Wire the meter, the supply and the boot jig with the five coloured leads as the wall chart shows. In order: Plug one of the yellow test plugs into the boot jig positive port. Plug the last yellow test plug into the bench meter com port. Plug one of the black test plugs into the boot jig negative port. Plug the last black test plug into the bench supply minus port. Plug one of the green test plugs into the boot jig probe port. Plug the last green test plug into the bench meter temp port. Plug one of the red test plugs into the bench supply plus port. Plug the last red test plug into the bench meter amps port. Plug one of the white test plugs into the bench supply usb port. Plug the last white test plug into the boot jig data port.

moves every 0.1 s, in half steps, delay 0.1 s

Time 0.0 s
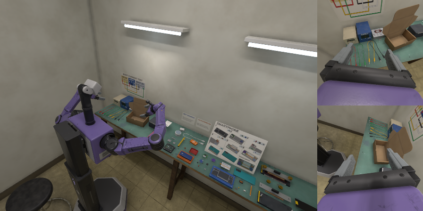C532 R477700539434556549530460587094e508682429 L367702602562550561561520423094e286738538

hold
B500500494
B500500479
R501500498 B500500461
L504498500 B500500449
R504500495 L505498498 B500500450
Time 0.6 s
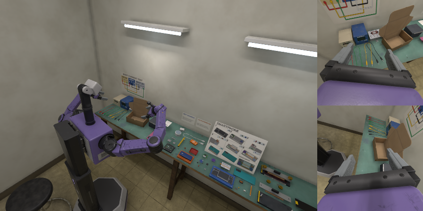C532 R485700527439556556539460583094e505682417 L383702603568550554552520417094e294738546

B500500463
B500500483
R496500505 L495502502
hold
hold
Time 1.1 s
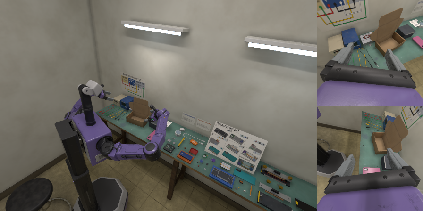C532 R488700522442556559543460581094e502682409 L389702602570550551548520414094e300737552

hold
L501498498
hold
hold
L542506512500498500479
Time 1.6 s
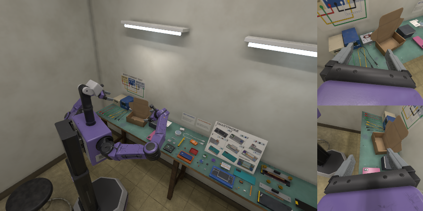C532 R488700523442556559543460581094e502682409 L389702602570550551548520414094e300737552

L587512525498496499461
L624516536496488500500e511404586
L634520537494480500487e520370596
L628530531489470500500
L619544519487462499494
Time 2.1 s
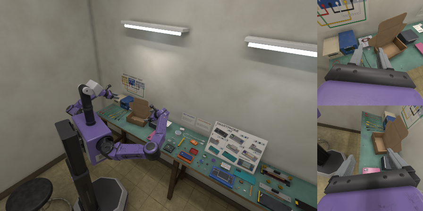C532 R489700523442556559543460581094e502682409 L410705609565552555556517419042e303719567

L605566507486456497500
L592588495486454497500
L574610482487454495500
L558626473487456495500
L540636469488458493500
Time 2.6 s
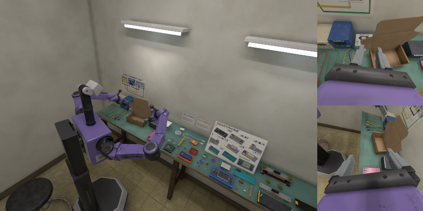C532 R489700523442556559543460581094e502682409 L429723608546557568579508439036e320689581

L529638470488460493500
L520628478488464493500
L515610484490470494500
L509580493493478495500
L505552498494486498500
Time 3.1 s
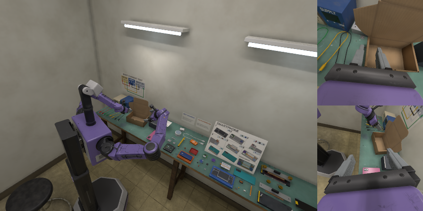C532 R489700523442556559543460581094e502682409 L433748604532561573591501460036e341682586

L502528501
hold
L500504500500500500500
hold
hold
hold
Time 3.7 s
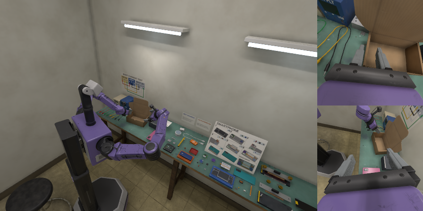C532 R489700523442556559543460581094e502682409 L433751604529562573593500463036e344683587

L499520513500502500500
L499538523500506500500
L500552532500506500500
L503550531500506500500
L502544527500504500500
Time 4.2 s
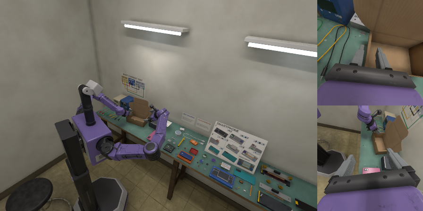C532 R488700523442556559543460581094e502682409 L434758608531562572592500460036e344686587

L503536519
L504526512
L503518508
hold
L501504503
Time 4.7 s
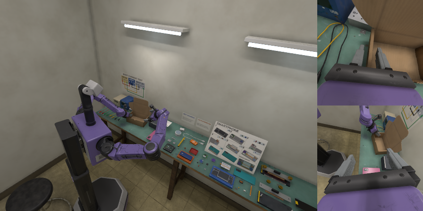C532 R489700523442556559543460581094e502682409 L434764611532562572591500459036e345688588

hold
hold
L500500500500500500497
L500500500500500500496
hold
L500500500500500500497
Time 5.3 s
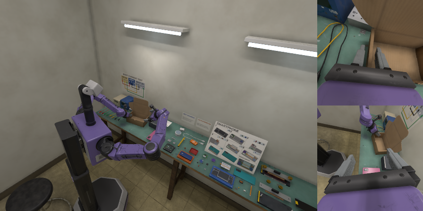C532 R489700523442556559543460581094e502682409 L434764611532562572591500459032e346688588

hold
L500500500500500500497
hold
L500500500500500500497
hold
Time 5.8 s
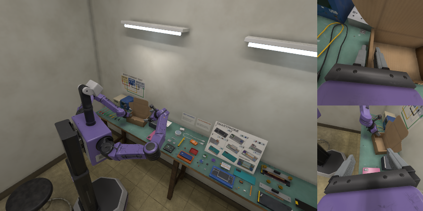C532 R489700523442556559543460581094e502682409 L434764611532562572591500459023e346688588

L500500500500500500497
hold
L500500500500500500497
hold
L498500499500500500497
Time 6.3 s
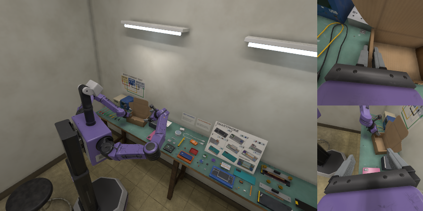C532 R489700523442556559543460581094e502682409 L434764611532562572591500459017e346688588

hold
L498498499500500500497
hold
hold
L501500498
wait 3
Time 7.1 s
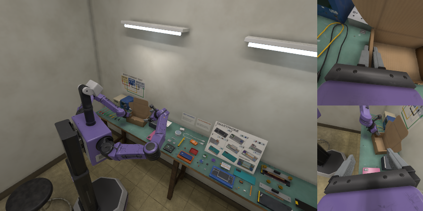C532 R489700523442556559543460581094e502682409 L434764611532562572591500459014e346688588

L488498476500508500500
L476498452500516500500
L476498430500524500500
L488498422500526500500
L514500426500524500500
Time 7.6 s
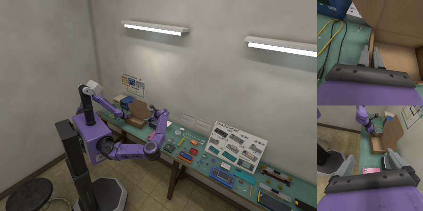C532 R488700523442556559543460581094e502682409 L431764602540562568586500449014e339689587

L538500431500524500500
L562500441500522500500
L572500447500520500500
L573500456498516499500
L568498464498514499500
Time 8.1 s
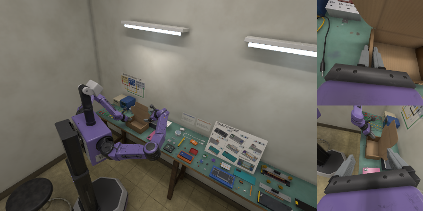C532 R489700523442556559543460581094e502682409 L442764590549561562578500437014e350687588

L553500475498512499500
L536498484
L521500491
hold
hold
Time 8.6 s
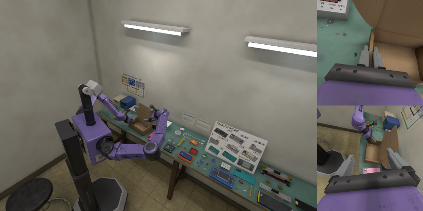C532 R489700523442556559543460581094e502682409 L450764586552562559575500434014e357687588

hold
hold
L498498499500500500516
L498494499
L499490497
L499484497
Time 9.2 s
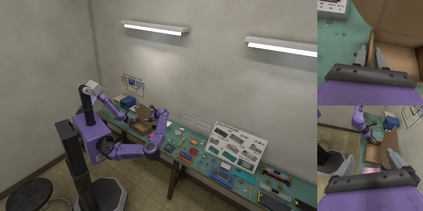C532 R489700523442556559543460581094e502682409 L450763586552562559575500433030e357686588

L497476497
L495464496
L492450493499500502500
L490440492496502505500
L483440493489502513500
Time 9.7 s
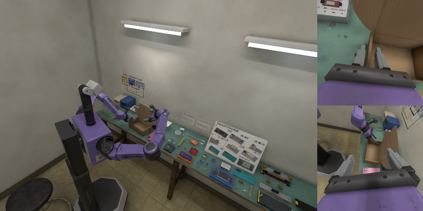C532 R489700523442556559543460581094e502682409 L449757585552562558575500433030e353683587

L477444498480502518497
L469454503473500524500
L460462508468502528500
L451472515463502533500
L442478522463502535500
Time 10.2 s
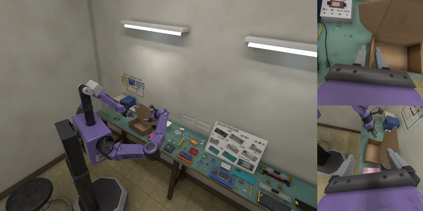C532 R489700523442556559543460581094e502682409 L443747585543577547574500432027e342679585

L433486529463502535500
L424492535463502535497
L417498541463502535496
L412502545462502537500
L408506548462502537500
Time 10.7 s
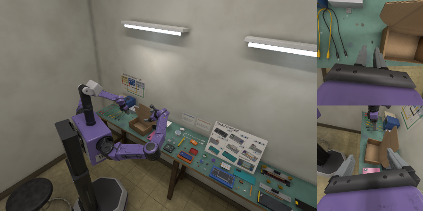C532 R489700523442556559543460581094e502682409 L429744592522595524573500431023e333681584

L406510549462502537500
L404512548462502537500
L404516548462502537500
L406518549464502537500
L409522546464502537500
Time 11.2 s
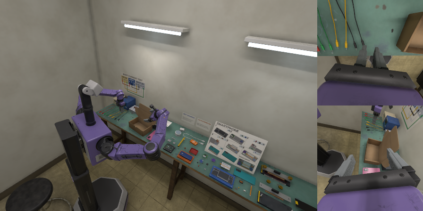C532 R488700523442556559543460581094e502682409 L408746603496600494571499430023e330682583

L414526544465502540500
L421528538465502540500
L429532532466504538500
L439534525466504536500
L448536518470502533500
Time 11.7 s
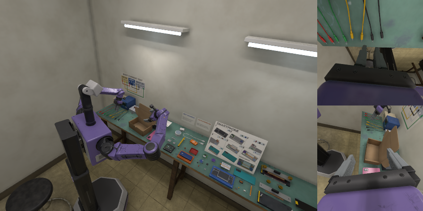C532 R489700523442556559543460581094e502682409 L393751610472592472570500429023e340679585

L461536513476502529500
L474530507484502519500
L484522502489502513500
L491514501
hold
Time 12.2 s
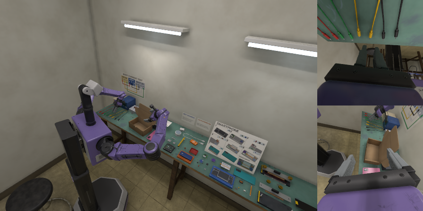C532 R489700523442556559543460581094e502682409 L387758612458581460569500428023e349681587

hold
hold
hold
L498522499500498500500
L496544499
L493562495
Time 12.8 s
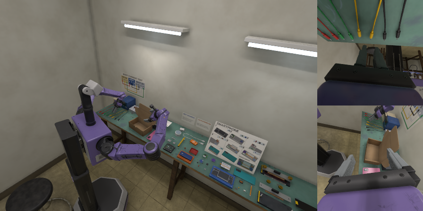C532 R489700522442556559543460581094e502682409 L386760612457581459569500428023e350682587

L491562494500498500500
L492554493
L490542492
L492530493
L493520495
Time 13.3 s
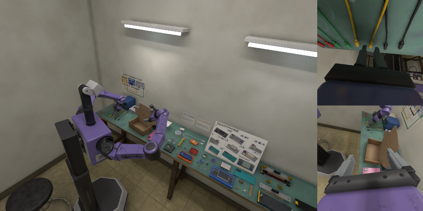C532 R489700523442556559543460581094e502682409 L384771611457580458570500429023e350687588

hold
hold
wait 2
L501502498
L500504500
L500508500
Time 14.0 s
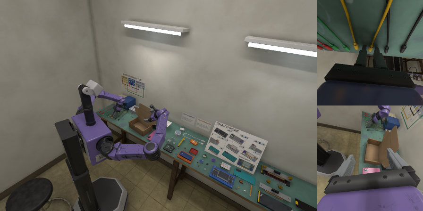C532 R489700523442556559543460581094e502682409 L384773610458580459570500429023e349688588

L500508500
L501510498
L501510498
L500500500
hold
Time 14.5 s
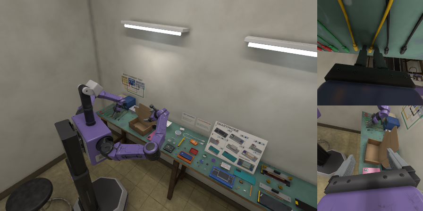C532 R488700522442556559543460581094e502682409 L384774610458581459570500429022e350689588

hold
hold
hold
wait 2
L503500499498498499500
hold
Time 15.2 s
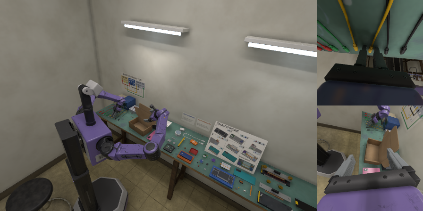C532 R488700523442556559543460581094e502682409 L384774610458580458570500429022e349689588

hold
L500502500
hold
L500502500500500500477
hold
hold
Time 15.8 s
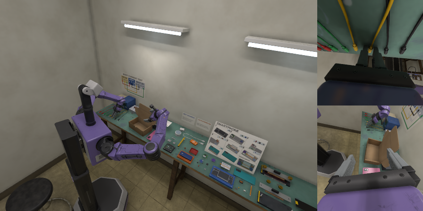C532 R488700522442556559543460581094e502682409 L384774610458580458571500429011e350689588

hold
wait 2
L502476501503500497500
L504452500507500494500
L513432501514498486500
L523428501518496481500
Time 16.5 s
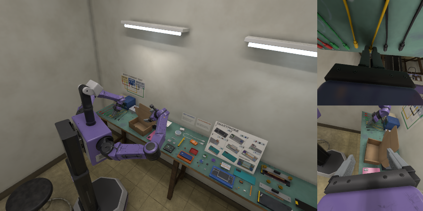C532 R489700523442556559543460581094e502682409 L385768611461583460571500429010e346686588

L540434503525496473500
L553440508531494469500
L569444510535494466500
L580444514537492467500
L590444518537494465500
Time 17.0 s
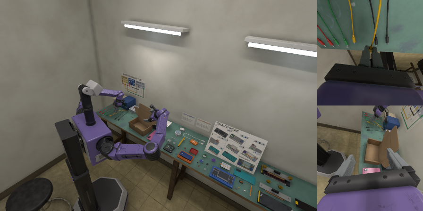C532 R488700523442556559543460581094e502682409 L396756612480596478573500432010e335683585

L594448524539494466500
L593454530539494466500
L591458538539492466500
L586464544539492466500
L580470553539494466500
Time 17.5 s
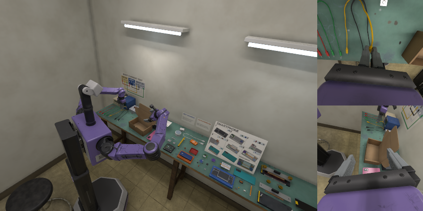C532 R488700523442556559543460581094e502682409 L416746619506599508577500436010e335681584

L572480558541494467500
L562488565541494467500
L550496569541494467500
L541502572541494467500
L529512574543494467500
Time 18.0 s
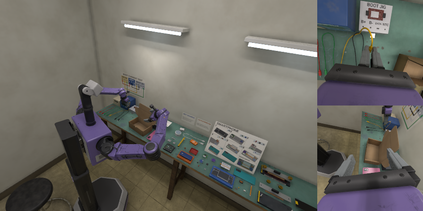C532 R489700523442556559543460581094e502682409 L427744631525591533580500439010e335684585

L521518573542494469500
L512526569542494469500
L505530564541494471500
L500540554539494472500
L498546542535496477500
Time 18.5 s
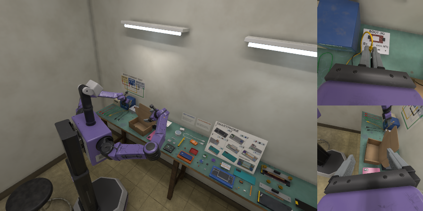C532 R489700523442556559543460581094e502682409 L430748645541570558582500443010e331690585

L497550529526498484500
L498548516517498489500
L496536509
L497526503
hold
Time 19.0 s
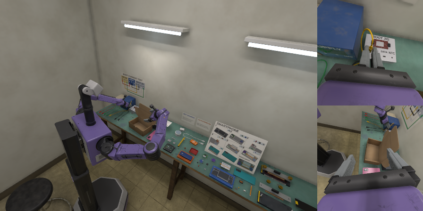C532 R489700523442556559543460581094e502682409 L430756649545559567583500444010e331694586

hold
L500502500
L500502500
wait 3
L500504500
L498508499
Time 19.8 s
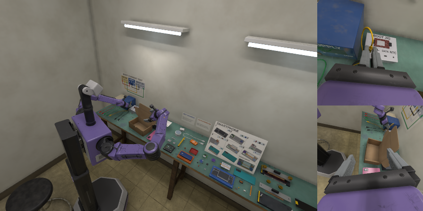C532 R488700523442556559543460581094e502682409 L430757649545559567583500444010e331694586

L498512499
L497510501
L499510502
L500510500
L500512500
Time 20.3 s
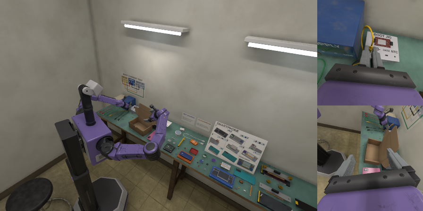C532 R488700523442556559543460581094e502682409 L430760649545559567583500444010e332695586

L500512500
L498512499
hold
L498506499499500502500
hold
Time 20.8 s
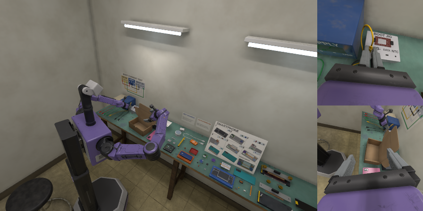C532 R489700522442556559543460581094e502682409 L430761649545559567583500444010e332695586

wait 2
L498508499
L498512499
L498518499
L498522499
L498524499
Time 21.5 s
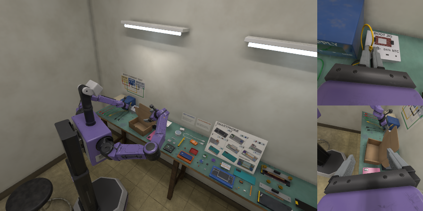C532 R488700522442556559543460581094e502682409 L430762649545558568583500444010e333696587

L498522499
L498526499
L497532501
L497534501
hold
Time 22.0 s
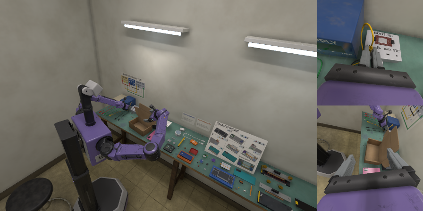C532 R488700522442556559543460581094e502682409 L430763649546557568583500444011e333696587

hold
hold
L498516499
L498508499
L498502499
L498498499
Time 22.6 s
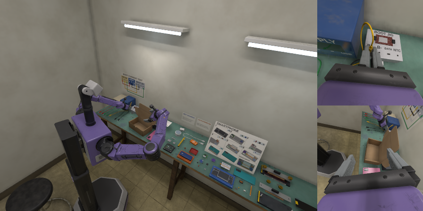C532 R489700522442556559543460581094e502682409 L430763649545558568583500444010e333696587

L500496500
hold
hold
hold
L498496495500500500513
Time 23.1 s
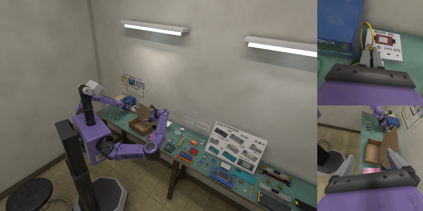C532 R489700523442556559543460581094e502682409 L430763649545560567583500444010e334696587

L495494491
L489492483
L483488476
L476476467
L470464456
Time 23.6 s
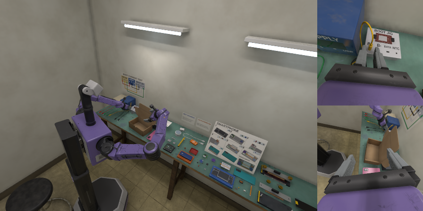C532 R489700523442556559543460581094e502682409 L428761646545560567583500444023e329696586

L466444450500498500500
L464432449497496501500
L468428455494490504500
L473434466489482506500
L476450473484472509500
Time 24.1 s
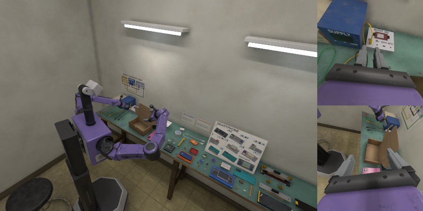C532 R488700523442556559543460581094e502682409 L421749637541562567586500448023e318698581

L478468480479464511500
L477480482477460510500
L477486482475458509500
L475490482475456509500
L473490481474454507500
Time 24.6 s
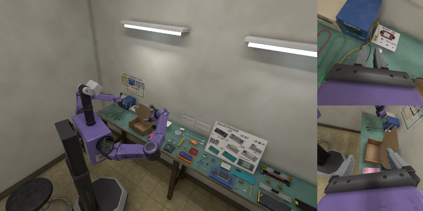C532 R489700523442556559543460581094e502682409 L416744633519574564596499473023e324692583

L471492480474454505500
L469490479475454503500
L468492477476454501500
L466492476476454501500
L465494475477454499500
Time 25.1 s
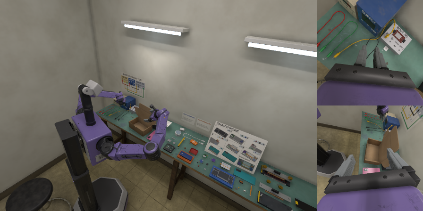C532 R489700523442556559543460581094e502682409 L410742628498585553600500505023e329687584

L465494475477452498500
L466496476480452496500
L466498478483452495500
L466500478485452494500
L465502480487450495500
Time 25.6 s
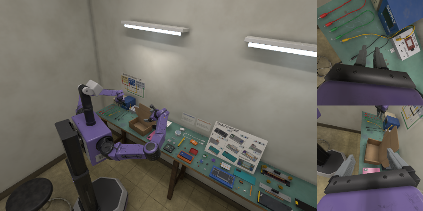C532 R489700523442556559543460581094e502682409 L403741624485591537592500538023e329685584

L464502482490450494500
L466504482490450494500
L467506485491450494500
L468510488493448495500
L469512490496448499500
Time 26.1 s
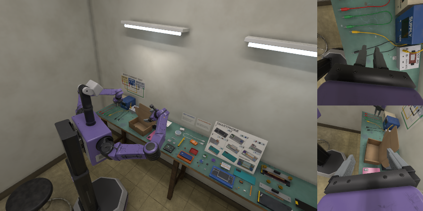C532 R488700523442556559543460581094e502682409 L396742620478595524573500568023e327687583

L469514492498448499500
L470516495500450500500
L471518497500450500500
L475520499501448503500
L476520501500448504500
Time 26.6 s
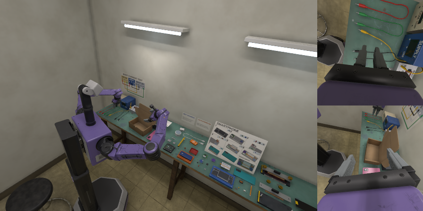C532 R488700523442556559543460581094e502682409 L389746619470595513540500592023e326688583

L478522502502448507500
L479524505502450507500
L479526505503450510500
L480528507503450510500e518512509
L482528508500450511500
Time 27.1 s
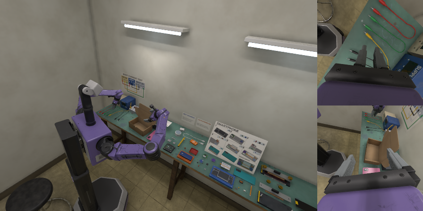C532 R488700523442556559543460581094e502682409 L385751620463593503509500600023e329689585

L484528509499450513500
L486528508499450513500
L489528506499450514500
L489528506497452514500
L491528507494452515500
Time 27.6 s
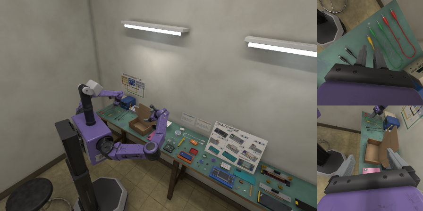C532 R489700523442556559543460581094e502682409 L382756622456589488473500596023e336691587

L491528507494452515500
L493528506494450515500
L495526502492452514500
L496526500493452512500
L494524498491456512500
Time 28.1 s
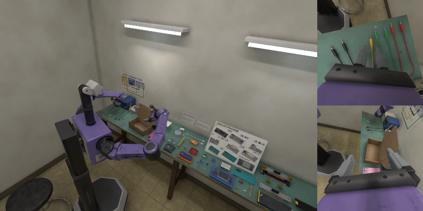C532 R489700523442556559543460581094e502682409 L381762623454583467442500581023e344694589

L494522498492462510500
L495518496493472506500
L497514497496482505500
L499510497497488501500
L498506499499494502500
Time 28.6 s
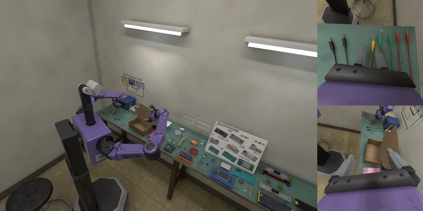C532 R489700523442556559543460581094e502682409 L380766622458579455427500568023e347697589

L500502500
hold
hold
L483514495
L467528491
L462540487
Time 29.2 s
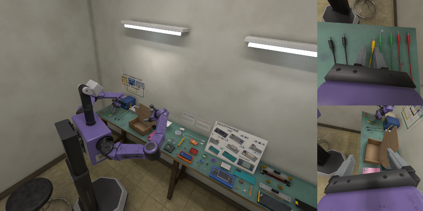C532 R489700523442556559543460581094e502682409 L379767622458579455426500567023e346698589

L468540488
L482530491
L490522492
hold
hold
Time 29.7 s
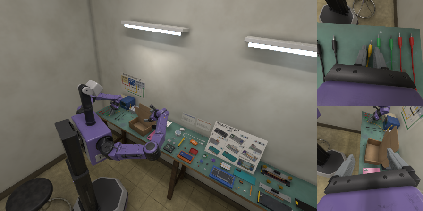C532 R489700523442556559543460581094e502682409 L374774620458579455426500568023e342700589

hold
L500502500500500500477
hold
hold
hold
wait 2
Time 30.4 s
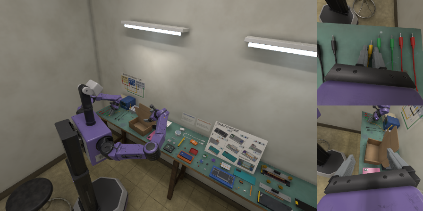C532 R489700522442556559543460581094e502682409 L374774620458579455426500567010e342700589

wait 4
L497478501501504498500
L497458501503508497500
L497442503505516493500
L496446500507526492500
L495456502508534490500
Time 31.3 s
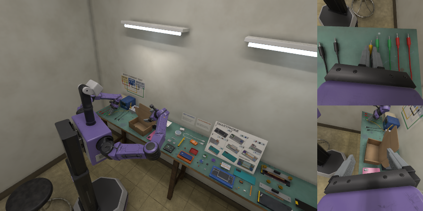C532 R488700523442556559543460581094e502682409 L374768620458581458430500571010e338696588

L494468504509542488500
L491476507510546487500
L491478507510548485500
L489478506508548484500
L489476506507548483500
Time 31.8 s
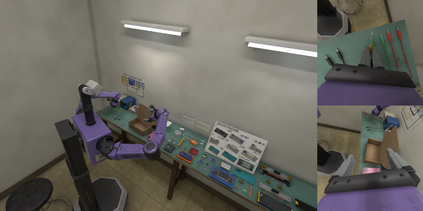C532 R489700523442556559543460581094e502682409 L372762621456587478455500589010e329694585

L487476506506548485500
L486476508504548484500
L486478508504548484500
L486478509501548486500
L486480509501550486500
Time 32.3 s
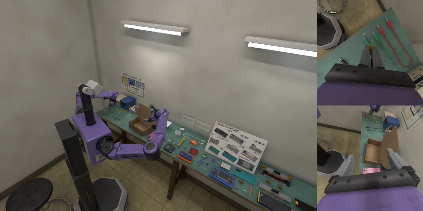C532 R489700523442556559543460581094e502682409 L369757623462592495487500599010e318696581

L487480512501550487500
L486480514500550489500
L487480516499550491500
L486482518499550491500
L488484521498552493500
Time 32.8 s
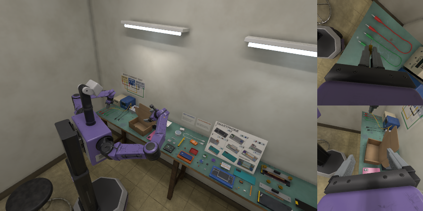C532 R488700523442556559543460581094e502682409 L367753625471595507523500597010e311701577

L489486523498552495500
L490488526497552497500
L491490529499550497500
L492492531501550498500
L493494534502552501500
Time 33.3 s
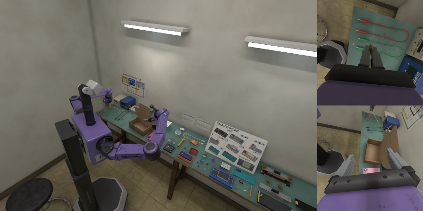C532 R489700523442556559543460581094e502682409 L364750630478596515556500583010e308705574

L495496535502552501500
L496498537503552503500
L497500540504550501500
L498502542507550505500
L500506543507550503500
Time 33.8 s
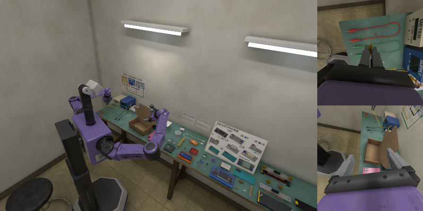C532 R489700523442556559543460581094e502682409 L364750638484596523582500557010e307706573

L502508544509552504500
L506508545511552504500
L508510546512550503500
L508510546514550503500
L510512547514550501500
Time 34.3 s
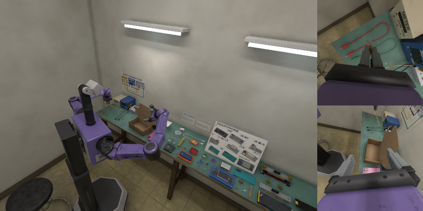C532 R488700523442556559543460581094e502682409 L364751647492594534597500524010e306706573

L510514547516550502500
L512516546517548500500
L513516544518548498500
L514516540519548497500
L515516538519548497500
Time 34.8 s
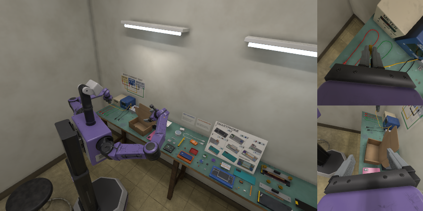C532 R489700523442556559543460581094e502682409 L367755657505589545599500489010e305708572

L516516536519548495500
L517518534519548495500
L516520530518546492500
L517524528516542491500
L514532525514534492500
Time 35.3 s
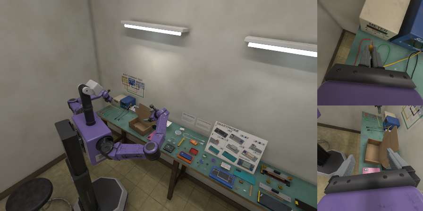C532 R489700523442556559543460581094e502682409 L370758664524583551590500457010e304711570

L515538523511526494500
L512542518
L511540515
L506530511
L504520506500502500500
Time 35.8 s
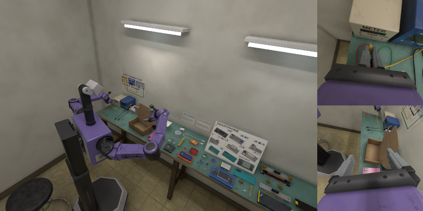C532 R488700523442556559543460581094e502682409 L373766668535578551583500444010e306709572

L503510503
L502506501
hold
hold
hold
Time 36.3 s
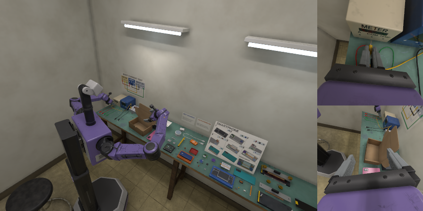C532 R488700523442556559543460581094e502682409 L373768669535579551583500444010e307708573

L500500500
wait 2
L502500505500498500500
L506498511
L508498512499498502500
L507498509
L505500509
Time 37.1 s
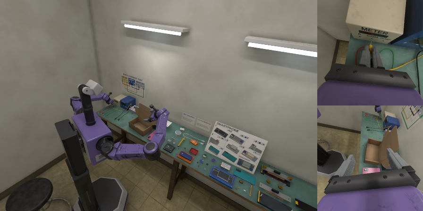C532 R489700523442556559543460581094e502682409 L375768670534579551583500444010e309705575

L505500509
L507500509
L507500509
L505500509
hold
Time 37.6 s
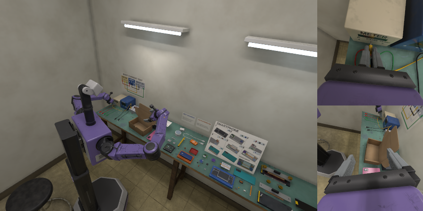C532 R488700522442556559543460581094e502682409 L376768672534579551583500445010e312703577

hold
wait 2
L502500505
L505500509
L508500512
L509500514
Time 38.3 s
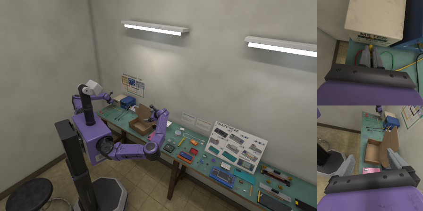C532 R488700522442556559543460581094e502682409 L376768673534579551583500445010e313701578

L509500514
L511500517
L512500520
L513500522
L512500520
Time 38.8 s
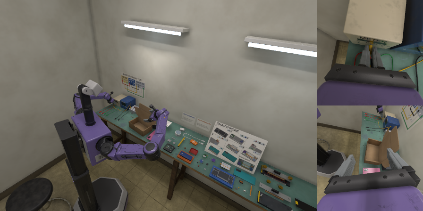C532 R488700522442556559543460581094e502682409 L377768674533580550583500444010e316699580

L515500523
L514500525
L517500524
R504504506
hold
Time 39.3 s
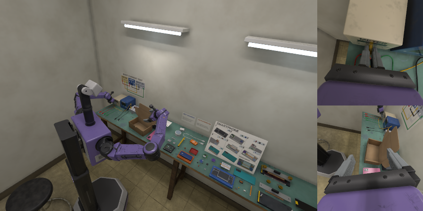C532 R488699522442556559543459581094e502682409 L378768675533581549583500445011e319697581

hold
hold
L510498513
L505500509
R503502508 L501500503
L500500500
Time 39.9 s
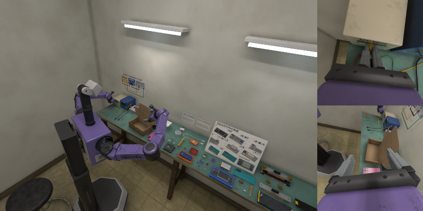C532 R488700522442556559543460581094e502682409 L378768675533580550583500445010e318698581

L501500498
L501500498
L500500500501500498500
R500500500 L498500499
hold
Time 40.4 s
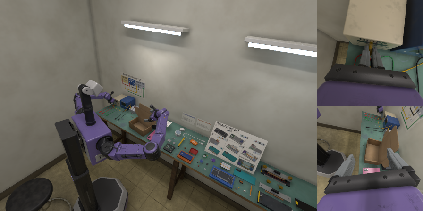C532 R489700522442556559543460581094e502682409 L378768675534579551583500445010e316699580

hold
hold
L498496499500500500513
L498492499
L496480494499500502500
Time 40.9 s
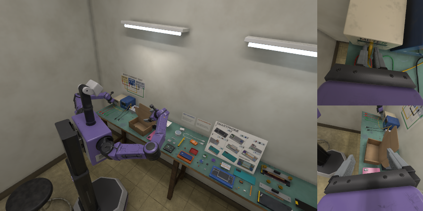C532 R488700523442556559543460581094e502682409 L377768675534579551583500445023e316699580

R501500498 L498472489497498503500
L494460476489498506500
L491454462483496511500
L490450443474494516500
L491452424466492521500
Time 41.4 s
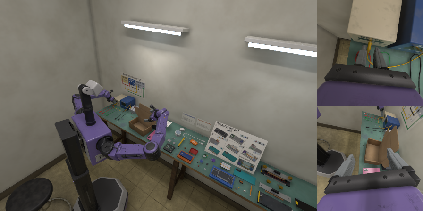C532 R488700523442556559543460581094e502682409 L376761670529584545584500446023e312701577

L497456404461492523500
L503462387458490524500
L511468373458490524500
L519472364456490526500
L529480361454490525500
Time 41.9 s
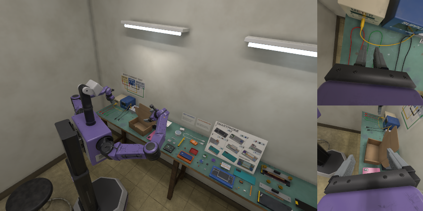C532 R488700523442556559543460581094e502682409 L376753648512597521588500452023e311702576

L539482363454492525500
L547488368454492523500
L553492375454492523500
L560496386453490520500
L564500396453490520500e580446531
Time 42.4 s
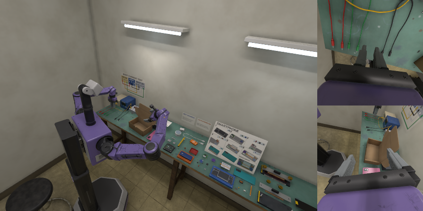C532 R488700522442556559543460581094e502682409 L386750622496600491591500458023e318692580

L567506410451490520500e591454531
L569514424451490520500e600462529
L565520438452490518500e606472526
L558526450455490517500e605490524
L549530461461492513500
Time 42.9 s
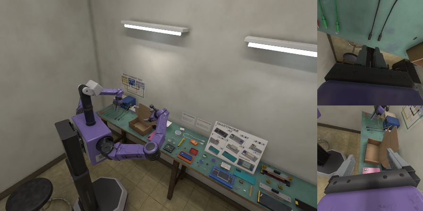C532 R489700523442556559543460581094e502682409 L400753606483588456594500465023e338684586

L539532472468494511500
L524530482476496506500
L513522488485496505500
L507514494
hold
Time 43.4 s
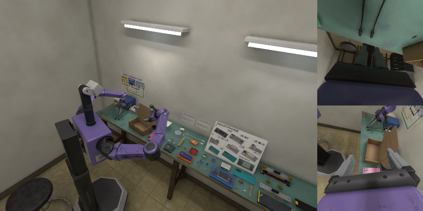C532 R489700523442556559543460581094e502682409 L404758603481581444595500468023e349687588

hold
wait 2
L499526497
L499552497498500499500
L498568495
L498566493
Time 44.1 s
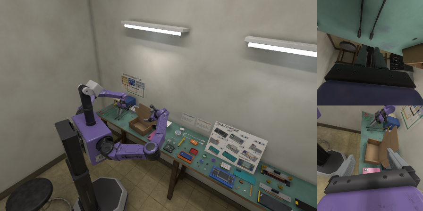C532 R488700522442556559543460581094e502682409 L404763602481580444595500468023e351690589

L497556490500500500500
L496544488
L495532490
L497520492
hold
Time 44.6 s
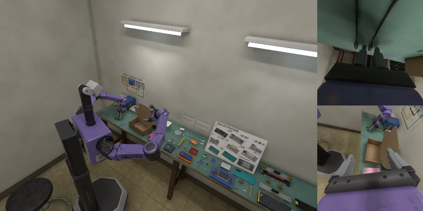C532 R489700522442556559543460581094e502682409 L403773600481580443595500468023e351693589

L501504498
hold
L500502500500500500476
hold
hold
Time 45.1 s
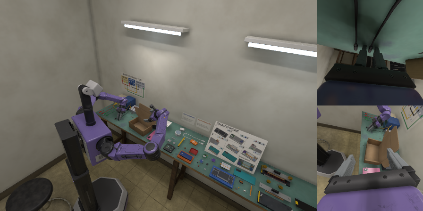C532 R488700522442556559543460581094e502682409 L403774600481580443595500468010e351693589

hold
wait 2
L502478501503502499500
L504454501508502497500
L512434503517504494500
L517430505525504491500
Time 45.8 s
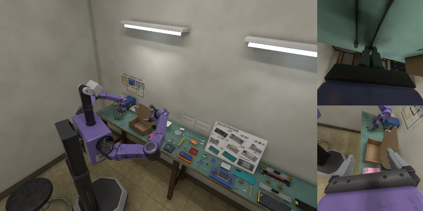C532 R489700523442556559543460581094e502682409 L404769601481583447594500467010e348691589

L531434508533506487500
L542442512540506486500
L556446516545508483500
L566448519548508482500
L573448527547508480500
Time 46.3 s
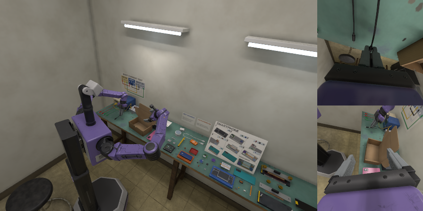C532 R489700523442556559543460581094e502682409 L413757603489595472593500462010e344684587

L576450532547508480500
L575454540547508478500
L574458546547508478500
L567466554547508478500
L560472560546508477500
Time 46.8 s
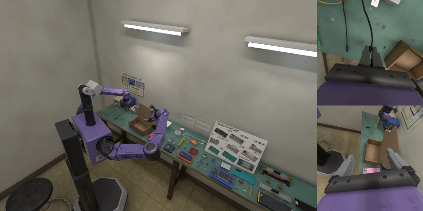C532 R489700523442556559543460581094e502682409 L428747611503600505590500457010e347679586

L551478567546510477500
L542486572546508475500
L532494577546508475500
L523502578546508475500
L514510579544508474500
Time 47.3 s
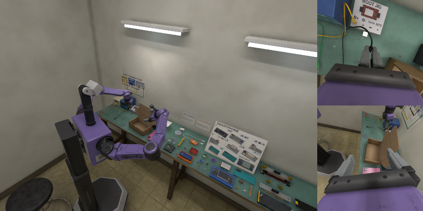C532 R489700522442556559543460581094e502682409 L437745626520591536588500452010e345680586

L508518578544508474500
L501526575545508473500
L495530567545508473500
L493536555540508475500
L491542544534508479500
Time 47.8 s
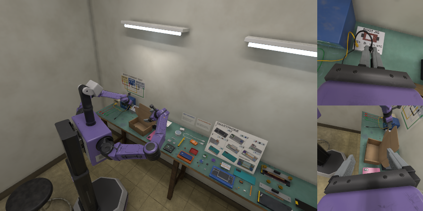C532 R489700523442556559543460581094e502682409 L438749640538571560585500447010e339687587

L493546529526506484500
L495546517517504489500
L497536507
L497524503
L497512501
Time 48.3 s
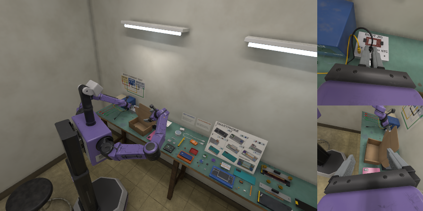C532 R489700523442556559543460581094e502682409 L437757644545560566583500444010e337693587

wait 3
L500500500
hold
L500500500
hold
hold
L499502502501500498500
L499506502
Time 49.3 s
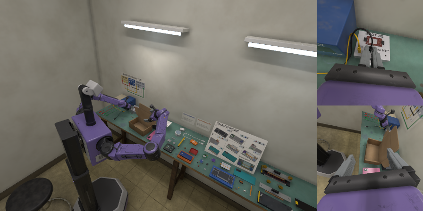C532 R489700523442556559543460581094e502682409 L437758645545560566583500444010e337693587

L499508502
L499508502
L500508500
L500508500
L500512500
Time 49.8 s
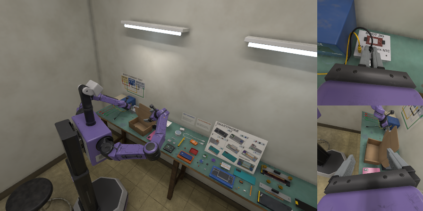C532 R489700523442556559543460581094e502682409 L437759645545559567583499444010e337694588

L500512500
hold
L501506498
hold
hold
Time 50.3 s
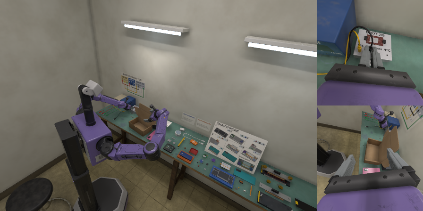C532 R488700522442556559543460581094e502682409 L436761645545559567583500444010e338694588

hold
L500506500
L500510500
L500516500
L500518500
L500520500499500502500
L500518500
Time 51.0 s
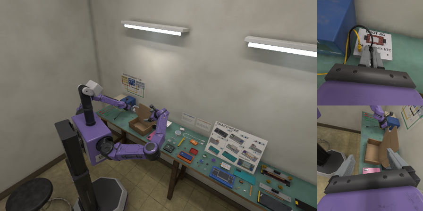C532 R488700522442556559543460581094e502682409 L436762645545559567583499444010e338695588

L500522500
L500526500
L500528500
L500532500
L500534500
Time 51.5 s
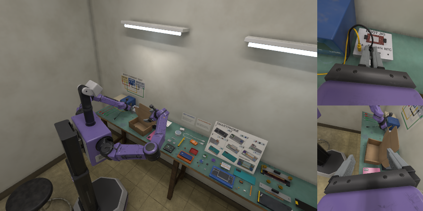C532 R488700522442556559543460581094e502682409 L437763645545557568583500445010e339695588

hold
L498526499
hold
hold
L498518499
L498512499
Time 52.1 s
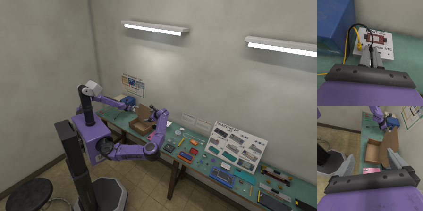C532 R488700522442556559543460581094e502682409 L437764645546557569583500445010e339696588

L499506497
L501502498
L501500498
hold
hold
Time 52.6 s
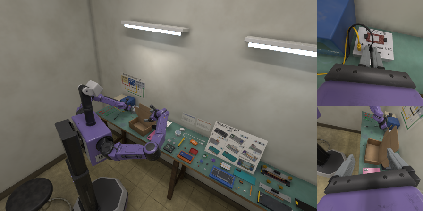C532 R488700523442556559543460581094e502682409 L437764645545559567583500445010e339695588

hold
L498500495498500499513
L497498492
L492496488
L488490482500500500500
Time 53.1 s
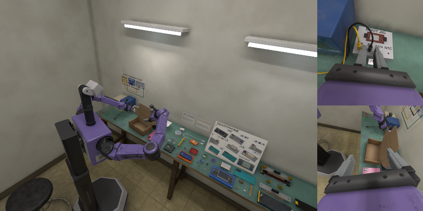C532 R489700523442556559543460581094e502682409 L436763644545559567583499445023e338695588

L479482470
L473470459
L468450451
L465434448499498502500
L465426452497492503500
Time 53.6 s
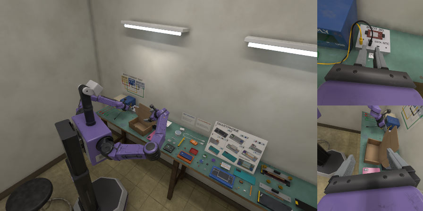C532 R489700523442556559543460581094e502682409 L431756636545559567583500445023e329695585

L469428458491484505500
L473442464486474508500
L476458467481466510500
L478472463479460511500
L475480460477456510500
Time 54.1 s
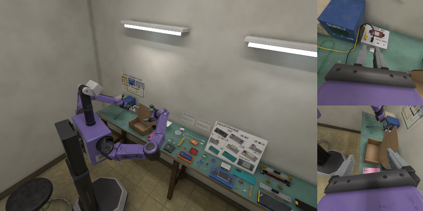C532 R488700523442556559543460581094e502682409 L425745628530567568592499460023e326691584

L472482450477454508500
L470484445476452508500
L468482438476452506500
L468482434475452503500
L466480429476452501500
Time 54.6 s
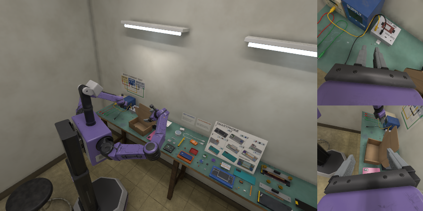C532 R489700523442556559543460581094e502682409 L419741617506579561600499491023e333684585

L465480424476452501500e517482500
L463480423478450500500e513486501
L464482422479450498500e511488500
L462484421480450496500e503486497
L464484422483450495500
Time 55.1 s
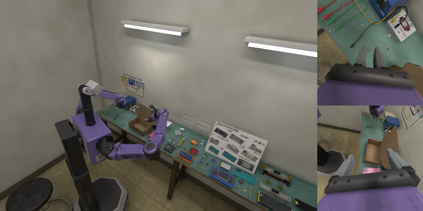C532 R489700523442556559543460581094e502682409 L411737600487588546596499528023e335681584

L463486423483450495500
L465488426485448494500
L465490430487448495500
L465492435489448496500
L467494442490448494500
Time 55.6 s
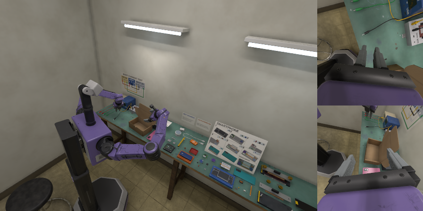C532 R489700523442556559543460581094e502682409 L404735587478592533582500557023e334680584

L469498447491448494500
L471502454493448495500
L472504461495448496500
L474506468496448499500
L475510475498446499500
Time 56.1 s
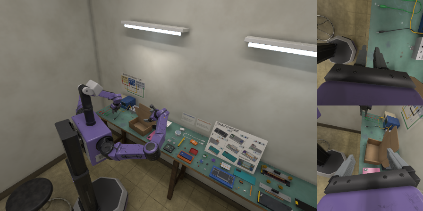C532 R489700522442556559543460581094e502682409 L398735577471594518553500585023e331682584

L478514485499446502500
L481518495499448502500
L484520502500448504500
L484524509500448504500
L485526516502448507500
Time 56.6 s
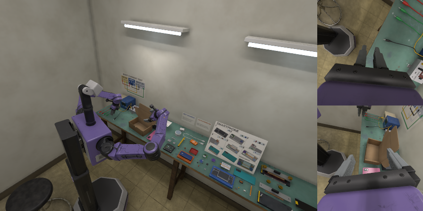C532 R489700523442556559543460581094e502682409 L394739576465594507522501598023e330686584

L489528523501450509500
L492530531500450511500
L494532536500450511500
L495534541499450513500
L496536543499450513500
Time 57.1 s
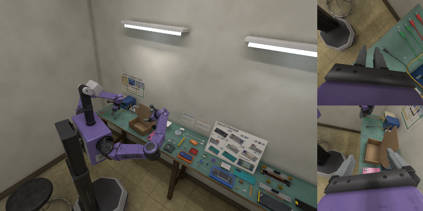C532 R489700523442556559543460581094e502682409 L393745582459591493485501599023e332688585

L498538549497450514500
L502538550497450514500
L503538553494452515500
L503538553492452514500
L505538553492452514500
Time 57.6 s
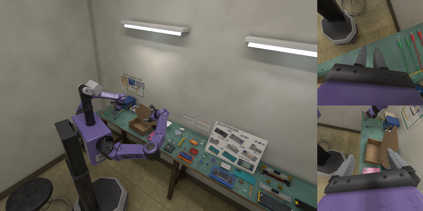C532 R489700523442556559543460581094e502682409 L393754594455585472449501586023e337691587

L506538552490452513500
L508536550490452515500
L508534546488452515500
L509532542487452512500
L509532538487454512500
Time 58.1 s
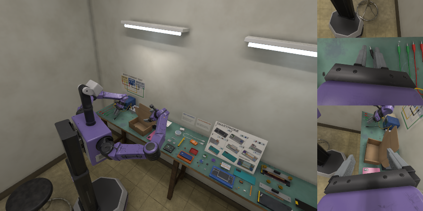C532 R489700523442556559543460581094e502682409 L394760603459578452425500566023e346695589

L507530531487456510500
L507528526488462508500
L505522519491472505500
L504516512494482504500
L502508505497490501500
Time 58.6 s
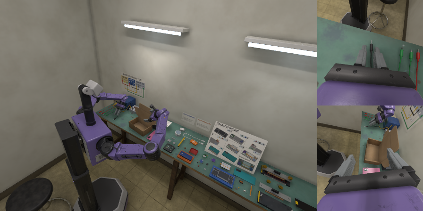C532 R489700523442556559543460581094e502682409 L396766608468571437411500545023e353700590

L499504502
L500502500500498500500
L499502502500498500500
hold
L500500500
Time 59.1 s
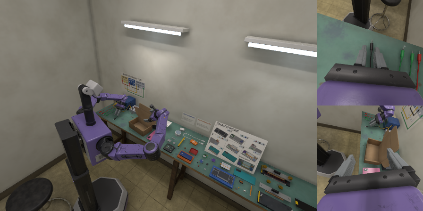C532 R489700523442556559543460581094e502682409 L396766608470571436410500543023e354700590

hold
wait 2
L487514489500496500500
L476526478500492500500
L473536475500490500500
L480536479
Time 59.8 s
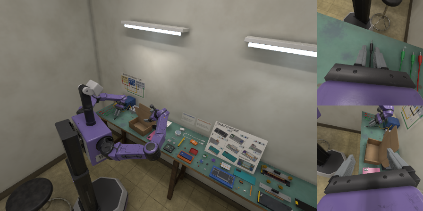C532 R489700523442556559543460581094e502682409 L393769606472571435408500540023e349702590

L489528485
L495522490
hold
L499506497
hold
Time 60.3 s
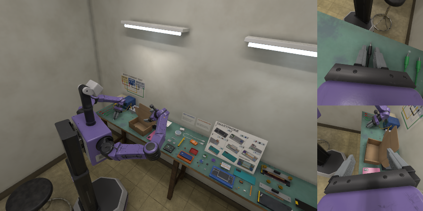C532 R489700522442556559543460581094e502682409 L392774604473571435408500539023e347704589

L500500500500500500477
hold
hold
hold
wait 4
L498478499500502500500
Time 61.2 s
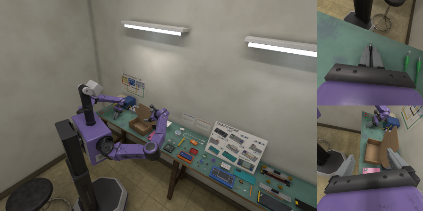C532 R488700523442556559543460581094e502682409 L391774604473571435408500539010e347704589

L497458501503508499500
L494446504506516496500
L489450506510524495500
L483464511513532494500
L478476513514540492500
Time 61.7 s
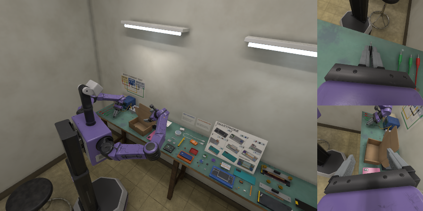C532 R489700522442556559543460581094e502682409 L390765605467574442413500549010e344699589

L472486517514544491500
L469488520515546489500
L463490524516546487500
L461490528514548486500
L457492528512548485500
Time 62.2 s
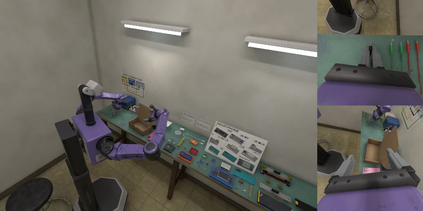C532 R489700522442556559543460581094e502682409 L383762610458584464435500576010e337695588

L456492530510548485500
L453492531510548487500
L453492533510548487500
L453492533508548486500
L455492534506548485500
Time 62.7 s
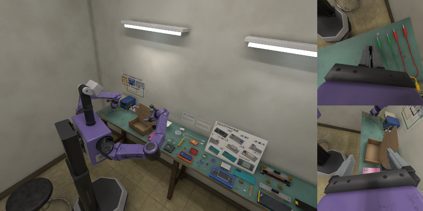C532 R489700523442556559543460581094e502682409 L374761615458589483462500592010e326695584

L456492534503548486500
L456494534503548488500
L458494535502550490500
L462494537502550490500
L466494536502550490500
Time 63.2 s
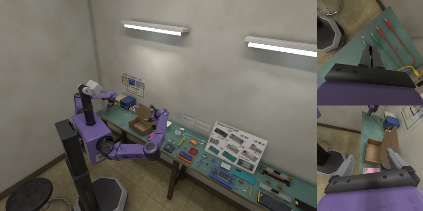C532 R489700523442556559543460581094e502682409 L365760623463593498496500600010e315699579

L469494535501550492500
L472494534500550494500
L476494534500550496500
L483494532500550496500
L488494532499550497500
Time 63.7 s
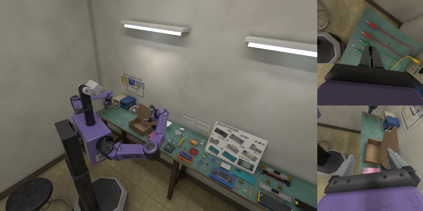C532 R488700523442556559543460581094e502682409 L360759630470595510531500595010e309704575

L495496530500550500500
L498496532500550500500
L505496530502550501500
L508496529502550501500
L516496526503550503500
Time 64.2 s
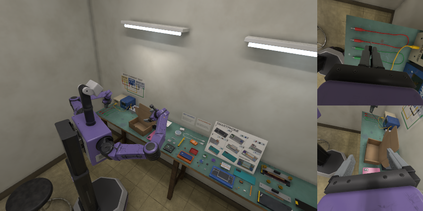C532 R489700523442556559543460581094e502682409 L360758636475595520562500578010e307706574

L520498525505550504500
L527498524507550505500
L532498523509550506500
L536498523509550506500
L540498520510550506500
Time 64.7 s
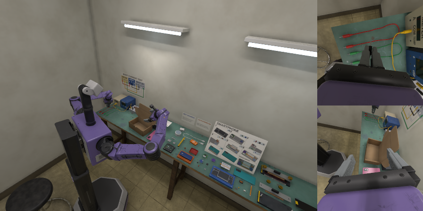C532 R488700523442556559543460581094e502682409 L365757641481593532586500552010e308705574

L544500519511550504500
L549500517514550503500
L552500516514548503500
L552500514514548501500
L555500513516548502500
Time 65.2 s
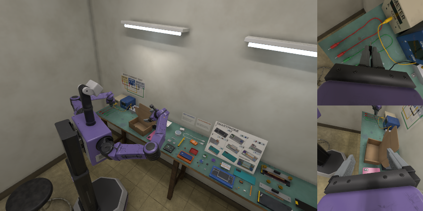C532 R489700523442556559543460581094e502682409 L376757645493589546599500516010e309704575

L556502511517548500500
L556502511517548500500
L557502509518548498500
L557502509519548497500
L555504507519548495500
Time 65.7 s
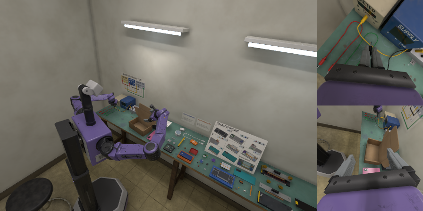C532 R489700523442556559543460581094e502682409 L388758647510582556598500482010e309704575

L553504508519546495500
L550506504520546493500
L547508506518544492500
L543516506516542491500
L538524508514534492500
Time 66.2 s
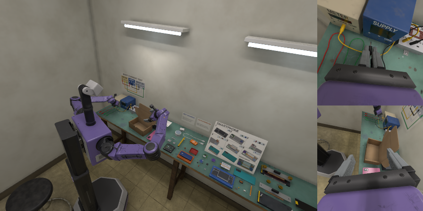C532 R488700522442556559543460581094e502682409 L397760649530574560589500455010e308706574

L531532510511524494500
L522538511506514496500
L515536510
L510530508
L504520506500502500500
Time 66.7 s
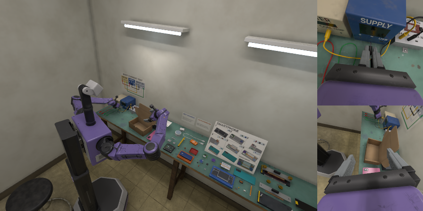C532 R489700523442556559543460581094e502682409 L401766651539571559583500445010e311704576

hold
L499504502
L500502500
hold
hold
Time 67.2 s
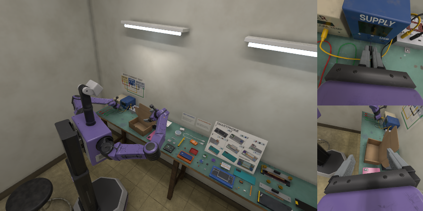C532 R489700523442556559543460581094e502682409 L402768651539571559583500444010e312703577

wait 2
L503498503
L503498508
L505498509
L505498509
L505498509
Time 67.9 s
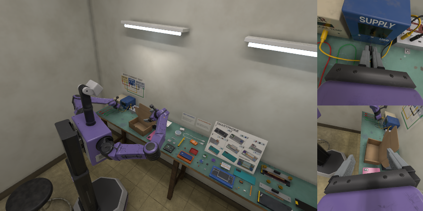C532 R489700523442556559543460581094e502682409 L402768652539571559583500444010e313702578

L505500509
L505500509
L507500509
hold
hold
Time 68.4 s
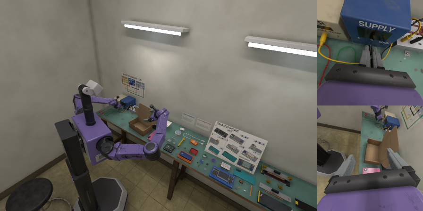C532 R488700523442556559543460581094e502682409 L403768654539571558583500445010e315701579

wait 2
L502500505
L505500509
L508500512
L509500514
L511500517e513496510
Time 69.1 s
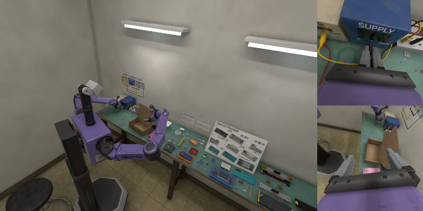C532 R488700522442556559543460581094e502682409 L404768655539571558583500445010e317700580

L511500515e512500509
L511498517
L514500520
L515500523
L516500526
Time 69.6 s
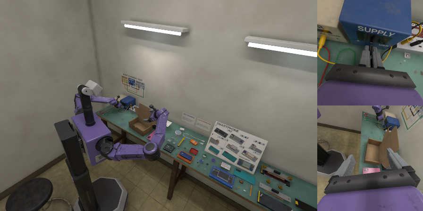C532 R488699522442556559543460581094e502682409 L405768656539572558583500445010e318700581

L515500523
L514498520
hold
L512498520505500498500
hold
hold
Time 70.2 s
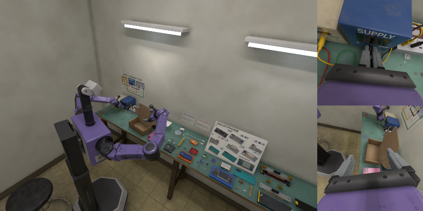C532 R488699522442556559543460581094e502682409 L405768656538573557583500445010e319699581

hold
L509498514
L505498509
L503498503
L500498500
L501498498
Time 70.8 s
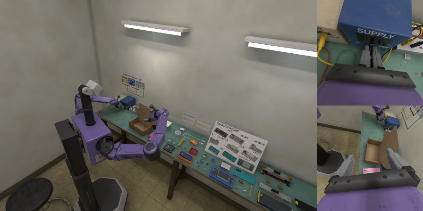C532 R488700522442556559543460581094e502682409 L405768656538572558583500445010e318700581

hold
hold
R500500500 L501498498
hold
hold
hold
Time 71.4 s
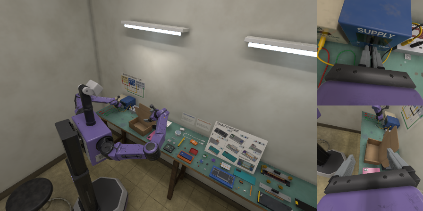C532 R489700523442556559543460581094e502682409 L405768656539571559583500445010e317700581

L501496498500500500513
L501492498
L497484497
L493474495497500503500
L484466492489500506500
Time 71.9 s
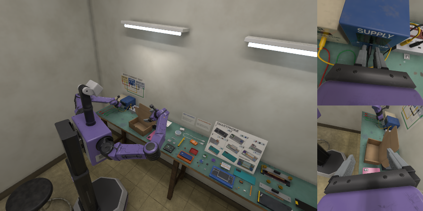C532 R488700523442556559543460581094e502682409 L405767656539571559583500445023e316701580

L473460487482500512500
L458462486471500519500
L445468487465500523500
L432474488459500527500
L422478486457500528500
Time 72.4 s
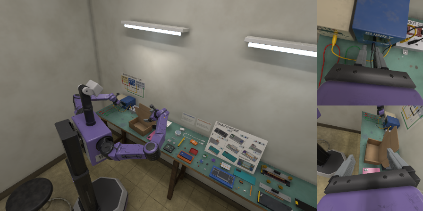C532 R488700523442556559543460581094e502682409 L397759654531583547583500445023e314700579

L415480482454500529500
L413482476454500529500
L413484470454500529500
L418488463456500530500
L425490456456500530500
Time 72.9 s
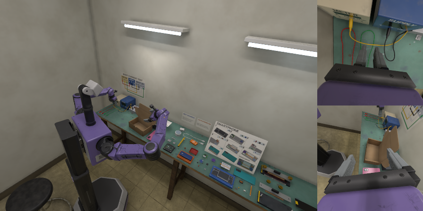C532 R488700523442556559543460581094e502682409 L380756650513598518583500444023e315698579

L434492448456500530500
L445494442455500532500
L456498438455500532500
L471500433455500532500
L480504430455498532500
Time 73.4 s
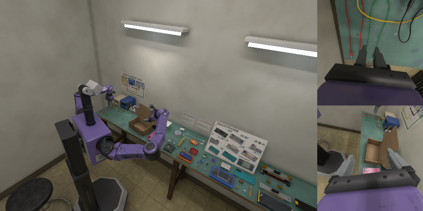C532 R488700523442556559543460581094e502682409 L368754639492599488583500444023e320694581

L488508431455498532500
L496510434456498530500
L501514442459500527500
L504516452465500523500
L502516467476500517500
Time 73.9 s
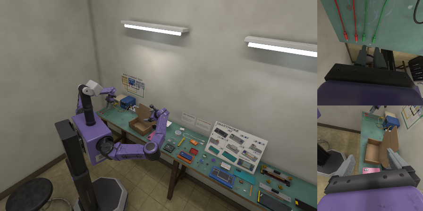C532 R488700523442556559543460581094e502682409 L367756625473587459583500445023e331689585

L502514479485500511500
L500510489491500505500
hold
hold
hold
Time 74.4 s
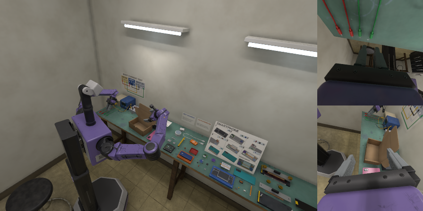C532 R488700523442556559543460581094e502682409 L367759622467581451583500445023e335689586

hold
L499526497
L496550494
L495568491499498502500
R500500500 L494566489
L494556489
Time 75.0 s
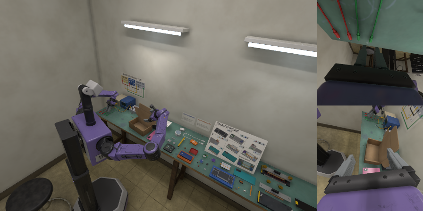C532 R488700523442556559543460581094e502682409 L367766621467580450583500445023e336693587

L494544489
L495530491
L496520494
L497510497
hold
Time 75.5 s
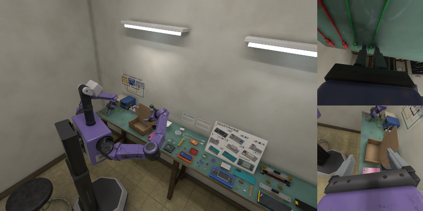C532 R488700523442556559543460581094e502682409 L365774619467580450584501445023e335695587

hold
hold
L499502497498500499477
hold
hold
hold
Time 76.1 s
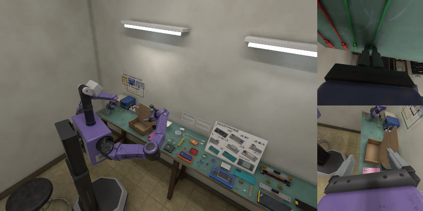C532 R489700522442556559543460581094e502682409 L365774619467580450584500445010e335695587

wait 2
L502474501503500499500
L504446501508500497500
L511418504516500491500
L519404505523500485500
L535396509531500480500
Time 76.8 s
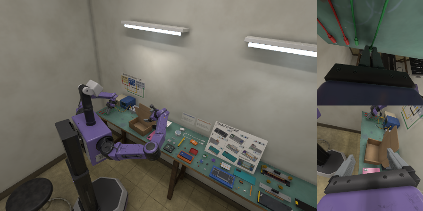C532 R488700523442556559543460581094e502682409 L367764619471585456584500445010e328692585

L551390513535500475500
L567386515540502475500
L579384518541502473500
L591388519541500473500
L602392520541500471500
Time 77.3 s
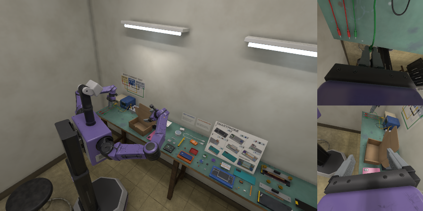C532 R488700523442556559543460581094e502682409 L378743622485597479583500445010e321690581

L614404521541500471500
L622416522543500472500
L631438523543500472500
L634456525544500470500
L636482525544502470500e542494514
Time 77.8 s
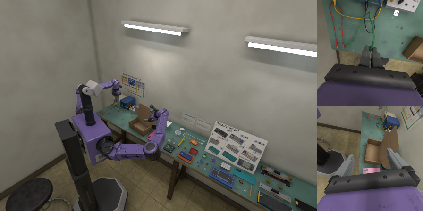C532 R488700523442556559543460581094e502682409 L402725627504600509584501445010e328683583

L634502525545502468500
L631528523545502468500
L626548524545500468500
L618570523544500470500
L608584521544500470500
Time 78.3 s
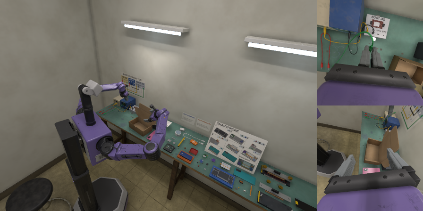C532 R488700523442556559543460581094e502682409 L429728632524589538584501445010e336684586

L594594518544502470500
L580600514544502470500
L565600510538502474500
L548596508532502478500
L531584503524502483500
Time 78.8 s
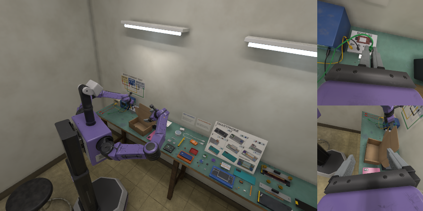C532 R488700523442556559543460581094e502682409 L447746635540568562584501445010e345691588

L516572502515502489500
L506550500
L502532501
L500516500
hold
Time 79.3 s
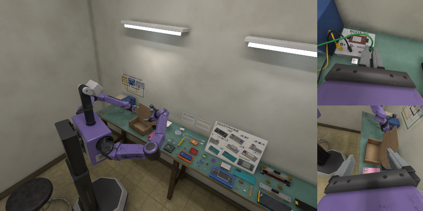C532 R488700523442556559543460581094e502682409 L450758636544560567583500445010e348695589

L498504499
hold
hold
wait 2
L500502500
L500504500
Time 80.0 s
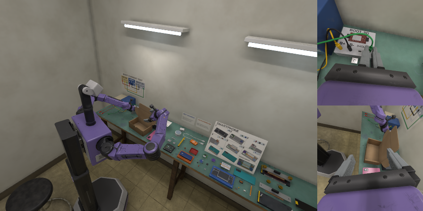C532 R489700523442556559543460581094e502682409 L450759636544560567583500445010e347695589

L502506501
L500508500
L500510500
L500510500
L500512500
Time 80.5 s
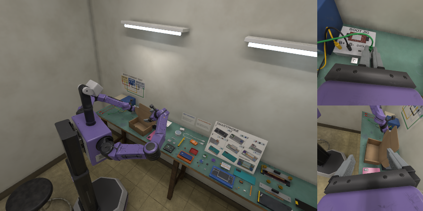C532 R488700523442556559543460581094e502682409 L450760636544560567583500445010e348696589

L500512500
L498512499
hold
hold
L497506501
L497510501
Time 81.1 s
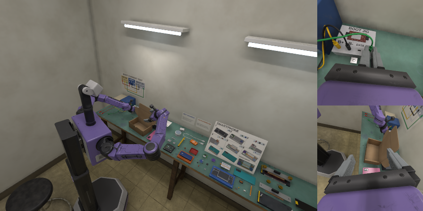C532 R488700522442556559543460581094e502682409 L450761636545559567583500444010e348697589

L497514501
L497516501
L497516501
L497518501
L497522501
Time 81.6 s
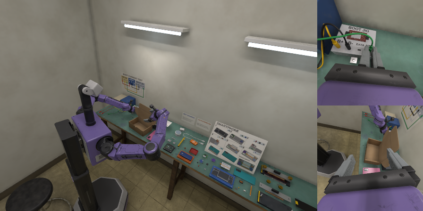C532 R488700522442556559543460581094e502682409 L450762636545559567583500445010e349697589

L497524501
L497526501
L497524501
L497526501
hold
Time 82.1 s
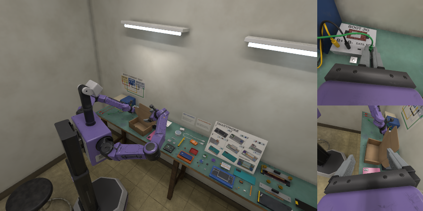C532 R488700522442556559543460581094e502682409 L450763636545558568583500445010e349698590

L497528501
hold
hold
L497520501
L497514501
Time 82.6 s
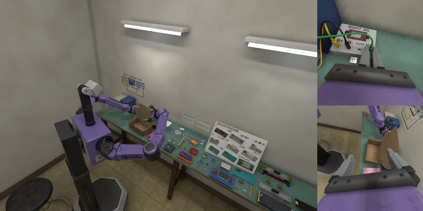C532 R488700522442556559543460581094e502682409 L450764636545557568583500445010e349698590

L497508501
L497502501
L498500499
hold
L498500499
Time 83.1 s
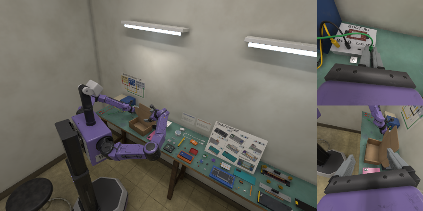C532 R489700523442556559543460581094e502682409 L450764636545559567583500445010e349697590

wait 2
L497500497500500500513
L494500493
L488496487
L485488479
L480478469
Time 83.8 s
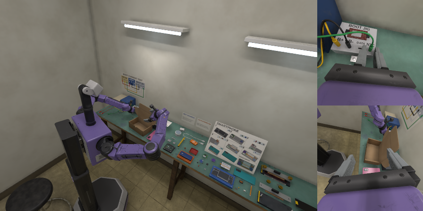C532 R488700523442556559543460581094e502682409 L449763635545559567583500445023e347697589

L473466459
L470448452500498500500
L464434449499496502500
L463426453497490503500
L460426461494484504500
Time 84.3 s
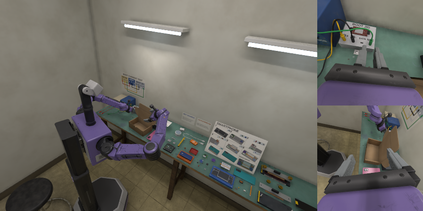C532 R488700523442556559543460581094e502682409 L443754626544560567584500445023e339694588

L453440471489472506500
L443454480486464508500e487484495
L430470486484458507500
L416480489483454506500
L400488491483452506500
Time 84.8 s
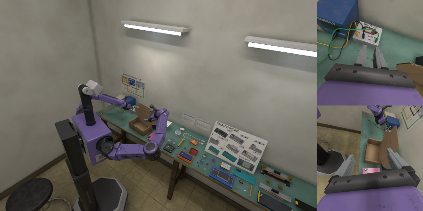C532 R489700523442556559543460581094e502682409 L430743620525567570594500467023e334691586

L390492491483450506500
L379496491483450504500
L374498492484450502500
L369502494485450500500
L369506494485448500500
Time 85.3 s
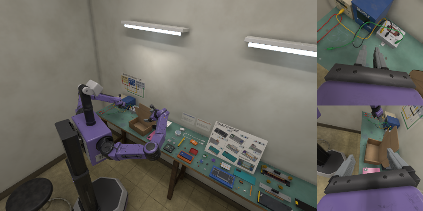C532 R489700523442556559543460581094e502682409 L406742619500576566600500500023e323693583

L370508496487448499500
L374510498487448499500
L380512500490448498500
L385514502492448499500
L395516504494446500500
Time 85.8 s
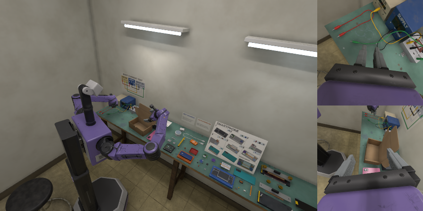C532 R488700523442556559543460581094e502682409 L383744618482580557595499532023e309703575

L405518508496446500500
L419518509499446502500
L429520511501448503500
L444522512503448503500
L456522513503448503500
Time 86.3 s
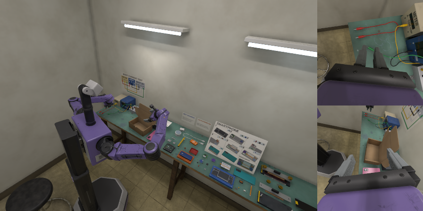C532 R488700523442556559543460581094e502682409 L366748620463581545577500564023e306707572

L471522514504448506500
L482522514506448507500
L494524515505450509500
L505524515505450509500
L516524515506452511500
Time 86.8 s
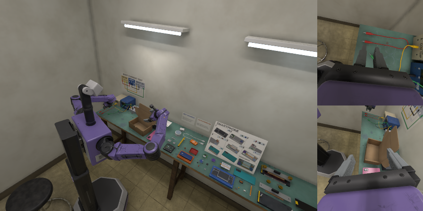C532 R488700523442556559543460581094e502682409 L361752623446578530549500587023e314700578

L524524516506452513500
L529524514505452515500
L534524513505452515500
L537524510502452516500
L538526508502454518500
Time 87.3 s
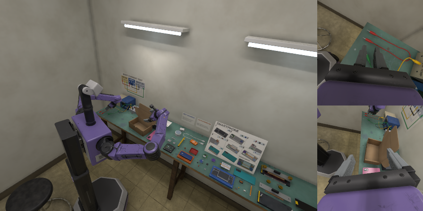C532 R489700523442556559543460581094e502682409 L366757626431571511516500599023e333694587

L537526504500454517500
L534526501500456517500e606504514
L528526500500460515500e598508508
L520524499499464514500e587508502
L513520499500474511500
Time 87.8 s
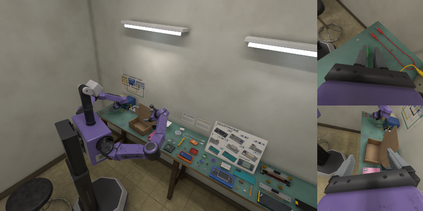C532 R489700523442556559543460581094e502682409 L373763627422562488484500599023e354695589

L507516498500482506500
L503510499
L498506499
hold
L500502500500500500500
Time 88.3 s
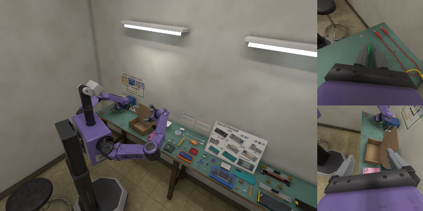C532 R488700523442556559543460581094e502682409 L374766627422558479474500597023e359697589

hold
L500500500
hold
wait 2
L484514496
L471528491
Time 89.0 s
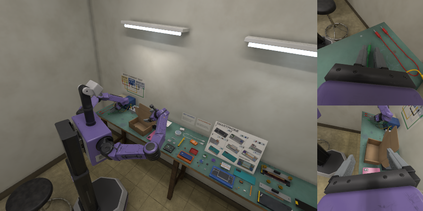C532 R488700523442556559543460581094e502682409 L374766627421558479474500597023e359697589

L465538491
L471538493
L481530495
L489522496
hold
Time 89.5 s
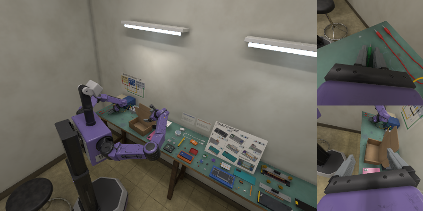C532 R488700523442556559543460581094e502682409 L368773625421558479474500597023e354701590

hold
hold
L498502499498500499477
hold
hold
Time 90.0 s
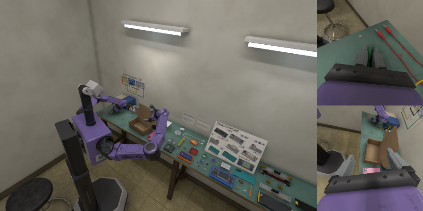C532 R489700522442556559543460581094e502682409 L368773625422558479474500597011e354701590

L499502502
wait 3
L499478502501504498500
L499458504501508496500
L500444504502516494500
L500444506502524490500
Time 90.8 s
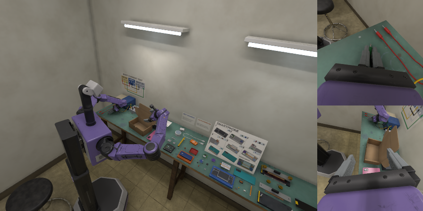C532 R489700523442556559543460581094e502682409 L368770625422559481477500597010e351697590

L503456510501534487500
L502466516502542484500
L503474519500546483500
L505476521501548481500
L506476522498548482500
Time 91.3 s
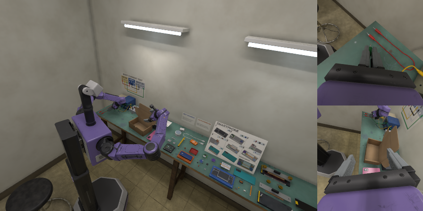C532 R489700523442556559543460581094e502682409 L368762628426567502503500600010e340692588

L506476524498548482500
L507476526496548483500
L506476528495548485500
L507476531494550487500
L507476531495550490500
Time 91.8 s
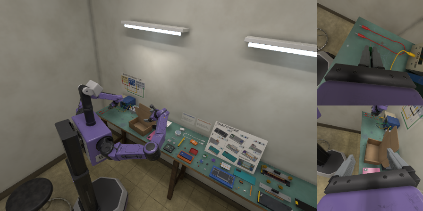C532 R488700523442556559543460581094e502682409 L370756634441577525540501592010e329692585

L507478531495550491500
L508480533495550491500
L508482535496550494500
L510484536496550494500
L510488536497552497500
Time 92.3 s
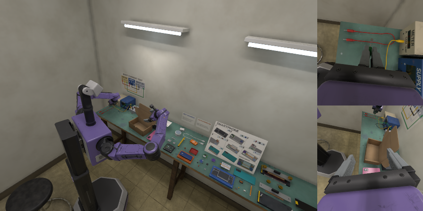C532 R488700523442556559543460581094e502682409 L371752641457581540569501572010e320695582

L510490536499552497500
L509494538502552501500
L509496538504552501500
L509498538504552501500
L510500536506552502500
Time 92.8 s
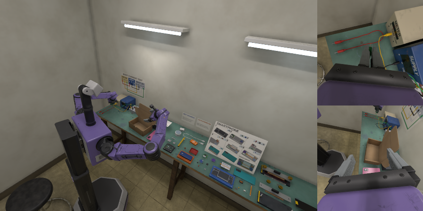C532 R488700523442556559543460581094e502682409 L373751648473581552589501545010e314700578

L510504534508550501500
L510506534510550502500
L511510532513550501500
L511510532513550501500
L510514530515550500500
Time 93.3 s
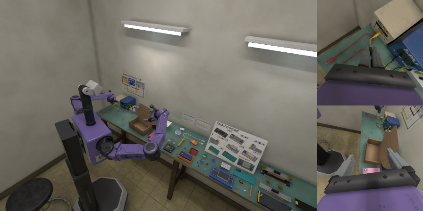C532 R489700523442556559543460581094e502682409 L375752655493577563599500511010e308706574

L511514528515550500500
L511516526518550498500e472528472
L512516524519548497500
L513518522519548495500
L512520518517548494500
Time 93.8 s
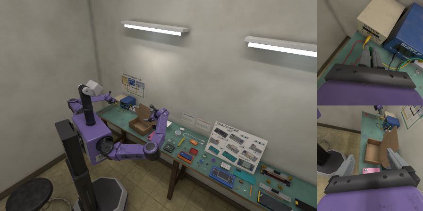C532 R488700523442556559543460581094e502682409 L378756661519569570596501473010e303712569

L513522516518546492500
L513526516516542491500
L513532516514534492500
L513538516510526495500
L512540513506516496500
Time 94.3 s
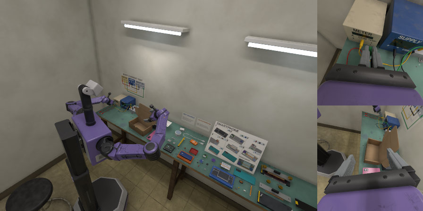C532 R488700523442556559543460581094e502682409 L380761664541560569586500449010e301715566

L510538513
L505530509
L504520506
L501512503
hold
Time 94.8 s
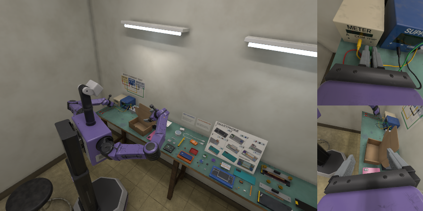C532 R488700523442556559543460581094e502682409 L382767666545558568583500444010e303713569

L500504500
hold
hold
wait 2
L504498501
L505496504500502500500
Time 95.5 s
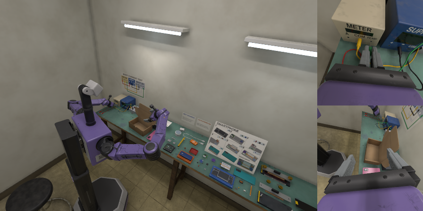C532 R488700523442556559543460581094e502682409 L382768666545559568583500445010e303713569

L506496507
L506498507
L506500507
L505500509
L507500509
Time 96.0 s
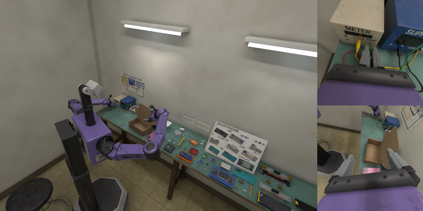C532 R488700523442556559543460581094e502682409 L383767668546559567583500444010e305711571

L506500511
hold
hold
L503498503
hold
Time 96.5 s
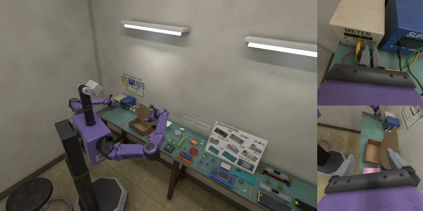C532 R488700522442556559543460581094e502682409 L384768669545559567583500444010e306709572

hold
L504498506
L507498509
L508498512
L510498513
L512498513
L513498516
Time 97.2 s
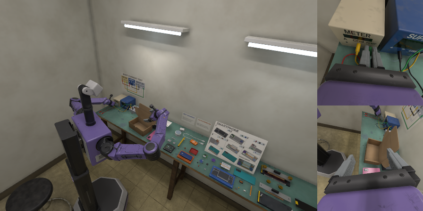C532 R488700522442556559543460581094e502682409 L385768670545559567583500444010e308708574

L514498520
L515498523
L515498523
L511498517
hold
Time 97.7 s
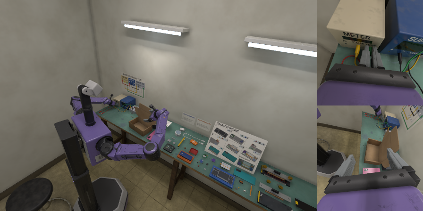C532 R488700522442556559543460581094e502682409 L385768671545560566583500444010e310705576

L511498515
hold
hold
hold
L509498510
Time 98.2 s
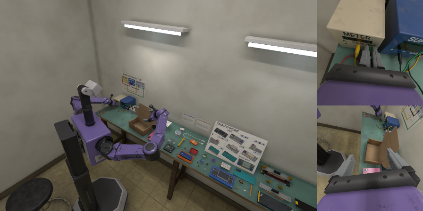C532 R488699522442556559543459581094e502682409 L385768671544560566583500444010e310705576

L502498505
L500498500
L497498497
L500498496
hold
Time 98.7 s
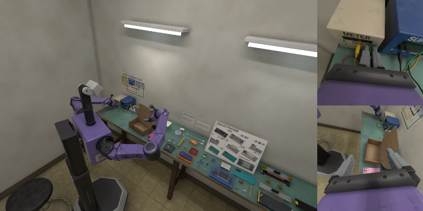C532 R489700523442556559543460581094e502682409 L385768671545559567583500444010e308707574

R500500500 L500498496
hold
L498498495
hold
hold
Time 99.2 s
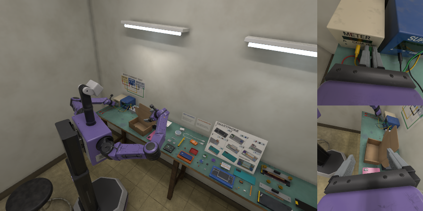C532 R489700523442556559543460581094e502682409 L385768671545559567583500444010e308708574

L498498495
L498496495500500500513
L497494497
R500498496 L498488495500498500500
L498480495
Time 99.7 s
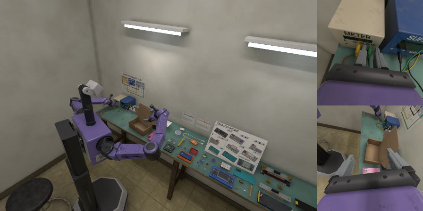C532 R488700523442556559543460581094e502682410 L385767670545558567583500444023e307708573

L496474494497492503500
L491468490491486505500
L485470488486478508500
L482478485481470510500
L482486486479462511500
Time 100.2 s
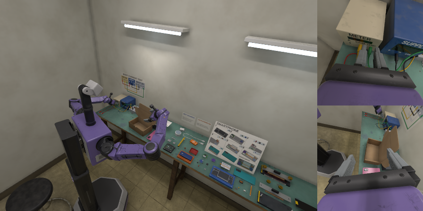C532 R489700523442556559543460581094e502682409 L383762668536564568588500453023e306710572

L482490485474458511500
R500500500 L479492483475456509500
L478494479474456507500
L475494475474456505500
L476494473474454505500
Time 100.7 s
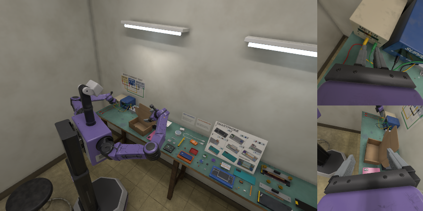C532 R489700523442556559543460581094e502682409 L379760665512577562598499482023e310705575

L475496471475454503500
L474496468476454501500
L472496468477454499500
L471496465477452498500
L471498465478452496500
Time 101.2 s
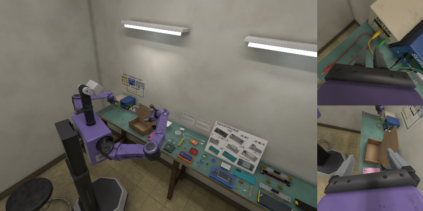C532 R489700523442556559543460581094e502682409 L373759658493587549599499514023e313701578

L472498463480452496500
L473498464481452495500
L473498464483452495500
L473500466485450494500
L473500466488450493500
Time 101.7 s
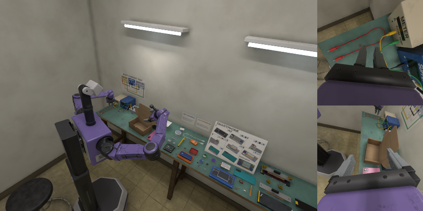C532 R489700523442556559543460581094e502682409 L367759651483593533588500547023e314700578

L473500466490450494500
L475500466491450494500
L474500468493448495500
L475502471495448496500
L476502473497448497500
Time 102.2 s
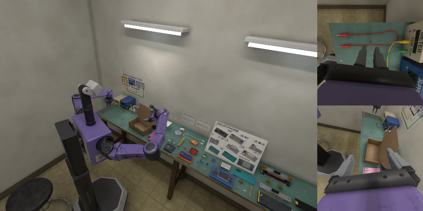C532 R489700523442556559543460581094e502682409 L362759644477595520566500576023e312701577

L478502474497450497500
L479502477499448497500
L481502477500448500500
L482504480499448502500
L484504481500448504500
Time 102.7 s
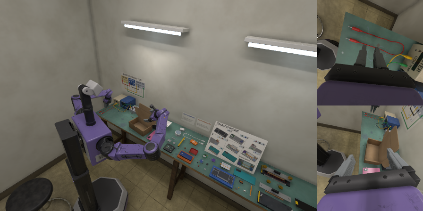C532 R488700523442556559543460581094e502682409 L358760640473596510534500594023e311702577

L485504483500450504500
L486504486500450504500
L485504488500450506500
L487506489500448506500
L489506489499448508500
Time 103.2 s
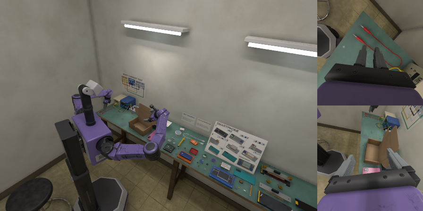C532 R488700523442556559543460581094e502682409 L355760637468595500498500600023e313700578

L491506490499448508500
L492506493498450510500
L494506493496450509500
L496506494496450509500
L498508495496450509500
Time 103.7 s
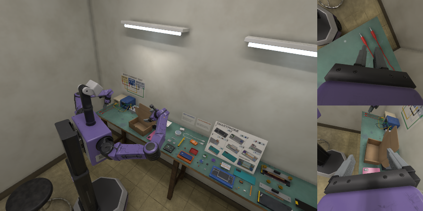C532 R489700523442556559543460581094e502682409 L353762635464592484459500591023e318696581

L498508495494450509500
L498508495494450509500
L500508496494450509500
L500510494493448508500
L500512494493452506500
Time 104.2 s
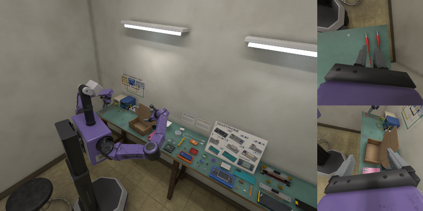C532 R489700523442556559543460581094e502682409 L353764634467589469432500574023e325695584

L498512493493456506500
L498512493494464504500
L498510493497474503500
L500508496497484501500
hold
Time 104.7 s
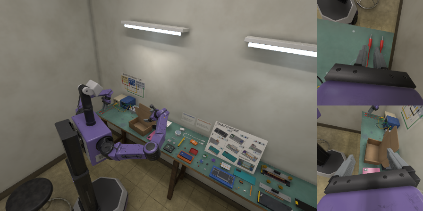C532 R489700523442556559543460581094e502682409 L353766633473587458416500555023e328696585

L498502499500496500500
hold
hold
hold
L492516486
L486532475499498502500
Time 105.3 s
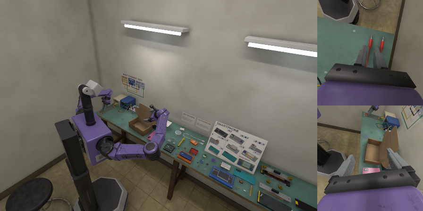C532 R489700523442556559543460581094e502682409 L353766633474587458415500553023e328696585

L481542471
L483540476
L489530485
L495520491
L498510495
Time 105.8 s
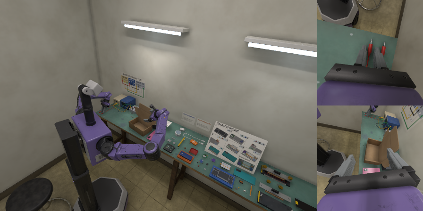C532 R488700523442556559543460581094e502682409 L349774628473586457415500553023e323699583

hold
hold
hold
L501502498500500500477
hold
hold
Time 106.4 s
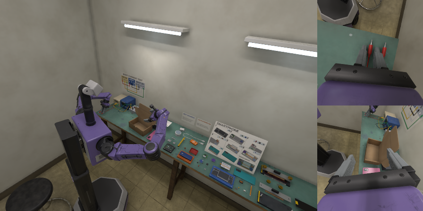C532 R489700522442556559543460581094e502682409 L350774628473587458415500553010e323699583

hold
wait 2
L497480501500504500500
L497458501501508498500
L498442506503516497500
L498444506506526496500
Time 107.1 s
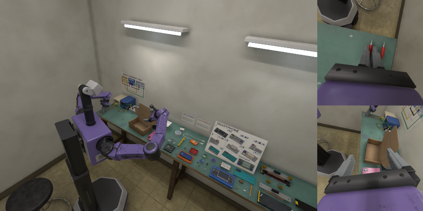C532 R489700523442556559543460581094e502682409 L349770628473587459417500556010e321698582

L496456509509536495500
L496468511510542491500
L496474516511546489500
L495476519509548488500
L496476522508550490500
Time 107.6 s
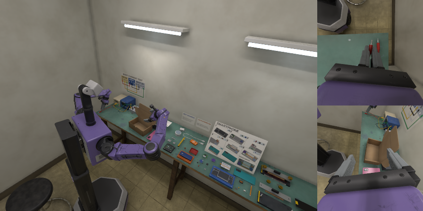C532 R488700523442556559543460581094e502682409 L348762631469591474436500577010e315699579

L496476522508550490500
L498476523506550490500
L499476525507550488500
L501476526504550489500
L501478526504550489500
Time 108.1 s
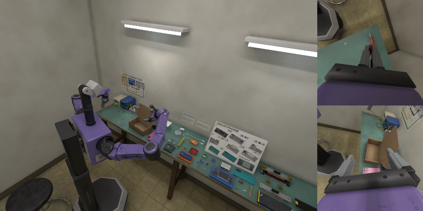C532 R488700523442556559543460581094e502682409 L348757635470595489467500595010e311702577

L502478527502550490500
L504480527502550490500
L507480526501550492500
L509482527501550492500
L513482527501550492500
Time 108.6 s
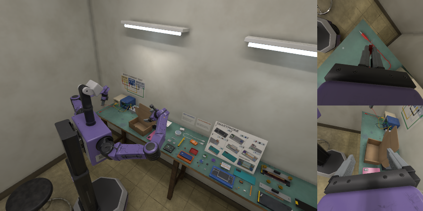C532 R488700523442556559543460581094e502682409 L349753641474597500503500600010e310703576

L516482526500550494500
L518484524500552494500
L519486523500552496500
L522490521500552496500
L524490520499550497500
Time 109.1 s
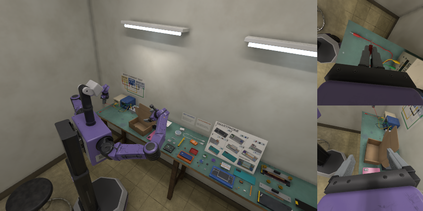C532 R489700523442556559543460581094e502682409 L353750646481598509542500591010e311702576

L527492519498550499500
L529494518500552500500
L533496515502552501500
L535498516502552501500
L535500514504550501500
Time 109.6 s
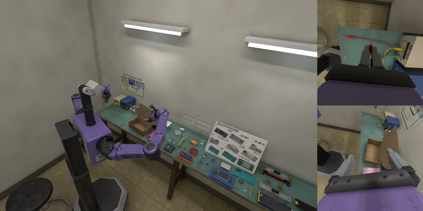C532 R489700523442556559543460581094e502682409 L359749650484598515569500572010e313699578

L538502513504550501500
L541504512506550502500
L544506509506552502500
L544508509507552503500
L545510507507552503500
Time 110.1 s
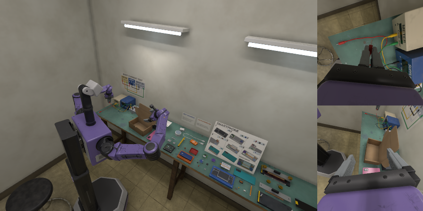C532 R489700523442556559543460581094e502682409 L368750652490597524592500540010e315697579

L545512505509550504500
L546512503510550502500
L546514503512550503500
L546514503513550501500
L544516502513550501500
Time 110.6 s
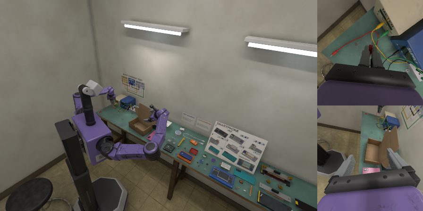C532 R489700523442556559543460581094e502682409 L376753653497595532600500509010e316697579

L544516502513550499500
L545518500514550497500
L543518500514550497500
L540518501514550497500
L536520501513548494500
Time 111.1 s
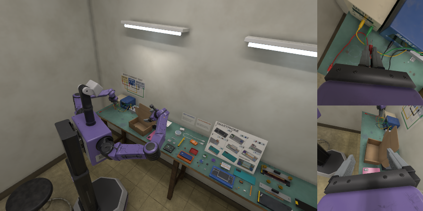C532 R489700523442556559543460581094e502682409 L385756653511591540596500473010e314699579

L534524501513546494500
L532528502511542494500
L528534505510534495500
L525540508507526494500
L520542510504516495500
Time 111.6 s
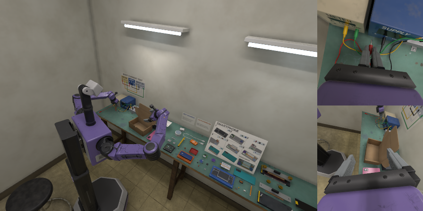C532 R488700523442556559543460581094e502682409 L392763654525587542585500448010e314700578

L515540512
L507532509500504500500
L504522506
hold
hold
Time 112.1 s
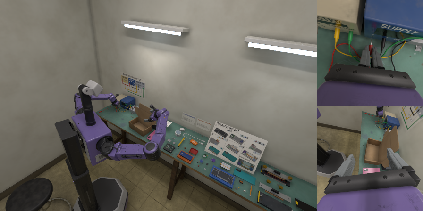C532 R489700523442556559543460581094e502682409 L394769656528587541583500444010e317699580

L500502500
hold
hold
hold
hold
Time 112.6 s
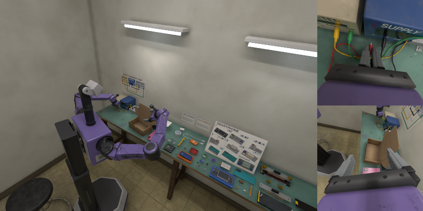C532 R489700523442556559543460581094e502682409 L394769656528587541583500444010e317699580

L503498503503498499500
L506496507
L507496509
L507498509
L505500509
L505500509
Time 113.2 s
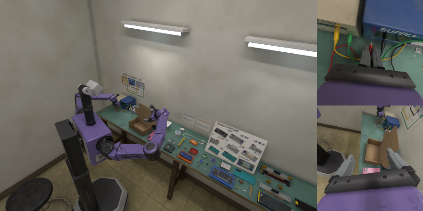C532 R489700523442556559543460581094e502682409 L395769657528586542583500445010e319698581

L507498509
L507498509
L505500509
hold
hold
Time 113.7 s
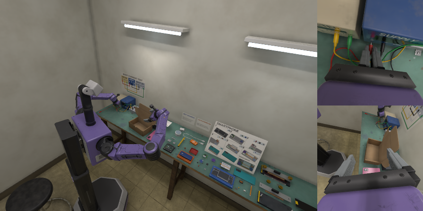C532 R488700522442556559543460581094e502682409 L396769659528587542583500445010e321697582

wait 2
L504500506
L506500511
L509500514
L511500517
L511500517
L511500517
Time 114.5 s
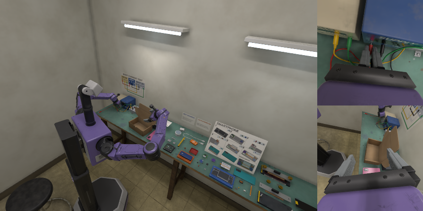C532 R488700522442556559543460581094e502682409 L396769660527587541584500445010e323696583

L514500520
L515500523
L516500526
L517500528
hold
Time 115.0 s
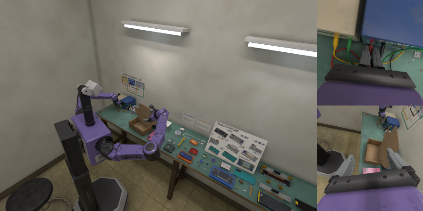C532 R488699522442556559543460581094e502682409 L397769661527588540584500445010e326695584

hold
L514498520
hold
hold
L509498514
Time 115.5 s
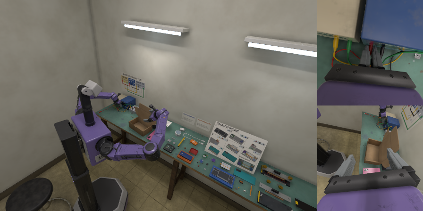C532 R488699522442556559543459581094e502682409 L397769661526588540584500445010e326694584

L505498509
L503500503
L500500500
L501500498
hold
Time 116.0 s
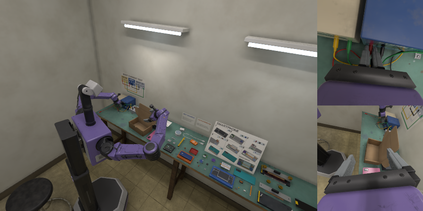C532 R489700522442556559543460581094e502682409 L397769661527587542584500445010e324695584

hold
R500500500 L501500498
hold
hold
L500498500500500500513
L503494499
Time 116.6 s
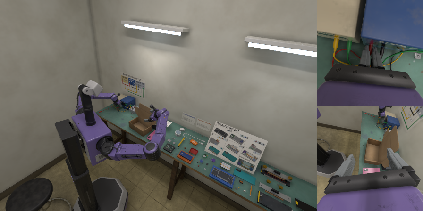C532 R489700523442556559543460581094e502682409 L397769661528586542584500445023e324695583

L499486497
L497478497500498500500
L490470494497492501500
L484464492495484502500
L478464491492472503500
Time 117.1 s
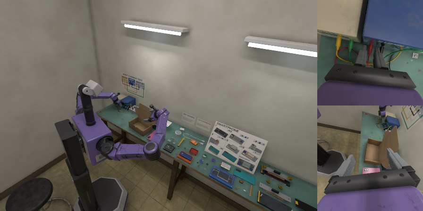C532 R488700523442556559543460581094e502682409 L395764660525587542586500449023e322695582

L471468493490464505500
L463474496487458506500
L453478499487454506500
L446478500485452505500
L438478499486450503500
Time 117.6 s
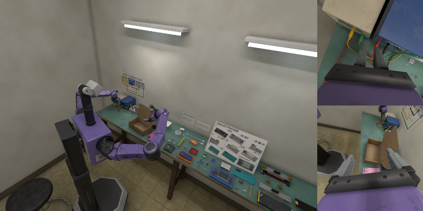C532 R488700523442556559543460581094e502682409 L388759660511591540597500474023e321694582

L433478502486450503500
L428480502487450501500
L424480502487452501500
L422480502487452499500
L418482502487450499500
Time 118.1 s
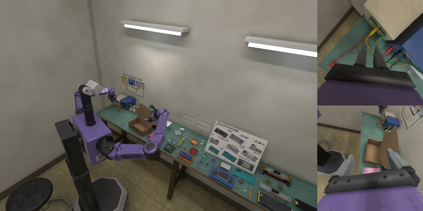C532 R488700523442556559543460581094e502682409 L373754660498595532600499509023e318694580

L418484500489450500500
L418484500490450498500
L420486501490450498500
L420486501493450497500
L423488500493450497500
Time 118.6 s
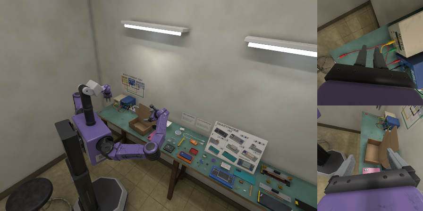C532 R488700523442556559543460581094e502682409 L355751660489597522588499547023e315697579

L428490498494450498500
L431492496494450498500
L435494496496450499500
L439496496496450499500
L445498493498450499500
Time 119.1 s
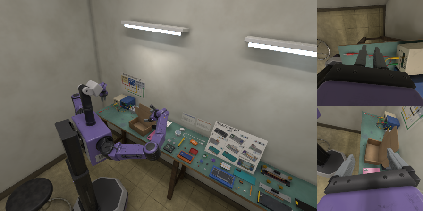C532 R488700523442556559543460581094e502682409 L341750660485598514567500575023e312700577

L452500492498450499500
L457502490500448500500
L463502490499448502500
L470504488501450503500
L475506486500450504500
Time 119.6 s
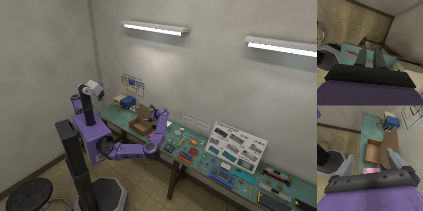C532 R488700523442556559543460581094e502682409 L333750658480598508536500593023e311702577

L482510485502450505500
L487510484500450506500
L494512483500450506500
L498514482499450508500
L504516478501450509500
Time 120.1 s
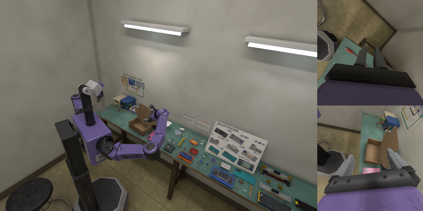C532 R488700523442556559543460581094e502682409 L331753654474597500501500600023e312701577

L509518478501450509500
L513518477498452510500
L516520476496452509500
L520520476496452511500
L525520475496450511500
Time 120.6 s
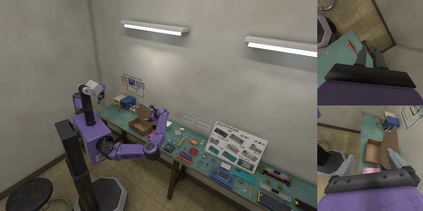C532 R488700523442556559543460581094e502682409 L334757650469594489466500594023e316697579

L527522474496450511500
L527522474494450510500
L528522472493452512500
L528522472491452512500
L528522472491452512500
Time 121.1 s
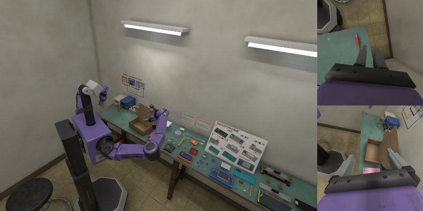C532 R488700523442556559543460581094e502682409 L339761645468591475439500579023e324694583

L525522475490454509500
L520522476491458507500
L517522479491464505500
L512520481494472504500
L508514486495482502500
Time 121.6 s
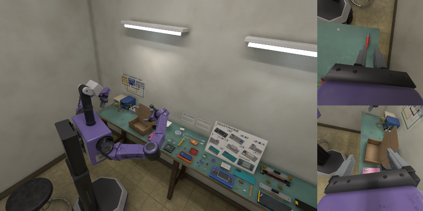C532 R488700523442556559543460581094e502682409 L343765640472587460419500558023e331695586

L506508491497490501500
hold
L501502498
hold
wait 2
L491514486500502500500
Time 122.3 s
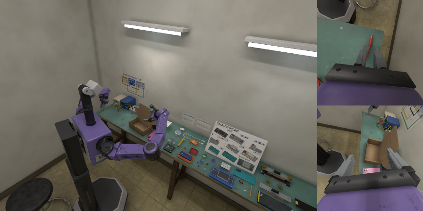C532 R488700523442556559543460581094e502682409 L344767639473587458416500555023e331695586

L483528472499506502500
L481538467
L482538474500506500500
L489530483
L493522491
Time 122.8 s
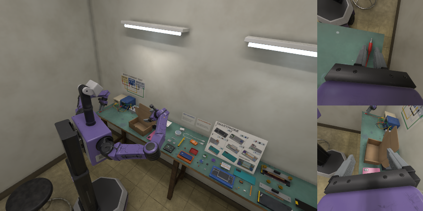C532 R488700523442556559543460581094e502682409 L341772634471587459418500557023e325698584

L498512495
hold
hold
L500502500500500500477
hold
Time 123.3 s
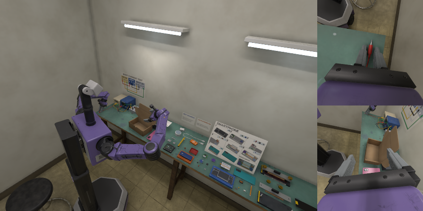C532 R488700523442556559543460581094e502682409 L341774633471587459418500558021e324698584

hold
hold
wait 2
L500478500500502500500
L499458502503508499500
L499444502503516497500
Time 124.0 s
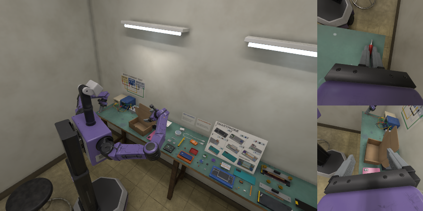C532 R488700523442556559543460581094e502682409 L341772634471587460419500559010e323697583

L499446504506524496500
L500456506507534494500
L503468510507542492500
L504476512508546490500
L504478512509548488500
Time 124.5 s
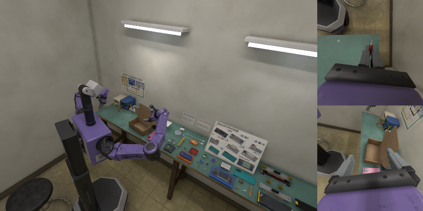C532 R488700523442556559543460581094e502682409 L341763635467590472435500576010e316698580

L505478515509548488500
L507478516507548488500
L508478518506548490500
L510478519504550489500
L512478520504550489500
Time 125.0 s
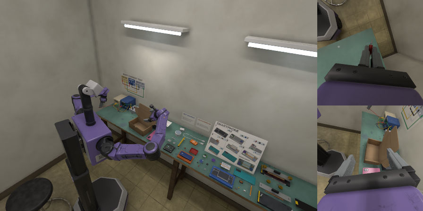C532 R488700523442556559543460581094e502682409 L342759638468594488465500594010e311702577

L512478520504550489500
L511478521503548488500
L513480522502548490500
L514480525501550492500
L515482523501550492500
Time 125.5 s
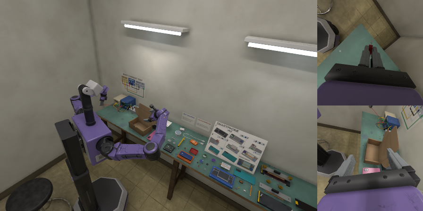C532 R488700523442556559543460581094e502682409 L345755643473596500499500600010e310704575

L514482525499550491500
L516484526498550493500
L515484527498550495500
L518486526500550496500
L518488526500550496500
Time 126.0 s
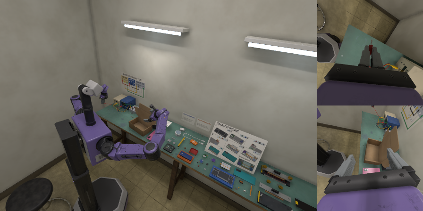C532 R488700523442556559543460581094e502682409 L348751649480598508538501593010e310703576

L518490526501550498500
L515492527501550498500
L517494528500552500500
L517496528502550501500
L517498528502550501500
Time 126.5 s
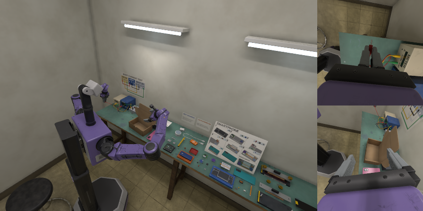C532 R488700523442556559543460581094e502682409 L352750654484598514568500573010e312700577

L517500528504550501500
L517502528503550503500
L515506527505550504500
L518506526507550503500
L518508526507550503500
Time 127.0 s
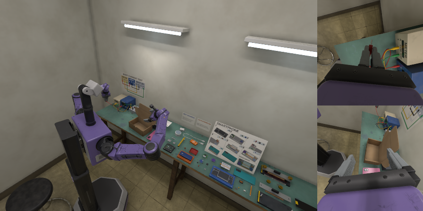C532 R488700523442556559543460581094e502682409 L355750659488597521588500548010e314698578

L518508526507550503500
L516510526510550502500
L516512526510550502500
L516514526513550501500
L517514524513550501500
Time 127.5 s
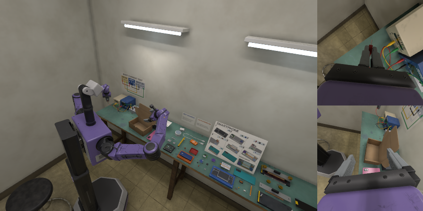C532 R488700523442556559543460581094e502682409 L358753665495595530599500514010e314698578

L515516523513548501500
L515516521513548499500
L516516519513548499500
L514516518514548497500
L515516517514548497500
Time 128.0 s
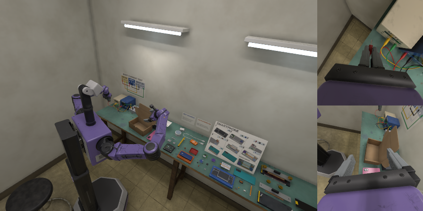C532 R488700523442556559543460581094e502682409 L361756669508592539598500480010e312701577

L513518516515548495500
L514522514513546494500
L514526514513542494500
L513532516510534495500
L513538516509526495500
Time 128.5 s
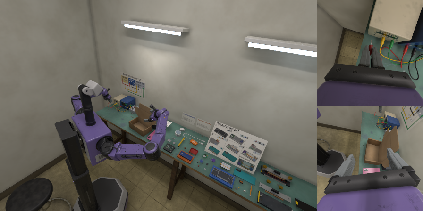C532 R488700523442556559543460581094e502682409 L364761672523588542587500450010e311703576

L513540516
L510540513
L507532509500502500500
L504520506
L503510503
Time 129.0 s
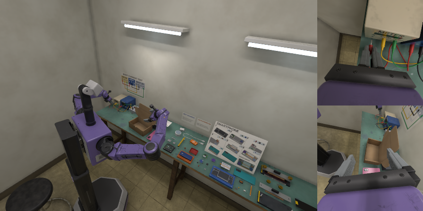C532 R488700523442556559543460581094e502682409 L366768675527587542583500445010e315700579

hold
L500502500
hold
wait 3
L504498501
L507498505
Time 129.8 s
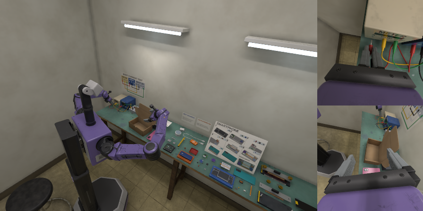C532 R488700523442556559543460581094e502682409 L366769675527587542583500445010e316699579

L508498507500502500500
L506498507
L506498507
L505500509
L505500510
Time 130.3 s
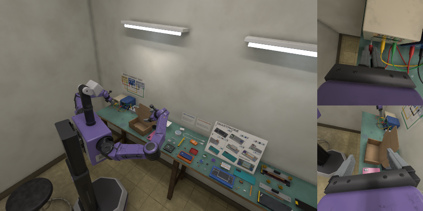C532 R488700523442556559543460581094e502682409 L368769677528587541583500444010e318698581

L506500511
L506500507
L505500504
hold
hold
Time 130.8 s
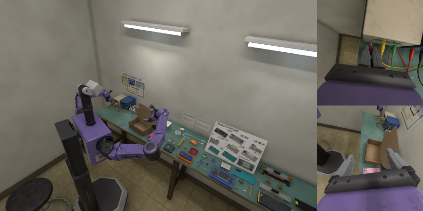C532 R488700523442556559543460581094e502682409 L368769678528587541583500444010e320697582

hold
L503500503
L506500507
L507500509
L510500513
L510500513
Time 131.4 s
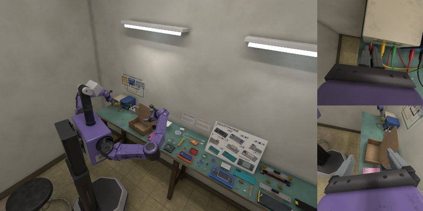C532 R488700522442556559543460581094e502682409 L369769679528587541583500444010e322696583

L510500513
L511500515
L512500518
R503502503 L514500520
L514500520
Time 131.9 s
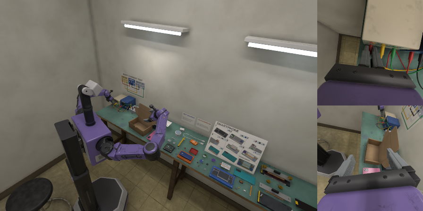C532 R488700522442556559543460581094e502682409 L370769680527588540583500444010e326696584

L512500518
hold
L512500518505500498500
L514500518
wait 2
R504504506 L510500513
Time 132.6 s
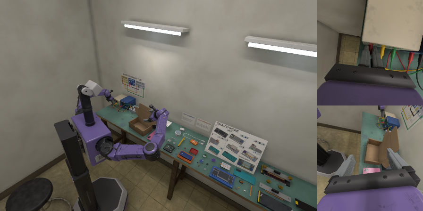C532 R488699522442556559543459581094e502682409 L370769680527588539583500444010e327696585

L506500507
L503500503
R502502505 L499500497
hold
hold
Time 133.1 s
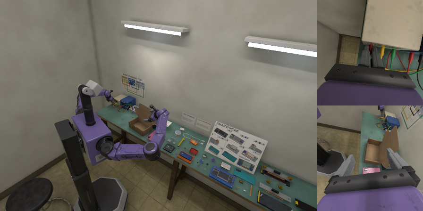C532 R489700522442556559543460581094e502682409 L370769680527587541583500444010e324696584

hold
R500500500 L501500498
L499500497
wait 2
L499498497
L499496497500500500513
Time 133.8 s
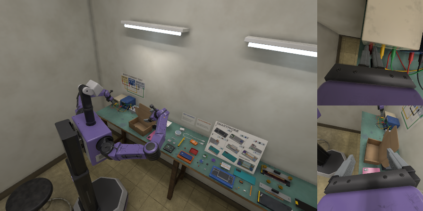C532 R489700523442556559543460581094e502682409 L370769680528587542583500444010e323696583

L499494497
L500482494500500500510
L497468490
L495444481
L493420469
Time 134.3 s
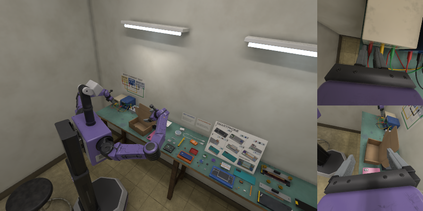C532 R488700523442556559543460581094e502682409 L369766679528587542583500444022e320696582

L493398457500500500495
L498382445
L501374438503498499500e447562464
L503370432506496496500
L502370428509494495496
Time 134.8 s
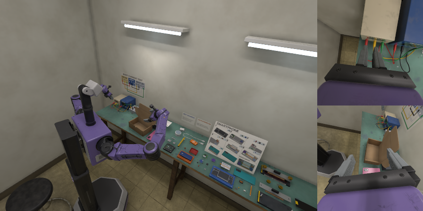C532 R488700523442556559543460581094e502682409 L369744669529586542583500444017e308706574

L502370423512494492500
L505370422514494491500
L506372419517492489500
L509374417517492489497
L510376414517492489500
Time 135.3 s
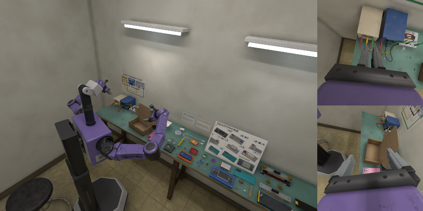C532 R488700523442556559543460581094e502682409 L370718654532579552585500448010e304714569

L511378412519492490500
L512380410520492488500
L512382408521492489500
L513382406522492487500
L512380408524490488500
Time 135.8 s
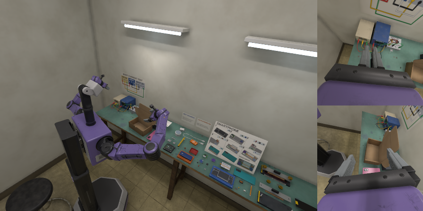C532 R488700523442556559543460581094e502682409 L372691634534567566589500454010e303714568

L513380413527490487500
L512384421527490487500
L511394433526490489500
L506412451521492491500
L505436470516494493500
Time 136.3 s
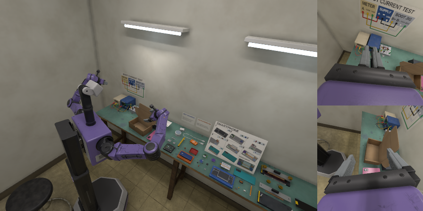C532 R488700523442556559543460581094e502682409 L374668619534551579592500460010e305707571

L502460484
hold
hold
hold
hold
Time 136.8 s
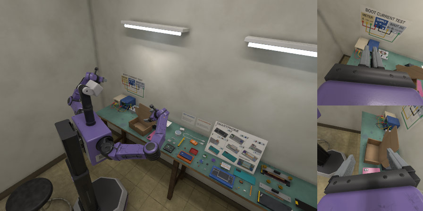C532 R488700523442556559543460581094e502682409 L374663617534547581592500462010e305704572

R500496500 L500496500
R500486500e500486500 L500486500e497486497
R500470500e500470500 L500470500e497470497
R500454500e500454500 L500454500e497454497
R501440498e500444500 L500440500e500442500
R501434498e500440500 L500434500e502436501
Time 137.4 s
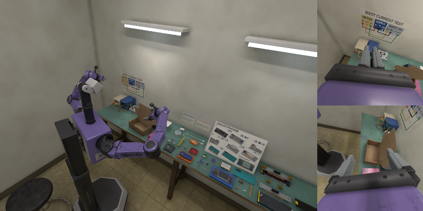C532 R488693523442556559543460581094e502676409 L375657617534547581592500461010e305697572

R500432500e500438500 L500432500e502436501
R500436500e500438500 L500436500e500438500
R500438500e500438500 L500438500e500440500
R500438500e500438500 L500438500e500440500
R500440500e500440500 L500440500e500440500
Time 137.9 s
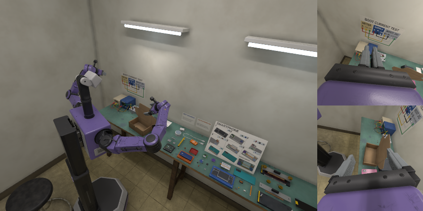C532 R489680523442556559543460581094e502663410 L375643617534547581592500461010e305684572

R500442500e500440500 L500442500e500442500
R500446500e500442500 L500446500e498446499
R500456500e501446498 L500456500e495454496
R500470500 L500470500
hold
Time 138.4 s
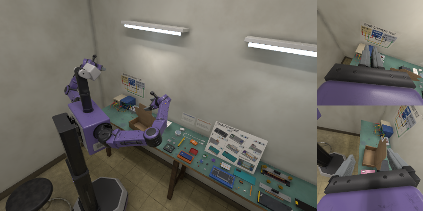C532 R489670523442556559543460581094e502652409 L375633617534547581592500461010e305674572

hold
R500498500 L500498500
hold
hold
hold
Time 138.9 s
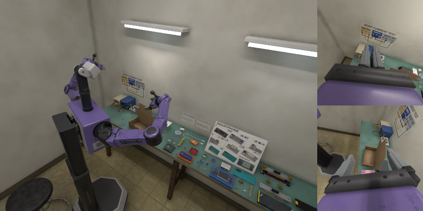C532 R489669523442556559543460581094e502652409 L375632617534547581592500461010e305673572

B500500495
B500500486
B500500475
R503500497 L505498498 B500500466
B500500457
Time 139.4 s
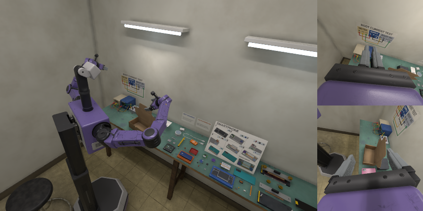C532 R492669516446556562548460578094e499651402 L384632617539547579590500456010e312673576

B500500448
B500500441
R499500497 B500500434
B500500428
L503500499 B500500423
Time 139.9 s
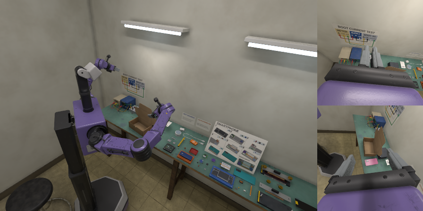C532 R502669490460556572564460566094e484652378 L418632612555547569578500438010e339673588

B500500419
R501500498 B500500416
B500500414
B500500414
B500500414
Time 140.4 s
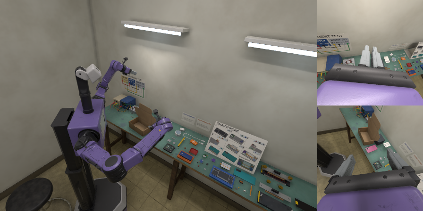C532 R506669453484556581580460544094e455652351 L462632594573547550556500417010e379673594

B500500415
B500500418
B500500422
B500500427
B500500433
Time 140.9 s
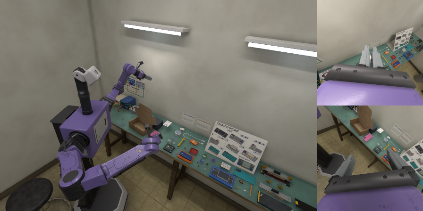C532 R499669417507556582589460519094e421652334 L497632565584547527531500405010e417673589

B500500440
B500500447
L499500504 B500500455
B500500464
R501498503 B500500474
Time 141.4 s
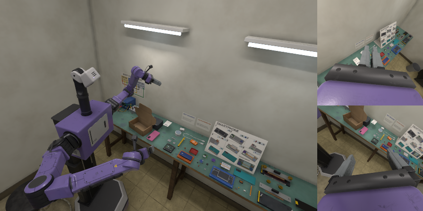C532 R489669396522556580592460503094e398652328 L514632542587547511513500401010e440673580

B500500484
R502498505 L497500503
B504500499
B512500500
L502500501 B522500500
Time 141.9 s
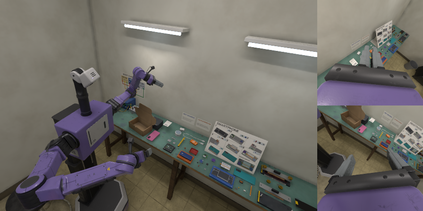C532 R488669393525556579591460500094e396651327 L517632538588547509510500400010e445673578

L510502497500500500500 B532500500
R509506495 B540500500
B548500500
R503502499 B555500500
B561500500
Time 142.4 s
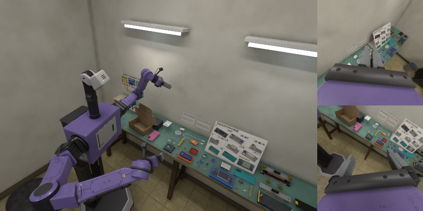C532 R509669385525556579592460500094e416652320 L538632530588547509510500400010e465673570

B565500499
B569500499
L503500497 B572500499
L501500498 B574500499
B574500499
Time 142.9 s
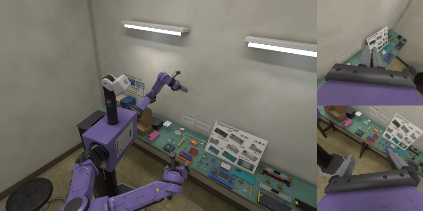C532 R542669372525556579592460500094e449652307 L571632517588547508510500400010e499673557

B573500499
B571500500
B567500500
B562500499
B557500499
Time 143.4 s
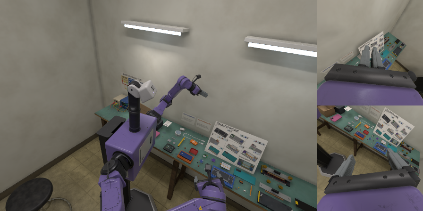C532 R578669358525556579592460500094e482652294 L608633503588547508509500400010e532673544

B550500499
B542500500
B534500500
B526500500
B516500500
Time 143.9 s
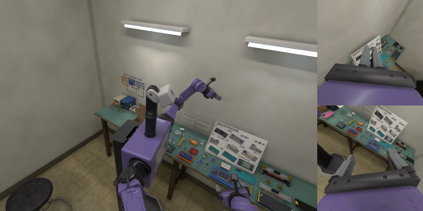C532 R596669351525556579592460500094e501652287 L626633496588547508509500400010e552673537

hold
hold
hold
L491538512500510511504 B501500500
L495580519500522522508e462556509
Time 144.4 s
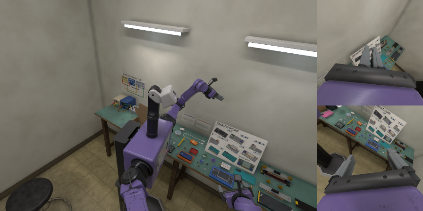C532 R595669351525556579591460500094e502652286 L625635497587549506507500400018e553674536

L495618530500528528500
L490630537500530528503
L479634541501528526500
L477636543501526526500
L480638540503524525500
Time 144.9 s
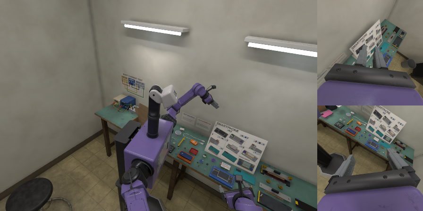C532 R596669351525556579592460500094e503651286 L623659503577563491489500401021e541692537

L485640539504522523504
L487640540505520521500
L484640541503520519500
L484640541504518517500
L485640539504518517500
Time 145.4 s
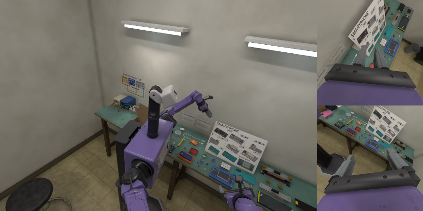C532 R596669351525556579592460500094e503651286 L620687512565574482474500403025e526706532

L486640535506518517500
L487640534506518517500
L489642534506518517500
L489640534507516516500
L489642532507516516500
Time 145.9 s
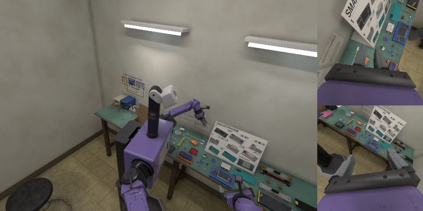C532 R596669351525556579592460500094e503651286 L617719520552582478461500408025e514711527

L492640531508514514500e465486501
L495642528506512511500e470468512
L499640525505510509500e475456520
L502638522e487456523
L506632517e501458524
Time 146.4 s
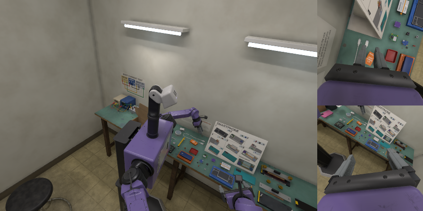C532 R596669351525556579592460500094e502651286 L617745524545586477454500411025e509706529

L510618513e512462524
L512598507500500500500e522468521
L511570504e522480515
L510544502
L506522500
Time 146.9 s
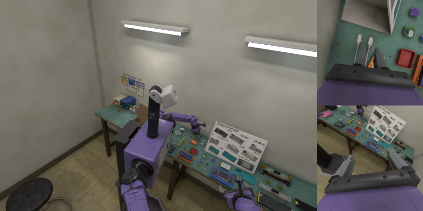C532 R596669351525556579592460500094e503652286 L619765526544587476453500412025e512701533

hold
L503502499
hold
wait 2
L514516491500506500500
L526532482500510500500
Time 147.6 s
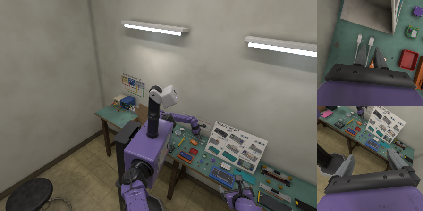C532 R596669351525556579592460500094e503652286 L620766526544586476453500412025e514701533

L531542480500512500500
L527542485
L519532490
L509522493
L504512495
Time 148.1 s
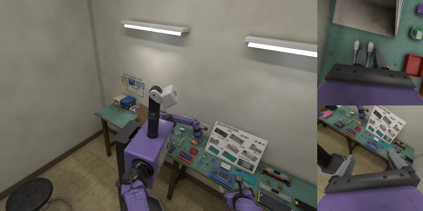C532 R596669351525556579592460500094e503652286 L625774523543586474448500415025e521703533

hold
hold
hold
L500502500499500502475
hold
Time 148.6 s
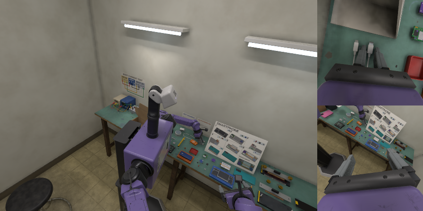C532 R596669351525556579592460500094e503652286 L625774522543586474448500414015e521704533

hold
hold
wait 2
L499472502501498498500
L499442502500494496500
L496406505497490492500
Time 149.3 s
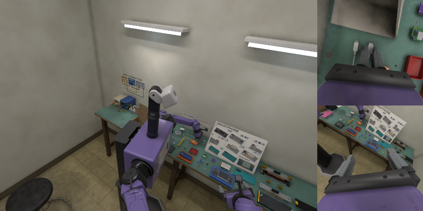C532 R596669351525556579592460500094e503652286 L625771523544586474449500414015e520703533

L493386508494484487500
L488372515491480484500
L484364519490476481500
L480360522490476481500e435482490
L480358522492476482500e441476492
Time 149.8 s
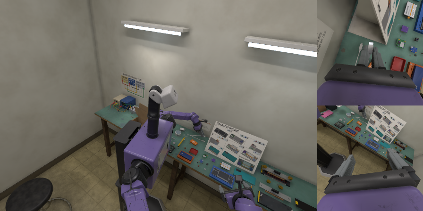C532 R596669351525556579592460500094e503652286 L622743526557579477463500407015e508700532

L480356522495478481500
L483354521495478481500
L488354521495478481500
L492354520495478481500
L497354518495478481500
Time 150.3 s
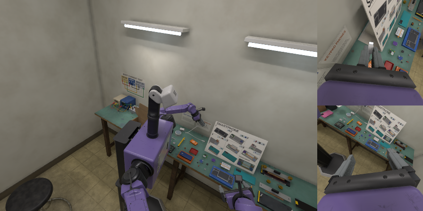C532 R596669351525556579592460500094e503652286 L619716530569571484477501403015e500697530

L503352514495476479500
L510352508496474477500e520500508
L517352505498474478500e537502515
L530354499499472476500e550492522
L541358495499470474500e560478528
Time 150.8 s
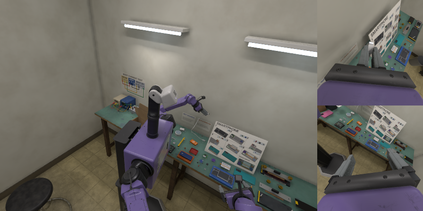C532 R596669351525556579592460500094e503652286 L621686532581559496494501400015e505696533

L553364484501472475500
L563372477500476478500
L563378471502484484500
L558380471500488489500
L543378474
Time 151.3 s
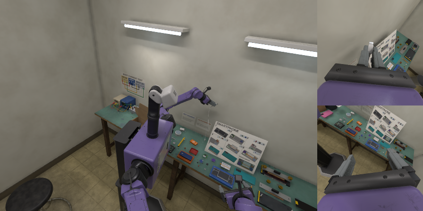C532 R596669351525556579592460500094e503652286 L633660528587548509510501400015e522686539

L526374478
L511368483
L500362485
L496358488
L494358489
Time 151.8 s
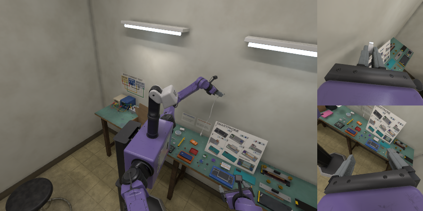C532 R596669351525556579592460500094e503652286 L636633524588547510511500401015e541674540

L494358487
L494358487e614426450
L492358482e602412443
L487358478
L478360470
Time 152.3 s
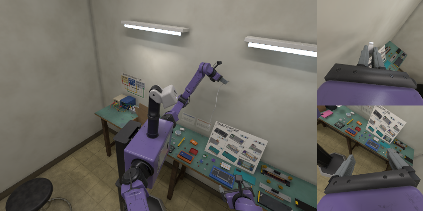C532 R596669351525556579592460500094e502651286 L635604522588547509511500401015e563657530

L472364463
L469378458
L469396458
L475422465
L483446476
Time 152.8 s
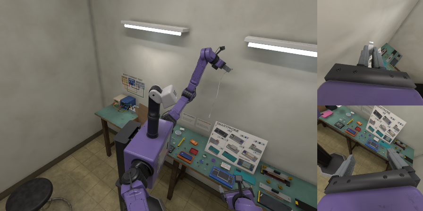C532 R596669351525556579592460500094e503651286 L629580513588547510511500401015e567637518

L490472487
L497488497
hold
hold
hold
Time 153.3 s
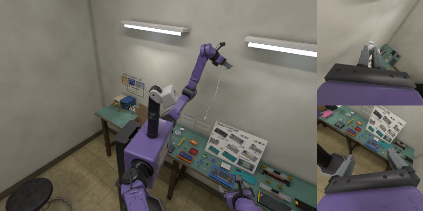C532 R596669351525556579592460500094e503651286 L628577512588547510512500401015e567633516

hold
hold
hold
B495500500
B487500500
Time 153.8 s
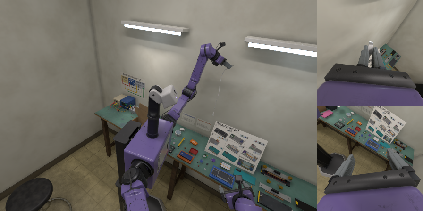C532 R596669351525556579592460500094e502651286 L628577512588547510512500401015e566633517

L496498500 B476500500
B465500500
B454500500
B446500500
B440500501
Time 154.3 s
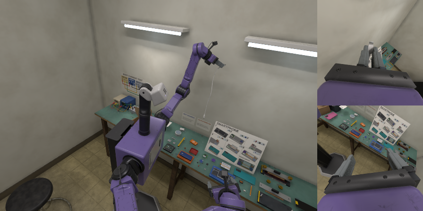C532 R575669359525556579592460500094e484651293 L607577520588547510512500401015e549633523

B434500501
B430500500
B429500500
B429500500
B431500501
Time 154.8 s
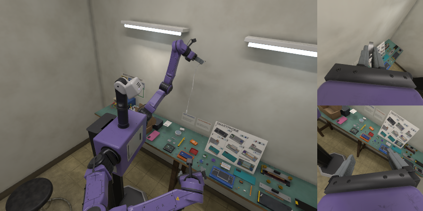C532 R545669371525556579592460500094e452651306 L577577532588547510512500401015e516633536

B435500500
B441500500
B448500500
B456500500
B466500500
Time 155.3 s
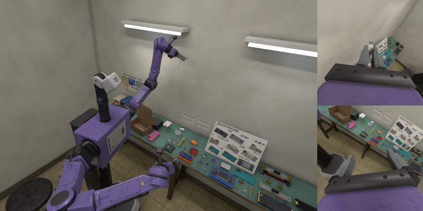C532 R517669382525556579591460500094e424651316 L549576543588546510512500401015e488633547

B477500500
B489500501
B497500504
B501500512
B501500524
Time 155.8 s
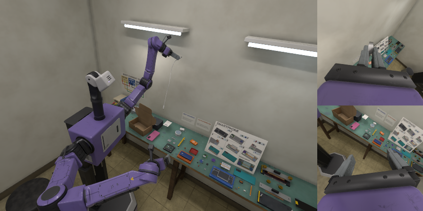C532 R513669385524556579592460501094e420651319 L543577546588547512513500401015e481633550

L497500503 B500500536
R495498507 B500500547
L490500509 B500500556
R500500504 B500500565
B500500571
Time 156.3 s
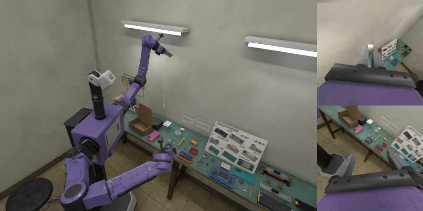C532 R524669408508556582590460519094e443651323 L521577572584547529532500405015e463633562

R502500501 B500500577
R499498502 L497498501 B500500581
B500500583
L495498502 B500500584
B500500583
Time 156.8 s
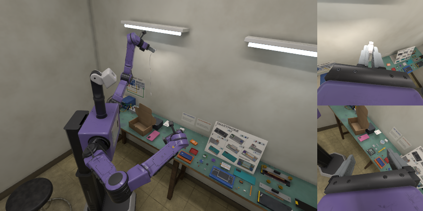C532 R531669440486556581582460542094e477651339 L485577598573547549556500417015e429633573

B500500580
B500500575
B500500569
B500500562
L501500498 B500500553
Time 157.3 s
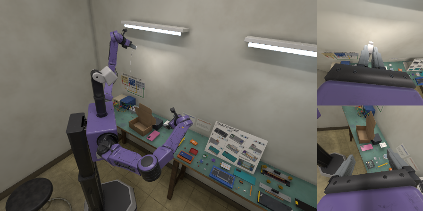C532 R529669473465556575568460561094e503651362 L444577614558547567575500434015e396633575

B500500544
R501500496 B500500533
L503498497 B500500521
L505498498 B500500509
R502500494
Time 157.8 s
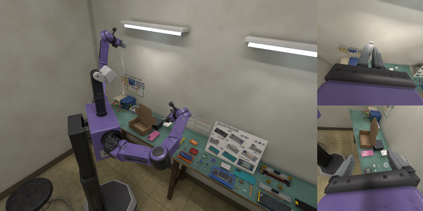C532 R525669486458556571561460568094e512651373 L426577617551547572582500442015e382633573

hold
L503500499
hold
hold
hold
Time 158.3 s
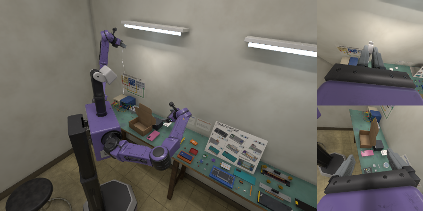C532 R526669485458556571561460568094e512651372 L427577617551547572582500442015e383633574

hold
hold
hold
hold
hold
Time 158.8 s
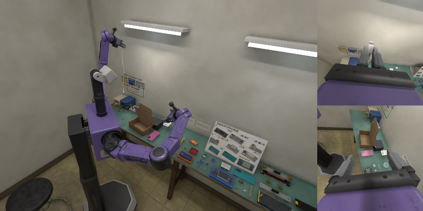C532 R526669485458556571561460568094e512651372 L427577617551547572582500442015e383633574

hold
hold
hold
hold
hold
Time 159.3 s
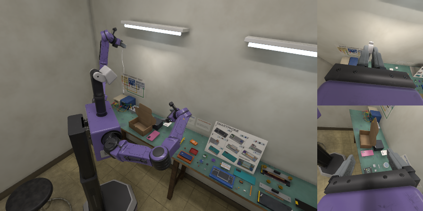C532 R526669485458556571561460568094e512651372 L427577617551547572582500442015e383633574

hold
hold
hold
hold
hold
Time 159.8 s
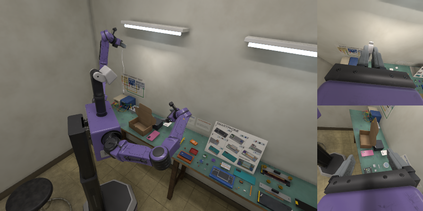C532 R526669485458556571561460568094e512651372 L427577617551547572582500442015e383633574

hold
hold
hold
hold
hold
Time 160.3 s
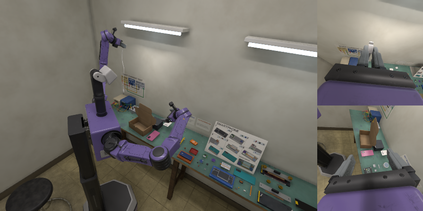C532 R526669485458556571561460568094e512651372 L427577617551547572582500442015e383633574

hold
hold
hold
hold
hold
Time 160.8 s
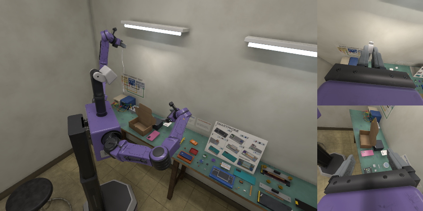C532 R526669485458556571561460568094e512651372 L427577617551547572582500442015e383633574

hold
hold
hold
hold
hold
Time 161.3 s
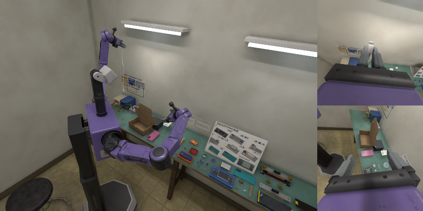C532 R526669485458556571561460568094e512651372 L427577617551547572582500442015e383633574

hold
hold
hold
hold
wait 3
L471532514
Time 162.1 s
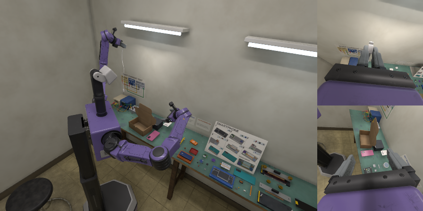C532 R526669485458556571561460568094e512651372 L427577617551547572582500442015e383633574

L439564530
L412592545497500501500
L400600551
L400600553
L403600550
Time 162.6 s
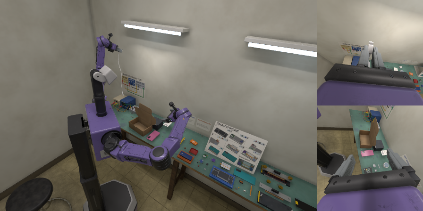C532 R526669486458556571561460568094e512651372 L412593625551547572582500443015e371649578

L406598547497500501500
L405600546
L404600548497500501500
L404602548
L406604547497500501500
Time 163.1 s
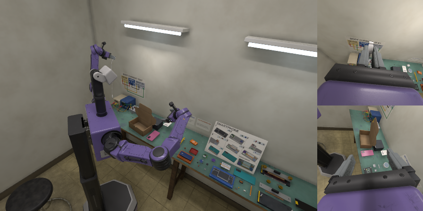C532 R526669485458556571561460568094e512651372 L392613635550548572582500442015e358668576

L410606544
L417608541
L425612537497500501500
L438614532
L454616525
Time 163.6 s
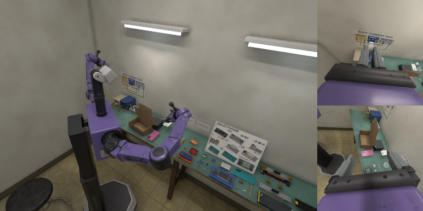C532 R526669485458556571561460568094e512651372 L375636643550549571582500442015e351685570

L473614515
L491612507499500502500e484582453
L506606502e484576448
L517602500e487568450
L525596501e492562450
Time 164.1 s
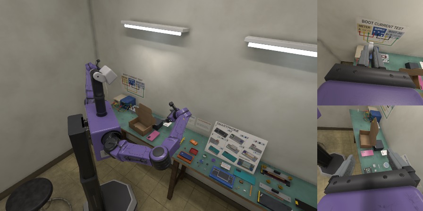C532 R526669485458556571561460568094e512652372 L373658645550550571582500443015e348702561

L530594501e497558454
L537594499497500501500
L540598492492500503500
L541604482488500508500
L540612470485500511500
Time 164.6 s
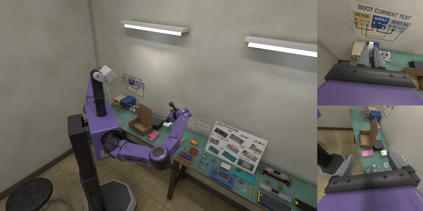C532 R526669485458556571561460568094e512652372 L380678645549553570582500443015e349713552

L535620460482500512500e492540439
L530620456482500512500e478530429
L522604461484500509500e459502430
L514580471488500508500e418452429
L510562480491500505500e388394430
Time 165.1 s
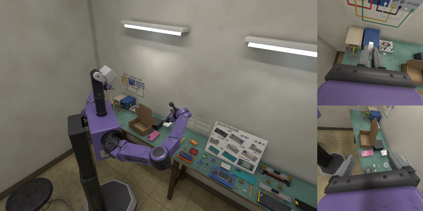C532 R526669485458556571561460568094e512651372 L386701637544564563582500443015e343717539

L509554482493500506500e383356437
L511556483492500503500e408356451
L518578481490500505500e445398470
L524604482487500506500
L533624487486498509500
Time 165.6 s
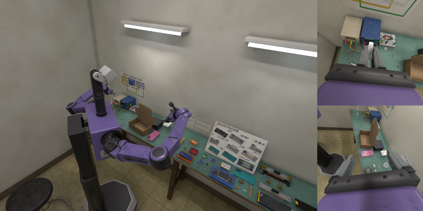C532 R526669485458556571561460568094e512651372 L389715634541570559582500443015e326694530

L536630495485498511500
L543630506485498511500
L545628516483500511500
L550624526483500511500
L551620533482500512500
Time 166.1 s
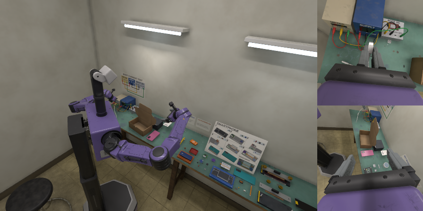C532 R526669485458556571561460568094e512651372 L398742635535579551583499444015e330696539

L551610539484498513500
L547598544485498511500
L541582544488498508500
L533566541491500507500
L525550534
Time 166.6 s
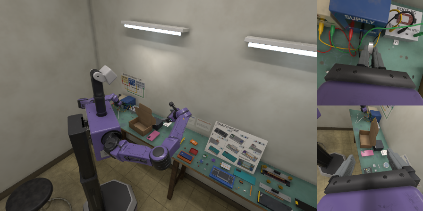C532 R526669485458556571561460568094e512651372 L407762643529586543583500445015e340696556

L519538529
L512526520
L508516514
hold
L503502503
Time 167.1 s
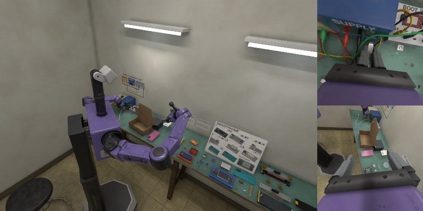C532 R526669485458556571561460568094e512651372 L410768648528586542583500444015e345696561

hold
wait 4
L502500501
L504500506
L505502509
L506500511
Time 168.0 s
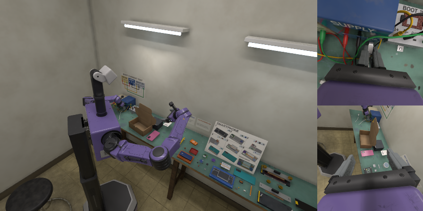C532 R526669485458556571561460568094e512651372 L410768648528587542583500445015e346696562

L508500512
L508500512
L508500512
L509500514
L511500517
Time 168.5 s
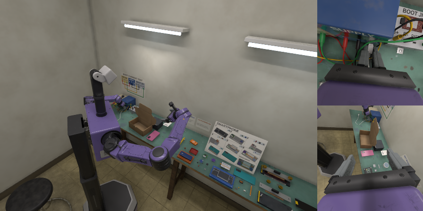C532 R526669485458556571561460568094e512651372 L411768650527587541583500445015e348695564

L512500520
L514500520
L513500522
L514500520
hold
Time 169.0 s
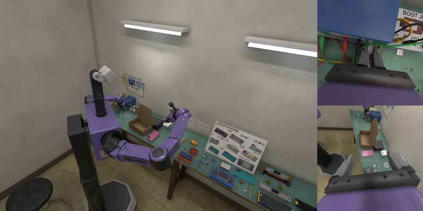C532 R525669485458556571561460568094e512651372 L412768651527588540583500444015e349694566

hold
L514500518
hold
R504502506
L512500518
L510500513
R505504509 L504500506
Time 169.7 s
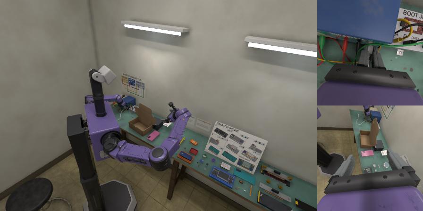C532 R525669484458556571561460568094e512651372 L412768651526588540583500445015e350694566

L500500500
L499500497
L500500496
hold
R500500500 L500500496
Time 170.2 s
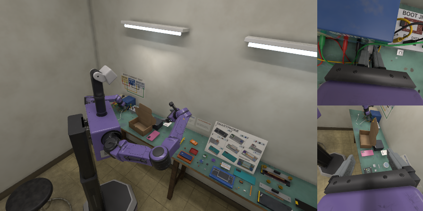C532 R526669485458556571561460568094e512651372 L412768651527586542583501445015e348695564

L498500495
hold
hold
R499498497
hold
L495496491497500501512
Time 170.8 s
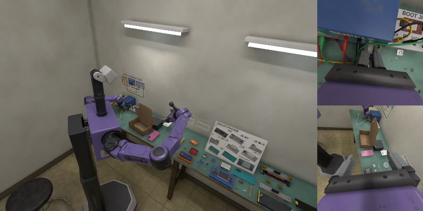C532 R526669486458556571561460568094e512651372 L412769651528586542583500444015e348695564

L491490484
R500500496 L485482477497504501500
L483478472495510502500
R501500498 L476478473491516505500
L472480474487524510500
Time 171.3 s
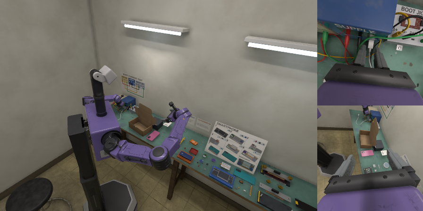C532 R526669485458556571561460568094e512651372 L409765647528588539581500441027e344694561

L469480479483532515500
L465482486480538518500
L458484492479542520500
L452486496481542521500
L447486499483542521500
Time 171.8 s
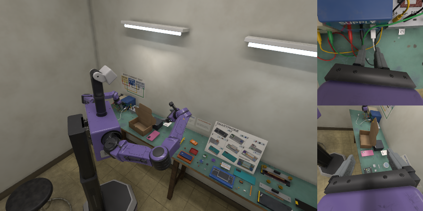C532 R526669485458556571561460568094e512651372 L401762644525595520563500423027e344688564

L442486501483544521500
L437488501484544524497
L437486503486544525500
L437488501490544526500
L437488501492544527500
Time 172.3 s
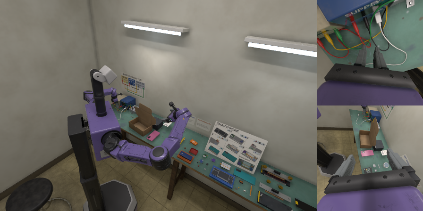C532 R526669485458556571561460568094e512651372 L389759644513599504537499407024e348682568

L438490499492544527500
L440488500494544526500
L443490497494544526500
L448490497498544527500
L453492494498544527500
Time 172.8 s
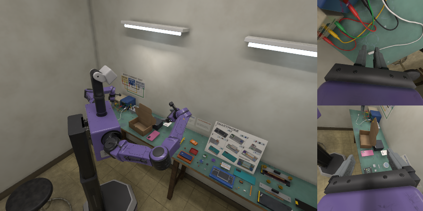C532 R526669485458556571561460568094e512651372 L375757644493600499503500400024e349679570

L458492492500544528500
L463492490502544527500
L468492488504542527500
L474494485507542526500
L480496486507542526500
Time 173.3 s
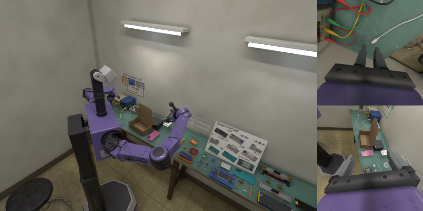C532 R526669485458556571561460568094e512651372 L369756642476597505476500403024e346677568

L484498485509544525500
L491498486509544525500
L495500485511542526500
L500502485514542525500
L501504486517542524500
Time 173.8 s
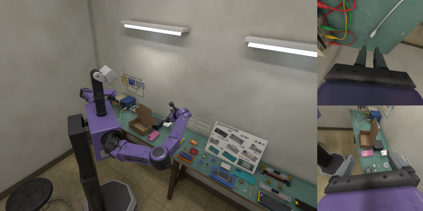C532 R526669485458556571561460568094e512651372 L367755639463590522447499415024e341675564

L503506486517542522500
L504508489518540520500
L506512491517536517500
L506512496514530514500
L503512497509520510500
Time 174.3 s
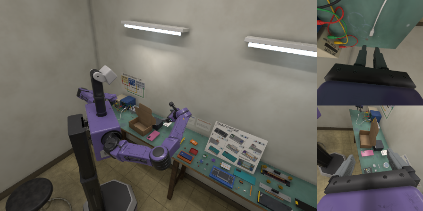C532 R526669485458556571561460568094e512651372 L368757637460581543426500432024e338673560

L503508499506512507500
hold
L500502500
L500502500
hold
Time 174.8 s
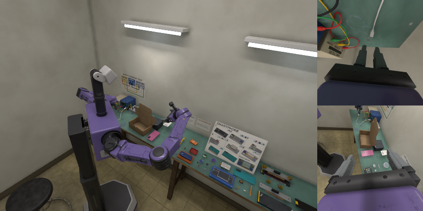C532 R526669485458556571561460568094e512651372 L368758637460579547423499436024e338673560

hold
hold
L497524501502500501500
L497550501502498501500
L495566502
L496566505503496499500
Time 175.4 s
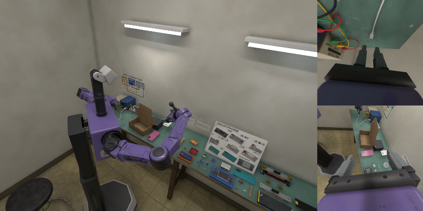C532 R526669485458556571561460568094e512651372 L368765637459578548423499436024e340674563

L493556506
L493544506
L493530506500500500500
L496518505
hold
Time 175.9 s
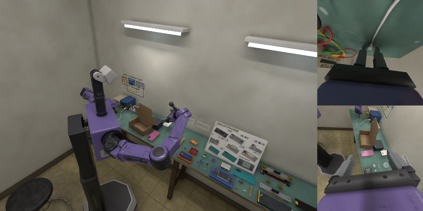C532 R526669485458556571561460568094e512651372 L366773638459578548424500435024e344676566

L499504502
hold
L498502499500500500476
hold
L500502500
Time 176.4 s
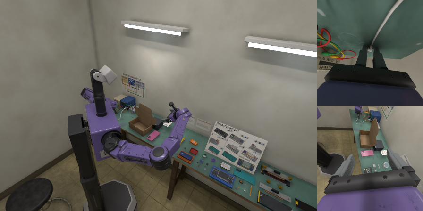C532 R526669485458556571561460568094e512651372 L366774638459578548424500435011e345676567

hold
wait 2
L500478500499498497500
L502454501495494496500
L504434500490488492500
L508428497487482489500
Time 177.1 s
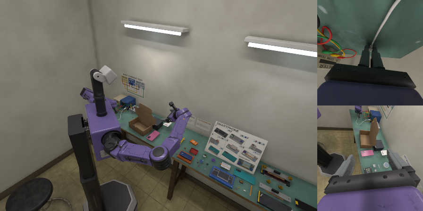C532 R526669486458556571561460568094e512651372 L366770639459579546425500434011e342675564

L514432497483474483500
L522436498480468479500
L532438502480464475500
L540434503480462475500
L546432503480462473500
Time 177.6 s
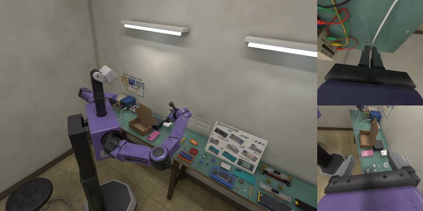C532 R526669485458556571561460568094e512651372 L370756638463589528440500420011e341675564

L553428501483460472500
L558430501484460470500
L563430503486462469500
L568434503488462470500
L570438502490462470500
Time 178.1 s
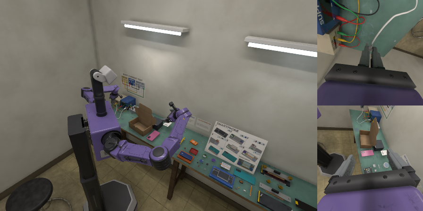C532 R526669485458556571561460568094e512651372 L381742639478597509464500407011e345675567

L574444499493460469500
L574452497493460469500
L575460495495460468500
L576468493497462469500
L575476491500462468500
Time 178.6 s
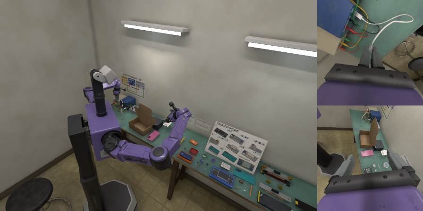C532 R526669485458556571561460568094e512651372 L397731638498600500492500400011e349676570

L575484489501462466500
L572494487502460467500
L570504487504460467500
L566514485506460468500
L567522483509462467500
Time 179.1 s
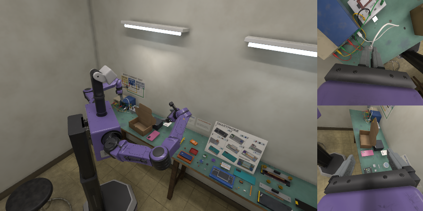C532 R526669485458556571561460568094e512651372 L413730636522597505522500403011e347680568

L563532482511462468500
L559538482512462468500
L554544483514460469500
L550548483514460469500
L547554484516462470500
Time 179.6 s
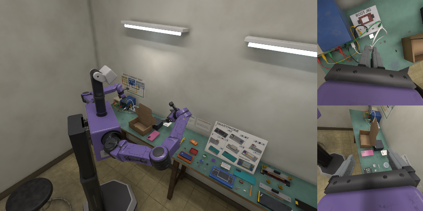C532 R526669485458556571561460568094e512651372 L425738632539589522548500412011e343688562

L544556485518462471500
L539558489521462474500
L535556492523462475500
L531554497523462475500
L530550501525464475500
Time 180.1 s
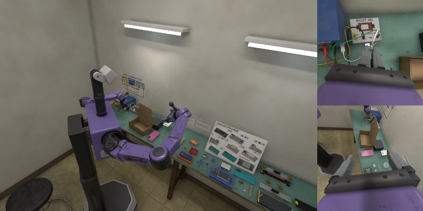C532 R526669485458556571561460568094e512651372 L433749630546576545570500429011e341699555

L529544509523466479500
L529540518522472483500
L530532527516478487500
L532528534512486492500
L528522537
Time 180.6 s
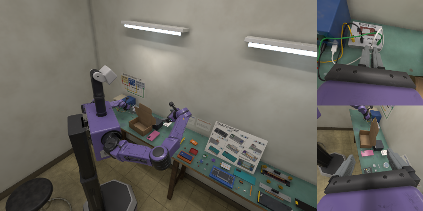C532 R526669485458556571561460568094e512651372 L438757633544564563582500443011e347712552

L523518535
L515510527
L511506517
L505502509
L503502503
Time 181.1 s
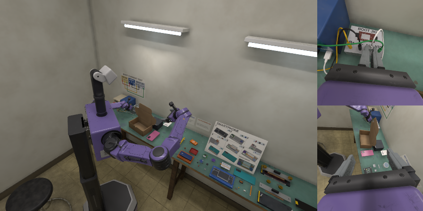C532 R526669485458556571561460568094e512651372 L443760639544563565583500444011e351713555

hold
hold
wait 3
L500502500500498500500
L499506502
L499510502
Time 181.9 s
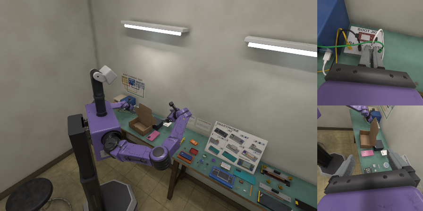C532 R526669485458556571561460568094e512651372 L443760640543563565583500445011e352713555

L499512502
L500512500
L501512498
L501512498e501498503
L501516498e500494506
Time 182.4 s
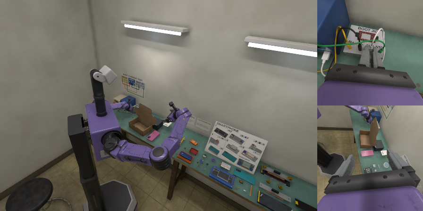C532 R526669485458556571561460568094e512651372 L443762640543562566584500445011e353714555

L500520500498500499500e498490510
L500524500
L500526500
L499530502
L499530502
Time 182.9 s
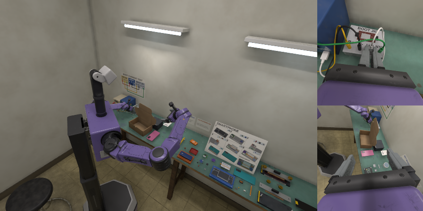C532 R526669485458556571561460568094e512652372 L443762640544560567583500445011e352714555

L499530502
hold
hold
hold
L500516500
L500508500
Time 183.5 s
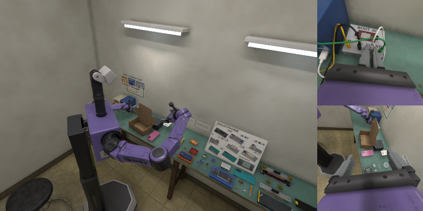C532 R526669484458556571561460568094e512652372 L443763640544560567583500445011e352714555

L500502500
L500496500
L500494500
hold
hold
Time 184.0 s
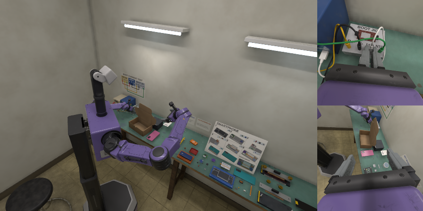C532 R526669485458556571561460568094e512652372 L443763640543562565584499445011e352712556

hold
L498494495502500501512
L495492491
L488486480
L481486471
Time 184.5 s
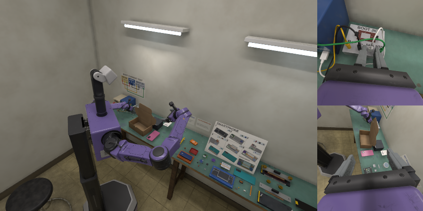C532 R526669485458556571561460568094e512652372 L443762639543562565583500445023e351712556

L474474462
L469458453
L461438446
L456422442500500500507
L452416436501502498500e435450451
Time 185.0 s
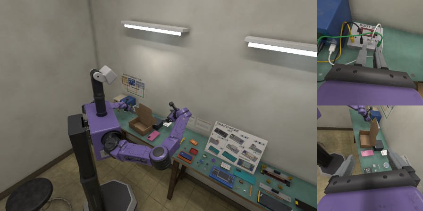C532 R526669485458556571561460568094e512652372 L437754631543562565584500445023e342708549

L453422428501504498512e434436450
L468446412503506499500e435428453
L488470399504510500500e447426464
L519496385505512498500e468442483
L547512381503512497500e488460508
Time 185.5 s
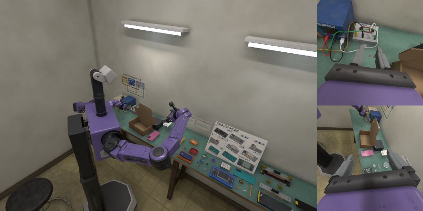C532 R526669485458556571561460568094e512651372 L430742614546561565581500442035e330695540

L572528382503512497500e513490533
L584534391503512497500e530514548
L583538410503510497500
L572538427503508497500
L552532449501506498500
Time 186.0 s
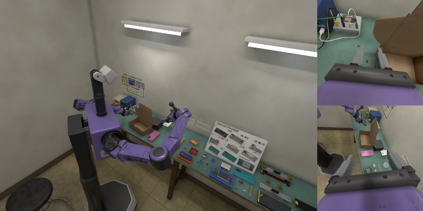C532 R526669485458556571561460568094e512651372 L445749590552558563576500436035e335697549

L534526468501506498500
L518516486
hold
L503504497
hold
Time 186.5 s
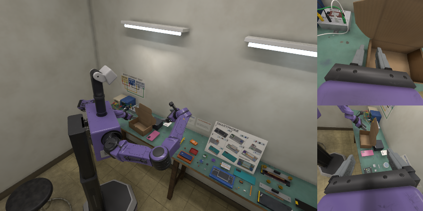C532 R526669485458556571561460568094e512651372 L450752586554557562575500434035e339700552

hold
hold
L503522503
L506544507
L509556510
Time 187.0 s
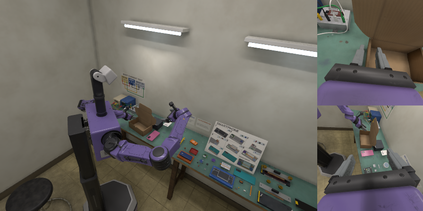C532 R526669485458556571561460568094e512651372 L450755587554557562575500434035e340701552

L507552509
L506538507
L503526503
L502514501
hold
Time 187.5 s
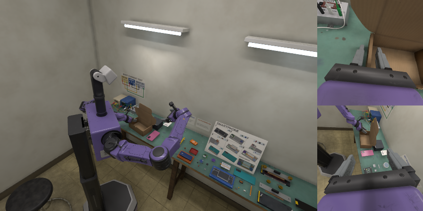C532 R526669485458556571561460568094e512651372 L452763588555557562575500434035e342705552

hold
hold
L500500500499500502497
L500500500499500502496
L500500500500500500497
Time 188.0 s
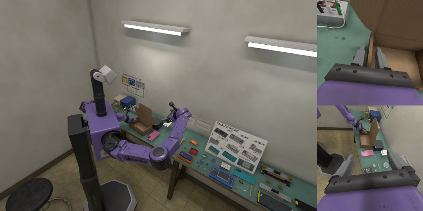C532 R526669485458556571561460568094e512651372 L452763588554557561575500434031e342705552

hold
L498500499500500500497
hold
L500500500500500500497
hold
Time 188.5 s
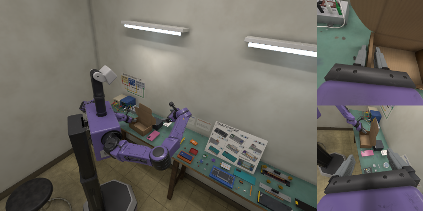C532 R526669485458556571561460568094e512651372 L451763588554557561575500434023e342705552

L500500500500500500497
hold
L500500500500500500497
hold
L500500500500500500497
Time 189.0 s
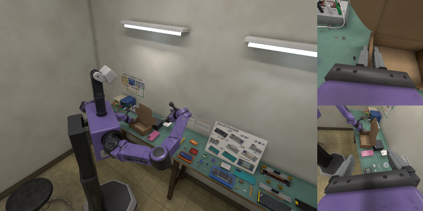C532 R526669485458556571561460568094e512651372 L452763588554557561575500434017e342705552

hold
L500500500500500500497
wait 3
L472500511500494500500
L446500524500488500500
L424500535498484499500e455478455
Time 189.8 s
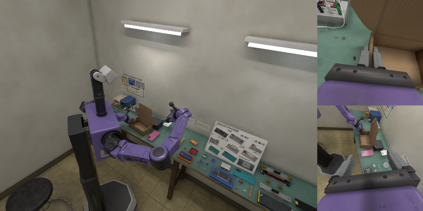C532 R526669485458556571561460568094e512651372 L450763589554557562576500434014e340704551

L417500541500482500500
L423500547500480500500
L433500555500478500500
L454500563500476500500
L473500569500476500500
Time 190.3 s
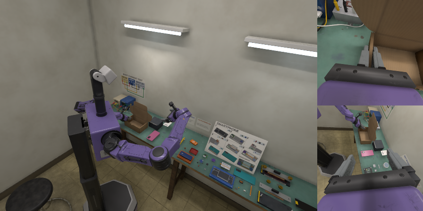C532 R526669485458556571561460568094e512651372 L435763598545558568584499445014e334700543

L495498569502476501500
L508498561502480501500
L516500547500484500500
L514500531500490500500
L511500517
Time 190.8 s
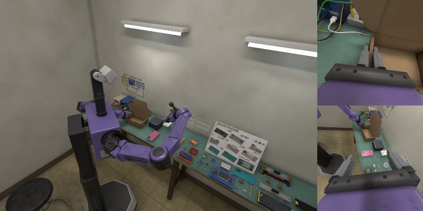C532 R526669485458556571561460568094e512651372 L434763610535557574591500458014e339703550

hold
hold
L499500502
hold
hold
L500498500500498500520
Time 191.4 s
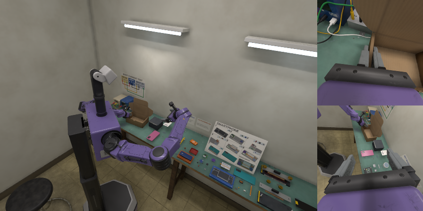C532 R526669485458556571561460568094e512651372 L435763612534557574591499459014e340704551

L500496500
L501492498
L499488497
L499478497
L498466495
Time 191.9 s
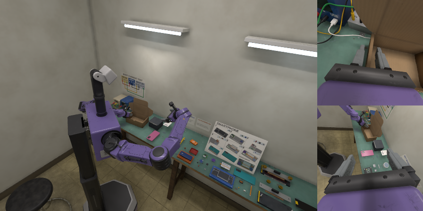C532 R526669485458556571561460568094e512651372 L435761612533557575591499459034e340703551

L501450492
L503438488500500500511
L512422485
L519410484500500500511
L521402491
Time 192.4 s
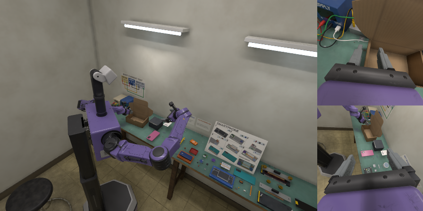C532 R526669485458556571561460568094e512651372 L436748609534557575591499459055e338698551

L510402502500500500505
L487408523e486490486
L460414542e475496465
L434424560e467500446
L419434569502500501500
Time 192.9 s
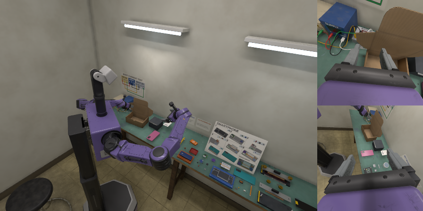C532 R526669485458556571561460568094e512652372 L431728615534558574591499459060e334696548

L418446567
L428456558
L447468542
L466478527
L482488514
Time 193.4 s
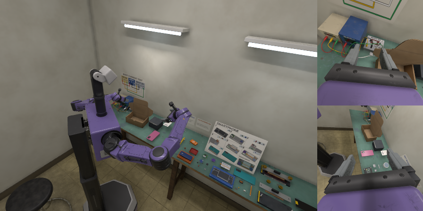C532 R526669485458556571561460568094e512652372 L420721625534558575591500459060e330695540

hold
L497498503
hold
hold
hold
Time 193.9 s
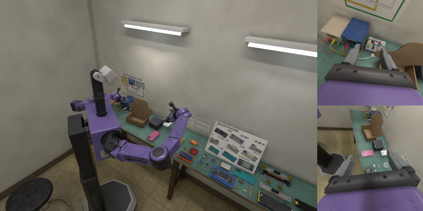C532 R526669485458556571561460568094e512652372 L419720626534557575591500459060e329694540

hold
hold
hold
hold
hold
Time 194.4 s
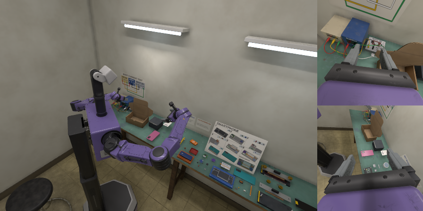C532 R526669485458556571561460568094e512652372 L419720626534557575591500459060e329694540

done
